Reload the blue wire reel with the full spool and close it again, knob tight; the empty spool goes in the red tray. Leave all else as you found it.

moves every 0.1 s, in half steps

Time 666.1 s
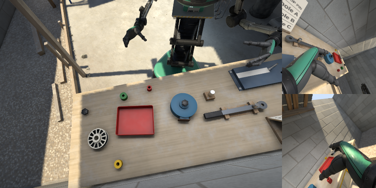C564 R476641405533500406408479467096t515488623i521606624m504606625r487607622l472604602e510648537 L623639370400504501500486599096t515512623i521394624m504394625r487393622l472396602e651666470

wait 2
Li501500500r500511501l500502501
Li502500500m501500500r500542494l502524507
Li502500500m502500500r502563467l506554496
Lr503550448l507561468
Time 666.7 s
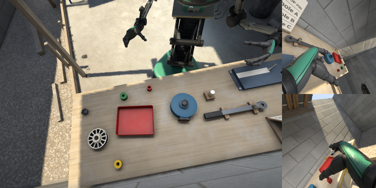C564 R476641405533500406408479467096t515488623i521606624m504606625r487607622l472604602e510648537 L623639370400504501500486599096t515512623i523395624m505394625r488438613l474424609e651666470

Lr502523457l505538455
Ll501511465
Ll500500486
Lr500500498l500498495
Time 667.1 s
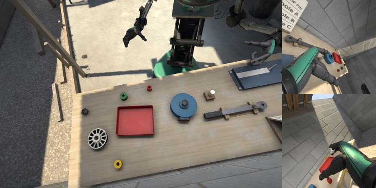C564 R476641405533500406408479467096t515488623i521606624m504606625r487607622l472604602e510648537 L623639370400504501500486599096t515512623i523394624m506394625r490461570l478462563e651666470

Rm500498500 Lr500500498l500499497
Ri498500500m500481499r500489501l500498501 Lr500500498
Ri496500500m500456485r500458494l502476507 Lr500500498l501500499
Ri495500500m502445462r502437467l506446496 Ll501500499
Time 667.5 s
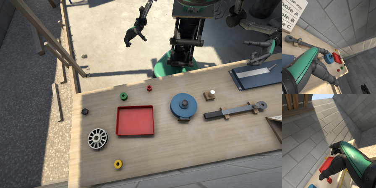C564 R476641405533500406408479467086t515488623i518605624m504572617r487577620l473589608e510648537 L623639370400504501500486599096t515512623i523394624m506394625r490461568l479461560e651666470

Rm502459456r503450448l507439468 Lr500500498
Ri498500500m502483469r502477457l505462455 Lr500499499
Rl501490466 Lr500499499
Rm500499494l500501484
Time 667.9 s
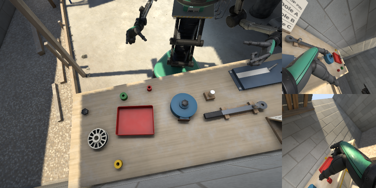C564 R476641405533500406408479467072t515488623i516605624m506544578r490539571l478539564e510648537 L623639370400504501500486599096t515512623i523394624m506394625r490460566l479461560e651666470

Rm500500496r500500498
Rr500501496l501500496 B502497501
B508491504
B516482509
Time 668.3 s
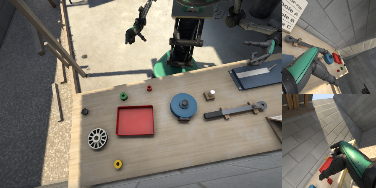C564 R475640403534500406408478467072t515488623i515605624m506544575r490540567l479539559e507648536 L622639369400503500499486599096t515512623i523394624m506394625r490460566l479461560e649666469

B524473513
B530465516
B535460519
B539456522
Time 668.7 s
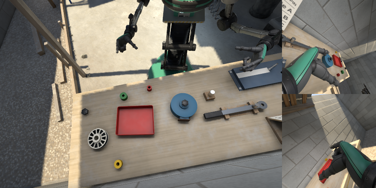C564 R461641387539500408410479462072t515488623i515605624m506544575r490540567l479539559e489648523 L610639360400504494494486599096t515512623i523394624m506394625r490460566l479461560e633666463

B542453523
B543452523
B542453522
B539455521
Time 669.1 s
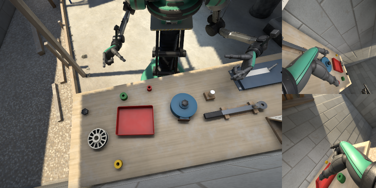C564 R444641364545500411413479456072t515488623i515605624m506544575r490540567l479539559e463648502 L594639348401504488487486598096t515512623i523394624m506394625r490460566l479461560e611666452

B535460520
B530466517
B524473513
B517480509
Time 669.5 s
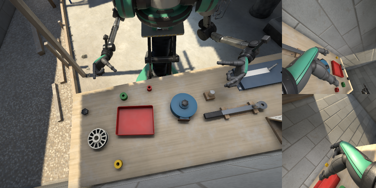C564 R434641348550500413415479452072t515488623i515605624m506544575r490540567l479539559e445648486 L585639339402504483483486597096t515512623i523394624m506394625r490460566l479461560e595666443

B509489505
hold
hold
hold
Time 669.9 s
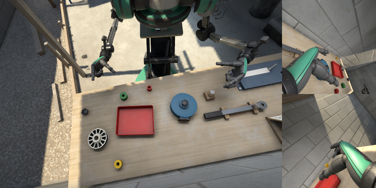C564 R434640347550500413415479451072t515488623i515605624m506544575r490540567l479539559e442648483 L585639339402504482482486597096t515512623i523394624m506394625r490460566l479461560e593666442

hold
hold
hold
hold
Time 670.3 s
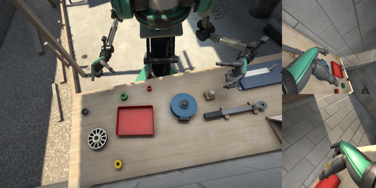C564 R433641346550500413415479451072t515488623i515605624m506544575r490540567l479539559e442648483 L584639338402504482482486597096t515512623i523394624m506394625r490460566l479461560e593666442

hold
R517500493499496506500t500505501i500495501 L496500498496506500500t500495501i500509501m500506500
R536504483499490511500t500511501i500490501 L494502495490510497500t500489501i500514501m500511500
R558506471498486517500t500511501i500488501 L489504490484516496500t500489501i501514500m500512500
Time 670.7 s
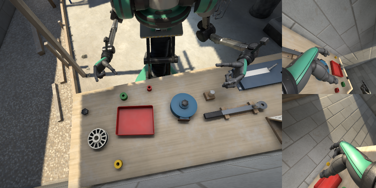C564 R439641344554502416419474447060t515496624i516597625m506544575r490540567l479539559e440649481 L583639338401504487487491599085t515504624i523406625m506402625r490460566l479461560e593666440

R572506465499482524500t500511500i500493500 L487504486480522494500t500487500i501511500m500512500
R583506462499478529500t500505500i500494500 L487504486477526493500t500488500i500505500m500512500
R588508460497476528500t500502500i500497500r500500499 L486504488474526493500t500489500i500506500m500510500
R589508458497476528500t500507501i500491501m500500498r500500498 L484504487476526494500t500494500i500505500m500505500
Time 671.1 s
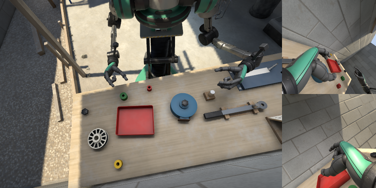C564 R458643336565513425435458436050t515503624i516590625m506544575r490540566l479539559e434653472 L580640336400508506506509599060t515490624i524415625m506416625r490460566l479461560e595666431

R589508458499476529500t500502500i500499500m500500499r500500499 L482504486477526493500t500496500i500503500
R591506459498476530500 L482504486475526492500t500487499i499507500m500506499r500500497l500500498
R592508457498476530500m500500501 L484504487474526493500t500498500i500502500m500502500r500500499l500501500
R592506457499476529500 L484504487476526494500t500503500i500499500m501500500
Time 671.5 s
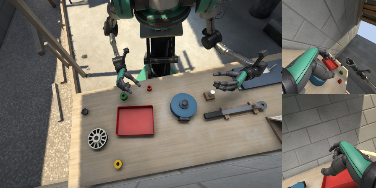C564 R478646326573527437458445428047t515505624i516589625m506544574r490540566l479539559e427658456 L576642334404516523527527593049t515484624i523420625m506419625r490460565l479461559e597664420

R594506456499478529500 L484504487476526494500r500500501l500500501
R594508456498478530500 L484504487476526494500m500499500r500500501
R594508456497476528500 L484504487475526492500t500501500
R593506456497476528500 L481502488475526492500
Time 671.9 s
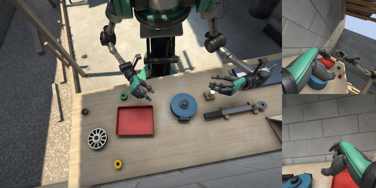C564 R499648317575542449484437424047t515505624i516589625m506544574r490540566l479539559e424660434 L573643332411526538546541579056t515489624i524418625m506418625r490460566l478461560e599660409

R593506456499478529500 L481502488477526493500e511474452
R594506456499478529500 L481502488476526494500e524468458
R596506457497478528500 L483504489474526493500e532462460
R596506457497478528500 L483504489475526492500e527460460
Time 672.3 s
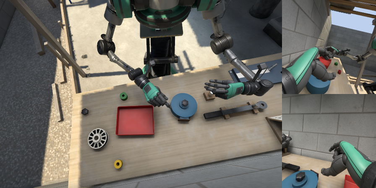C564 R519650308572557460510435425047t515505624i516589625m506544574r490540566l479539559e425655409 L569645329422539549562552559056t515489624i524418625m506418625r490460566l478461560e603653399

R594508458500478527500 L483502489477526493500e522458457
R579522464499480524500 L481502488476526494500e516458456
R559534472498482521500 L481502488476526494500e511456456
R532538485499488515500 L480502490474526493500e506456458
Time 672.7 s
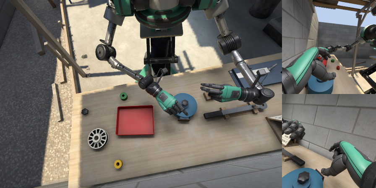C564 R535656301565569469532438429047t515505624i516589625m506544574r490540566l479539559e430645389 L565646327435552555574557535056t515489624i524418625m506418625r490460566l478461560e606644389

R510532494500494509500 L480502490474526493500e499456459
R502520501 L480502490475524492500e492458460
L480502490477526493500e485458459
L480502492476526494500e486458461
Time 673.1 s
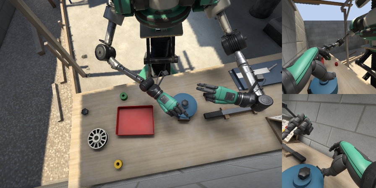C564 R535660301564571470535439429047t515505624i516589625m506544574r490540566l479539559e431643387 L561647325449565556581557508056t515489624i524418625m506418625r490460566l478461560e605634380

L480504490474526493500e486460466
L480502490474526493500e482460466
R500500500 L480502492475526492500e483458468
L480502492475526492500e485454472
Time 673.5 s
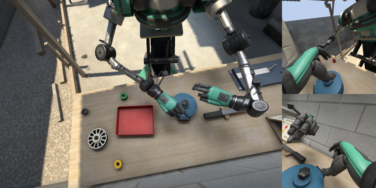C564 R535660300564571470535439429047t515505624i516589625m506544574r490540566l479539559e431644387 L557648323463578551583552481056t515489624i524418625m506418625r490460566l478461560e601625373

L482504491474526493500e484454474
L482504491476526494500e481458477
L480502492476526494500e480464478
L480502492474526493500e480470483
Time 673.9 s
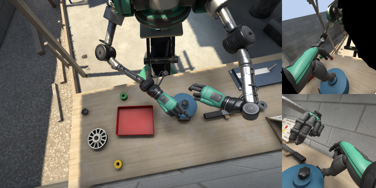C564 R535660300564571470535439429047t515505624i516589625m506544574r490540566l479539559e431644387 L554650320476588541579543455056t515489624i524418625m506418625r490460566l478461560e597616368

L480504492475526492500e479476485
L479504493475526492500e480482487
L480506494476526494500e482486491
L481506493476528494500e483484494
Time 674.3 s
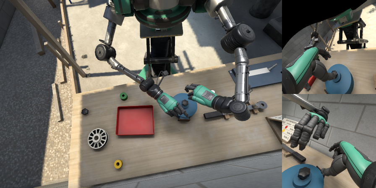C564 R535660300564571470535439429047t515505624i516589625m506544574r490540566l479539559e431643387 L550652318488595528569528434056t515489624i524418625m506418625r490460566l478461560e592612365

R501500503 L481508493474526493500e488490494
L480510494474526493500e493494496
L484512496477526493500e495494497
L487522495479524493500
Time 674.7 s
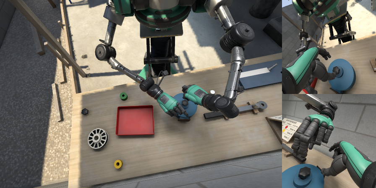C564 R535660301564571470535439429047t515505624i516589625m506544574r490540566l479539559e431644387 L546655316497599511555511417056t515489624i524418625m506418625r490460566l478461560e590610364

L490530497480522494500
L493532501484518496500
L499530502488512496500
L502518501
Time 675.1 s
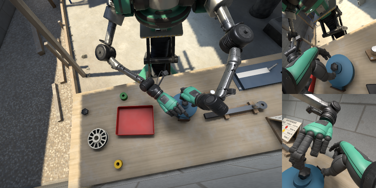C564 R535660301564571470535439429047t515505624i516589625m506544574r490540566l479539559e431644387 L545661316500600500545500411056t515489624i524418625m506418625r490460566l478461560e591612364

L500506500
L500500500499500502500
hold
hold
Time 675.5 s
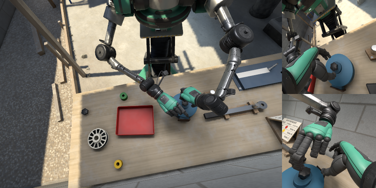C564 R535660301564571470535439429047t515505624i516589625m506544574r490540566l479539559e431644387 L545662316500600500545500411056t515489624i524418625m506418625r490460566l478461560e591612365

hold
R497516501 L496514500t500498500i500501500
R495534502 L491528500t500491500i500504500m500504500r500500499l500500499
R494544503 L489538499t500498500i500502500m500502500r500499500l501500500
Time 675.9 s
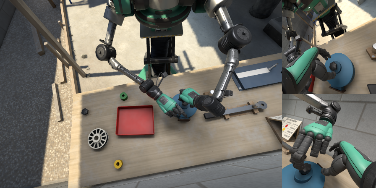C564 R534665301564571470535439429047t515505624i516589625m506544574r490540566l479539559e431644388 L544666316500600500545500411049t515484624i524420625m506420625r490460566l478461559e590613365

R495544504 L492538498t500493500i500504500m500504500
R498538504 L497534501t500502500i500501500m500501500r500500501
R502524501 L499526502
R500514500 L500514500i500499500m500499500
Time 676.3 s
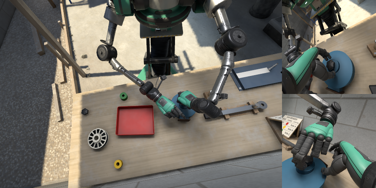C564 R534671301565570470534439429044t517508624i516589625m506544574r490540566l479539559e432646389 L543673316500600500545500411048t515485624i524421625m506421625r490460566l479461560e587616365

Rt498497500
Rt498495500
Rt497494500
Rt496493500
Rt496492499
Rt496491499 L501500498500498500500t500494500i500506500m500505500
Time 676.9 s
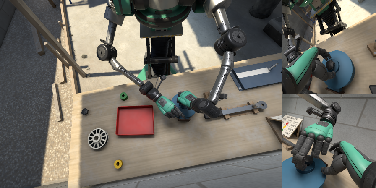C564 R534671301564571471535439429043t517508624i516589625m506544574r490540566l479539559e432646389 L543673316500600500546500411049t515485624i524421625m506421625r490460566l479461560e587616365

R501512498t495490499 L501500498500494500500t500489500i500511500m500511500
Rt495490499 L500500500500492500500t500488500i500512500m500512500
R500514500t495489499 L500500500500492500500t500489500i500512500m500512500
L501500498500490500500t500496500i500501500m500501500
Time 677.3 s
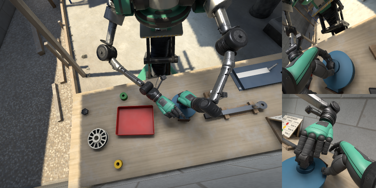C564 R534671301565570471534439429043t516508624i516589625m506544574r490540566l479539559e432646389 L543673316500600500551500414030t515476625i524432626m506431626r490460566l479461560e589617365

Rt495488499 L501502498500490500500t501486496i499507498m500507497r500500498l500500499
Rt494487499 L502502496500488500500t503470489i498514495m500514493r500500497l500500497
Rt494486498 L501502498500482500500t505460482i497521493m499520491r500500497
L499500497500470500500t505462483i497520493m499520491r500500497l501500497e529502508
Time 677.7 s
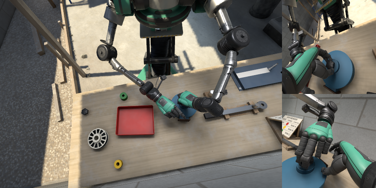C564 R534671301565570471534439429044t516508624i516589625m506544574r490540566l479539559e432646389 L543673316500600500561500421027t515473624i524432625m506431625r490460563l479461557e592618366

Rt494485498 L499500497500456500500t505461482i497522492m499522491r500500497
Rt495485498 L499502497500438500500r500500497l501499498
Rt496485498 L501502498500418500500t505461482r500500497l500500498
L501502498498404499500e587510554
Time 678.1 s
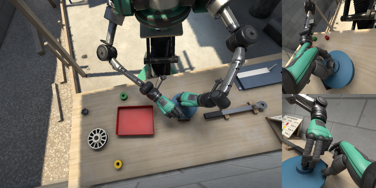C564 R534671301565570470534438429045t516507624i516589625m506544574r490540566l479539559e432646389 L543673316500600500592500462027t515473624i525433625m507431625r490460560l479460554e604620372

L501502498498398499500r500499497l500500498
Rt496486498 L502502496497400501500
Rt498487498 L502502496497402501500
Rt499487498 L502502496500404500500r499499498l500499499
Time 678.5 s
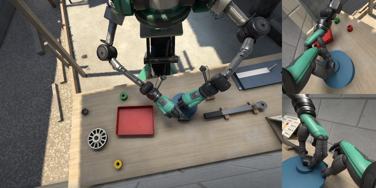C564 R534671301565570470534438429045t516507623i516589625m506544574r490540566l479539559e432646389 L543672316500600500594500535027t515474624i525433625m507431625r490459558l479460553e620620384

Rt500488498 L502502496500408500500
Rt501488498 L502502496498412499500
L502502496498410499500t505460482r500498499l500499499
L502502496500408500500
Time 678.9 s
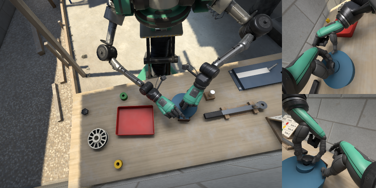C564 R534672301565570470534438429045t518507622i516589625m506544574r490540566l479539559e432646389 L543672316500600500552500586027t516474624i525433625m507431625r490458556l478459551e624620388

Rt500487498 L502502496501404498500
L502502496499400497500
Rt499486498 L502502496499398497500
L502502496498398499500e430530457
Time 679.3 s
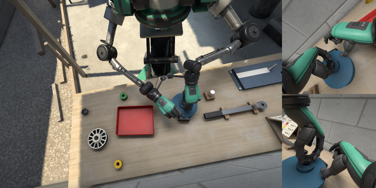C564 R534672301565570470534438429046t519505622i516589625m506544574r490540566l479539559e432646389 L543672316499600500480500598027t516474624i525433625m507432625r490457556l478458551e616627384

L502500496499398497500
Rt501489499 L502500496499398497500
Rt500489499 L501500498501406498500e416520466
Rt498488499 L498500499501416498500e438470454
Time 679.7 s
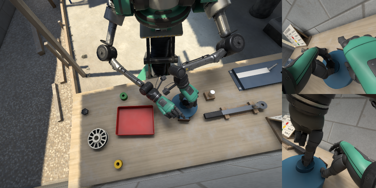C564 R534672301565570470534438429047t520505621i516589625m506544574r490540566l479539559e432646389 L543673316499600500420499560027t515474624i525433625m507432625r490457556l478458551e598633376

Rt499489499 L501500498501434498500e461430449
L503500499501464498500e483446468
Rt498488499
hold
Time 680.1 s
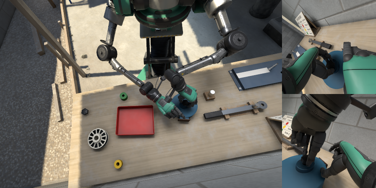C564 R534672301565570470534438429047t521505621i516589625m506544574r490540566l479539559e432646389 L543673316500600500409500540027t515474624i525434625m507432625r490457556l478458551e593623369

hold
L503500499500504500500t504474491i497513496m499513495
L503500499500506500500t501495499i499502499m500502499e506488497
L501500498500506500500t500501500i500499500m500499500e507482495
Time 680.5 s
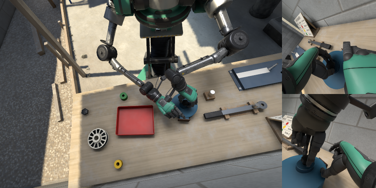C564 R534672301565570470534438429047t520505622i516589625m506544574r490540566l479539559e432646389 L543673316500600500410500543029t515476624i525433625m507431625r490457556l478458551e594622369

L500500500500506500500t500501500i501498500m500498500e506484497
L500500500500508500500t500501500m500498500
L501500498500516500500t500501500i500498500m500497500
Rt498489499 L501500498502552501500t500507500i499493500m500493500r500502502l500501502
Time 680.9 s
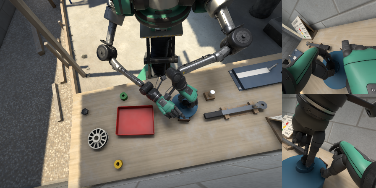C564 R534672301565570470534439429047t520504622i516589625m506544574r490540566l479539559e432646389 L543673315500600500416500554034t515478625i525430625m507428626r490457556l478458551e596620369

L500500500502590501500t499509499i499492500m500493500r500501504l500501503e573474524
L501502503502608501500t500506500i499494500m500496500r500503504l501503504
L502500501502610501500t500501500r500501506l501501505
L500500500502612501500r500500504
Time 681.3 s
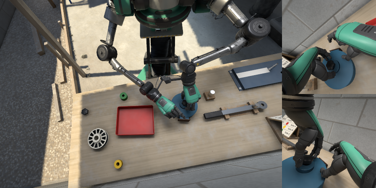C564 R534672301565570470535439429047t520505622i516589625m506544574r490540566l479539559e432646389 L543673316501600501479499598047t515485624i524423625m507422626r490460562l479461556e613615376

L500500500499612502500r500500504l500500503
L499500502501610503500
L499500502501606503500r500500502l500500502e535458525
L501500498501594503500r500500502e516442504
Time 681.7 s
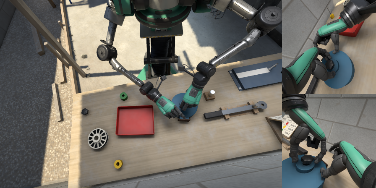C564 R534672301565570470534439429047t520504622i516589625m506544574r490540566l479539559e432646389 L543673316501600501556499583046t515484624i524423625m507422626r490460565l478461559e624609384

L502496496501578503500e503450495
L500498496501572503500
L500498496501572503500
L501500498501574503500
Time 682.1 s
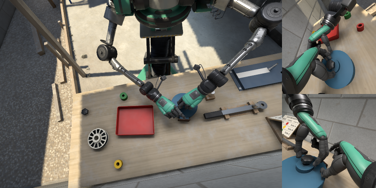C564 R534672301565570470534439429047t520504622i516589625m506544574r490540566l479539559e432646389 L543673316501600500591499541046t515484624i524423625m507422626r490460566l478461560e623604382

L498498499499578502500
L497500501499590502500
L497500501502604501500e432518449
L498500499502610501500
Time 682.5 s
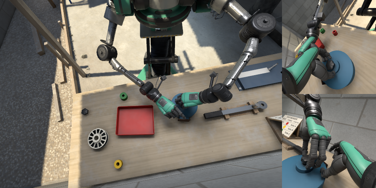C564 R534672301565570470535439429047t520504622i516589625m506544574r490540566l479539559e432646389 L543673316500600500596500472046t515484624i524423625m507423626r490460566l478461560e613609375

L499498497500612500500
L500500500500612500500e390498448
L498498499501612498500
L499496497499612497500
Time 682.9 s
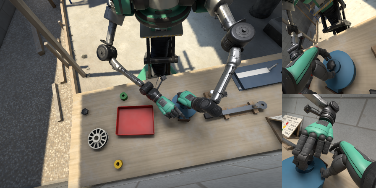C564 R534672301565570470534439429047t520504622i516589625m506544574r490540566l479539559e432646389 L542673316498600500543501410046t515484624i524423625m507422626r490460566l478461560e591609364

L500498500499612497500
L503498499499610497500e420484486
L501498498500606496500
L502498496500570496500
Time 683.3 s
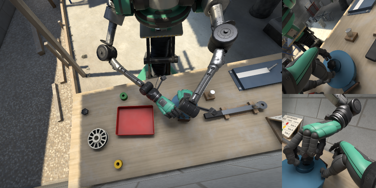C564 R534672301565570470534439429047t520504622i516589625m506544574r490540566l479539559e432646389 L542672316499600501468501405046t515484624i524423625m507422626r490460566l478461560e573607361

hold
L504500497498504499500
hold
hold
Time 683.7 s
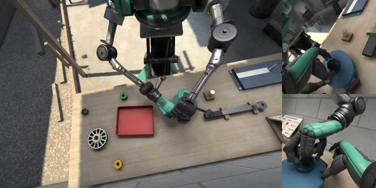C564 R534672301565570470534439429047t520504622i516589625m506544574r490540566l479539559e432646389 L542672316499600500463500407046t515484624i524423625m507423626r490460566l478461560e573607361

hold
hold
L500500500498496499500t500495500i500505500m500506500
L500500500498492499500t500489500i500511500m500511500
L500500500500492500500t500488500i500512500m500513500
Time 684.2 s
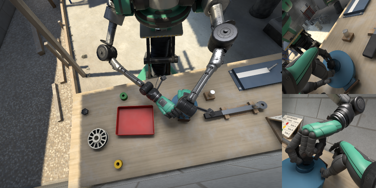C564 R534672301565570470534439429047t520504622i516589625m506544574r490540566l479539559e432646389 L542672316500600500467500406032t515477625i524430626m507430626r490460566l478461560e573607361

L500502500502484501500t500489500i499512500m500512500
L500502500500448500500t500498499i499502499m499502499
L499504497498410499500t501490497i498505498m499504497r500500498l501500498e541508503
L499504497500392500500t502481494i498508497m499507496r500500497
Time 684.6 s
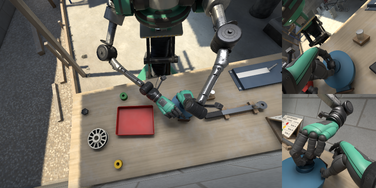C564 R534672301565570470534438429047t520504622i516589625m506544574r490540566l479539559e432646389 L542673316501600499513499401029t515476624i524431625m506433625r490460565l479461559e577608361

L501502498499390502500t503479494i498509497m500508496l501500497
L500502500499390502500i498511497m500509497r500500497e611506530
L500502500499388502500r500500497l501500498
L500502500499388502500i499511498r500500497l501500498
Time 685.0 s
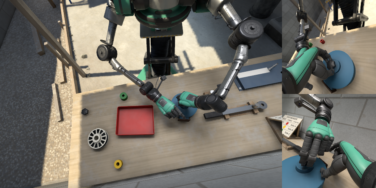C564 R534672301565570470534439429047t520504622i516589625m506544574r490540566l479539559e432646389 L543672316501600500583499444028t515476624i524432625m506434625r490460562l479461556e599610367

L499502502499388502500t502480495r500500497l500500498e606494557
L499502502499388502500
L499504502497392501500r500499497l500500498
L499504502498406499500e551472540
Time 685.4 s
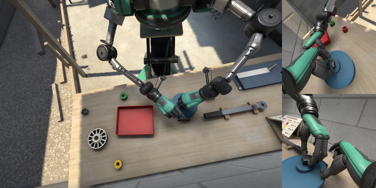C564 R534672301565570470535439429047t520504622i516589625m506544574r490540566l479539559e432646389 L543672316501600500598499522028t513476624i524433625m506434625r490460558l479461553e619607378

L499504502500420500500
L499504502499428502500t505479494i498509497r499499498l500499499
L499504502498430499500
L497504501498430499500
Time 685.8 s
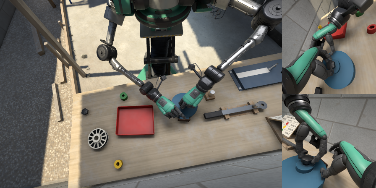C564 R534672301565570471535439429047t520504622i516589625m506544574r490540566l479539559e432646389 L543672316500600500572499569028t513476624i524433625m506434625r490459557l478460552e624602383

L497504501498428499500i498509498r500498499l500499499
L497504501499418497500
L496502500499406497500
L496502500498398499500t506479494
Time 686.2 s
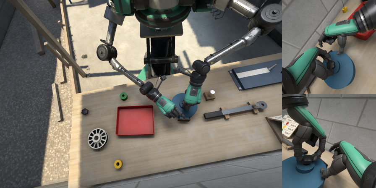C564 R534672301564570470535439429047t520504622i516589625m506544574r490540566l479539559e432646389 L543672316500600501515499599028t513476624i524433625m506434625r490457556l478459551e622604381

L496502500498392499500e440522451
L496502500499390497500
Rt500490499 L495500497499390497500e413522446
Rt498489499 L495500497499388497500
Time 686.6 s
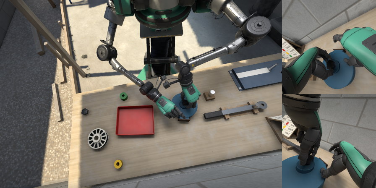C564 R534672301564571470535439429047t520504622i516589625m506544574r490540566l479539559e432646389 L543672316499600500438499578028t513476624i524433625m506433625r490457556l478459551e608609371

Rt499490499 L495500497499388497500e405526462
Rt500489499 L494500499500418496500t507479495e428512474
Rt499488499 L495500497502464496500
Rt500490499 L496500498501492498500
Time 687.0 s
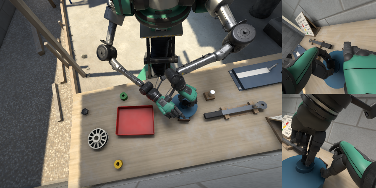C564 R534672301565570470535439429047t520504622i516589625m506544574r490540566l479539559e432646389 L543672316500600500408500540028t513475624i524432626m506432625r490457556l478459551e594612366

Rt499489499
Rt498489499 Lt506481495
L496500495500504500500t503491498i499506499m500505499
L496500495500508500500t499500500i500501500m500499500
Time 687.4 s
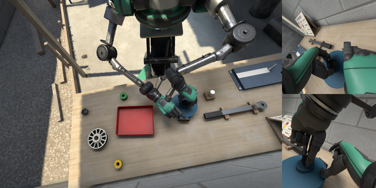C564 R534672301564570470535439429047t520504622i516589625m506544574r490540566l479539559e432646389 L543672316500600500409500541029t514475624i524431626m506432626r490457556l478459551e594612366

L497500496500510500500t500501500i500499500
Rt500490499 L497502496500510500500t500502500i500499500m500499500
Rt499489499 L497502496501536498500t501502500i500498500m500498500
Rt498489499 L500502496503578499500t500503500i500497500m500497500e556476518
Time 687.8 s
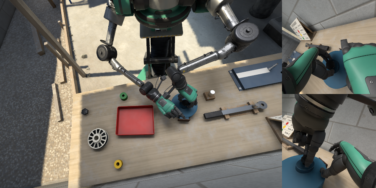C564 R534672301565570471534439429047t521504622i516589625m506544574r490540566l479539559e432646389 L542672316500600500420500560034t514477624i524429626m506428626r490457556l478459551e597612366

L501500498502604501500t501507500i500493499m501492499r500501502l501502502
L502500501502612501500r500502506l501502505e586470542
L502500501500612500500m500496500r500501504l501502505
L503500499500612500500i500499500r500503504l500500503
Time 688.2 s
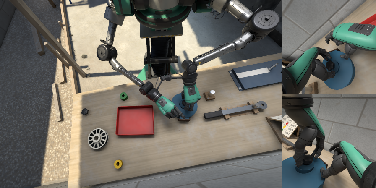C564 R534672301565570470535439429048t520504622i516589625m506544574r490540566l479539559e432646389 L542672316500600500490500599046t515484624i524422625m506422625r490459561l479461556e614606374

L503502499502606501500r500502504l500500502e559478546
L503502499502598501500l500500502e538466531
L502500496501590503500
L502498496499580502500r500499502l500500502
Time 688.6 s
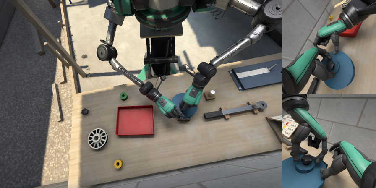C564 R534672301565570471535439429048t520504622i516589625m506544574r490540566l479539559e432646389 L542673316501600501558499582047t515484624i524423625m506422626r490461564l478461558e623600381

L504500497499570502500
L502500496499568502500
L502500496502570501500e489506490
L502500496502572501500
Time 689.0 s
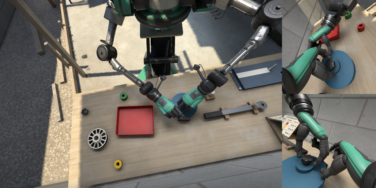C564 R534672301565570470535439429048t520504622i516589625m506544574r490540566l479539559e432646389 L543672315501600500591499542047t515484624i524423625m506422626r490460566l478461559e623600381

L499500497502574501500
L498502499502588501500e457528466
L500500500500602500500
Rt500489499 L498500499499610502500
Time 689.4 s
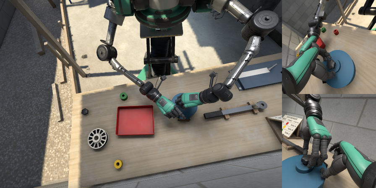C564 R534672301565571471535439429048t520504622i516589625m506544574r490540566l479539559e432646389 L543672315500600500597500475047t515484624i524423625m506422626r490460566l478461559e613606374

Rt499490499 L498500499502612501500e399512443
L500500500503612499500
L501498498501612498500
L501500498501612498500e381494470
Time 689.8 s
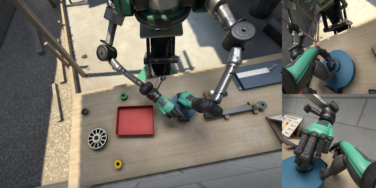C564 R534672301564571471535439429047t521504622i516589625m506544574r490540566l479539559e432646389 L543673315499600500546501411047t515484624i524423625m506422626r490460566l478461559e591608364

L501498498499612497500
L501496498499612497500
L503498499499608497500
L504500497499574497500e471486496
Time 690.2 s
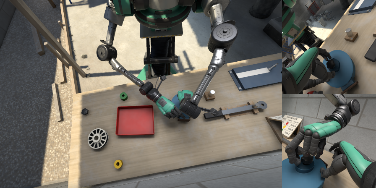C564 R534672301565570471535439429047t521504622i516589625m506544574r490540566l479539559e432646389 L542673316498600501469500405047t515484624i524423625m506422626r490460566l478461559e573607361

L502500496499532497500
hold
L503502499499500497500
hold
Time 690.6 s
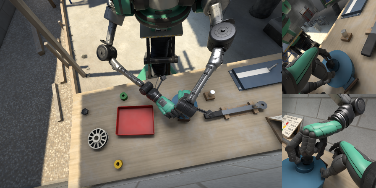C564 R534672301565570471535439429047t521504622i516589625m506544574r490540566l479539559e432646389 L543673315500600500463500407047t515484624i524423625m506422626r490460566l478461559e571605361

L501500498t500498500i500501500m500502499
L501500498500496500500t500493500i500507500m500508499
L500500500500494500500t500488500i500512500m500512500
L500500500500492500500t500489500i500512500m500511500
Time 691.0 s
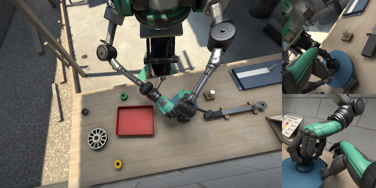C564 R534672301565570470535439429047t520504622i516589625m506544574r490540566l479539559e432646389 L543672315500600500465500406032t515476624i524429626m506429626r490460566l478461559e571605361

L501500498500488500500t500489500i500499500m500498500
L499502497498456499500t501497499i499503499m500503498
Rt498489499 L498502499498416499500t502490497i498507498m500508497r500500497l501500498
Rt499490499 L500502500499394502500t503484494i498512497m500513496e571508507
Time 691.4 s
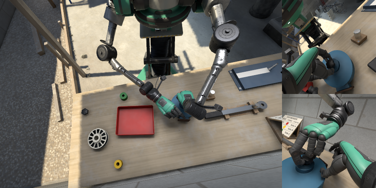C564 R534672301565570471535439429048t521504622i516589625m506544574r490540566l479539559e432646389 L543673315501600500509500400029t516474624i524429626m506429625r490460564l479461558e575607361

L500502500499390502500t501484495r500500497l501499497
L500502500499388502500t501482495i499513497m500512497r500500497e612502524
L499502497499388502500m500511497r500500497l501500498
Rt498489499 L501502498499388502500i498511498m499510497r500500497l500500498
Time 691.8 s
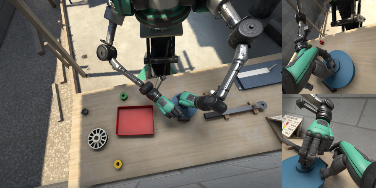C564 R534672301565570470535439429047t520504621i516589625m506544574r490540566l479539559e432646389 L543672316501600500580500440028t516474624i525431625m507431625r490460561l479460555e597608366

Rt499490499 L501502498497388501500r500500497l500500498e608490553
Rt500489499 L500504500498390499500
Rt498489499 L498504499497390501500t500480494m500508497r500499498l500499498
Rt499490499 L499504497497404501500e554460539
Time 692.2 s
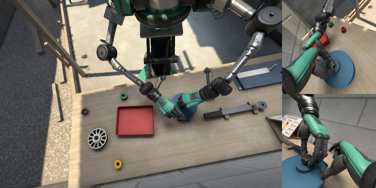C564 R534672301565570470535438429047t520504621i516589625m506544574r490540566l479539559e432646389 L543672316501600500598499518028t516475624i524432625m506432625r490459558l479460553e618604377

Rt500489499 L499504497499422502500
Rt499489499 L499504497500432500500t500480494m500507498r499499499l500499498
Rt499490499 L499502497498436499500e506460505
Rt500490499 L499502497498438499500e496458498
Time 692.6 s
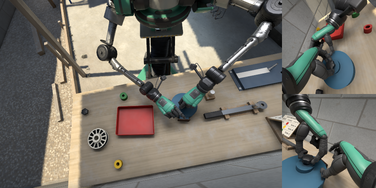C564 R534672301565570470535439429047t520504621i516589625m506544574r490540566l479539559e432646389 L543672316500600500577500564029t514476624i524432625m506432625r490458557l478458551e623595381

Rt498489499 L499502497498440499500i499508498r500499499
Rt499489499 L499502497499440497500
Rt500490499 L502504496499430497500
Rt498489499 L502502496499414497500e476514476
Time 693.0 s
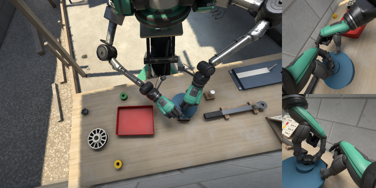C564 R534672301565570470535439429048t520504621i516589625m506544574r490540566l479539559e432646389 L542672316499600501536500593028t513475624i524433625m506431625r490458556l478458551e622594380

Rt499490499 L500502496499402497500
Rt498489499 L500502496497394496500e441514454
Rt499488499 L502500496497390496500t504479494m500509497r500499499
Rt499490499 L501500498500388496500e415520447
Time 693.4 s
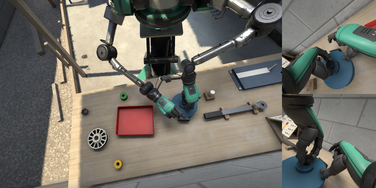C564 R534672301565570470534438429048t520504621i516589625m506544574r490540566l479539559e432646389 L542672316498600500459499591028t513475624i524433625m506431625r490457556l478458551e611597372

Rt498490499 L501500498500388496500
Rt499490499 L501500498500388496500e412528461
Rt500489499 L500500500500410496500
Rt497489499 L499500502502454496500t505479495
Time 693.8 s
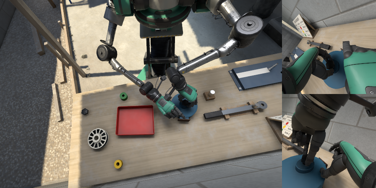C564 R534672301565570470535439429048t521504621i516589625m506544574r490540566l479539559e432646389 L542672316500600500409500542028t513475624i524432625m507430625r490457556l478458551e594603364

Rt498490499 L499500502501486498500
Rt499489499
Rt498489499
Rt499490499 L501500498501502498500t502489497i499506498m499506498
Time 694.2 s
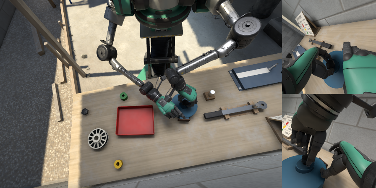C564 R534672301565570471535439429048t521504621i516589625m506544574r490540566l479539559e432646389 L542672316500600500409500540028t514474624i524431626m507430625r490457556l478458551e593603364

Rt497489499 L501500498501506498500t500499500i500501500m500501500
Rt498489499 L501500498500508500500t500501500i500499500m500499500
Rt498490499 L500500500500510500500t500501500i500498500m501498500
Rt499490499 L501502498500528500500t500501500i500498500m500498500
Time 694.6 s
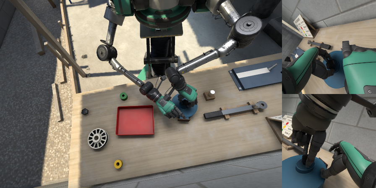C564 R534672301565570470535439429048t521504621i516589625m506544574r490540566l479539559e432646389 L542672316500600500412500548033t514476624i524429626m507428626r490457556l478458551e593603364

Rt500489499 L501502498502568501500t500502500i500498500m500497500e550478517
Rt497489499 L503500499502600501500t500508500i500494500m500493500r500501502l500501501
Rt497489499 L503498499502610501500m500495500r500502506l501502505e584472541
Rt498489499 L502500501502610501500t501505500r500501505l500501504
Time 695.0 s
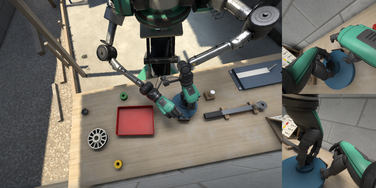C564 R534672301565570470535439429048t520503621i516589625m506544574r490540566l479539559e432646389 L543672316500600501466499594046t514483624i524423626m507422626r490459559l479460554e607598369

Rt498490499 L500500500501612503500r500501503l500500504e577480551
Rt499491499 L500502500499608502500r500502504l500501504
L503500499499598502500l501501504e543476538
L503498499502590501500r500501503l501501503
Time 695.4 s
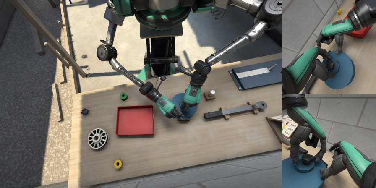C564 R534672301564571471535439429048t521504621i516589625m506544574r490540566l479539559e432646389 L543672316501600500541499591047t515484624i524423626m506422626r490461564l479461558e620594379

L502498496501578503500r500500502e510470512
L501500498501566503500
L502498496499560502500r500499501
L502500496500558500500e507534504
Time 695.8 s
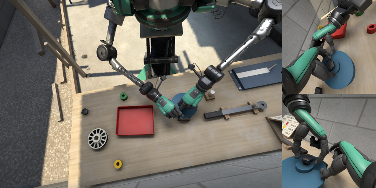C564 R534672301565570471535439429048t521504621i516589625m506544574r490540566l479539559e432646389 L543672316501600500580500560047t515484624i524423626m506422626r490460566l479461559e621590380

L502500496500562500500
L503502499502568501500
L500500500502574501500
L498500499502586501500
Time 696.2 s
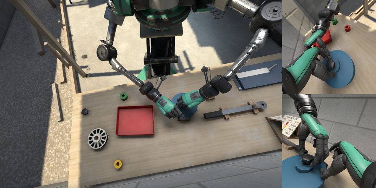C564 R534672301564571470535439429048t521504621i516589625m506544574r490540566l479539559e432646389 L543672316501600500599499512047t515484624i524423626m506422626r490460566l479461559e619600378

L498500499501602503500e436528454
L500500500501610503500
Rt499489499 L499498497500612500500
L501500498501612498500e387506448
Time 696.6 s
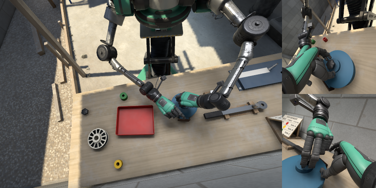C564 R534672301564571470535439429048t521504621i516589625m506544574r490540566l479539559e432646389 L543672316499600500577501436047t515484624i524423626m506422626r490460566l479461559e603606368

Rt497489499 L501500498501612498500
Rt498489499 L501498498499612497500
Rt498490499 L501498498499612497500e395494482
L502498496499612497500
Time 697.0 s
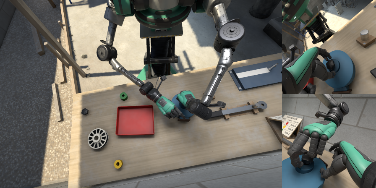C564 R534672301565570471535439429048t521503621i516589625m506544574r490540566l479539559e432646389 L543672316498600501504501400047t515484624i524423626m506422626r490460566l479461559e579606361

Rt499491499 L502496496497606496500
Rt499490500 L504498497497570496500
L504500497499528497500
hold
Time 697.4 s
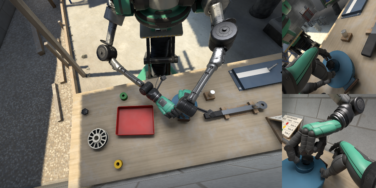C564 R534672301565570470534439429048t521504622i516589625m506544574r490540566l479539559e432646389 L543672316499600500462500407047t515484624i524423626m506422626r490460566l479461559e572605361

Rt499489499
Rt497489499
hold
hold
L502500496
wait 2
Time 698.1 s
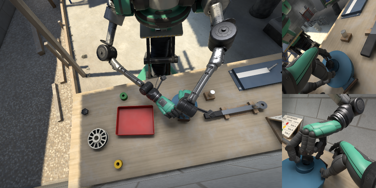C564 R534672301565570471534439429048t521504622i516589625m506544574r490540566l479539559e432646389 L543672315500600500463500407047t515484624i524423626m506422626r490460566l479461559e572605361

L500500500
hold
L500500500500498500500t500495500i499506500m500506500
Rt499490499 L500500500500494500500t500489500i499511500m500512500
L501500498500492500500t500488500i500513500m500513500
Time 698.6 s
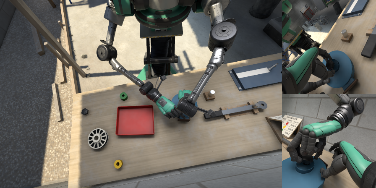C564 R534672301565570471534439429048t521504622i516589625m506544574r490540566l479539559e432646389 L543672315500600500465500406033t515477625i524430626m507428626r490460566l479461559e572605361

L501500498500490500500t500489500i500512500m500504500
L499500497500472500500t500499499i500503499m500504498e500498500
L499502497498432499500t501492497i499505497m499508496r500500498l500500499
L499502497498400499500t502484495i498508496m499512495r500500497l500500497
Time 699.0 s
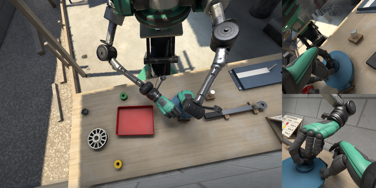C564 R534672301565570470535439429048t521504622i516589625m506544574r490540566l479539559e432646389 L543672316501600500500500400029t515474624i525431625m507429626r490460565l479461559e574605361

L499502497499390502500t502483495i498511497m499513496l501500497e584506512
L499502497499388502500r500500497
L499502497499386502500r500500497l501499498e615498530
Rt499490499 L497502496497386501500l501500498
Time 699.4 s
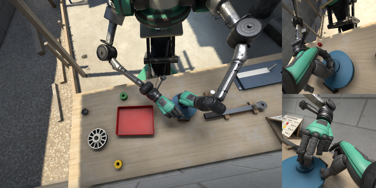C564 R534672301565570470535438429048t520504622i516589625m506544574r490540566l479539559e432646389 L543672316501600500574499433028t517473624i524431625m506430626r490460561l479461555e595606365

L497502496497386501500t499484495r500500497l500500498
L499502497499386502500t498483495m500511496l500500498e599484556
L500502496499388502500
Rt498489499 L498502495497396501500m500509497r500499498l500499498e559458542
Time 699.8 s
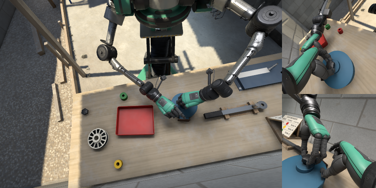C564 R534672301565570470535438429048t520504622i516589625m506544574r490540566l479539559e432646389 L543672316501600501600499509028t517475624i524433625m507431625r491460559l479460553e616602376

Rt499490499 L500502496497416501500
Rt498489499 L500502496497430501500e517452515
Rt499489499 L501502494497436501500t498481495i498508498r499499499l500499499
Rt499490499 L502502496499440502500e503464506
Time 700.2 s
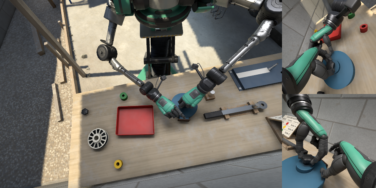C564 R534672301565570470534438429048t520504622i516589625m506544574r490540566l479539559e432646389 L543672316500600500582500558028t516475624i524433625m507432625r490459557l479459551e621592380

Rt498489499 L502502496500440500500e503484504
L502502496498440499500r500499499l500499499
L502502496498438499500
Rt499490499 L502502496500424500500
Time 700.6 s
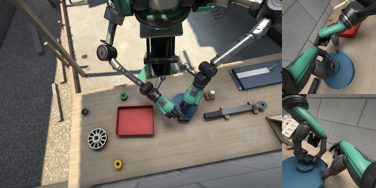C564 R534672301565570470534438429048t521504622i516589625m506544574r490540566l479539559e432646389 L542672316500600501547500588028t515475624i524433625m507431625r490458556l478458551e621591380

L500502496498410499500
L499502497498400499500e455516461
L501500498498392499500
L501500498499390497500e423514449
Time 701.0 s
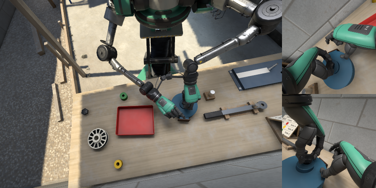C564 R534672301565570470534439429047t521504621i516589625m506544574r490540566l479539559e432647389 L542672316499600500473500596028t514475624i523433625m507431626r490458556l478458551e613595373

L500500500501388498500
L499500502500388500500e414524458
L498500504498390499500t503481495m499510497r500499500
L498500504501424498500
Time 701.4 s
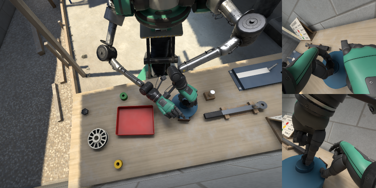C564 R534672301565571471535439429048t522504621i516589625m506544574r490540566l479539559e432646389 L542672316500600499412500547028t513474624i524432625m507430626r490457556l478458550e595600364

L498500504503468499500
hold
hold
L499500502500506500500t502485496
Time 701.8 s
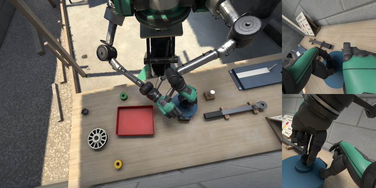C564 R534672301564571471535439429048t522504621i516589625m506544574r490540566l479539559e432646389 L542672316500600500408500540028t514474624i524432625m506430626r490457556l478458550e592602363

L499500502500510500500t501493498i500504499m500505498
L499500502502510501500t499500500i500499500m500499500
L497500501502518501500t499501500
L498500499500554500500t499502500i500499500m500499500e537478512
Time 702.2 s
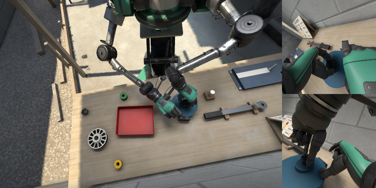C564 R534672301565571471535439429048t522504621i516589625m506544574r490540566l479539559e432646389 L542672316500600500415500552031t515475624i524430626m506428626r490457556l478458550e594601364

L501502498500592500500t499503500i500499500m500498500
L503500499502608501500t500504500i500497500m500496500e582470538
L504500500502610501500t500508500i500493500m500494499r500502503l500502504
L503500499502612501500m500496499r500503504l500501503e582480551
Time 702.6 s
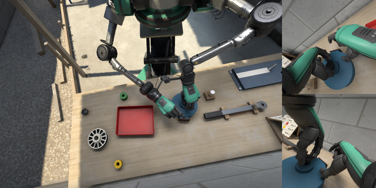C564 R534672301565570470534439429048t522504621i516589625m506544574r490540566l479539559e432646389 L542672316501600500477500597042t515481624i524425626m506423626r490458558l478459552e609596371

L502502501502610501500t500504500m500499499r500501505l501502506
L502500501501602503500r500501503l501501502e554484544
L503500499501596503500l500500502e534470531
L501500498501584503500r500500502l500500502
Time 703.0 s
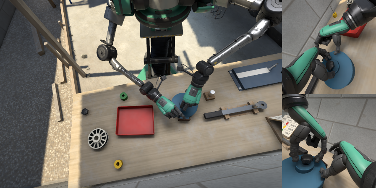C564 R534672301565570471535439429048t522504621i516589625m506544574r490540566l479539559e432646389 L542672317501600501550499587046t514484624i524423626m506422625r490460562l478460556e620591379

L502498496501568503500r500500502
L502498496499560502500r500500502
L503498495499556502500r500500502l500500502
L502500496500560500500r500500502e506550501
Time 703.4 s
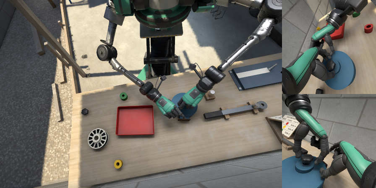C564 R534672301565570471534439429048t522504621i516589625m506544574r490540566l479539559e432646389 L543672316501600500583499556046t514484624i524423626m506422625r490460564l478460559e621590380

L500500500502568501500r500500502e503576499
L502502501502572501500e490576493
L501500498499582502500
L500502500500596500500
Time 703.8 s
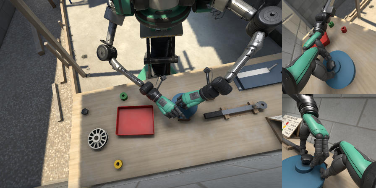C564 R534672301564571471535439429048t522504621i516589625m506544574r490540566l479539559e432646389 L543672316500600500600500501046t515484624i524423626m506423625r490460566l478460559e619604378

L500500500502608501500
L501500498502612501500l501501500e406512442
L499500497500612500500
L499498497498612499500e385492452
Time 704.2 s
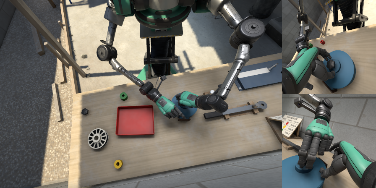C564 R534672301565571471535439429048t522504621i516589625m506544574r490540566l479539559e432646389 L543672316499600500568501427046t515484624i524423626m506423625r490460566l479461559e600608367

L501498498499612497500
L504496497499612497500
L504498497500612496500e405488483
L502498496498612495500
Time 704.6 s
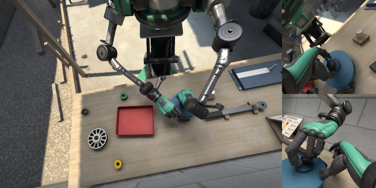C564 R534672301565570471534439429048t522504621i516589625m506544574r490540566l479539559e432646389 L543672316498600501491500400046t515484624i524423626m506423625r490460566l479461559e578607361

L502498496497586496500
L502498496499542497500
L504500497499512497500
hold
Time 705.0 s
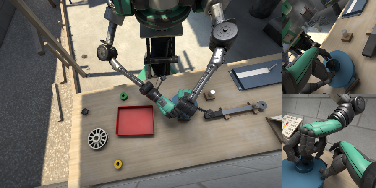C564 R534672301565570471534439429048t522504621i516589625m506544574r490540566l479539559e432646389 L543672316499600500463500407046t515484624i524423626m506423625r490460566l479461559e573605361

L502500496
hold
hold
L502500501500496500500t500495500i500506500m500505500
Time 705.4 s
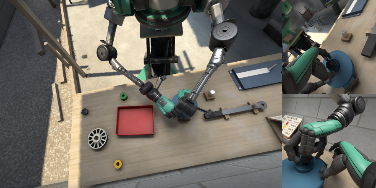C564 R534672301565570471534439429048t522504621i516589625m506544574r490540566l479539559e432646389 L543672316500600500463500407046t515483624i524423626m506423625r490460566l479461559e573605361

L500500500500492500500t500489500i500512500m500511500
L501500498500490500500t500489500i500513500m500512500
L501500498500484500500t500490500
L501500498498448499500t501499500i499503499m500502499e515502501
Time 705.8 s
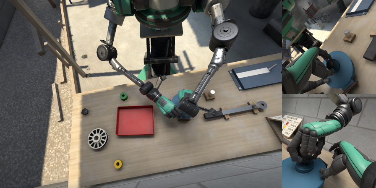C564 R534672301565570470534439429048t522504621i516589625m506544574r490540566l479539559e432646389 L543672316500600500475500403029t514475625i525432627m507430626r490460566l479461559e573606361

L499502497498410499500t502494498i499506498m500505498r500500499l500499499
L499504497500392500500t503486496i498510497m499509496r500500497l500500498
L498502499499388502500t502482495i498513497m499511496l501500497e597504516
L499502497497388501500r500500497l501500497
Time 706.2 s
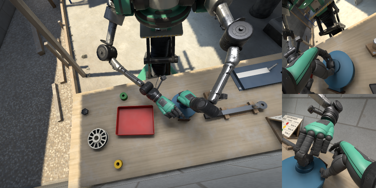C564 R534672301565570470535439429048t521504621i516589625m506544574r490540566l479539559e432646389 L543672316501600500552499414028t516474624i525432626m506431625r490460563l479461557e587607363

L499502497499388502500r500500497
R500510500 L499502497499386502500m500509497r500500497l500500498e614496550
L499502497497386501500r500500497l500500498
Rt498489499 L499502497497388501500t500482495r500500497l500500498e591480558
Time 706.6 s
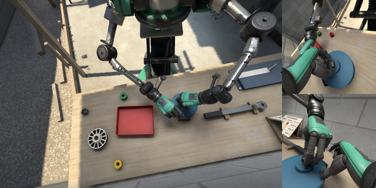C564 R534672301565570470535439429048t521504621i516589625m506544574r490540566l479539559e432646389 L543672316502600500598498481028t516475624i525433626m506432625r491460560l479461554e611606372

Rt497489499 L499502497499394502500
L499502497499408502500i498511497m500508498r499499498l500499498e547458535
Rt497490499 L499502497497424501500
Rt499491499 L500502496497432501500
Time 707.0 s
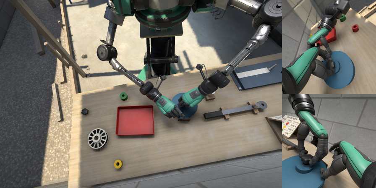C564 R534672301565570470534439429048t521503621i516589625m506544574r490540566l479539559e432646389 L543672316501600500590499544028t515475624i524433626m507432625r490459557l479460552e622598380

Rt498490499 L500502496497436501500i498510497m499507498r500499499l500499499e501452503
Rt498491499 L501502498498438499500
Rt499490499 L501502498500440500500
L499502497500438500500r500499499l500499499
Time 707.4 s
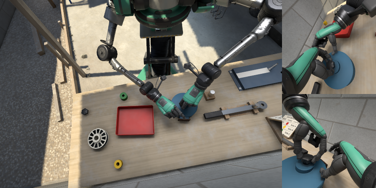C564 R534672301565570470534439429048t522504621i516589625m506544574r490540566l479539559e432646389 L543672317500600501561500580028t514475624i524433625m506432625r490458557l478459551e622591381

Rt497489499 L501502498500426500500
Rt497491499 L499502497498412499500e474514476
Rt498490499 L499502497498400499500
Rt497490499 L499500497498394499500e441514454
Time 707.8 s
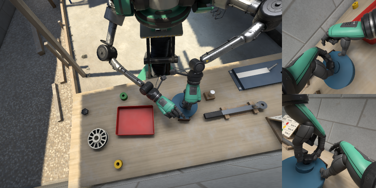C564 R534672301565570470534439429048t521504621i516589625m506544574r490540566l479539559e432646389 L542672317499600500497500600028t513475624i524434625m506432625r490458556l478458551e617594376

Rt498489499 L499500497499390497500
Rt498491499 L500500500501388498500e416520450
L500500500501386498500
Rt499490499 L498500499501388498500e414528462
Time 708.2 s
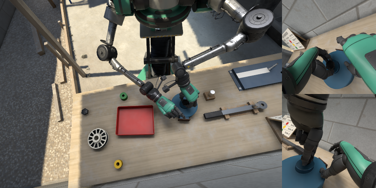C564 R534672301565570470534439429048t522503621i516589625m506544574r490540566l479539559e432646389 L543672316499600500424500565028t513475624i524434625m506431625r490458556l478458551e601598366

Rt497490499 L498500504501414498500
L498500504501458498500
hold
Rt497491499
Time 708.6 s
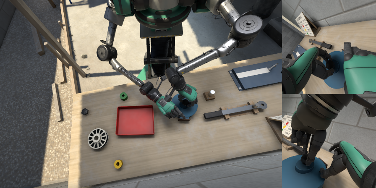C564 R534672301565571471535439429049t522503621i516589625m506544574r490540566l479539559e432646389 L543672316500600499409500541028t513475624i524433626m506431626r490458556l478458551e593601363

Rt498491499
Lt502491498i499505499m500504499
Rt499490499 L499500502502504501500t499500500i500501500m500501500
L499500502502508501500t500501500i500499500m500499500
L499500502500510500500t500502500i500499500m500499500
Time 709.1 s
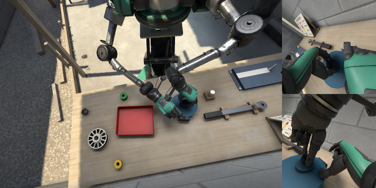C564 R534672301565571471535439429049t522503621i516589625m506544574r490540566l479539559e432646389 L543672316500600500410500543031t513476624i525431626m506429626r490458556l478458551e593601364

L500500500500532500500t500502500i500499500m500498500
Rt496490499 L501500498502574501500t500503500i500498500m500498500e549476519
L501500498502602501500t501507500i499492499m500493499r500500503l500501503
Rt497490499 L502500501500610500500r500501504
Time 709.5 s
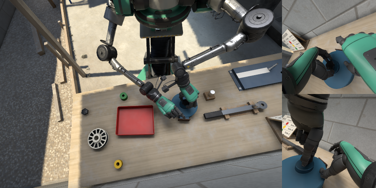C564 R534672301565570471534439429049t522503621i516589625m506544574r490540566l479539559e432646389 L542672316500600500440500580038t513479624i524427626m506426626r490458557l478458551e603597367

Rt497491499 L502502501500610500500t501504500m501496499r500502508l501502506e582480547
L503502499502610501500t501502500i500499500m501500500l500501503
L501500498502606501500l500500503e563484548
L503498499501596503500r500500502l500500502
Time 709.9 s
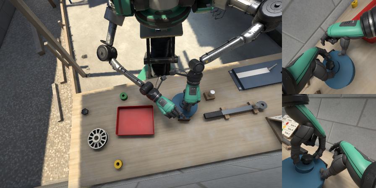C564 R534672301565570471534439429049t522503621i516589625m506544574r490540566l479539559e432647389 L542672317501600501518499598046t514483624i524423625m507422625r490460564l478460556e618594377

Rt497491500 L503500499501588503500r500500502e522470523
L504500497501574503500
L503498495499562502500l500500501
L502500496499558502500
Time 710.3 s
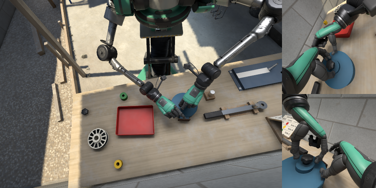C564 R534672301565570471534439429048t522503621i516589625m506544574r490540566l479539559e432646389 L543672317501600500568499573046t515484624i524423625m507423625r490460566l478460558e621589380

L500500496500558500500e503532499
Rt496490499 L500500496500562500500l501501501e504564500
L503502499502570501500e500576500
L502502501502574501500
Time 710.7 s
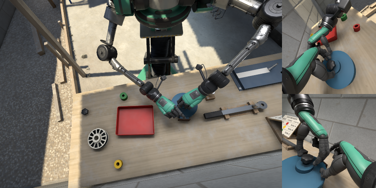C564 R534672301565570471534439429048t521503621i516589625m506544574r490540566l479539559e432646389 L543672316501600500594499534046t515484624i524423625m507423625r490460566l479461559e621600380

Rt497490499 L500500500502588501500
Rt498491499 L499500497500602500500
Rt497490499 L498500499499610502500
Rt498490499 L500500500502612501500
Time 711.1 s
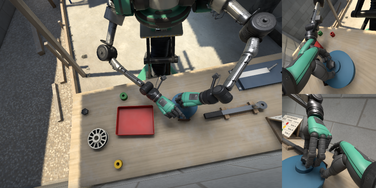C564 R534672301565570471535439429048t522503621i516589625m506544574r490540566l479539559e432646389 L543672316500600499593500463046t515484624i524423625m507423625r490460566l479461559e609607372

Rt498491499 L501500498501612498500e388502447
Rt499490499 L499500497501612498500e380488454
Rt497490499 L502498496499612497500
Rt497491499 L502498496499606497500
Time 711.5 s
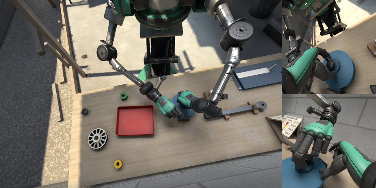C564 R534672301565570471534439429048t522503621i516589625m506544574r490540566l479539559e432646389 L543672316498600500534501406046t515484624i524423625m507423625r490460566l479461559e585607362

Rt498491499 L502496496499570497500
Rt496490499 L501498498500528496500
Rt497489499 L504500497
Rt497491499
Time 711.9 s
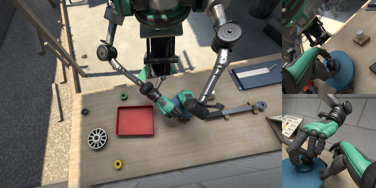C564 R534672301565570471534439429049t521503621i516589625m506544574r490540566l479539559e432646389 L543672316499600501504501400046t515484624i524423625m507423625r490460566l479461559e577607361

Rt498491499 Lt500498500i500502500m500502500
L501500498498496499500t500493500i500508500m500508500
Rt499490499 L500500500498492499500t500488500i500512500m500512500
Rt496490499 L500500500500490500500t500489500i500512500m500512500
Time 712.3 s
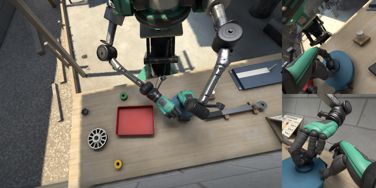C564 R534672301565570471534439429048t522503621i516589625m506544574r490540566l479539559e432646389 L543672316500600500507500400034t515478624i524429625m507429626r490460566l479461559e578607361

L501500498500486500500t500490500i500499500m500499500e509494500
L502502496498452499500t501498499i499502499m499503498
L501504498498414499500t502490497i498507498m499508497r500500498l500500498
L500502500499394502500t503483495i498513497m499513496r500500497e605502527
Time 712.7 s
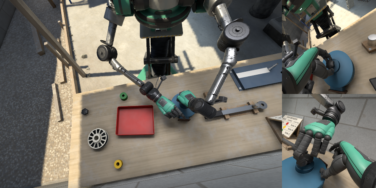C564 R534672301565570471534439429049t521503621i516589625m506544574r490540566l479539559e432647389 L543672316501600500541499409029t515474624i524430626m506430625r490460566l479461559e587607363

L501502498499388502500t502480494i498513497m500513496r500500497l501500497
L501502498499388502500m500511496r500500497e612494549
L501502498497388501500r500500497l501499497
L501502498497388501500r500500497
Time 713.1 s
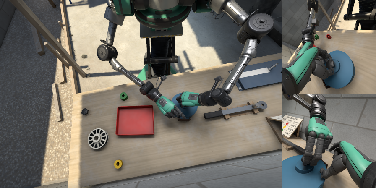C564 R534672301565570470534439429049t521503621i516589625m506544574r490540566l479539559e432646389 L543672316501600500595499469028t515474624i524431625m506431625r490460562l479461556e610606372

L502502496497390501500r500500497l500500498e573470551
L502502496497406501500t501480494r500500497l500500498e549454536
L502502496497424501500
L502502496500432500500
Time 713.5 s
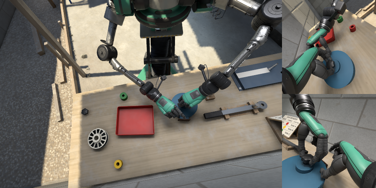C564 R534672301565570470534438429048t521503621i516589625m506544574r490540566l479539559e432646389 L543672316500600500592500539028t516474624i524431625m506432625r491460559l479460553e622598380

L502502496500434500500t500480494r500499498l500499499e503452504
L502502496498438499500
L501502498498440499500
L501502498500438500500t500480494r499499499l500499499
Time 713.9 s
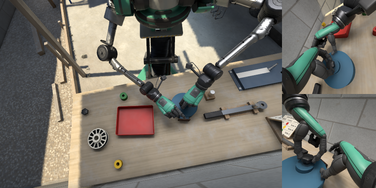C564 R534672301565570470534438429049t521503621i516589625m506544574r490540566l479539559e432647389 L543672317500600500565500576028t515474624i524432625m506432625r491459557l479459552e622591381

L502502496500426500500e489508490
L502500496499412497500
L500500496499402497500t500480494m500509497r500498499e458514463
L500500496498394499500
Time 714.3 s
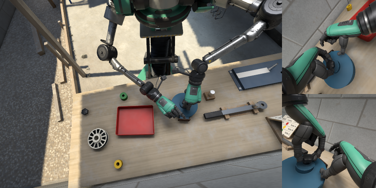C564 R534672301565570470534438429049t521503621i516589625m506544574r490540566l479539559e432646389 L543672317500600501508499600028t515475624i524432625m506432625r490458556l478458551e617593376

L502500496498390499500e427516449
L501500498498388499500
L501500498499388497500e413522455
L500500500501388498500
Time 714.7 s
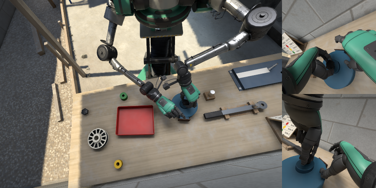C564 R534672301565570470534439429049t521503621i516589625m506544574r490540566l479539559e432646389 L543672316500600499431500573028t514475624i524433625m506432625r490457556l478458551e601598367

L500496500501414498500
L500496500501458498500
L500496500
Lt503479494i499510497
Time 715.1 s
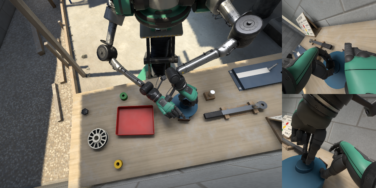C564 R534672301565570471534439429049t522503621i516589625m506544574r490540566l479539559e432646389 L543671316500600500408501540028t513475624i524433625m506432625r490457556l478458551e593602364

L500498500
hold
hold
hold
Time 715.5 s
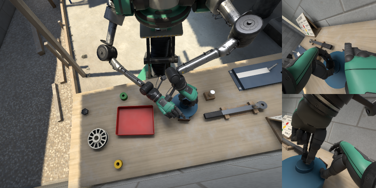C564 R534672301565570471534439429049t521503621i516589625m506544574r490540566l479539559e432646389 L543671316501600500409501541028t514475624i524433625m506432625r490457556l478458551e593601364

L500480500e503484499
R497506501 L504458500e511474501
R497490501 L527450505494504499500e533470510
R500472500498498504500 L553452511487508495500
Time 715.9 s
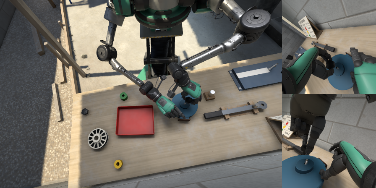C564 R534670301564571471535439429055t519497621i516589625m506544574r490540566l479539559e432647389 L547662317501600496410503543028t514475624i525433625m506432625r490457556l478458551e597597365

R506460505493492510500 L579464516478510491500
R510462512488488519500t498506503 L599480522475514487500
R511476514485484524500t497510504 L605488523473516486500e592484561
R512488515484480526500 L605490523472516488500e589486571
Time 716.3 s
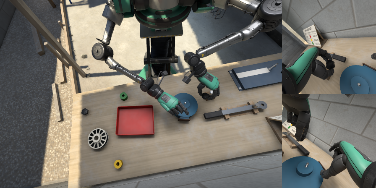C564 R536664303556577470550439439051t516501623i516589625m506544574r490540566l479539559e429639384 L569658320508597476415519550028t514475624i525433625m506432625r490457556l478458551e615592375

R511496514484480526500 L604488525472514488500e587492581
R510502516484482528500 L604490525473514486500e583504592
R510500516484482528500 L599490522475514487500t504479493e576512602
R511500517484480526500 L588492521476514490500e561522604
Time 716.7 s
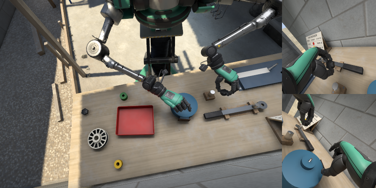C564 R538664307544584467570445454048t515504624i516589625m506544574r490540566l479539559e427628377 L591655324512589456424536553027t514474624i525432625m506432625r490457556l478458551e634593395

R512502515484480526500 L568494517481510493500e547526592
R512504515484480528500 L546494510488506494500
R512502515484482528500 L523496503
R510504516486482527500e517446475
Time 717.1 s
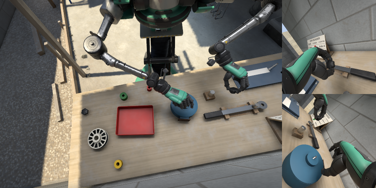C564 R540666310531587462586457472048t515504624i516589625m506544574r490540566l479539559e429617372 L600654325513585449427543553027t515474623i525432625m506432625r490457556l478458551e641597409

R510504516486480527500e519442476 L500500500
R511502517484480528500e523448478
R513504518484482528500e525454482
R513502518484482526500
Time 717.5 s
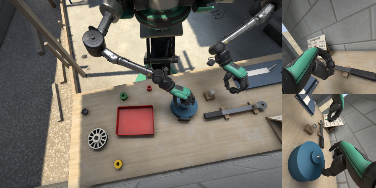C564 R542667313519587455596473489048t515504624i516589625m506544574r490540566l479539559e434606367 L600654325514585449427543553027t515474623i525432625m506432625r490457556l478458551e641597409

R511502517484480526500
R510504519484482526500
R510504516484482526500 Lt501480494i497511497
R509504514488484523500
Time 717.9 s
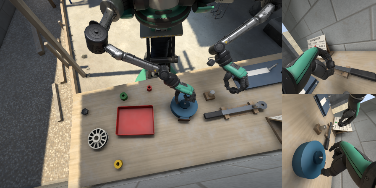C564 R544668316509584447600492505048t515504624i516589625m506544574r490540566l479539559e440598364 L600654325514585449427543553027t515474623i524432625m506432625r490457556l478458551e641597409

R508502511491488518500
R505500507494492511500
R502500505497496505500
R501500503
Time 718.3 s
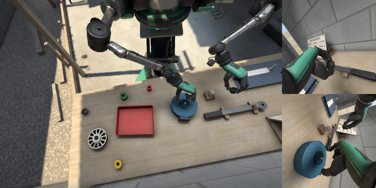C564 R544668318505583444600500510048t515504624i516589625m506544574r490540566l479539559e444594363 L600654325514585449427543553028t515474623i524432625m506432625r490457556l478458551e641597409

hold
hold
hold
R500512500t500499500i500501500
R500528500
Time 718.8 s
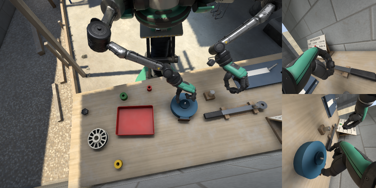C564 R545669318505583444600500510048t515504624i516589625m506544574r490540566l479539559e444595363 L600654325514585449427543553028t515474623i524432625m506432625r490457556l478458551e641597409

R500536500
R500536500
R501530503
R501524503
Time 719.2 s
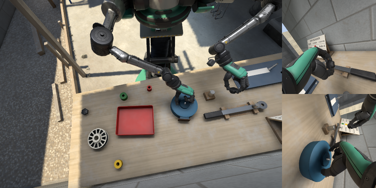C564 R545677318506583444600500510049t515503624i515590625m506544574r490540566l479539559e445601363 L600654325514585449427543553028t515474623i524432625m506432625r490457556l478458551e641597409

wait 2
R498504499
hold
Rt501504500i500496500
R498500499t501509500i500490500
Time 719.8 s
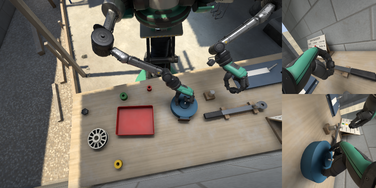C564 R545678318506583444600500510048t514504624i515589625m506544574r490540566l479539559e445602363 L600654325514585449427543553028t515474623i524432625m506432625r490457556l478458551e641597409

R498498499t501513500i500486500
R500498500t501513500i500487500
Rt501506500i500499500
Rt501505500i501494500m500500499
Rt502512499i502486498m500500497r500500497l500500498
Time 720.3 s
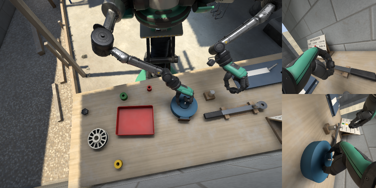C564 R545677318505583444600500510033t514513624i515579625m506544574r490540566l479539559e445602363 L600654325514585449427543553028t515474623i524432625m506432625r490457556l478458551e641597409

Rt502518498i502480497
R500496500m500500497r500500497l501500497
R499480502t502521497i502479496m500500497r500500497
R499462502m500500497l501501498
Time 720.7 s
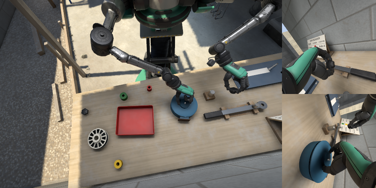C564 R545675318505583444600500510032t515514625i515577625m506544570r490540562l479539556e445601363 L600654325514585449427543553028t515474623i524432625m506432625r490457556l478458551e641597409

R500442500t501521496m500500497r500500497l500500498 Lt500480494
R498434508m500500497l500500498e492446503
R485446533500498500500m500500497r500501497l500500498
R472468562500496500500
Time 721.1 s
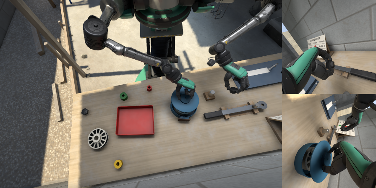C564 R543664323506583444599500511032t515514624i515578625m506544566r490540559l479540553e441592364 L600654325513585449427543553028t513474623i524432625m506431625r490457556l478458551e641596409

R465488581500494500500i502479496m500500497r500501498l500501498
R460500590500494500500
R459506592500494500500
R459510592499494502500t500521496m500501499r500501499l500501499 Lt503480494
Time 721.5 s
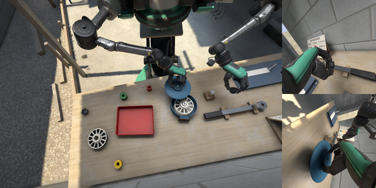C564 R534664342509582444599500515032t515514624i515578625m506544563r490541557l478540552e428595369 L599654325513585449427543553028t513474623i524432625m506431625r490457556l478458551e641597409

R462524586501494503500e457526523
R469544574502494501500e469538520
R481568546r499501499e484554514
R492582520e500562509
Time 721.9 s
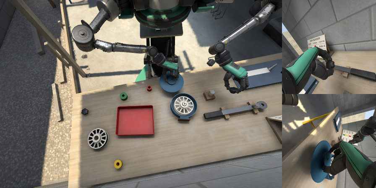C564 R529675355510582444598500518032t515514624i515578625m506545563r490542556l478541551e421604373 L599654325514585449427543553028t513474623i524432625m506431625r490457556l478458551e641597409

R496578507e508556506
R499560502 L500500500
R499542502
R501526503
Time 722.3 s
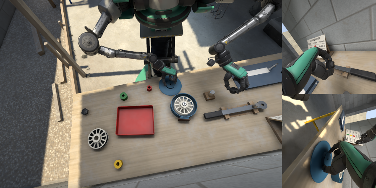C564 R529688355510583445598500518032t515514624i515578625m506545563r490542556l478541551e422614375 L600654325514585449427543553028t513474623i524432625m506431625r490457556l478458551e641597409

R499512502
R500502500
Lt504480494
hold
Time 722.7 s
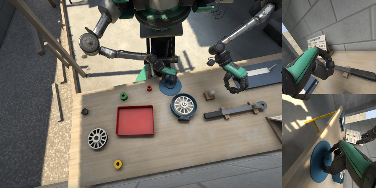C564 R529688355511582444598500518032t515514624i515578625m506545563r490542556l478541551e422615375 L599654325514585449427543553028t514474623i524432625m506431625r490457556l478458551e641597409

Rt501516498i502484498r500501500
Rt500505500i500495500
R500498500t500499500i500501500r500499500
Rt500499500i500501500r500499500
R500494500t500498500i500501500
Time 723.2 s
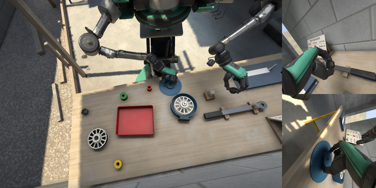C564 R529688355510583445598500518035t515512624i515580625m506545563r490542556l478541551e422615375 L599654325514585449427543553028t515474623i524432625m506431625r490457556l478458551e641597409

R500480500t500498500i500502500
R500460500t500495500i500505500m500499502r500500501l500499501
R501438498t500492500i500509500m500499505r500498503l501498503
R503424495t500494500m500498507r500499506l501498505
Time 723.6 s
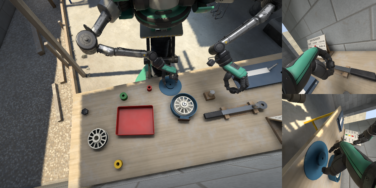C564 R529680355510582444598500518042t515508624i515585626m506544565r490541557l478540552e421610374 L599654325514585449427543553028t515474623i524432625m506431625r490457556l478458551e641597409

R510424476500502500500m500499507l501499503e507436486
R520436452500504500500m500500506r500500503l500500502
R532464429500504500500r500500502l500500502
R539488416500506500500r500500502
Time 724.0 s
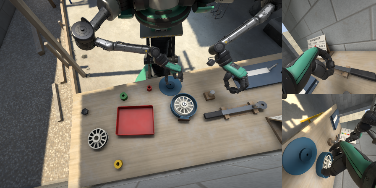C564 R533667346509582444599500516047t515504624i515589626m506543573r490540562l478539556e425598370 L599654325514585449427543553028t515474623i524432625m506431625r490457556l478458551e641597409

R540500410500506500500m500500501r500500502
R539502412500506500500r500500502l501500502
R535502419498506499500r500500502e556484479
R532502429498504499500e551484484
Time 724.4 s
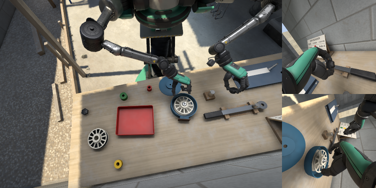C564 R541668327506583444599500512047t515504624i515589626m506543574r490540565l479539559e438594365 L599654325514585449427543553028t515474623i524432625m506431625r490457556l478458551e641597409

R523500447r500500501l500500501
R514500464500502500500 Lt501480494
R506500483
R501500494
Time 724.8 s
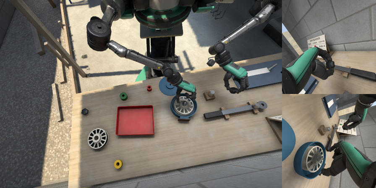C564 R545668318505583444599501510047t515504624i515589626m506543574r490540566l479539559e444592363 L600654325514585449427543553028t514474623i524432625m506431625r490457556l478458551e641597409

hold
R500500500
hold
hold
hold
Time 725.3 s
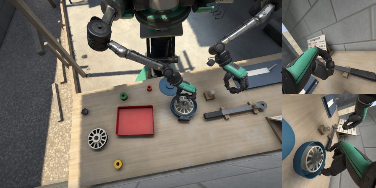C564 R545668318505583444599500510047t515504624i515589626m506543574r490540566l479539559e445593363 L600654325514585449427543553028t514474623i524432625m506431625r490457556l478458551e641597409

R499516502t500505500i500496500
R497532501
R497542501i500496500
R498542499t500504500i500496500
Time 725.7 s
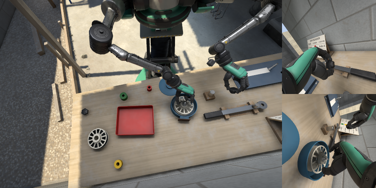C564 R544675318505583444599500510041t515509624i515585626m506543574r490540566l479539559e445597363 L600654325514585449427543553028t514474623i524432625m506431625r490457556l478458551e641597409

R499538502t500501500i500499500
R499528502t500506500i500494500r500500499
R500514500t500499500i500501500r500500501
Rr500500501
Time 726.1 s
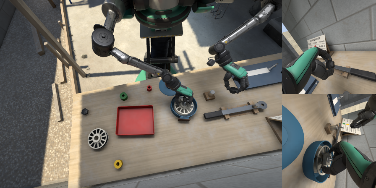C564 R544680318505583444599500510037t514511624i515582626m506543574r490540566l479539559e445602363 L599654325514585449427543553028t514474623i524432625m506431625r490457556l478458551e641597409

Rr500500501
Rt501498500i501502500
Rt501502500i501498500
Rt501508500i501492500 Lt503480494i498512496m500509497
R499498502t501512500i501488500
Rt501511500i500488500
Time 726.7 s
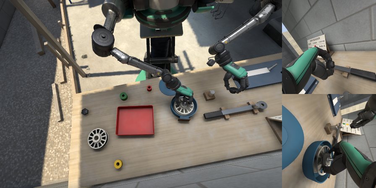C564 R544679318506583444599500510029t515516624i515577626m506543574r490540567l479539560e445602363 L600654325514585449427543553028t514474623i524432625m506431625r490457556l478458551e641597409

R498500499t500510500
Rt500501499i500496499r500500499
Rt501507498i501489497m500500498r500500497l500500498
Rt502514497i503482496m500500497l501500497
R500496500t501513498i502485497m500500497r500500497
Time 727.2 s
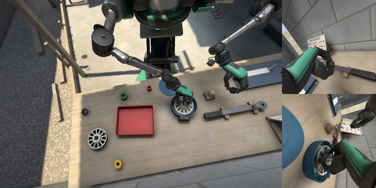C564 R544679318505583444599500510023t515520624i515573625m506543572r490540564l479539558e445602363 L600654325514585449427543553028t514474623i524432625m506431625r490457556l478458551e641597409

R500478500t502515497i502484497m500500497r500500497l501501497
R500456500t501509499i501491499m500500497r500500497
R500434500t500506499i500493499m500500497r500500497l500500498
R500418500t500507499i501492499m500500497r500500497l500500498e494434503
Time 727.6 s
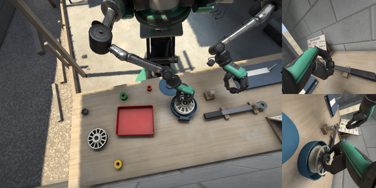C564 R544671318505583444599500510024t515520624i515573625m506543568r490540561l479540555e444596363 L599654325514585449427543553028t514474623i524432625m506431625r490457556l478458551e641597409

R496410498500502500500t500510498i501489498m500500497l500501498e495430506
R488414496500504500500t500512498i501487497m500500497r500501497l500501498e487432511
R459438488500510500500t500514497i501485496m500500497l500501498e467454517
R426464478500516500500t501516497i502484496m500501498e446476522
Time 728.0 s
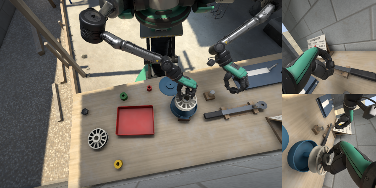C564 R540654317503582443600500506023t515520624i515572625m506543565r490541558l478541552e440583365 L600654325513585449427543553028t514474623i524432625m506431625r490457556l478458551e641597409

R406486472500520500500t501518496i503482496r500501499l500501499e435492525
R401496469500520500500m500501499e433498529
R401500469500522500500r499501499e437500531
R401502469500522500500r499501499
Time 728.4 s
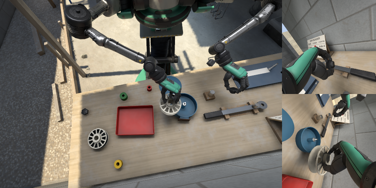C564 R519652310495582443600500491024t515520624i516572625m506545563r490542557l478542551e426581372 L599654325514585449427543553028t514474623i524432625m506431625r490457556l478458551e641597409

R401504469502522501500
R402500467499522502500
R401502469499522502500
R400502471500522500500e460500533
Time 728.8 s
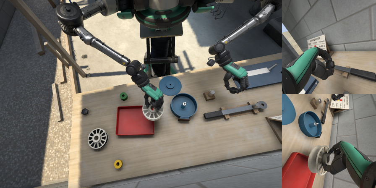C564 R497653304486582445597500475024t515520624i516572625m506545563r490542556l478542551e414583379 L600654325514585449427543553028t514474623i524432625m506431625r490457556l478458551e641597409

R401502469500524500500e466498532
R406508469500522500500e470506527
R424532477502516501500e477522518
R447550484501512503500e488532505
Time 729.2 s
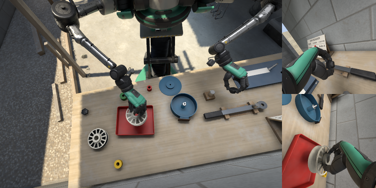C564 R477656298478583448592500460024t515520624i516572625m506545563r490542556l478542551e408585385 L599654325514585449427543553028t514474623i524432625m506431625r490457556l478458551e641597409

R473550491e496528498
R492540498e504522493
R501522503e502512496
Re500502500
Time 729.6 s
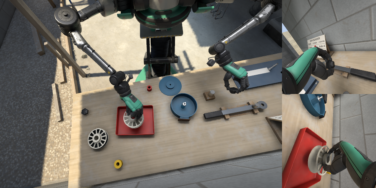C564 R473665297476582449591501458024t515520624i516572625m506545563r490542556l478542551e408590385 L600654325514585449427543553028t514474623i524432625m506431625r490457556l478458551e641597409

hold
hold
R500520500
R500540500
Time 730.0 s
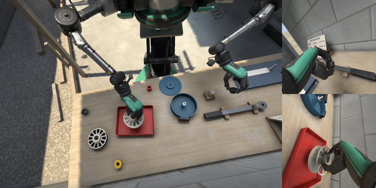C564 R473667297476583449591501458024t515520624i516572625m506545563r490542556l478542551e408591384 L599654325514585449427543553028t514474623i524432625m506431625r490457556l478458551e641597409

R500552500
R500554500
R501546503
R501530503
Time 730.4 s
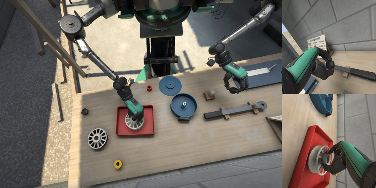C564 R473678297476583449591501458024t515520624i516572625m506545563r490542556l478542551e409598383 L599654325514585449427543553028t514474623i524432625m506431625r490457556l478458551e641597409

R501514503
hold
hold
R498504499
Rt501514498i502487497
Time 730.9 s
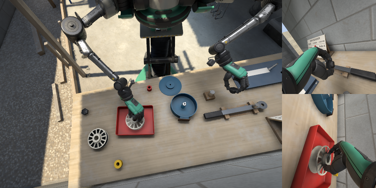C564 R473679297476582448591500458024t515520624i515572625m506545563r490542556l478542551e409600383 L600654325514585449427543553028t514474623i524432625m506431625r490457556l478458551e641597409

R498502499t500505499i500495499
R500500500t500499500i500501500
Rt500499500i500501500
R500496500t500498500i500502500
R499484502t500498500i500502500
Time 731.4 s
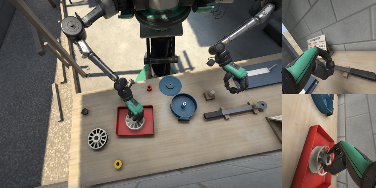C564 R473679297476582449591500458027t515518624i515574625m506545563r490542556l478542551e409599383 L599654325514585449427543553028t514474623i524432625m506431625r490457556l478458551e641597409

R500466500t500495500i500506500m500500502r500499501l500499501
R500450500t500490500i500511500m500499506r501497503l500500503e495464504
R500442500t500485500i500515500m500500506r500499506l500499503e495462506
R500450500t500487500i500514500m500500506r500499505l501498506e497466505
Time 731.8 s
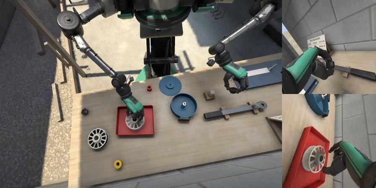C564 R473670297476582449591500458042t515508624i515585625m506544568r490540559l478541554e408593384 L599654325514585449427543553028t514474623i524432625m506431625r490457556l478458551e641597409

R500464500m500500505
R500480500m500499504r500500502l500500503
Rm500500503r500500502l500500502
Rm500500502r500500502
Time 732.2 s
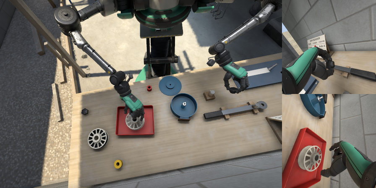C564 R473665297476582449591501458054t515500624i515594625m506544574r490540564l478539559e408590385 L599654325514585449427543553028t514474623i524432625m506431625r490457556l478458551e641597409

Rr500500502
hold
Rt500498500i501502500m500500504r500500501
Rt500495500i504506500m499505522
Rt500491500i506509500m499528544
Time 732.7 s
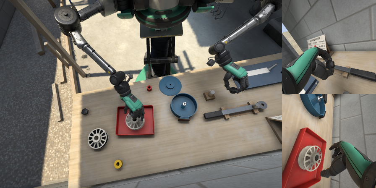C564 R473665297476582449591501458061t515496624i517598625m505545589r490540565l478539559e408590384 L599654325514585449427543553028t514474623i524432625m506431625r490457556l478458551e641597409

Rt500491499i506508499m500554544
Rt500493499i505506499m501551526
Rm501536506
Rm501516500
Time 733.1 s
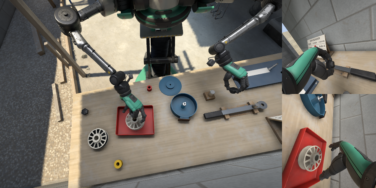C564 R473665297476582449591501458096t515488623i523606624m506602626r490540566l478539559e408590384 L599654325514585449427543553028t514474623i524432625m506431625r490457556l478458551e641597409

hold
hold
R491498495502508496500t500507502i500497501m500497500
R480498490504514493500t500513501i500492501m500492499
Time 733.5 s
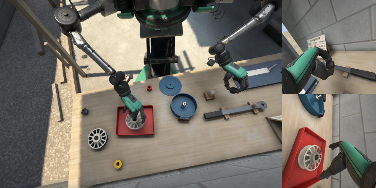C564 R472665296475583451589499454096t515491624i524604625m506604626r490540566l478539559e408590385 L600654325514585449427543553028t514474623i524432625m506431625r490457556l478458551e641597409

R470498484506520489500t500516501i500487501m500489500
R463496481506526488500t500511500i500487500m500488500
R456494475507530486500t500504500i500490500m500489500
R452494475509532487500t500503500i500495500m500495500
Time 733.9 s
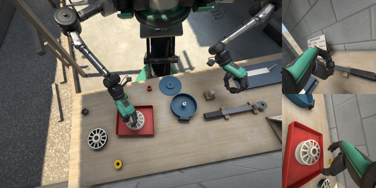C564 R463664292475588460578494437070t515504624i523589625m506590625r490540566l478539559e406591386 L599654325514585449427543553028t514474623i524432625m506431625r490457556l478458551e641597409

R450494474509532487500i500499500m500500499
R453494473507532486500t500508500i500498500m500499500
R452494475507532486500t500501500i500499500m500498500e500498500
R452494475508532484500t500504500i500497500m500496500e505492496
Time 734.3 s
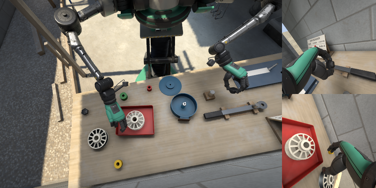C564 R453663287477593472559491420064t515509624i523587625m506588625r490540566l478539559e406591386 L599654325514585449427543553028t514474623i524432625m506431625r490457556l478458551e641597409

R453494473510532485500t500497500i501500500m500499500e505498496
R452494475509532487500i500501500e505502494
R449498476509532487500i500501500
R450496474507532486500
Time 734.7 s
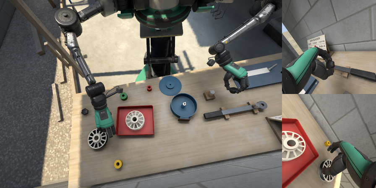C564 R442663282483597484537492407066t515507625i524587625m506587625r490540566l478539559e407591385 L599654325514585449427543553028t514474623i524432625m506431625r490457556l478458551e641596409

R450502474507532486500
R448504473507532486500
R445508472509532487500
R443510471509532487500
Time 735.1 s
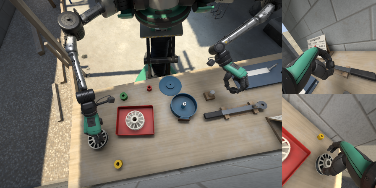C564 R431664276491599494513495401066t515507625i524587625m506587625r490540566l478539559e409594382 L599654325514585449427543553028t514474623i524432625m506431625r490457556l478458551e641596409

R446518474507530486500
R448522475506526488500
R458520481505520491500
R473514486503514495500
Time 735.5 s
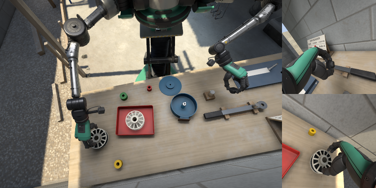C564 R421669272500600500494500400066t515507625i524587625m506588625r490540566l478539559e414599378 L599654325514585449427543553028t514474623i524432625m506431625r490457556l478458551e641596409

R488506494
hold
R498498499
hold
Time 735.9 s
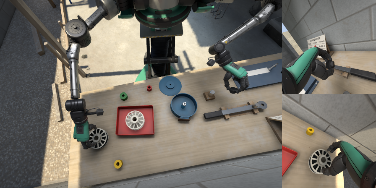C564 R420669271500600500493500400066t515507625i524587625m506588625r490540566l478539559e415600377 L599654325514585449427543553028t514474623i524432625m506431625r490457556l478458551e641596409

hold
hold
R498514499t500501500
R497530496500502500500t501506500i500497500m500497500
R496540495t500502500i500498500m500498500e517518489
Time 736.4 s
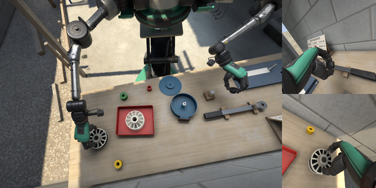C564 R419672271500600500492500400064t515508625i524587625m506587625r490540566l478539559e417602376 L600654325514585449427543553028t514474623i524432625m506431625r490457556l478458551e641596409

R497540496t500504500i500498500m500498500e517518489
R499534497t500511499i500494500m500494499r500501498l501500498e513518493
R500526500t500502500i500499500m500499500r500500501l501500500e509516496 Lt504480494i498511497
R497514501t500497500m500500501r500500501
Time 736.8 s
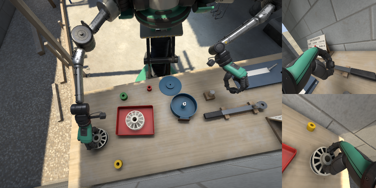C564 R419680270500600500492500400051t515516624i524582625m506582625r490540565l479539558e420606374 L600654325514585449427543553028t514474623i524432625m506431625r490457556l478458551e641597409

R500504500i500502500m500502501
Rt500496500l500500501
hold
Rt500503500i500497500m500497500
R499502502t500509500i500492500m500492500
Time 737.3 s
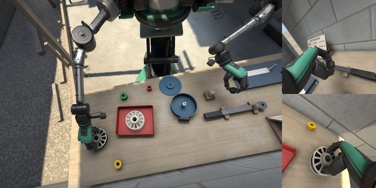C564 R419680270500600500492500400058t515510624i524583625m506583625r490540566l479539560e420606374 L600654325514585449427543553028t516474624i523432625m506432625r490457556l478458551e641597409

Rt500512500i500488500m500488500
Rt500511500i500488500m500488500 Lt501480494
R500502500t500511500i500488500m500488500
Rt500501500i500499500m500499500
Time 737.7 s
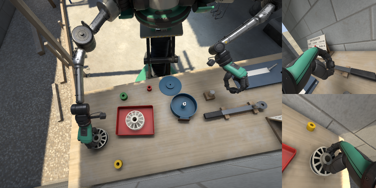C564 R419680270500600500492500400038t515519625i524573626m506572626r490540566l479539560e420606374 L600654325514585449427543553028t515474623i523432625m506432625r490457556l478458551e641597409

Rt501515496i499493498m500494497r500500499l500500499
Rt503531490i498486496m500487495r500500497l500500497
Rt505541484i497479494m499481492l501500497
Rr500500497
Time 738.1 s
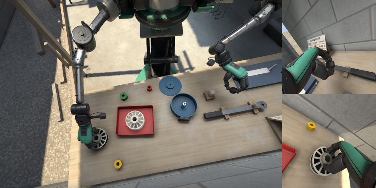C564 R419680270500600500492500400035t515522624i524572626m506571625r490540564l479539557e420606374 L599654325514585449427543553028t515474623i523432625m506432625r490457556l478458551e641597409

Rt505541484i497476493m499479492r500500497l501501498
Rl500500498
Rr500500497l500500498
Rt505541483i498477493r500500497l500500498
hold
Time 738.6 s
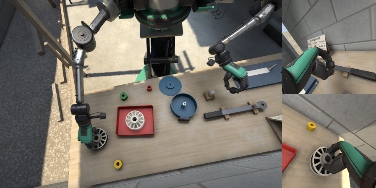C564 R419680270500600500492500400035t514522624i523572625m505570625r490540560l479540554e420606374 L600654325514585449427543553028t515474623i523432625m506432625r490457556l478458551e641597409

Rr500501497l500501498
hold
hold
R499500502r500501499l500501499
R499498502
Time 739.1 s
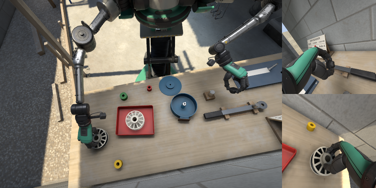C564 R419680270500600500492500400035t514522624i524572625m505571625r490541557l478541552e420606374 L600654325514585449427543553028t515474623i523432625m506432625r490457556l478458551e641597409

R500494500
R500490500r499501499
R500484500 Lt501480494
R500478500
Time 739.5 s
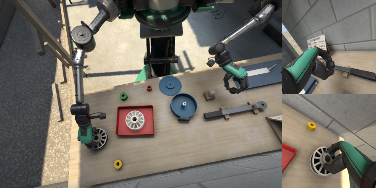C564 R419680270500600501492501400035t514522624i524572626m505571625r490542556l478542551e419605375 L599654325514585449427543553028t514474623i523432625m506431625r490457556l478458551e641597409

R502464501
R502448501
R502432501
R504416502
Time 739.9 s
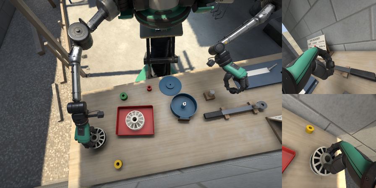C564 R419672270500600500492500400035t514522624i524572626m505571625r490542556l478542551e417601376 L599654325514585449427543553028t514474623i523432625m506431625r490457556l478458551e641597409

R510408503500498500500e485458508
R520412508500496500500e486456511
R544430518500490500500e483460516
R569448527498486499500e481470515
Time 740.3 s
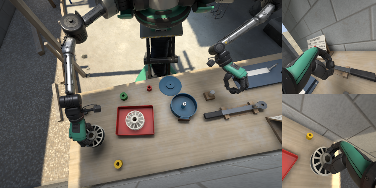C564 R424656271500600500496500400035t514522624i524572626m505571625r490542556l478542551e413592379 L599654325514585449427543553028t514474623i523432625m506431625r490457556l478458551e641596409

R584472534501484498500e486478515
R590484535501482498500e492486507
R590488535500482500500e495488506
R591492538500482500500e499488502
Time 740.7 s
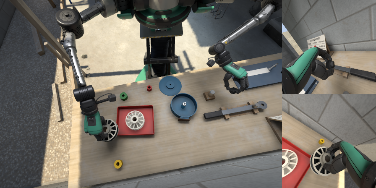C564 R442653278500600500509500400035t514522624i524572626m505571625r490542556l478542551e411589381 L599654325514585449427543553028t514474623i523432625m506431625r490457556l478458551e641597409

R591492538500482500500e503488499
R592490536501482498500e507492495
R592492536501482498500e512492490
R590490535498482499500e511490492
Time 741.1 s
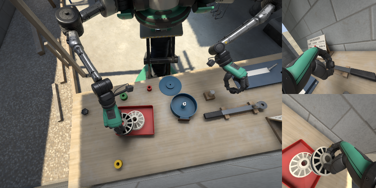C564 R462653286500600500522500402035t514522624i524572626m505571625r490542556l478542551e412587380 L599654325514585449427543553028t514474623i523432625m506431625r490457556l478458551e641597409

R591492538500482500500e514492489
R591490538501482498500e518492487
R591490538501482498500e525492482
R589492537500482500500e529494479
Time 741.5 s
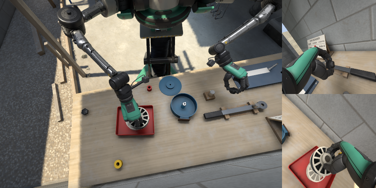C564 R482654293500600500535500406035t514522624i524572626m505571625r490542556l478542551e416586377 L599654325514585449427543553028t514474623i523432625m506431625r490457556l478458551e641597409

R589492537500482500500e532494478
R589492537500482500500e533492479
R592490536499482497500e536496478
R590490535499482497500e538496479
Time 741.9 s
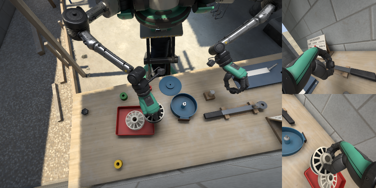C564 R502654301500600500548500412035t514522624i524572626m505571625r490542556l478542551e424585372 L599654325514585449427543553028t514474623i523432625m506431625r490457556l478458551e641597409

R589492537500482500500e543498477
R589492537500482500500e548496477
R591494538500482500500e551494479
R589492537499482497500e550498481
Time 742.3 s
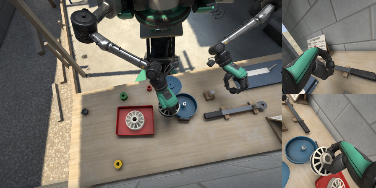C564 R522654308499600500559501420035t514522624i524572626m505571625r490542556l478542551e434584367 L599654325514585449427543553028t514474623i523432625m506431625r490457556l478458551e641597409

R587490536499482497500e552502482
R581492535500484500500e553500485
R572492530500486500500e549504487
R560496524498488499500e543502491
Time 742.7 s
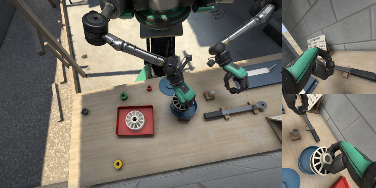C564 R540654315500600500569501427035t514522624i524572626m505571625r490542556l478542551e446585363 L600654325514585449427543553028t514474623i523432625m506431625r490457556l478458551e641597409

R535508516e528504494
R512512508e511508497
R501508503501498498500e504510497
R499498502e500500500
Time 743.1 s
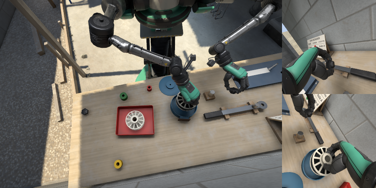C564 R545658317500600500571500430035t514522624i524572626m505571625r490542556l478542551e449587362 L600654325514585449427543553028t514474623i523432625m506431625r490457556l478458551e641597409

hold
hold
hold
hold
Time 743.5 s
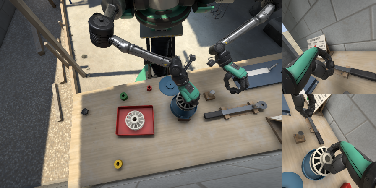C564 R545658317500600500572500430035t514522624i524572626m505571625r490542556l478542551e449587362 L600654325514585449427543553028t514474623i523432625m506431625r490457556l478458551e641597409

hold
hold
hold
R498488504
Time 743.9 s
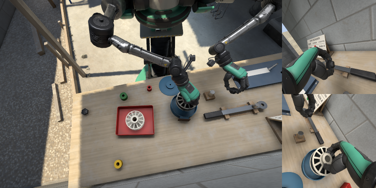C564 R545658317500600500572500430035t514522624i524572626m505571625r490542556l478542551e449587362 L600654325514585449427543553028t514474623i523432625m506431625r490457556l478458551e641597409

hold
hold
hold
R498500499
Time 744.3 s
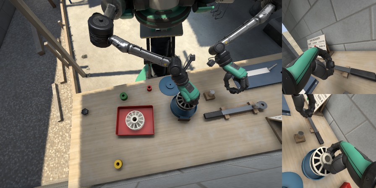C564 R544658317500600500572500430035t514522624i524572626m505571625r490542556l478542551e449587363 L600654325514585449427543553028t514474623i523432625m506431625r490457556l478458551e641597409

R497510496
R498512499
R499508502
R499506502
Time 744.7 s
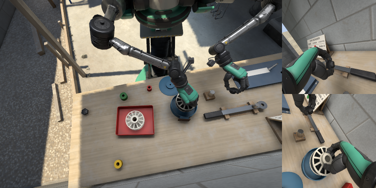C564 R544662316500600500572500430035t514522624i524572626m505571625r490542556l478542551e449589362 L600654325514585449427543553028t514474623i523432625m506431625r490457556l478458551e641597409

R499506502
R501506503
R501506503
R499506502i497476492m501479491r500501500
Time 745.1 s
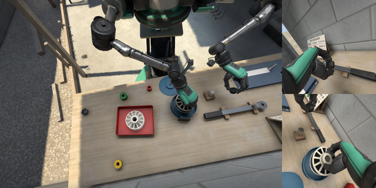C564 R544665316500600500572500430035t514522624i524572626m505571625r490542556l478542551e450591362 L600654325514585449427543553028t514474623i523432625m506431625r490457556l478458551e641597409

R499504502
R499498502
hold
R499492502
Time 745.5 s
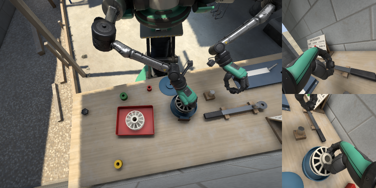C564 R544667316500600500572500430035t514522624i524572625m507571625r490543556l478542551e450592362 L600654325514585449427543553028t514474623i523432625m506431625r490457556l478458551e641597409

hold
hold
hold
R501504503
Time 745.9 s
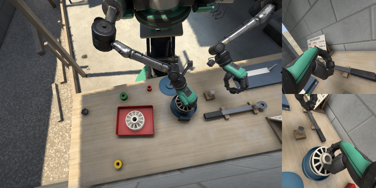C564 R544667316500600500572500430035t514522624i524572625m507571625r490543556l478542551e450592362 L600654325514585449427543553028t514474623i523432625m506431625r490457556l478458551e641597409

R500520504e508508497
R498530504e508514497
R499530502e508518497
R499524502e508518497
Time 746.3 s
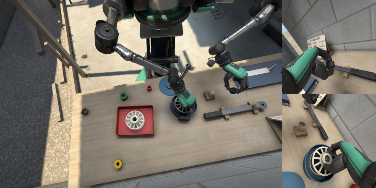C564 R544675316500600500572500430035t514522624i524572625m507571625r490543556l478542551e452595362 L600654325514585449427543553028t514474623i523432625m506431625r490457556l478458551e641597409

R498520504e508514497
R499512502e508510497
R499506502e505506498
R499500502e505504498
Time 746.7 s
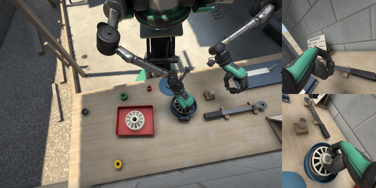C564 R544679316500600500572500430035t514521624i524572625m507571625r490543556l478542551e452598361 L600654325514585449427543553028t514474623i523432625m506431625r490457556l478458551e641597409

Re503498499
hold
hold
R499498502t503522494i498488497m499489496
R499496502t500501500i500500501m500499500
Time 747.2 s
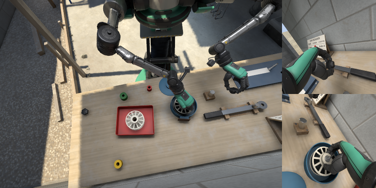C564 R544679316501600500572500430036t514521624i524572625m507571625r490543556l478542551e453598361 L600654325514585449427543553028t514474623i523432625m506431625r490457556l478458551e641597409

R499496502499502502500t500499500i500501500m500501500
R499496502t500499500i500501500m500501500
R499498502500500500500t500499499i500502499m500502499
Rt500498500i500503500m500502500
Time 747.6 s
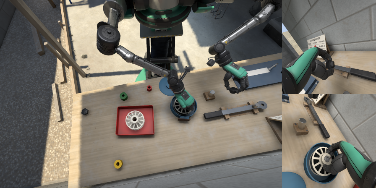C564 R544679316500600500571500430041t514518624i524574625m507573625r490543556l478542551e453598361 L600654325514585449427543553028t514474623i523432625m506431625r490457556l478458551e641597409

Rt500492500i500508500m500508500r500499502l500499501
R499496502t501489500i500512500m500512500r500498506l501497503
R499480502t501486500i500515500m500516500r500499505l501498505
R499458502t501491500i500510500m499510500r500499503l500499503
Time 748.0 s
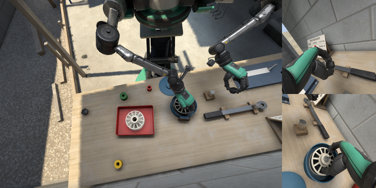C564 R544676317500600500571500430068t515505624i524589626m507588626r490541561l479539555e452597361 L600654325514585449427543553028t514474623i523432625m506431625r490457556l478458551e641597409

R496436507i500504500r500500502l500500502
R492424520500498500500t500499500r500500502l501499502e477452506
R480448553500496500500r500500502l501499502e463454510
R469482583502494501500r500500502l501500502
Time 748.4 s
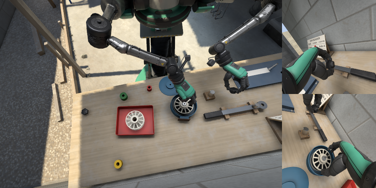C564 R541664325500600499573499431073t515503624i524591626m506590626r490541564l479538558e446588363 L600654325513585449427543553028t514474623i523432625m506431625r490457556l478458551e641596409

R461504597502494501500r500500502
R460510599502494501500
R460512599502492501500l500501501e449502516
R462518595502492501500r500499501e456506516
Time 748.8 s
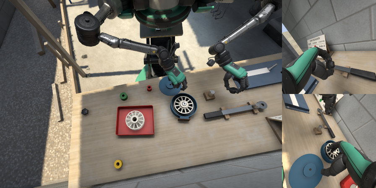C564 R533666346500600499576500435073t515503624i524591626m506590626r490541565l479539559e435588366 L599654325514585449427543553028t514474623i523432625m506431625r490457556l478458551e641597409

R470538575e473522509
R481556551502496501500e487536503
R492554525e501536498
R496540507
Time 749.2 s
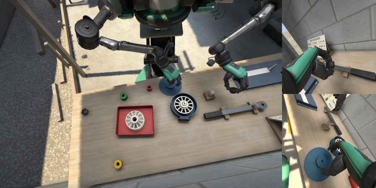C564 R529676355500600500577500437073t515503624i524591626m506590626r490540566l479539559e431594368 L599654325514585449427543553028t514474623i523432625m506431625r490457556l478458551e641597409

R499522502500500500500
R500508500
R500502500
hold
hold
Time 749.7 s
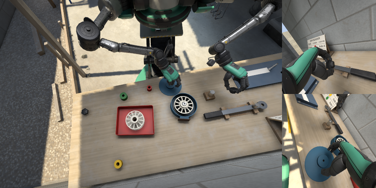C564 R529678355500600500577500437073t515503624i524591626m506590626r490540566l479539559e431597367 L600654325514585449427543553028t514474623i523432625m506431625r490457556l478458551e641597409

hold
hold
hold
R501500498
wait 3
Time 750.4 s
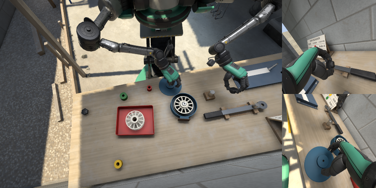C564 R529678355500600500577500437073t515503624i524591626m506590626r490540566l479539559e431597367 L600654325514585449427543553028t514474623i523432625m506431625r490457556l478458551e641597409

R498514499t500501500i500501500m500499500
R498530499t500506500i500499500m500497499r500500499
R498536499t500501500m500499500r500501500
R500536500t500504500m500498500r500501500
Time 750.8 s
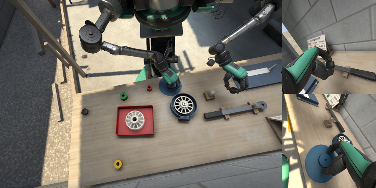C564 R529685354500600500577500437069t515506625i524590626m506589625r490540566l479539559e432600367 L599654325514585449427543553028t514474623i523432625m506431625r490457556l478458551e641597409

R499532502t500498500i500499500m500501500r500500501
R499524502e505512498
R498514499
hold
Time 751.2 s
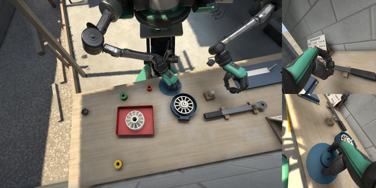C564 R529689354500600500578499437069t515505625i524590626m506588625r490540566l479539559e432603367 L600654325514585449427543553028t514474623i523432625m506431625r490457556l478458551e641597409

hold
Rm500502501
Rt500502500i500499500m500498501
R498502499t500508500i500493500m500492501
R498500499t500511500i500489500m500488501
R499500502t500511500i500489500m500488500
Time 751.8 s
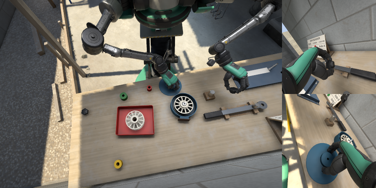C564 R529688354501600499577499437057t515511625i524583626m506582625r490540566l479539559e432603367 L600654325514585449427543553028t514474623i523432625m506431625r490457556l478458551e641597409

R499500502t500510500i500489500m500493500
Rt500506499i499499499m500499499r500500499
Rt501515498i499497499m500495498r500500497l500500497
Rt502522496i499493498m500491497
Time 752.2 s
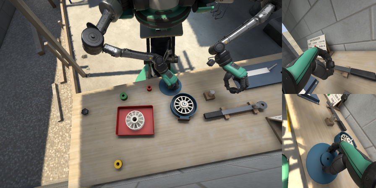C564 R529688354500600500577500437050t515514624i524580625m506579625r490540565l479539559e432603367 L599654325514585449427543553028t514474623i523432625m506431625r490457556l478458551e641597409

R500496500i499491499r500500497l501500497
R500480500t502523495i499487498m500486497r500500497l501501498
R500458500r500500497l501501498
R500432500r500500497l500500498
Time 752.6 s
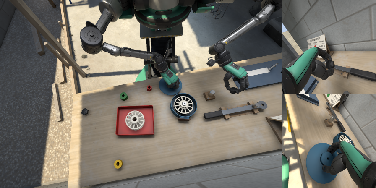C564 R529684354500600500577500437048t516515624i524579625m506578625r490540561l479540555e432601367 L600654325514585449427543553028t514474623i523432625m506431625r490457556l478458551e641597409

R501412498r500500497l500500498e491438504
R508408484500502500500e498432504
R516416465r500501497l500501498e508440502
R528448438500504500500e526464493
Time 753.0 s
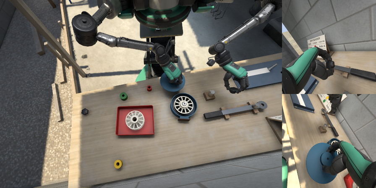C564 R530666351500600500577500436048t516515624i524578625m506578625r490540558l479540553e431588368 L599654325514585449427543553028t514474623i523432625m506431625r490457556l478458551e641597409

R537480415500506500500e544488484
R541498407500506500500t501524496i498489499r500501499l500501499e555502481
R541500407500506500500e554506483
R538500414498506499500e553510485
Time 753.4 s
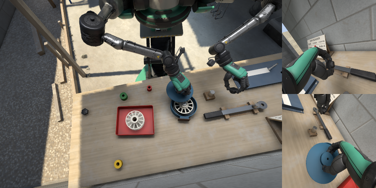C564 R539664331499600501574501433048t516515624i524578625m506578625r490541557l478542551e442587364 L600654325514585449427543553028t514474623i523432625m506431625r490457556l478458551e641596409

R533502423498506499500m500488497r499501499e549514487
R524500440e536514492
R516500461498502499500e525508495
R507502481498502499500
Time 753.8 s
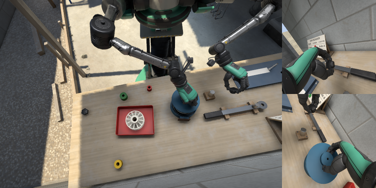C564 R544664318500600501572501431048t516515625i524578625m506578625r490542556l478542551e450589362 L600654325514585449427543553028t514474623i523432625m506431625r490457556l478458551e641597409

R501498494
R498498499
hold
hold
R500498500
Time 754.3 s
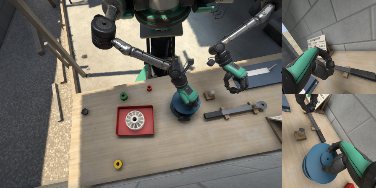C564 R545664317500600500572500430048t516515625i524578625m506578625r490542556l478542551e451589362 L600654325514585449427543553028t514474623i523432625m506431625r490457556l478458551e641597409

Rt500524495r500501500
hold
hold
R500516500
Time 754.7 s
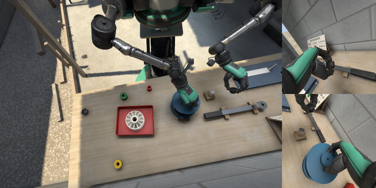C564 R545665317500600500572500430048t515515624i524578625m506578625r490543556l478542551e451589362 L600654325514585449427543553028t514474623i523432625m506431625r490457556l478458551e641597409

R498532499
R498534499
R500526500
R500518500
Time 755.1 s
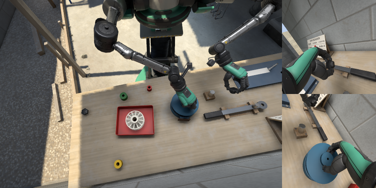C564 R544672317500600500572500430048t515515624i524578625m506578625r490543556l478542551e452593362 L599654325514585449427543553028t514474623i523432625m506431625r490457556l478458551e641597409

R500514500
R500508500
hold
hold
hold
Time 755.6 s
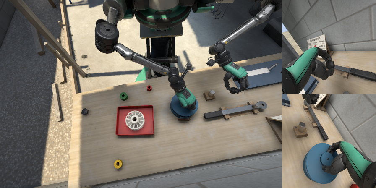C564 R544673317500600500572500430048t515515624i524578625m506578625r490543556l478542551e452595361 L600654325514585449427543553028t514474623i523432625m506431625r490457556l478458551e641597409

R499504502
R499512502
R499516502
R500514500
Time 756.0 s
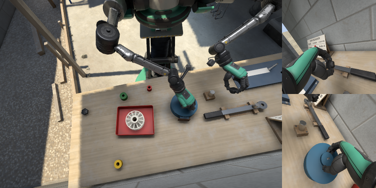C564 R544676317500600500572500430048t515515624i524578625m506578625r490543556l478542551e452596361 L600654325514585449427543553028t514474623i523432625m506431625r490457556l478458551e641597409

R500508500
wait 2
Rt501518497i499491499m500491498
R500496500t500506500i500497500m500497500
Rt500499500i500501500m500501500
R500492500t500499500i500501500m500501500
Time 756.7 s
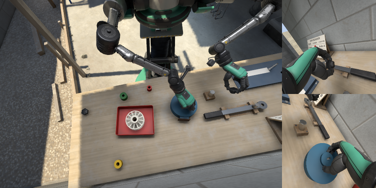C564 R544677317500600500572500430051t514513625i524579626m506579626r490543556l478542551e453597361 L600654325514585449427543553028t514474623i523432625m506431625r490457556l478458551e641597409

R500476500t500499500i500502500m500502500e497482501
R498462499499502497500t500498500i500503500m500502500e490476502 L497498501
R490458493496504487500t500495500i500506500m500505500r500499502l500499501e470482505 L481500497504498502500
R483462485492506476500t500491500i500509500m500509500r500500504l500500503 L462502491509496505500
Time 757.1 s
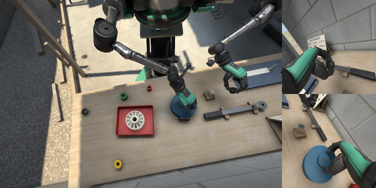C564 R544670316504600498570496429057t514511625i524583626m506582625r490543557l478542551e450593362 L598654325513586450426542553028t514474623i523432625m506431625r490457556l478458551e640596407

R479472480489506469500t501493500r500499504l500499504 L438502486515492506500
R479484480490506468500r500497504 L419504483520488508500
R480488478489508465500r500498504l501497504 L409504480524486510500
R481490477489508465500r500499505l501498503 L405504480526486511500e427490406
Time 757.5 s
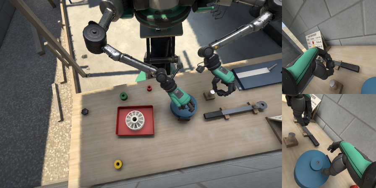C564 R541665311528595489563473427070t515504625i524590626m506589625r490540562l478540556e437600365 L582656322511593464420530552028t514474623i523432625m506431625r490457556l478458551e629594388

R480490478489508465500l501499503 L404504482526486511500e421492414
R481490479489508465500 L403502479526486511500e417500426
R481490479488508467500l500500502 L402504481526486511500e416506436
R480494478488508467500 L404506482525488513500e411506445
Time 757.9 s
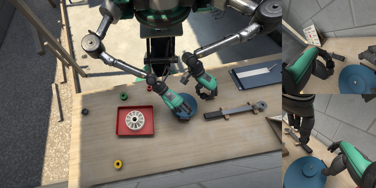C564 R537662306550584479549452427071t515504625i524590626m506589625r490540566l479539559e427617372 L560657319507598484413514547028t514474623i523432625m506431625r490457556l478458551e611594372

R482504482489506469500 L412508484523488512500e417496455
R486512484490506475500 L423508483520490510500e424492465
R490526488495506484500 L449514490512494506500
R497530494497504492500 L476516494505496503500
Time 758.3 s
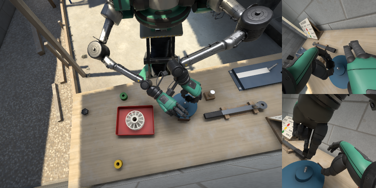C564 R534664302563572471536440429071t515504625i524590626m506589625r490540566l478539560e427634381 L543660317501600499409501542028t514474623i523432625m506431625r490457556l478458551e595594364

R502532501497500496500 L494514499
R501530503
R501530503
R500524500
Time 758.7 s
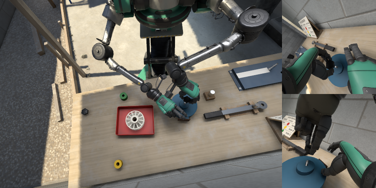C564 R535670302564571471535438430070t516505625i524590626m506589625r490540566l478539560e429640385 L542662317500600500409500541028t514474623i523432625m506431625r490457556l478458551e593595364

R500516500
L500500500
Rt497495499
Rt496493499
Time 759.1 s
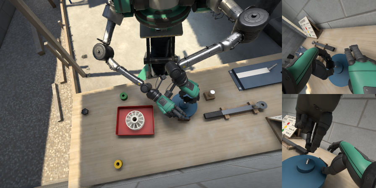C564 R534671302564571471535439429066t518509625i524590626m506589625r490540566l478539560e429640385 L542662317500600500409500541028t514474623i523432625m506431625r490457556l478458551e593595364

hold
Rt495492500
Rt495491499 L501502498
Rt494490499 L501516498
Rt494489499 L501530498
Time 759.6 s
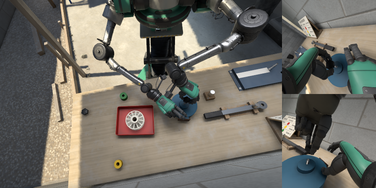C564 R535671302565571471535439429067t517508624i524590626m506589625r490540566l478539560e429640385 L542664317500600500409500541028t514474623i523432625m506431625r490457556l478458551e593596364

Rt494489499 L501534498
Rt494488499 L503530499
Rt494488499 L503522499
Rt494487499 L501516498
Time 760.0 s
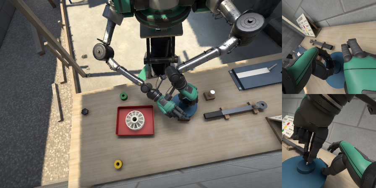C564 R535671302565571471535438429067t516507625i524590626m506589625r490540566l478539560e429640385 L543670317500600500409500541028t514474623i523432625m506431625r490457556l478458551e593599363

Rt493487498 L499508497
Rt493486498
L500500500
Rt493485498
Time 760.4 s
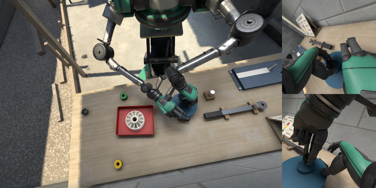C564 R535671302565570471535438429068t516507625i524590626m506589625r490540566l478539560e430640385 L543670317500600500409500541028t514474623i523432625m506431625r490457556l478458551e593600363

hold
R498516499t493485497 L501504498t503480494
Rt493484497 L499510497
R497518501 L499510497
L501508498500504500500
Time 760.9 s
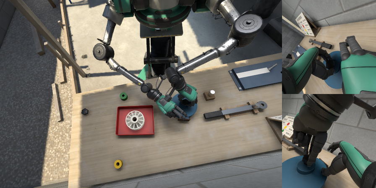C564 R535671302565570471535438430068t516507624i524590626m506589625r490540566l478539560e430640385 L543672317500600500409500541028t514474623i523432625m506431625r490457556l478458551e592601363

Rt493484497 L501504498500516500500
R498516499t493484497 L501502498502534501500e521484507
L501504498502566501500
Rt493485497 L500504496502594501500e567472528
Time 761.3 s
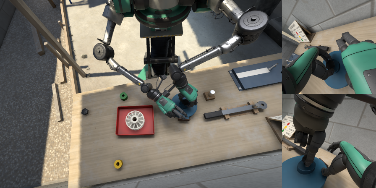C564 R535671302565570471535438430068t516507624i524590626m506589625r490540566l478539560e430640385 L543672317500600500424500565028t514475623i523432625m506432625r490457556l478458551e598598365

Rt493486497 L501504498502606501500
Rt493487497 L501504498502610501500e580478546
L501504498502610501500
L501504498502608501500e564486546
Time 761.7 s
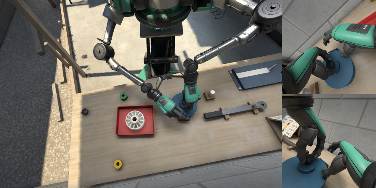C564 R535671302565570471535438430068t515507623i524590626m506589625r490540566l478539560e430641385 L543672317501600500494500600028t515475624i523433625m506432625r490457556l478458551e614593374

L501506498501600503500
L501506498501588503500e524476524
Rt494486498 L501506498502578501500
L501506498502568501500t501478494i499510498
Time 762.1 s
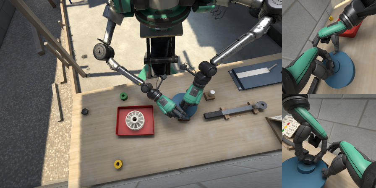C564 R535671302565570471535438430068t515506623i524590626m506589625r490540566l478539560e430641385 L543672317501600500558500582028t515475624i523433625m506432625r490457556l478458551e621588380

L500506496502558501500
L500506496500554500500e504528500
Rt494487498 L499506497500558500500e510560503
L501506498502566501500t500477493m500506498
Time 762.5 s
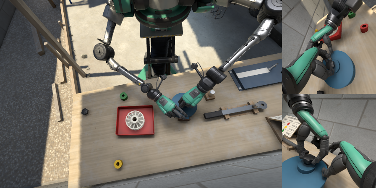C564 R535671302565570471535438430068t515507622i524590626m506589625r490540566l478539560e430641385 L543672317501600499587500550028t515476624i524433625m506433625r490457556l478458551e622593380

L501506498504574502500
L499506497502584501500
L499506497502596501500
L499506497503606499500e422528446
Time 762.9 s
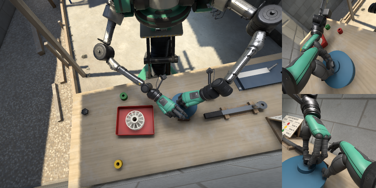C564 R535671302565570471535438430068t515507622i524590626m506589625r490540566l478539560e430641385 L543672317500600499599500490028t515475624i524432625m506432625r490457556l478458551e615603375

L497506496503610499500
L497504496503610499500
L496504498503610499500e384506454
L496504498503612499500t500479494i498511497m501508498
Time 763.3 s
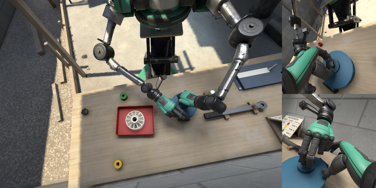C564 R535671302565570471535438430068t515506622i524590626m506589625r490540566l478539560e430641385 L543672316499600499560500420028t515474624i524432625m506432625r490457556l478458551e594606364

L496504498501612498500
L496502498501610498500e406494485
L498502499501610498500
L498502499501590498500
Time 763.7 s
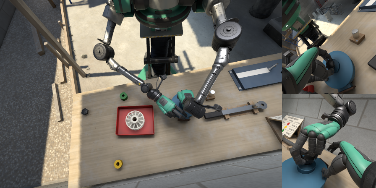C564 R535671302565570471535438430068t515506622i524590626m506589625r490540566l478539560e430641385 L543672316499600499482499402028t514474624i524432625m507431625r490457556l478458551e575605361

L498502499501548498500
Rt494487498
hold
hold
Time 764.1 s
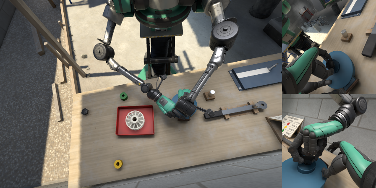C564 R535671302565570471535438430068t515506622i524590626m506589625r490540566l478539560e430641385 L543672316500600500462500408028t514474624i524432625m507431625r490457556l478458551e573604361

L498502499500496500500t500488497i499506499m500505499
L498502499500492500500t500499500i500501500m500501500
L498502499500490500500t500501500i500499500m500499500
L498502499500484500500t500501500i500498500m500498500
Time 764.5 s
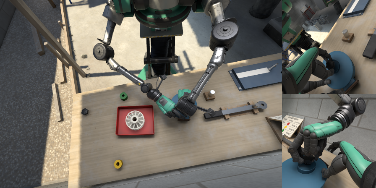C564 R535671302565570471535438429069t515505622i524590626m506589625r490540566l478539560e430641385 L543672316500600500466500406030t513476624i524431625m507430625r490457556l478458551e573605361

L498504499500448500500t500501500i499498500m500498500e513504500
L498504499500410500500t500502500i499498500m500497500
L501502498500392500500t501507500i500494500m500494500r500501502l500501501
L503502499499388502500t502508500i500494500r500502506l500502505e597502516
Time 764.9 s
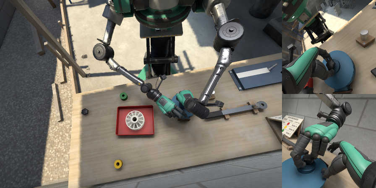C564 R535671302565570471535439429069t516505622i524590626m506589625r490540566l478539560e430641385 L542673317501600500522500402037t513479624i524427626m507426625r490457556l478459551e581606362

L502500501499388502500t501505500r500501505l500501504
L500498500499388502500r500501503l500501503
L500500500499388502500r500500502l500500502e613492547
L500500500499388502500r500500502
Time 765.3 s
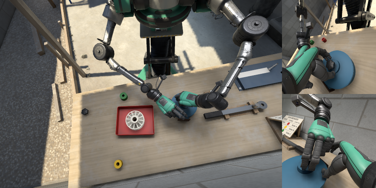C564 R535671302565571471535439429070t515505622i524590626m506589625r490540566l478539560e430640385 L542673317501600500587499451046t515484624i524423626m507423625r490459561l478460556e605605369

L500500500499390502500r500500502l501500502e591476556
L501500498499394502500r500500502
L500500500499410502500r500500502l501500502e545454535
L497498501497426501500r500500502
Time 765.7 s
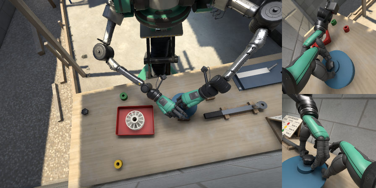C564 R535671302565571471535439429070t515505622i524590626m506589625r490540566l478539560e429640385 L543673317501600501597499525046t515484624i524423626m507423625r490459564l479460558e620598378

L498498499497436501500
L500500500499440502500r500501501l500501501
L500500500500442500500r500501501e501476503
L498500499500442500500
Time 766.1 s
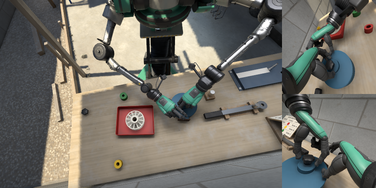C564 R535671302565571471535439429070t515505622i524590626m506589625r490540566l478539560e430640385 L542673317501600500576500566046t515484624i524423626m507423625r490460566l479461559e621590380

L499500497500442500500
L501500498500434500500
L499500497500418500500
L499500497498406499500e468518470
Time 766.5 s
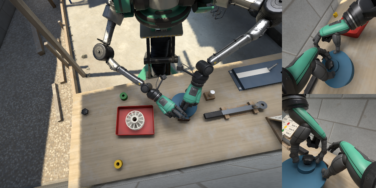C564 R535671302565571471535439429070t515505622i524590626m506589625r490540566l478539560e429641385 L542673317500600501534499594046t515484624i524423626m507423625r490460566l479461560e620593379

L497500496498396499500
L497500496498390499500e431516451
L499498497498388499500
L498500499499388497500e414522453
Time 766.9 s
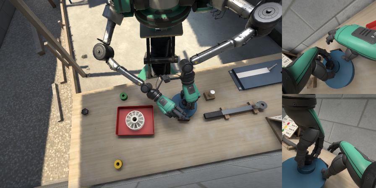C564 R535671302565571471535439429070t515504622i524590626m506589625r490540566l478539560e430640385 L542672317499600499456500590046t515484624i524423626m507423625r490460566l479461560e607596370

L499504502501388498500
Rt494489499 L497500501501400498500e425528470
L497502501503440499500
L499502502503480499500
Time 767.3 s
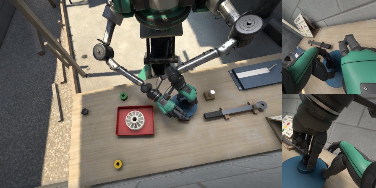C564 R535671302565570471535439429070t516505622i524590626m506589625r490540566l478539560e429641385 L542672317500600499409500542046t515484624i524423626m507423625r490460566l479461560e593602363

hold
hold
hold
hold
L499502497
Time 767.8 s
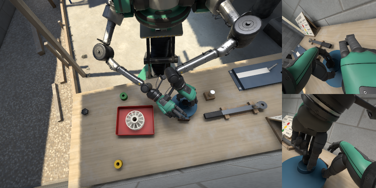C564 R535671302565571471535439429070t515505622i524590626m506589625r490540566l478539560e429641385 L542672317500600500409500541046t515484624i524423626m507423625r490460566l479461560e592602363

L499502497
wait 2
L499500497500504500500t500497501i500504500m500504500
L499500497500506500500t500491501i500509500m500509500
L501502498500508500500t500488500i500512500m500512500
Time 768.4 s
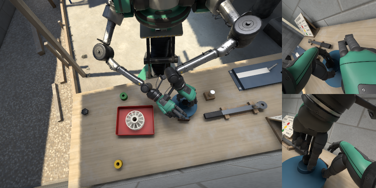C564 R535671302565571471535439429070t515505622i524590626m506589625r490540566l478539560e429640385 L542672317500600500410500544040t515481625i524427626m507426626r490460566l479461560e593602363

L500502500500516500500t500488500i500507500m500500499
L498502499502552501500t501499499i499502499m499502499
L496502498502590501500t501494498i499504498m499505498r500500499l500499499e564472524
L501502498502608501500t502488496i499509497m500511497r500500497l501500497
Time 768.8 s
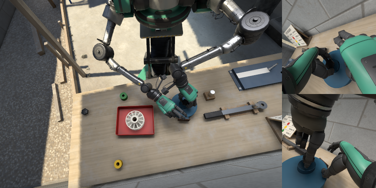C564 R535671302565571471535439429070t515505622i524590626m506589625r490540566l478539560e429640385 L542673317500600500433500574031t515474624i524430625m506428625r490460566l479461559e600599366

L500502500502612501500i499508498m500509497l501500497e583474545
L498502499502612501500t501486496i499508498r500500497l501499497
L499502497502610501500t501484495m500509497r500500497l501500497e567482548
L499502497501602503500t501483495i499508498r500500497l500500498
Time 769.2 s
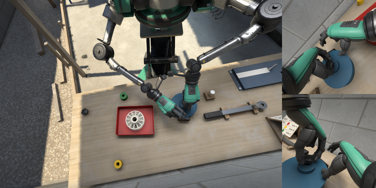C564 R535671302565571471535439429070t515505622i524590626m506589625r490540566l478539560e429640385 L542673317501600501510499600028t515474624i523432625m506430625r490460562l479460556e617594376

L499502497501594503500r500500497l500500498e532474530
L499502497501582503500t501482495m500508498r500500497l500500498
L499502497501568503500e497472501
Rt494489498 L499500497500558500500r500499498l500499498
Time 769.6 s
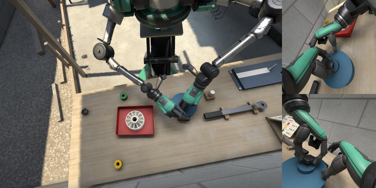C564 R535671302565571471535438430070t515505622i524590626m506589625r490540566l478539560e430640385 L542673317500600500566500575028t515474624i523432625m506430625r491460558l479461553e621588380

L498500495500554500500e501518498
L498502495500558500500e508554502
L497502496502566501500t500482495i500506499r499499499l500499499e503574499
L497502496502570501500e492576494
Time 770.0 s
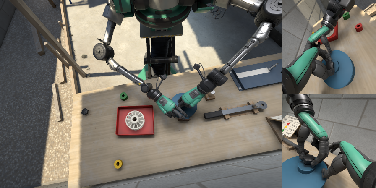C564 R535671302564571471535439429070t514505622i524590626m506589625r490540566l478539560e429641385 L543673317501600500592499540028t516475624i524433625m506431625r490459557l479459552e621597380

L497502496502578501500t499481495m500506498r499499499l500499499
Rt495489499 L497502496502594501500
L497502496502606501500
L497502496502612501500t498481494r500498499
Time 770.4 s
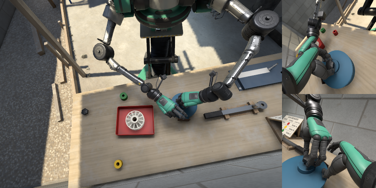C564 R535671302564571471535439429070t514505622i524590626m506589625r490540566l478539560e429641385 L543673317500600499597500474028t516475624i524432625m506431625r490458556l478458551e612607373

Rt496489499 L497502496503614499500e390508443
L496500495503612499500
L495500497503612499500e377490459
L496500498501612498500t497483495i498508498m500508498
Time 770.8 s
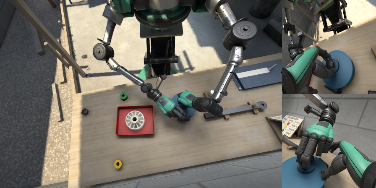C564 R535671302564571471535439429070t515505622i524590626m506589625r490540566l478539560e429640385 L543673316499600500546500411028t516474624i525431625m506430625r490457555l478458551e589607363

L496498498501614498500
L496498498502614496500
L496498498502596496500e449484494
L496498498502552496500
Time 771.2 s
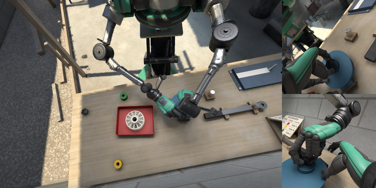C564 R535671302565571471535439429070t515505622i524590626m506589625r490540566l478539560e429640385 L543673316499600500469500405028t515473623i524431625m507429625r490457555l478458551e573605361

hold
hold
L497498501499496497500t498486496i499508498
L497498501499492497500t499494499i500503499m500504499
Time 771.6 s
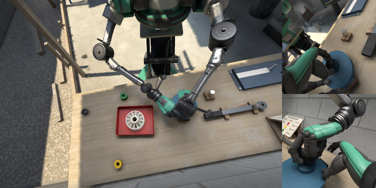C564 R535671302564571471535439429070t515505622i524590626m506589625r490540566l478539560e429640385 L543673316500600500463500407028t514473623i524431625m507429626r490457555l478458551e572605361

L498498499500492500500t501500500i500499500m500499500
L498498499500484500500t501501500m500499500
L497500501501448498500t500502500i499498500m500499500
L497502501501410498500t500502500i500498500m500498500
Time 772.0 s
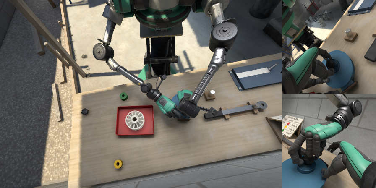C564 R535671302565571471535439429070t516505622i524590626m506589625r490540566l478539560e429640385 L542673316500600500483500402032t515475624i524428625m507427626r490457555l478458551e574606361

L500502500500392500500t500505500i500496500m500496500e574508509
L503502499500388500500t500507500i500494500m500495500r500501502l500501501
Rt494488498 L502502501500388500500i499496500r500502506l501502505e613500529
L501502503500390500500m499499500r500502504l500502504
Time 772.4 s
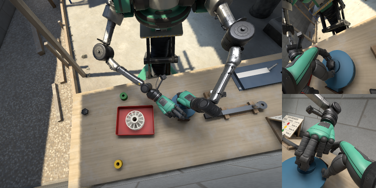C564 R535671302565571471535439429070t516505622i524590626m506589625r490540566l478539560e429640385 L542673316501600500561500420044t515482624i524423625m507422626r490458558l478459552e592607364

L502500501499390502500r500502507l501501506e616494551
L502500501499388502500t500501501r500501505
Rt494489499 L501500503497388501500r500500505l501500504e594478558
L499500502497392501500r500500502
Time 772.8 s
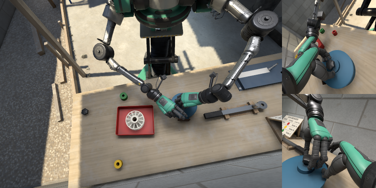C564 R535671302565571471535439429070t515505622i524590626m506589625r490540566l478539560e430640385 L543673316501600500600499492046t515484624i523423625m506422626r490460565l479461558e615604375

L499500502499408502500e549458536
L499500502499426502500
L498500499500436500500
L498500499500440500500e501448503
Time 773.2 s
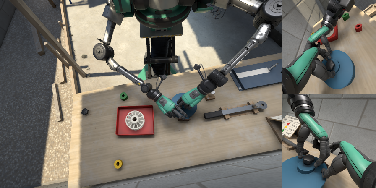C564 R535671302565571471535439429070t515505622i524590626m506589625r490540566l478539560e430640385 L542673316500600500587500550046t515483625i523423625m506422626r490460566l479461559e622596380

L500500500500440500500
L499500502500440500500
L498502499500440500500
L499500497500430500500
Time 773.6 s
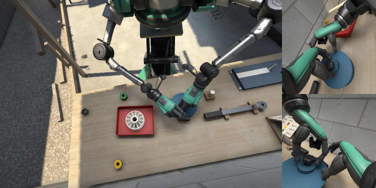C564 R535671302565571471535439429070t515505622i524590626m506589625r490540566l478539560e430640385 L542673317500600500557500582046t515483625i523423625m506422626r490460566l479461559e621591380

L499500497498414499500e481518481
L499500497498402499500
L497498496498394499500e442514455
L496500498498390499500
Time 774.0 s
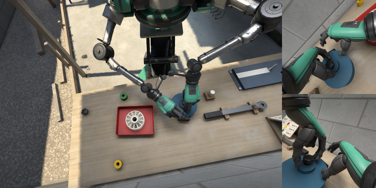C564 R535671302565571471535439429070t515505622i524590626m506589625r490540566l478539560e430640385 L542673317499600500490500599046t515483625i523423625m506422626r490460566l479461559e614595374

L498500499499388497500e420520450
L500500500501388498500
L498500499501388498500e413528464
L497500501501410498500
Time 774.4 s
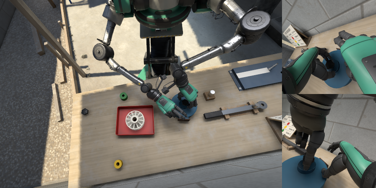C564 R535671302565571471535439429070t515505622i524590626m506589625r490540566l478539560e429640385 L542672317500600499419500559046t515483625i523423625m506422626r490460566l479461559e597600365

L496500503501454498500
L501504503503486499500
hold
hold
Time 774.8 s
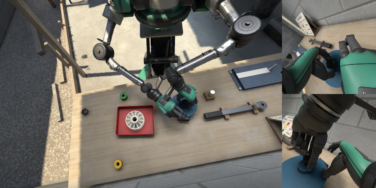C564 R535671302565571471535439429070t515505622i524590626m506589625r490540566l478539560e430640385 L542673317500600500409500541046t515483625i523423625m506423626r490460566l479461559e592602363

L498500499500504500500t500495500i500505500m500506500
L498500499500508500500t500489500i500510500m500512500
L501500498500510500500t500487500i500512500m500513500
L499502497502516501500t500488500i500499500m500500499
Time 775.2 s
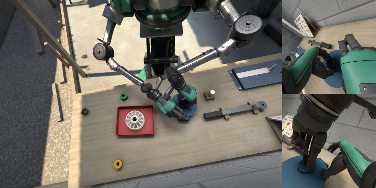C564 R535671302565571471535439429070t515505622i524590626m506589625r490540566l478539560e430640385 L542672317501600499411501545031t515475625i524429626m506429627r490460566l479461559e593602364

L496502498502552501500t501498499i500502499m500503498e535482511
L498502499502590501500t501491496i499506498m500507496r500500498l500500498
L502502496502608501500t502486495i499512498m500513496r500500497e581470535
L501502498502612501500t502483495i499510498r500500497l501500497
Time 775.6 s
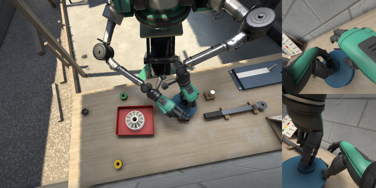C564 R535671302565571471535439429070t515505622i524590626m506589625r490540566l478539560e430640385 L542673317501600500450500586029t514474624i523430625m506430625r490460564l479461558e605597368

L499502497501612503500t502481495i499510498m500511497r500500497e580480550
L499502497501610503500i499509498r500500497l501499498
L498502499502602501500r500500497l500500498e552484543
L498504499502594501500t503480494m500509497r500500497l500500498e527472525
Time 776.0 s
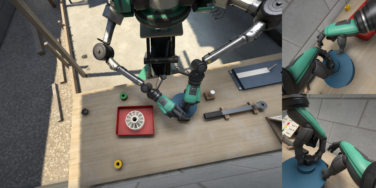C564 R535671302564571471535439429070t515505622i524590626m506589625r490540566l478539560e429640385 L543673317501600500528499596029t514474624i523431625m506431625r490460561l479460555e619593378

L498502499501582503500
L498502499501568503500r500499497l500499498e497476501
L497502496500558500500
Rt495489499 L497502496500556500500e501520498
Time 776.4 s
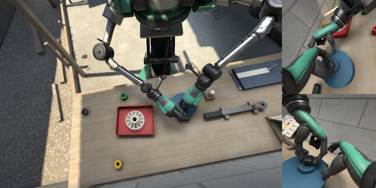C564 R535671302565571471535439429070t515505622i524590626m506589625r490540566l478539560e429640385 L543673317501600500573500568029t515475624i523431625m506432625r490459558l479459553e620587379

L496502498502558501500r500499499l500499498e508556502
L496502498502564501500e504574500
L498504499502570501500e492574494
Rt496489498 L498504499502578501500t500480494m500507498r499499499
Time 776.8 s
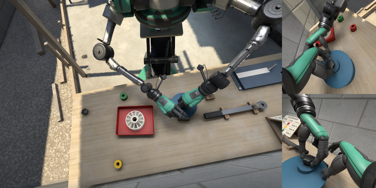C564 R535671302564571471535439429069t515505622i524590626m506589625r490540566l478539560e429640385 L543673316501600500596500528028t516475624i523431625m506432625r490458557l478459551e621601379

Rt496488498 L498502499502594501500
L498502499502608501500
L498502499503612499500
L498502499503612499500e393508445
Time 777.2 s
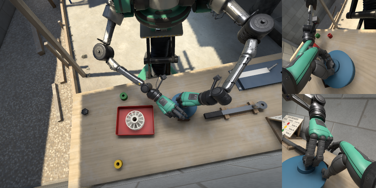C564 R535671302564571471535439429070t515505622i524590626m506589625r490540566l478539560e429640385 L543673316500600499589500455028t516475624i523431625m506432625r490458556l478458551e607608370

L498502499503612499500
L500500500501614498500e382492459
L500500500502614496500
L500500500502612496500
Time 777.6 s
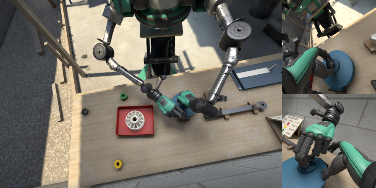C564 R535671302565571471535439429070t515505622i524590626m506589625r490540566l478539560e430640385 L543673316499600499525499403028t516474624i524430625m505431625r490458556l478458551e583607362

L500500500502612496500e427488489
L503498499502594496500
Rt495489499 L503498499502552496500t499481495r500499500
Lt499483495i499508498m501507498
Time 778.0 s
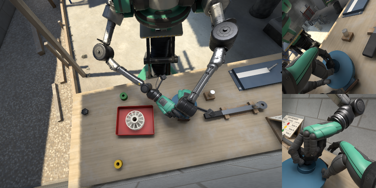C564 R535671302565571471535439429070t516505622i524590626m506589625r490540566l478539560e429641385 L543673316499600500463500407028t515474624i523430625m505431626r490458556l478458551e573605361

Lt499487497i500506499m501505499
hold
Lt500492498i500504499m500504499
L501500498501496498500t501498500i499500500m500501500
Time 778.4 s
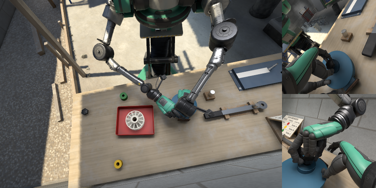C564 R535671302565571471535439429070t516505622i524590626m506589625r490540566l478539560e429640385 L543673316500600500462500407029t514475624i524431625m506431626r490457556l478458551e573605361

Rt494489499 L501500498500492500500t501500500i499499500m499500500
L501500498500490500500t501501500i499498500m500499500
L501500498500474500500t501501500i500498500m500498500
L500502500498436499500t501502500i500497500m500497500
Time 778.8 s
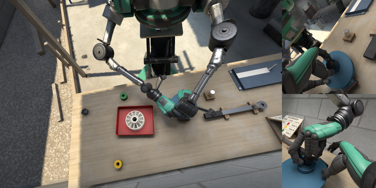C564 R535671302565571471535439429070t515505622i524590626m506589625r490540566l478539560e429640385 L543673316500600500473500404033t514477624i523428625m506429626r490457556l478458551e573606361

L500504500498404499500t500507500i500493500m500493499r500502502l500501502e555506506
L500502500499392502500t500506500i500495500r500503504l500501503
L500500500499388502500m500497499r500502507l501502506
L500500500499388502500t501502500l500500504e612500531
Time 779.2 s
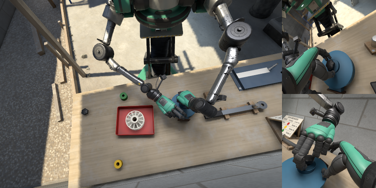C564 R535671302565571471535439429070t515505622i524590626m506589625r490540566l478539560e429640385 L543673316501600499548499412045t514483624i523423626m506422625r490460560l478460554e589607363

L500502500499388502500r500500503l500500502
L500500500499388502500r500500502l500500502e610492552
Rt494489498 L500500500499388502500r500500502
L500500500499388502500r500500502e586476556
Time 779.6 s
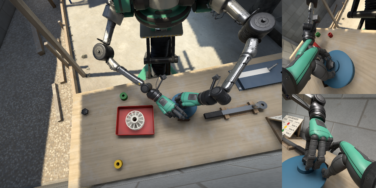C564 R535671302565571471535439429070t515505622i524590626m506589625r490540566l478539560e429640385 L543673316501600500597499477046t515484624i523423626m506423625r490460564l478460558e612606373

L497500501499396502500r500500502l501500501e566462547
L497498501496414503500l501500501e543454534
L498500499497430501500
L498502499499436502500l500501501
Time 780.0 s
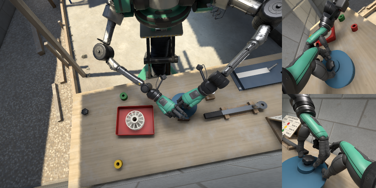C564 R535671302565571471535439429070t515505621i524590626m506589625r490540566l478539560e430640385 L543673317501600500591499542046t515484624i523423626m506423625r490460566l479460559e622597380

L498500499499438502500e499450502
L499500502500440500500
L499498502500442500500
L498500499500440500500
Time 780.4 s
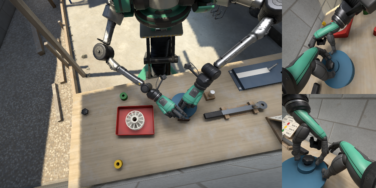C564 R535671302565571471535439429070t515505621i524590626m506589625r490540566l478539560e430640385 L542673317500600500563500577046t515484624i523423626m506423625r490460566l478461559e621590380

L499500497500424500500e489516487
L499500497500410500500
L497500496498400499500e457516462
L497498496498392499500
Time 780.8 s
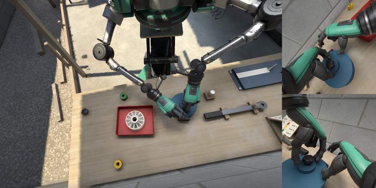C564 R535671302565571471535439429070t515505621i524590626m506589625r490540566l478539560e429641385 L542673317500600500505500600046t515484624i523423626m506423625r490460566l478461559e616594375

L497498496498388499500e423518449
L498500499499388497500
Rt495489499 L498500499501388498500e412524457
Rt495489499 L499502502501390498500
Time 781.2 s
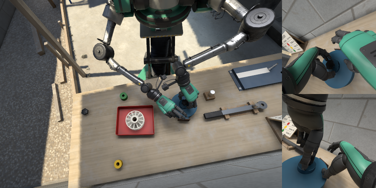C564 R535671302565571471535438429070t515505621i524590626m506589625r490540566l478539560e430640385 L542672317499600499429500570046t515484624i523423626m506423625r490460566l478461559e600598366

L497500501501422498500
L497502501503466499500
hold
hold
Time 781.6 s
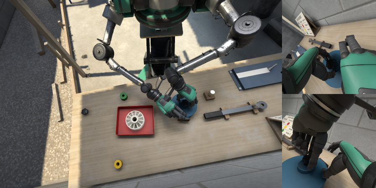C564 R535671302565571471535439429070t515505622i524590626m506589625r490540566l478539560e429640385 L542672317500600500409500541046t515484624i523423626m506423625r490460566l478461559e592602363

L500502500500504500500t500499500i500501500m500501500
L500502500500508500500t500493500i500507500m500506500
L501500498500510500500t500488500i500512500m500512500
L501500498500516500500t500488500i500512500m500512500
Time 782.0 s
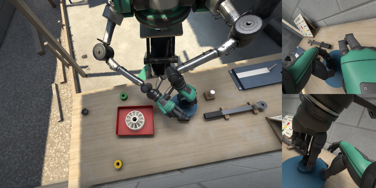C564 R535671302565571471535439429070t515505622i524590626m506589625r490540566l478539560e429640385 L542673317500600500411500545035t515478624i523428626m506428625r490460566l478461559e593602364

L499502497502552501500t500489500i500499500m500502500e535478511
L498502499502590501500t500497499i500504499m500501499
L498502499502608501500t502490497i499508498m500505498r500500497l501499498
L502502496502612501500t502484494i499513497m500510496e581476544
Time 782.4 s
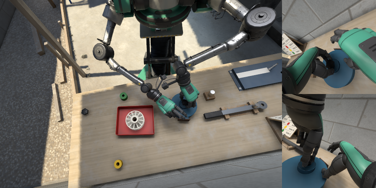C564 R535671302565571471535438429070t515505622i524590626m506589625r490540566l478539560e430640385 L542673317500600500449500586030t514474625i524430626m506430626r490460566l479461559e605597368

L499502497502612501500t503482494m500510496r500500497l501499497
L499502497502610501500t502480494i499512497m500510497r500500497e566482547
L499502497501602503500r500500497l500500498
L498502499501594503500r500500497l500500498e530474529
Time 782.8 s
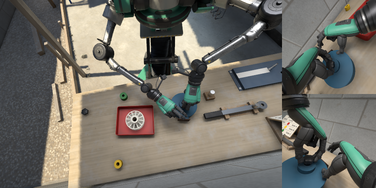C564 R535671302565571471535439429070t515505622i524590626m506589625r490540566l478539560e429641385 L543673317501600500528499596028t515475624i524432625m505432625r490460562l479460556e619593378

L498502499501582503500r500500497l500500498
L498502499499566502500e496472500
L499502497500556500500r500499497l500499498
L499502497500554500500e501516498
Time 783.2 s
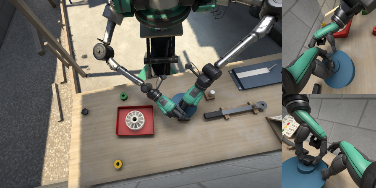C564 R535671302565571471535439429070t515505622i524590626m506589625r490540566l478539560e429640385 L543673317500600500573500569028t515475624i524432625m505432625r490460559l479460553e620587379

L499502497502558501500e510556503
L499502497502566501500t502479494r500499499l500499498e506578501
L498502499502572501500e494580495
L498502499502578501500
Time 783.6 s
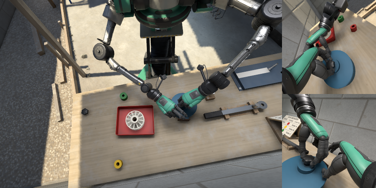C564 R535671302564571471535439429070t515505622i524590626m506589625r490540566l478539560e429640385 L543673316500600500596500528028t516475624i524432625m505433625r490458557l478458551e621600379

L499502497503594499500r500499499
L499502497503608499500
L500502500502612501500
L501502498502612501500e395508446
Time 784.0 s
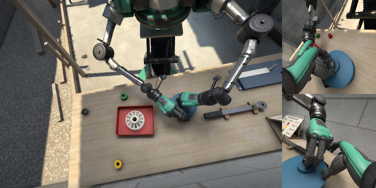C564 R535671302565571471535439429070t515505622i524590626m506589625r490540566l478539560e429640385 L543673316500600499589500455028t517475624i525432626m505433625r490458556l478458551e607608370

L501502498503614499500
L501500498501614498500e379490460
Rt496489499 L501500498501612498500
L501500498502612496500
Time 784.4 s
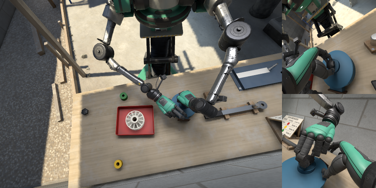C564 R535671302565571471535439429070t515505622i524590626m506589625r490540566l478539560e430640385 L543673316498600499526500403027t517474624i525431626m505432625r490458556l478458551e583607362

L501500498500612496500t499480494i497512497m501509497r499499500
L502498496500594496500e455484495
L504498497502552496500
hold
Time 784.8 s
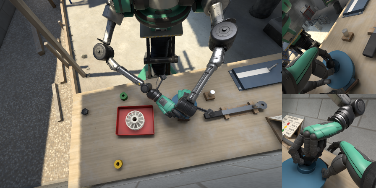C564 R535671302565571471535438429069t515505622i524590626m506589625r490540566l478539560e430640385 L543673316499600500463500407028t516474624i524431626m506432625r490457556l478458551e572605361

hold
L502498496499496497500t500483495i499511497m500508497
L502498496499494497500t500493499i499504499m500504499
L502500496498492499500t500501500i500499500m500501500
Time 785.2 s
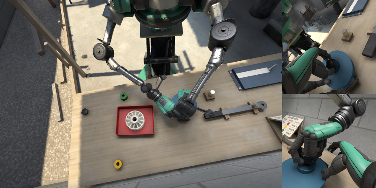C564 R535671302565571471535439429070t515505622i524590626m506589625r490540566l478539560e430640385 L543673316500600500464500407028t515474624i524430626m506431626r490457556l478458551e572605361

L501500498500482500500t501501500m500499500
L503500499500448500500t501502500i500499500m500499500
L503502499501410498500t501502500i499498500m500499500
L501502498501392498500t501504500i499495500m500496500e570506509
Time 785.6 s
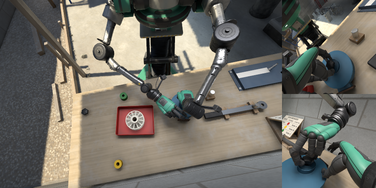C564 R535671302565571471535438429070t516505622i524590626m506589625r490540566l478539560e430640385 L543673316500600500502500400033t515476624i524428626m506428626r490457556l478458551e576607361

Rt495489498 L500502500500390500500t500507500i500494499m500493499r500500503l500501501
L502502501500388500500m500494499r500502506l501502505e616498528
L502500501499388502500m500497499r500501504l500502504
L501500503497388501500r500502505l501502504
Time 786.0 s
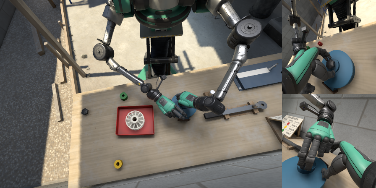C564 R535671302565571471535439429070t516505621i524590626m506589625r490540566l478539560e429640385 L543673316500600500576500434046t515483624i524422625m506422625r490458561l478460555e599607366

L499500502500388500500l501501505e604488556
L500500500499388502500r500502504l501500504
L500500500497392501500r500500502e573466551
L499500502497410501500r500500502e549456536
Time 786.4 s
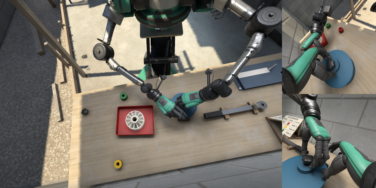C564 R535671302565571471535439429070t515505621i524590626m506589625r490540566l478539560e430640385 L543673316501600500599499512046t515483624i524422625m506422625r490460565l479461559e618602377

Rt495489499 L499500502499428502500
L499502502499436502500e512456511
L497500501500438500500
L497498501500440500500e493456496
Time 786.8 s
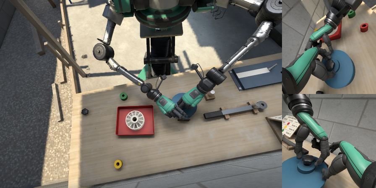C564 R535671302565571471535438429070t515505621i524590626m506589625r490540566l478539560e430640385 L543673316500600500581500559046t515483624i524422625m506422625r490460566l479461559e622593380

L497500501500442500500
L501500498500442500500
L501500498500432500500
L499500497498416499500e482518482
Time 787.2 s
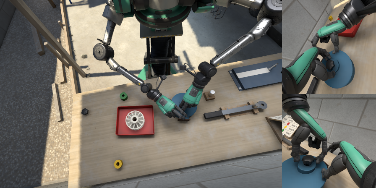C564 R535671302565571471535439429070t515505621i524590626m506589625r490540566l478539560e430640385 L542673317500600501546499589046t515483624i524422625m506422625r490460566l479461559e621591379

L497500496498404499500
L497500496498394499500e446516456
L498500499498390499500
L498500499499388497500e416518450
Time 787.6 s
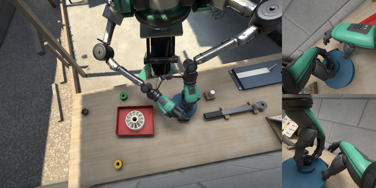C564 R535671302565571471535439429070t515505621i524590626m506589625r490540566l478539560e430640385 L542673317499600500472500596046t515483624i524422625m506422625r490460566l479461559e610595371

L500502500501388498500
L497500501501388498500e415528463
L498502504501406498500
L496502503501448498500
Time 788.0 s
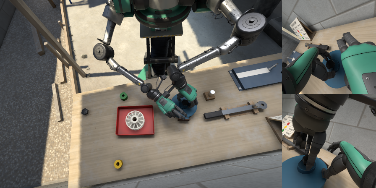C564 R535671302565570471535438429070t515505621i524590626m506589625r490540566l478539560e430640385 L542673317500600499412500548046t515483624i524422625m506422625r490460566l479461559e594601364

hold
Rt495489499
hold
L501500498
Lt500499500i500501500m500501500
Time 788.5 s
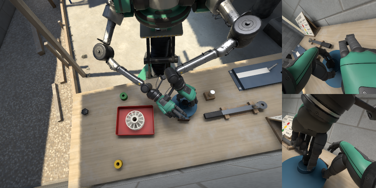C564 R535671302565571471535439429070t515505621i524590626m506589625r490540566l478539560e430640385 L542673317500600500409500541046t515483624i524422625m506422625r490460566l479461559e592602363

L501500498502502501500t500493500i500507500m500507500
L500500500502506501500t500488500i500511500m500511500
L500500500500510500500t500489500i500511500m500511500
L499502497500512500500t500490500i500499500m500502500
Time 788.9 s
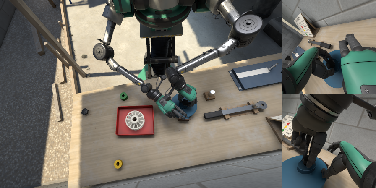C564 R535671302565571471535439429070t515505621i524590626m506589625r490540566l478539560e429640385 L542673317500600500411500545030t515474624i524429626m506430626r490460566l479461559e593601364

L499502497500544500500t500499499i499501499m500501499
L499502497502584501500t501492497i499505498m500504498r500500498l500500498e559472521
L501502498502606501500t502486495i499511498m500509497r500500497
L501502498502610501500t502485496i499509499l501500497e582474542
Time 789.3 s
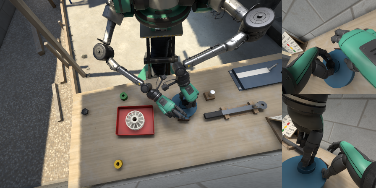C564 R535671302565571471535438430070t515505621i524590626m506589625r490540566l478539560e430640385 L542673317500600500446500584029t515474624i524430625m506430625r490460564l479461558e604597368

Rt496489499 L499502497502610501500t502483495m500509497r500500497
L499502497502610501500i499508498r500500497l501499498e571482550
L499502497501604503500m500508498l501500498
L498504499501596503500r500500497l500500498e534474531
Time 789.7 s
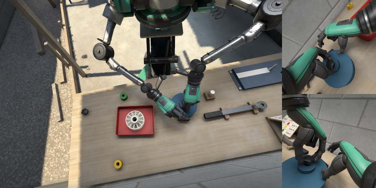C564 R535671302564571471535438430070t515505622i524590626m506589625r490540566l478539560e430640385 L543673317501600500524499597028t515474624i524431625m506431624r490460561l479460555e619593378

L498504499501586503500
L499502497502570501500r500499497l500500498e497472501
L499502497500558500500
L497502496500554500500
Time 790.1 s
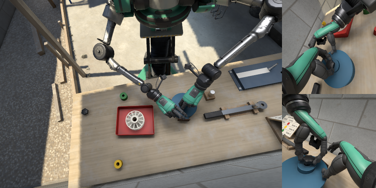C564 R535671302565571471535439429070t515505622i524590626m506589625r490540566l478539560e429640385 L543673317501600500571500570028t515474624i524431625m505432625r490459558l479460553e620587379

L497502496502556501500i499507499m501507498r500499498l500499499e508544502
L497504496502564501500e508576502
L498504499502568501500e497580496
Rt497488499 L498504499502574501500m500505498r500499499l500499499
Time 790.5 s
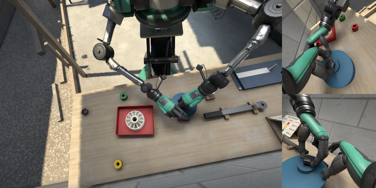C564 R535671302564571471535439430070t515505622i524590626m506589625r490540566l478539560e429640385 L543673316500600500595500532028t516475624i524432625m506432625r490459557l478460552e621599379

L498504499502588501500
L498504499503604499500
L498504499503612499500
L498502499503614499500
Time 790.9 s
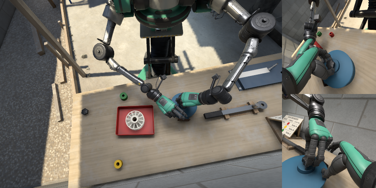C564 R535671302564571471535439429070t516505622i524590626m506589625r490540566l478539560e429640385 L543673316500600499592500460028t516474624i524431625m506432624r490458556l478459551e608607371

L500502500503612499500e387504448
L500502500503612499500t499482495m500506498r499499500e381490456
L501500498501614498500
L501500498500614496500
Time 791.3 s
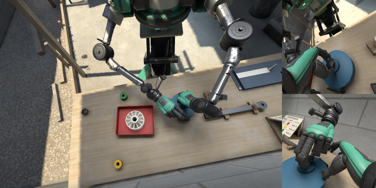C564 R534671302564571471535439429070t516505622i524590626m506589625r490540566l478539560e429640385 L543673316498600499532500405028t516473624i524430625m506431625r490457556l478459551e584607362

L500500500502612496500e415490490
L501500498502604496500
L503500499502566496500
Lt501484496i498509498m500509498
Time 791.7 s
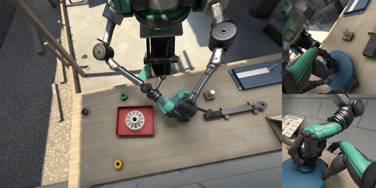C564 R534671302565571471535438430070t516505622i524590626m506589625r490540566l478539560e430640385 L543673316499600500464500407028t515473623i524430625m506430625r489457556l478459551e572605361

L503500499499504497500
hold
hold
L501500498500496500500t501487497i499506499m500506498
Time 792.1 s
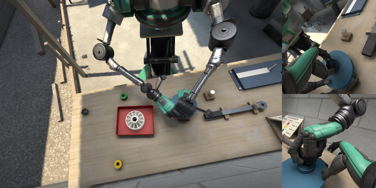C564 R534671302565571471535438430070t516505622i524590626m506589625r490540566l478539560e429640385 L543673316500600500462500407028t514474624i524431625m506431625r489457556l478459551e572605361

L501500498500492500500t500496499i500502499m500502499
L503500499500490500500t500501500i500499500m500499500
L501500498500484500500i500499500m500499500
L501500498500452500500t501501500i500498500m500498500
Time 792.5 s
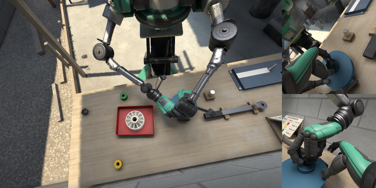C564 R534671302565571471535439429070t516505622i524590626m506589625r490540566l478539560e429640385 L543673316500600500470500405031t513475624i524429625m506429625r489457556l478459551e573605361

L500502500500418500500t501502500i500497500m500498500e535506502
L500502500500402500500t501506500i500494500m500495500r500501501l500501501
L501502498500398500500t501509500m500495500r500502504l501502503
Rt495489499 L500502500499398502500t501506500r500501503l501502505e601502523
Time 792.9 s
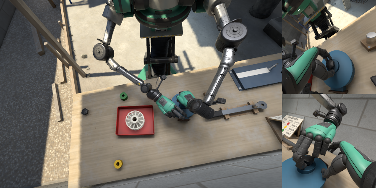C564 R534671302565571471535439429070t516505622i524590626m506589625r490540566l478539560e429640385 L543673316501600500537500407042t514481624i524424625m506424625r490458558l478460552e585607362

L500502500499398502500r500501507l501501503
L500500500499398502500l500500502
Rt496489498 L499500502499398502500m501500500r500501505l500500502e604492547
L497500501499398502500r500500502
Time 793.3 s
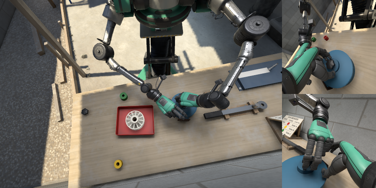C564 R535671302565571471535439429070t516505622i524590626m506589625r490540566l478539560e429640385 L543673316501600500591499459046t515484624i524423625m506423625r490460564l478461556e607606370

L497500501499398502500r500500502l501500502e580476550
L500498500497406501500l501500502
L500498500497414501500e543458534
L497500501497422501500l500500502
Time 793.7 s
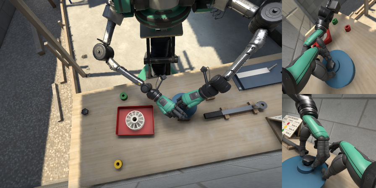C564 R535671302564571471535439429070t516505621i524590626m506589625r490540566l478539560e429640385 L543673316501600500596499528046t515484624i524423625m507423625r490460566l479461559e620600379

L497500501499432502500
L499500502500438500500
L499500502500438500500e509500509
L497502501500434500500e511540510
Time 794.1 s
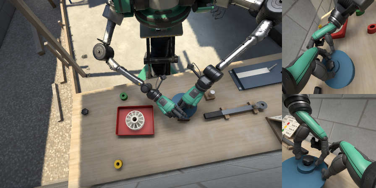C564 R535671302565571471535438429070t516505621i524590626m506589625r490540566l478539560e430640385 L542673317501600500571500570046t515484624i524423625m507423625r490460566l478461560e623594381

L499502497500426500500e504552505
L500500496498418499500
L499498497498408499500
L497498496498400499500
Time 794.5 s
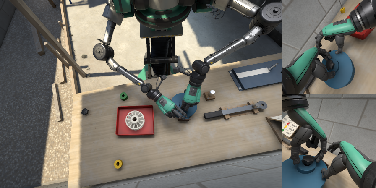C564 R535671302564571471535439429070t516505621i524590626m506589625r490540566l478539560e429640385 L542673317500600500518500598046t515484624i524423625m507423625r490460566l478461560e621603379

L496500498498398499500e437518452
L498500499498416499500
L501500498499456497500
Rt495489499
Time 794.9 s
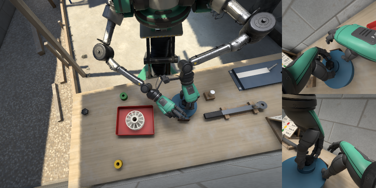C564 R534671302565571471535438429070t516505621i524590626m506589625r490540566l478539560e430640385 L542673317500600499462501593046t515484624i524423625m507423625r490460566l478461560e611606372

hold
L500500500
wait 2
L500500500
hold
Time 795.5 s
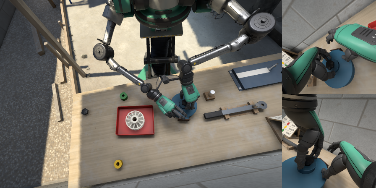C564 R535671302565571471535439429070t515505621i524590626m506589625r490540566l478539560e430640385 L542673317500600499462501592046t515484624i524423625m507423625r490460566l478461560e610606372

hold
L501500498502504501500t500498500i499503500m500502500
L500500500502508501500t500493500i499508500m500508500
L500500500500508500500t500488500i500512500m500512500
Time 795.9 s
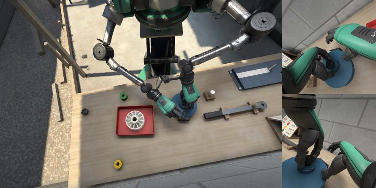C564 R535671302565571471535439429070t515505621i524590626m506589625r490540566l478539560e430640385 L542673317500600500465500594037t515480624i523428626m507427626r490460566l478461560e611606372

Rt496489499 L499502497500508500500t500489500i500512500m500512500
L498502499500510500500t500490500i500499499m500499499
L499502502500516500500t501494499i499504499m499505498r500500499l501500499
L500504500502550501500t502479493i498512496m499513495r500500497l501500498
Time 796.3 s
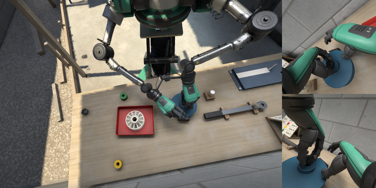C564 R535671302565571471535439429070t515505621i524590626m506589625r490540566l478539560e429640385 L542673317500600500477500597030t515474625i524430626m506429626r490460566l479461559e613606374

L501504498502586501500t504467485i497522493m499522491l501500497e554480539
L501504498502602501500t504462483i497522493m500522491r500500497
L500502500502602501500t504461483i497522493m500521491r500500497l501500497e539472534
L500502500502590501500r500500497
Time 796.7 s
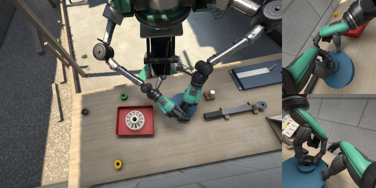C564 R535671302564571471535439429070t515505621i524590626m506589625r490540566l478539560e429640385 L542673317501600500549499587027t516474624i523433625m506432625r490460562l479461556e623601381

L501502498501574503500r500500497l501499498e508476506
L501502498499568502500r500500497l500500498
L501502498500566500500
L502502496500566500500t503460482i498520493m499520492r500499497l500500498
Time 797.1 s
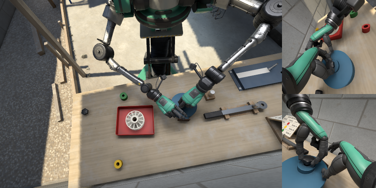C564 R535671302565571471535439429070t515505621i524590626m506589625r490540566l478539560e429641385 L542673317500600500585500553027t516475624i523434625m506432625r490460559l479461553e623598382

L499502497502568501500e481520484
L499502497502576501500
L499502497500588500500r500499499l500499499
L499502497500596500500
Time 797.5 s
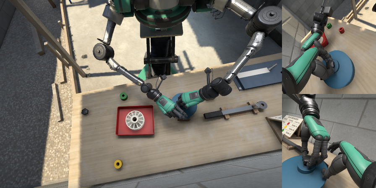C564 R535671302564571471535438430070t515505621i524590626m506589625r490540566l478539560e430640385 L543673317500600499600500496026t516474624i525434625m505433625r490459557l478460552e618604377

L499502497502602501500e422520446
L499502497503608499500t502461482r500499499l500499499
L497502496501610498500
L497500496501602498500e392502456
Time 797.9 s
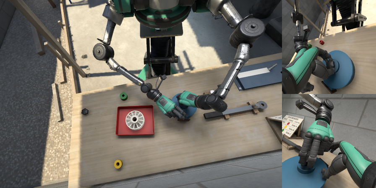C564 R535671302564571471535439429070t515505621i524590626m506589625r490540566l478539560e430640385 L543673316499600499567500426026t519474624i525433625m505433625r490458556l478459551e599608367

L499500497503588499500
L501500498501574498500t497461482i496522492r499499500
L500500500502564496500t494462483m501518492
L503498499502558496500
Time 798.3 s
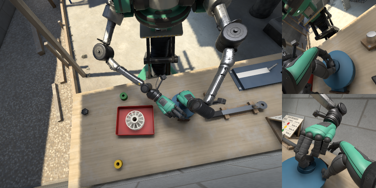C564 R534671302564571471535439429070t516505621i524590626m506589625r490540566l478539560e429640385 L542673316499600500521500402025t522473624i523432626m505434625r490457556l478459551e583608362

Rt496489499 L501498498501548498500
L501498498499536497500t492462483
L503498499499520497500
Lt490462482
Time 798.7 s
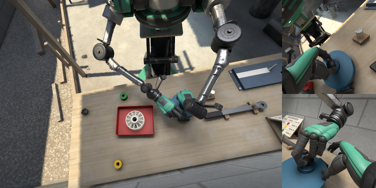C564 R534671302565571471535439429070t516505621i524590626m506589625r490540566l478539560e429640385 L542673316499600500501500400025t523473624i523432626m505434625r490457556l478459551e577607361

hold
Lt488462482
Lt496477492i499514496m501511496
L503496499t499496499i500502499m500502499
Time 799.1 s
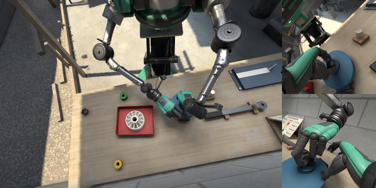C564 R534671302565571471535439429070t516505621i524590626m506589625r490540566l478539560e429640385 L542673316500600500501500400026t523474624i523432626m505434625r490457556l478459551e577607361

Lt500501500i500499500m500499500
L503496499t499501500i500499500m500499500
Lt499502500i500499500m500498500
Lt499502500i500498500m500498500
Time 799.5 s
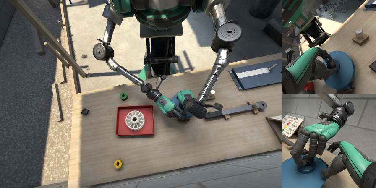C564 R534671302565571471535439429070t516505621i524590626m506589625r490540566l478539560e429640385 L543672316500600500500500400031t523476624i523429626m505431626r490457556l478459551e577607361

Lt497507500i500494500m501493500r500501502l500501502
L501500498t495511500i500489499m501487499r500503504l500501503
R500508500 L501494498t494515500i500485499m501484499r500501503l501502506e498490499
R500494500 L501478498t495514501i500486500m501486500r500501506l501500504e504482497
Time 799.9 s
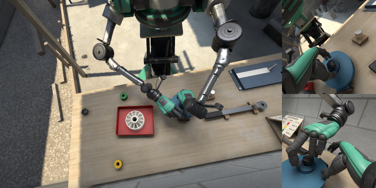C564 R535671302564571471535439429071t515504622i524590626m506589625r490540566l478539560e429640385 L543671316500600500500500400058t518489624i524416625m506416625r490459560l478460555e577606361

R495474502 L502460501499498502500t497509500i500492500l501500502e521476499
R484454510 L511442510496494503500r500501505l500500502e552468504
R468440517t500503502 L521436520490488502500r500500502
R451442529t502508504 L533452533485480503500r500500502l500500502
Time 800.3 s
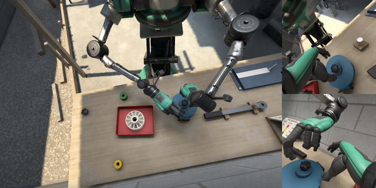C564 R529661304564571470535438429078t512496622i524590626m506589625r490540566l478539560e423635385 L546660319499600494507494400070t516495624i524411625m506410626r490460565l478460558e588599362

R445448532t503509503 L539470538483474507500
R450454531 L542476540482474509500l501500501
R458464525 L542480540481474506500
R468472517 L542480542481472506500e593484564
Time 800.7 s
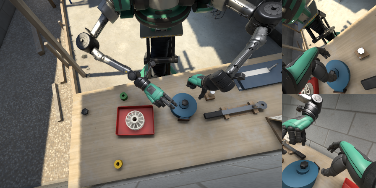C564 R519652311564571470535438430071t515504624i524590626m506589625r490540566l478539560e411627390 L555654327497598479527480406070t516496624i524411625m506410626r490460566l479460559e611596372

R479482510 L542478542480472508500l500501501e586484569
R491492504 L542478542482474509500
L541480539483476507500
L536482534484478505500
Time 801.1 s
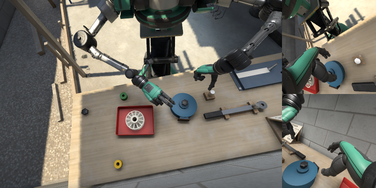C564 R517650312564571471535438430071t515504624i524590626m506589625r490540566l478539560e408624391 L564649335497593464546469417070t516496624i524411625m506410626r490460566l478461560e629594388

L530486529487480504500
L520490522492486503500
L513494514495492502500
L506496505
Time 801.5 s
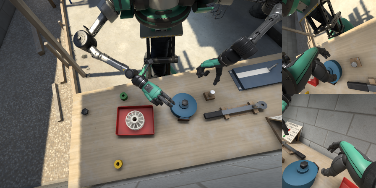C564 R517651312564571471535438430071t515504624i524590626m506589625r490540566l478539560e409624391 L569647338499591458554465424070t516496624i524411625m506410626r490460566l478461560e636594398

hold
hold
hold
hold
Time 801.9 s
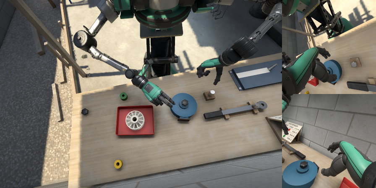C564 R517651312564571471535439430071t515504624i524590626m506589625r490540566l478539560e409624391 L569647338499591458554465423070t516496624i524411625m506410626r490460566l478461560e636594398

hold
hold
hold
hold
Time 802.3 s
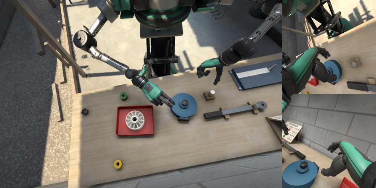C564 R517651312564571471535439430071t515504624i524590626m506589625r490540566l478539560e409624391 L569647338499591458554465423070t516496624i524411625m506410626r490460566l478461560e636594398

done
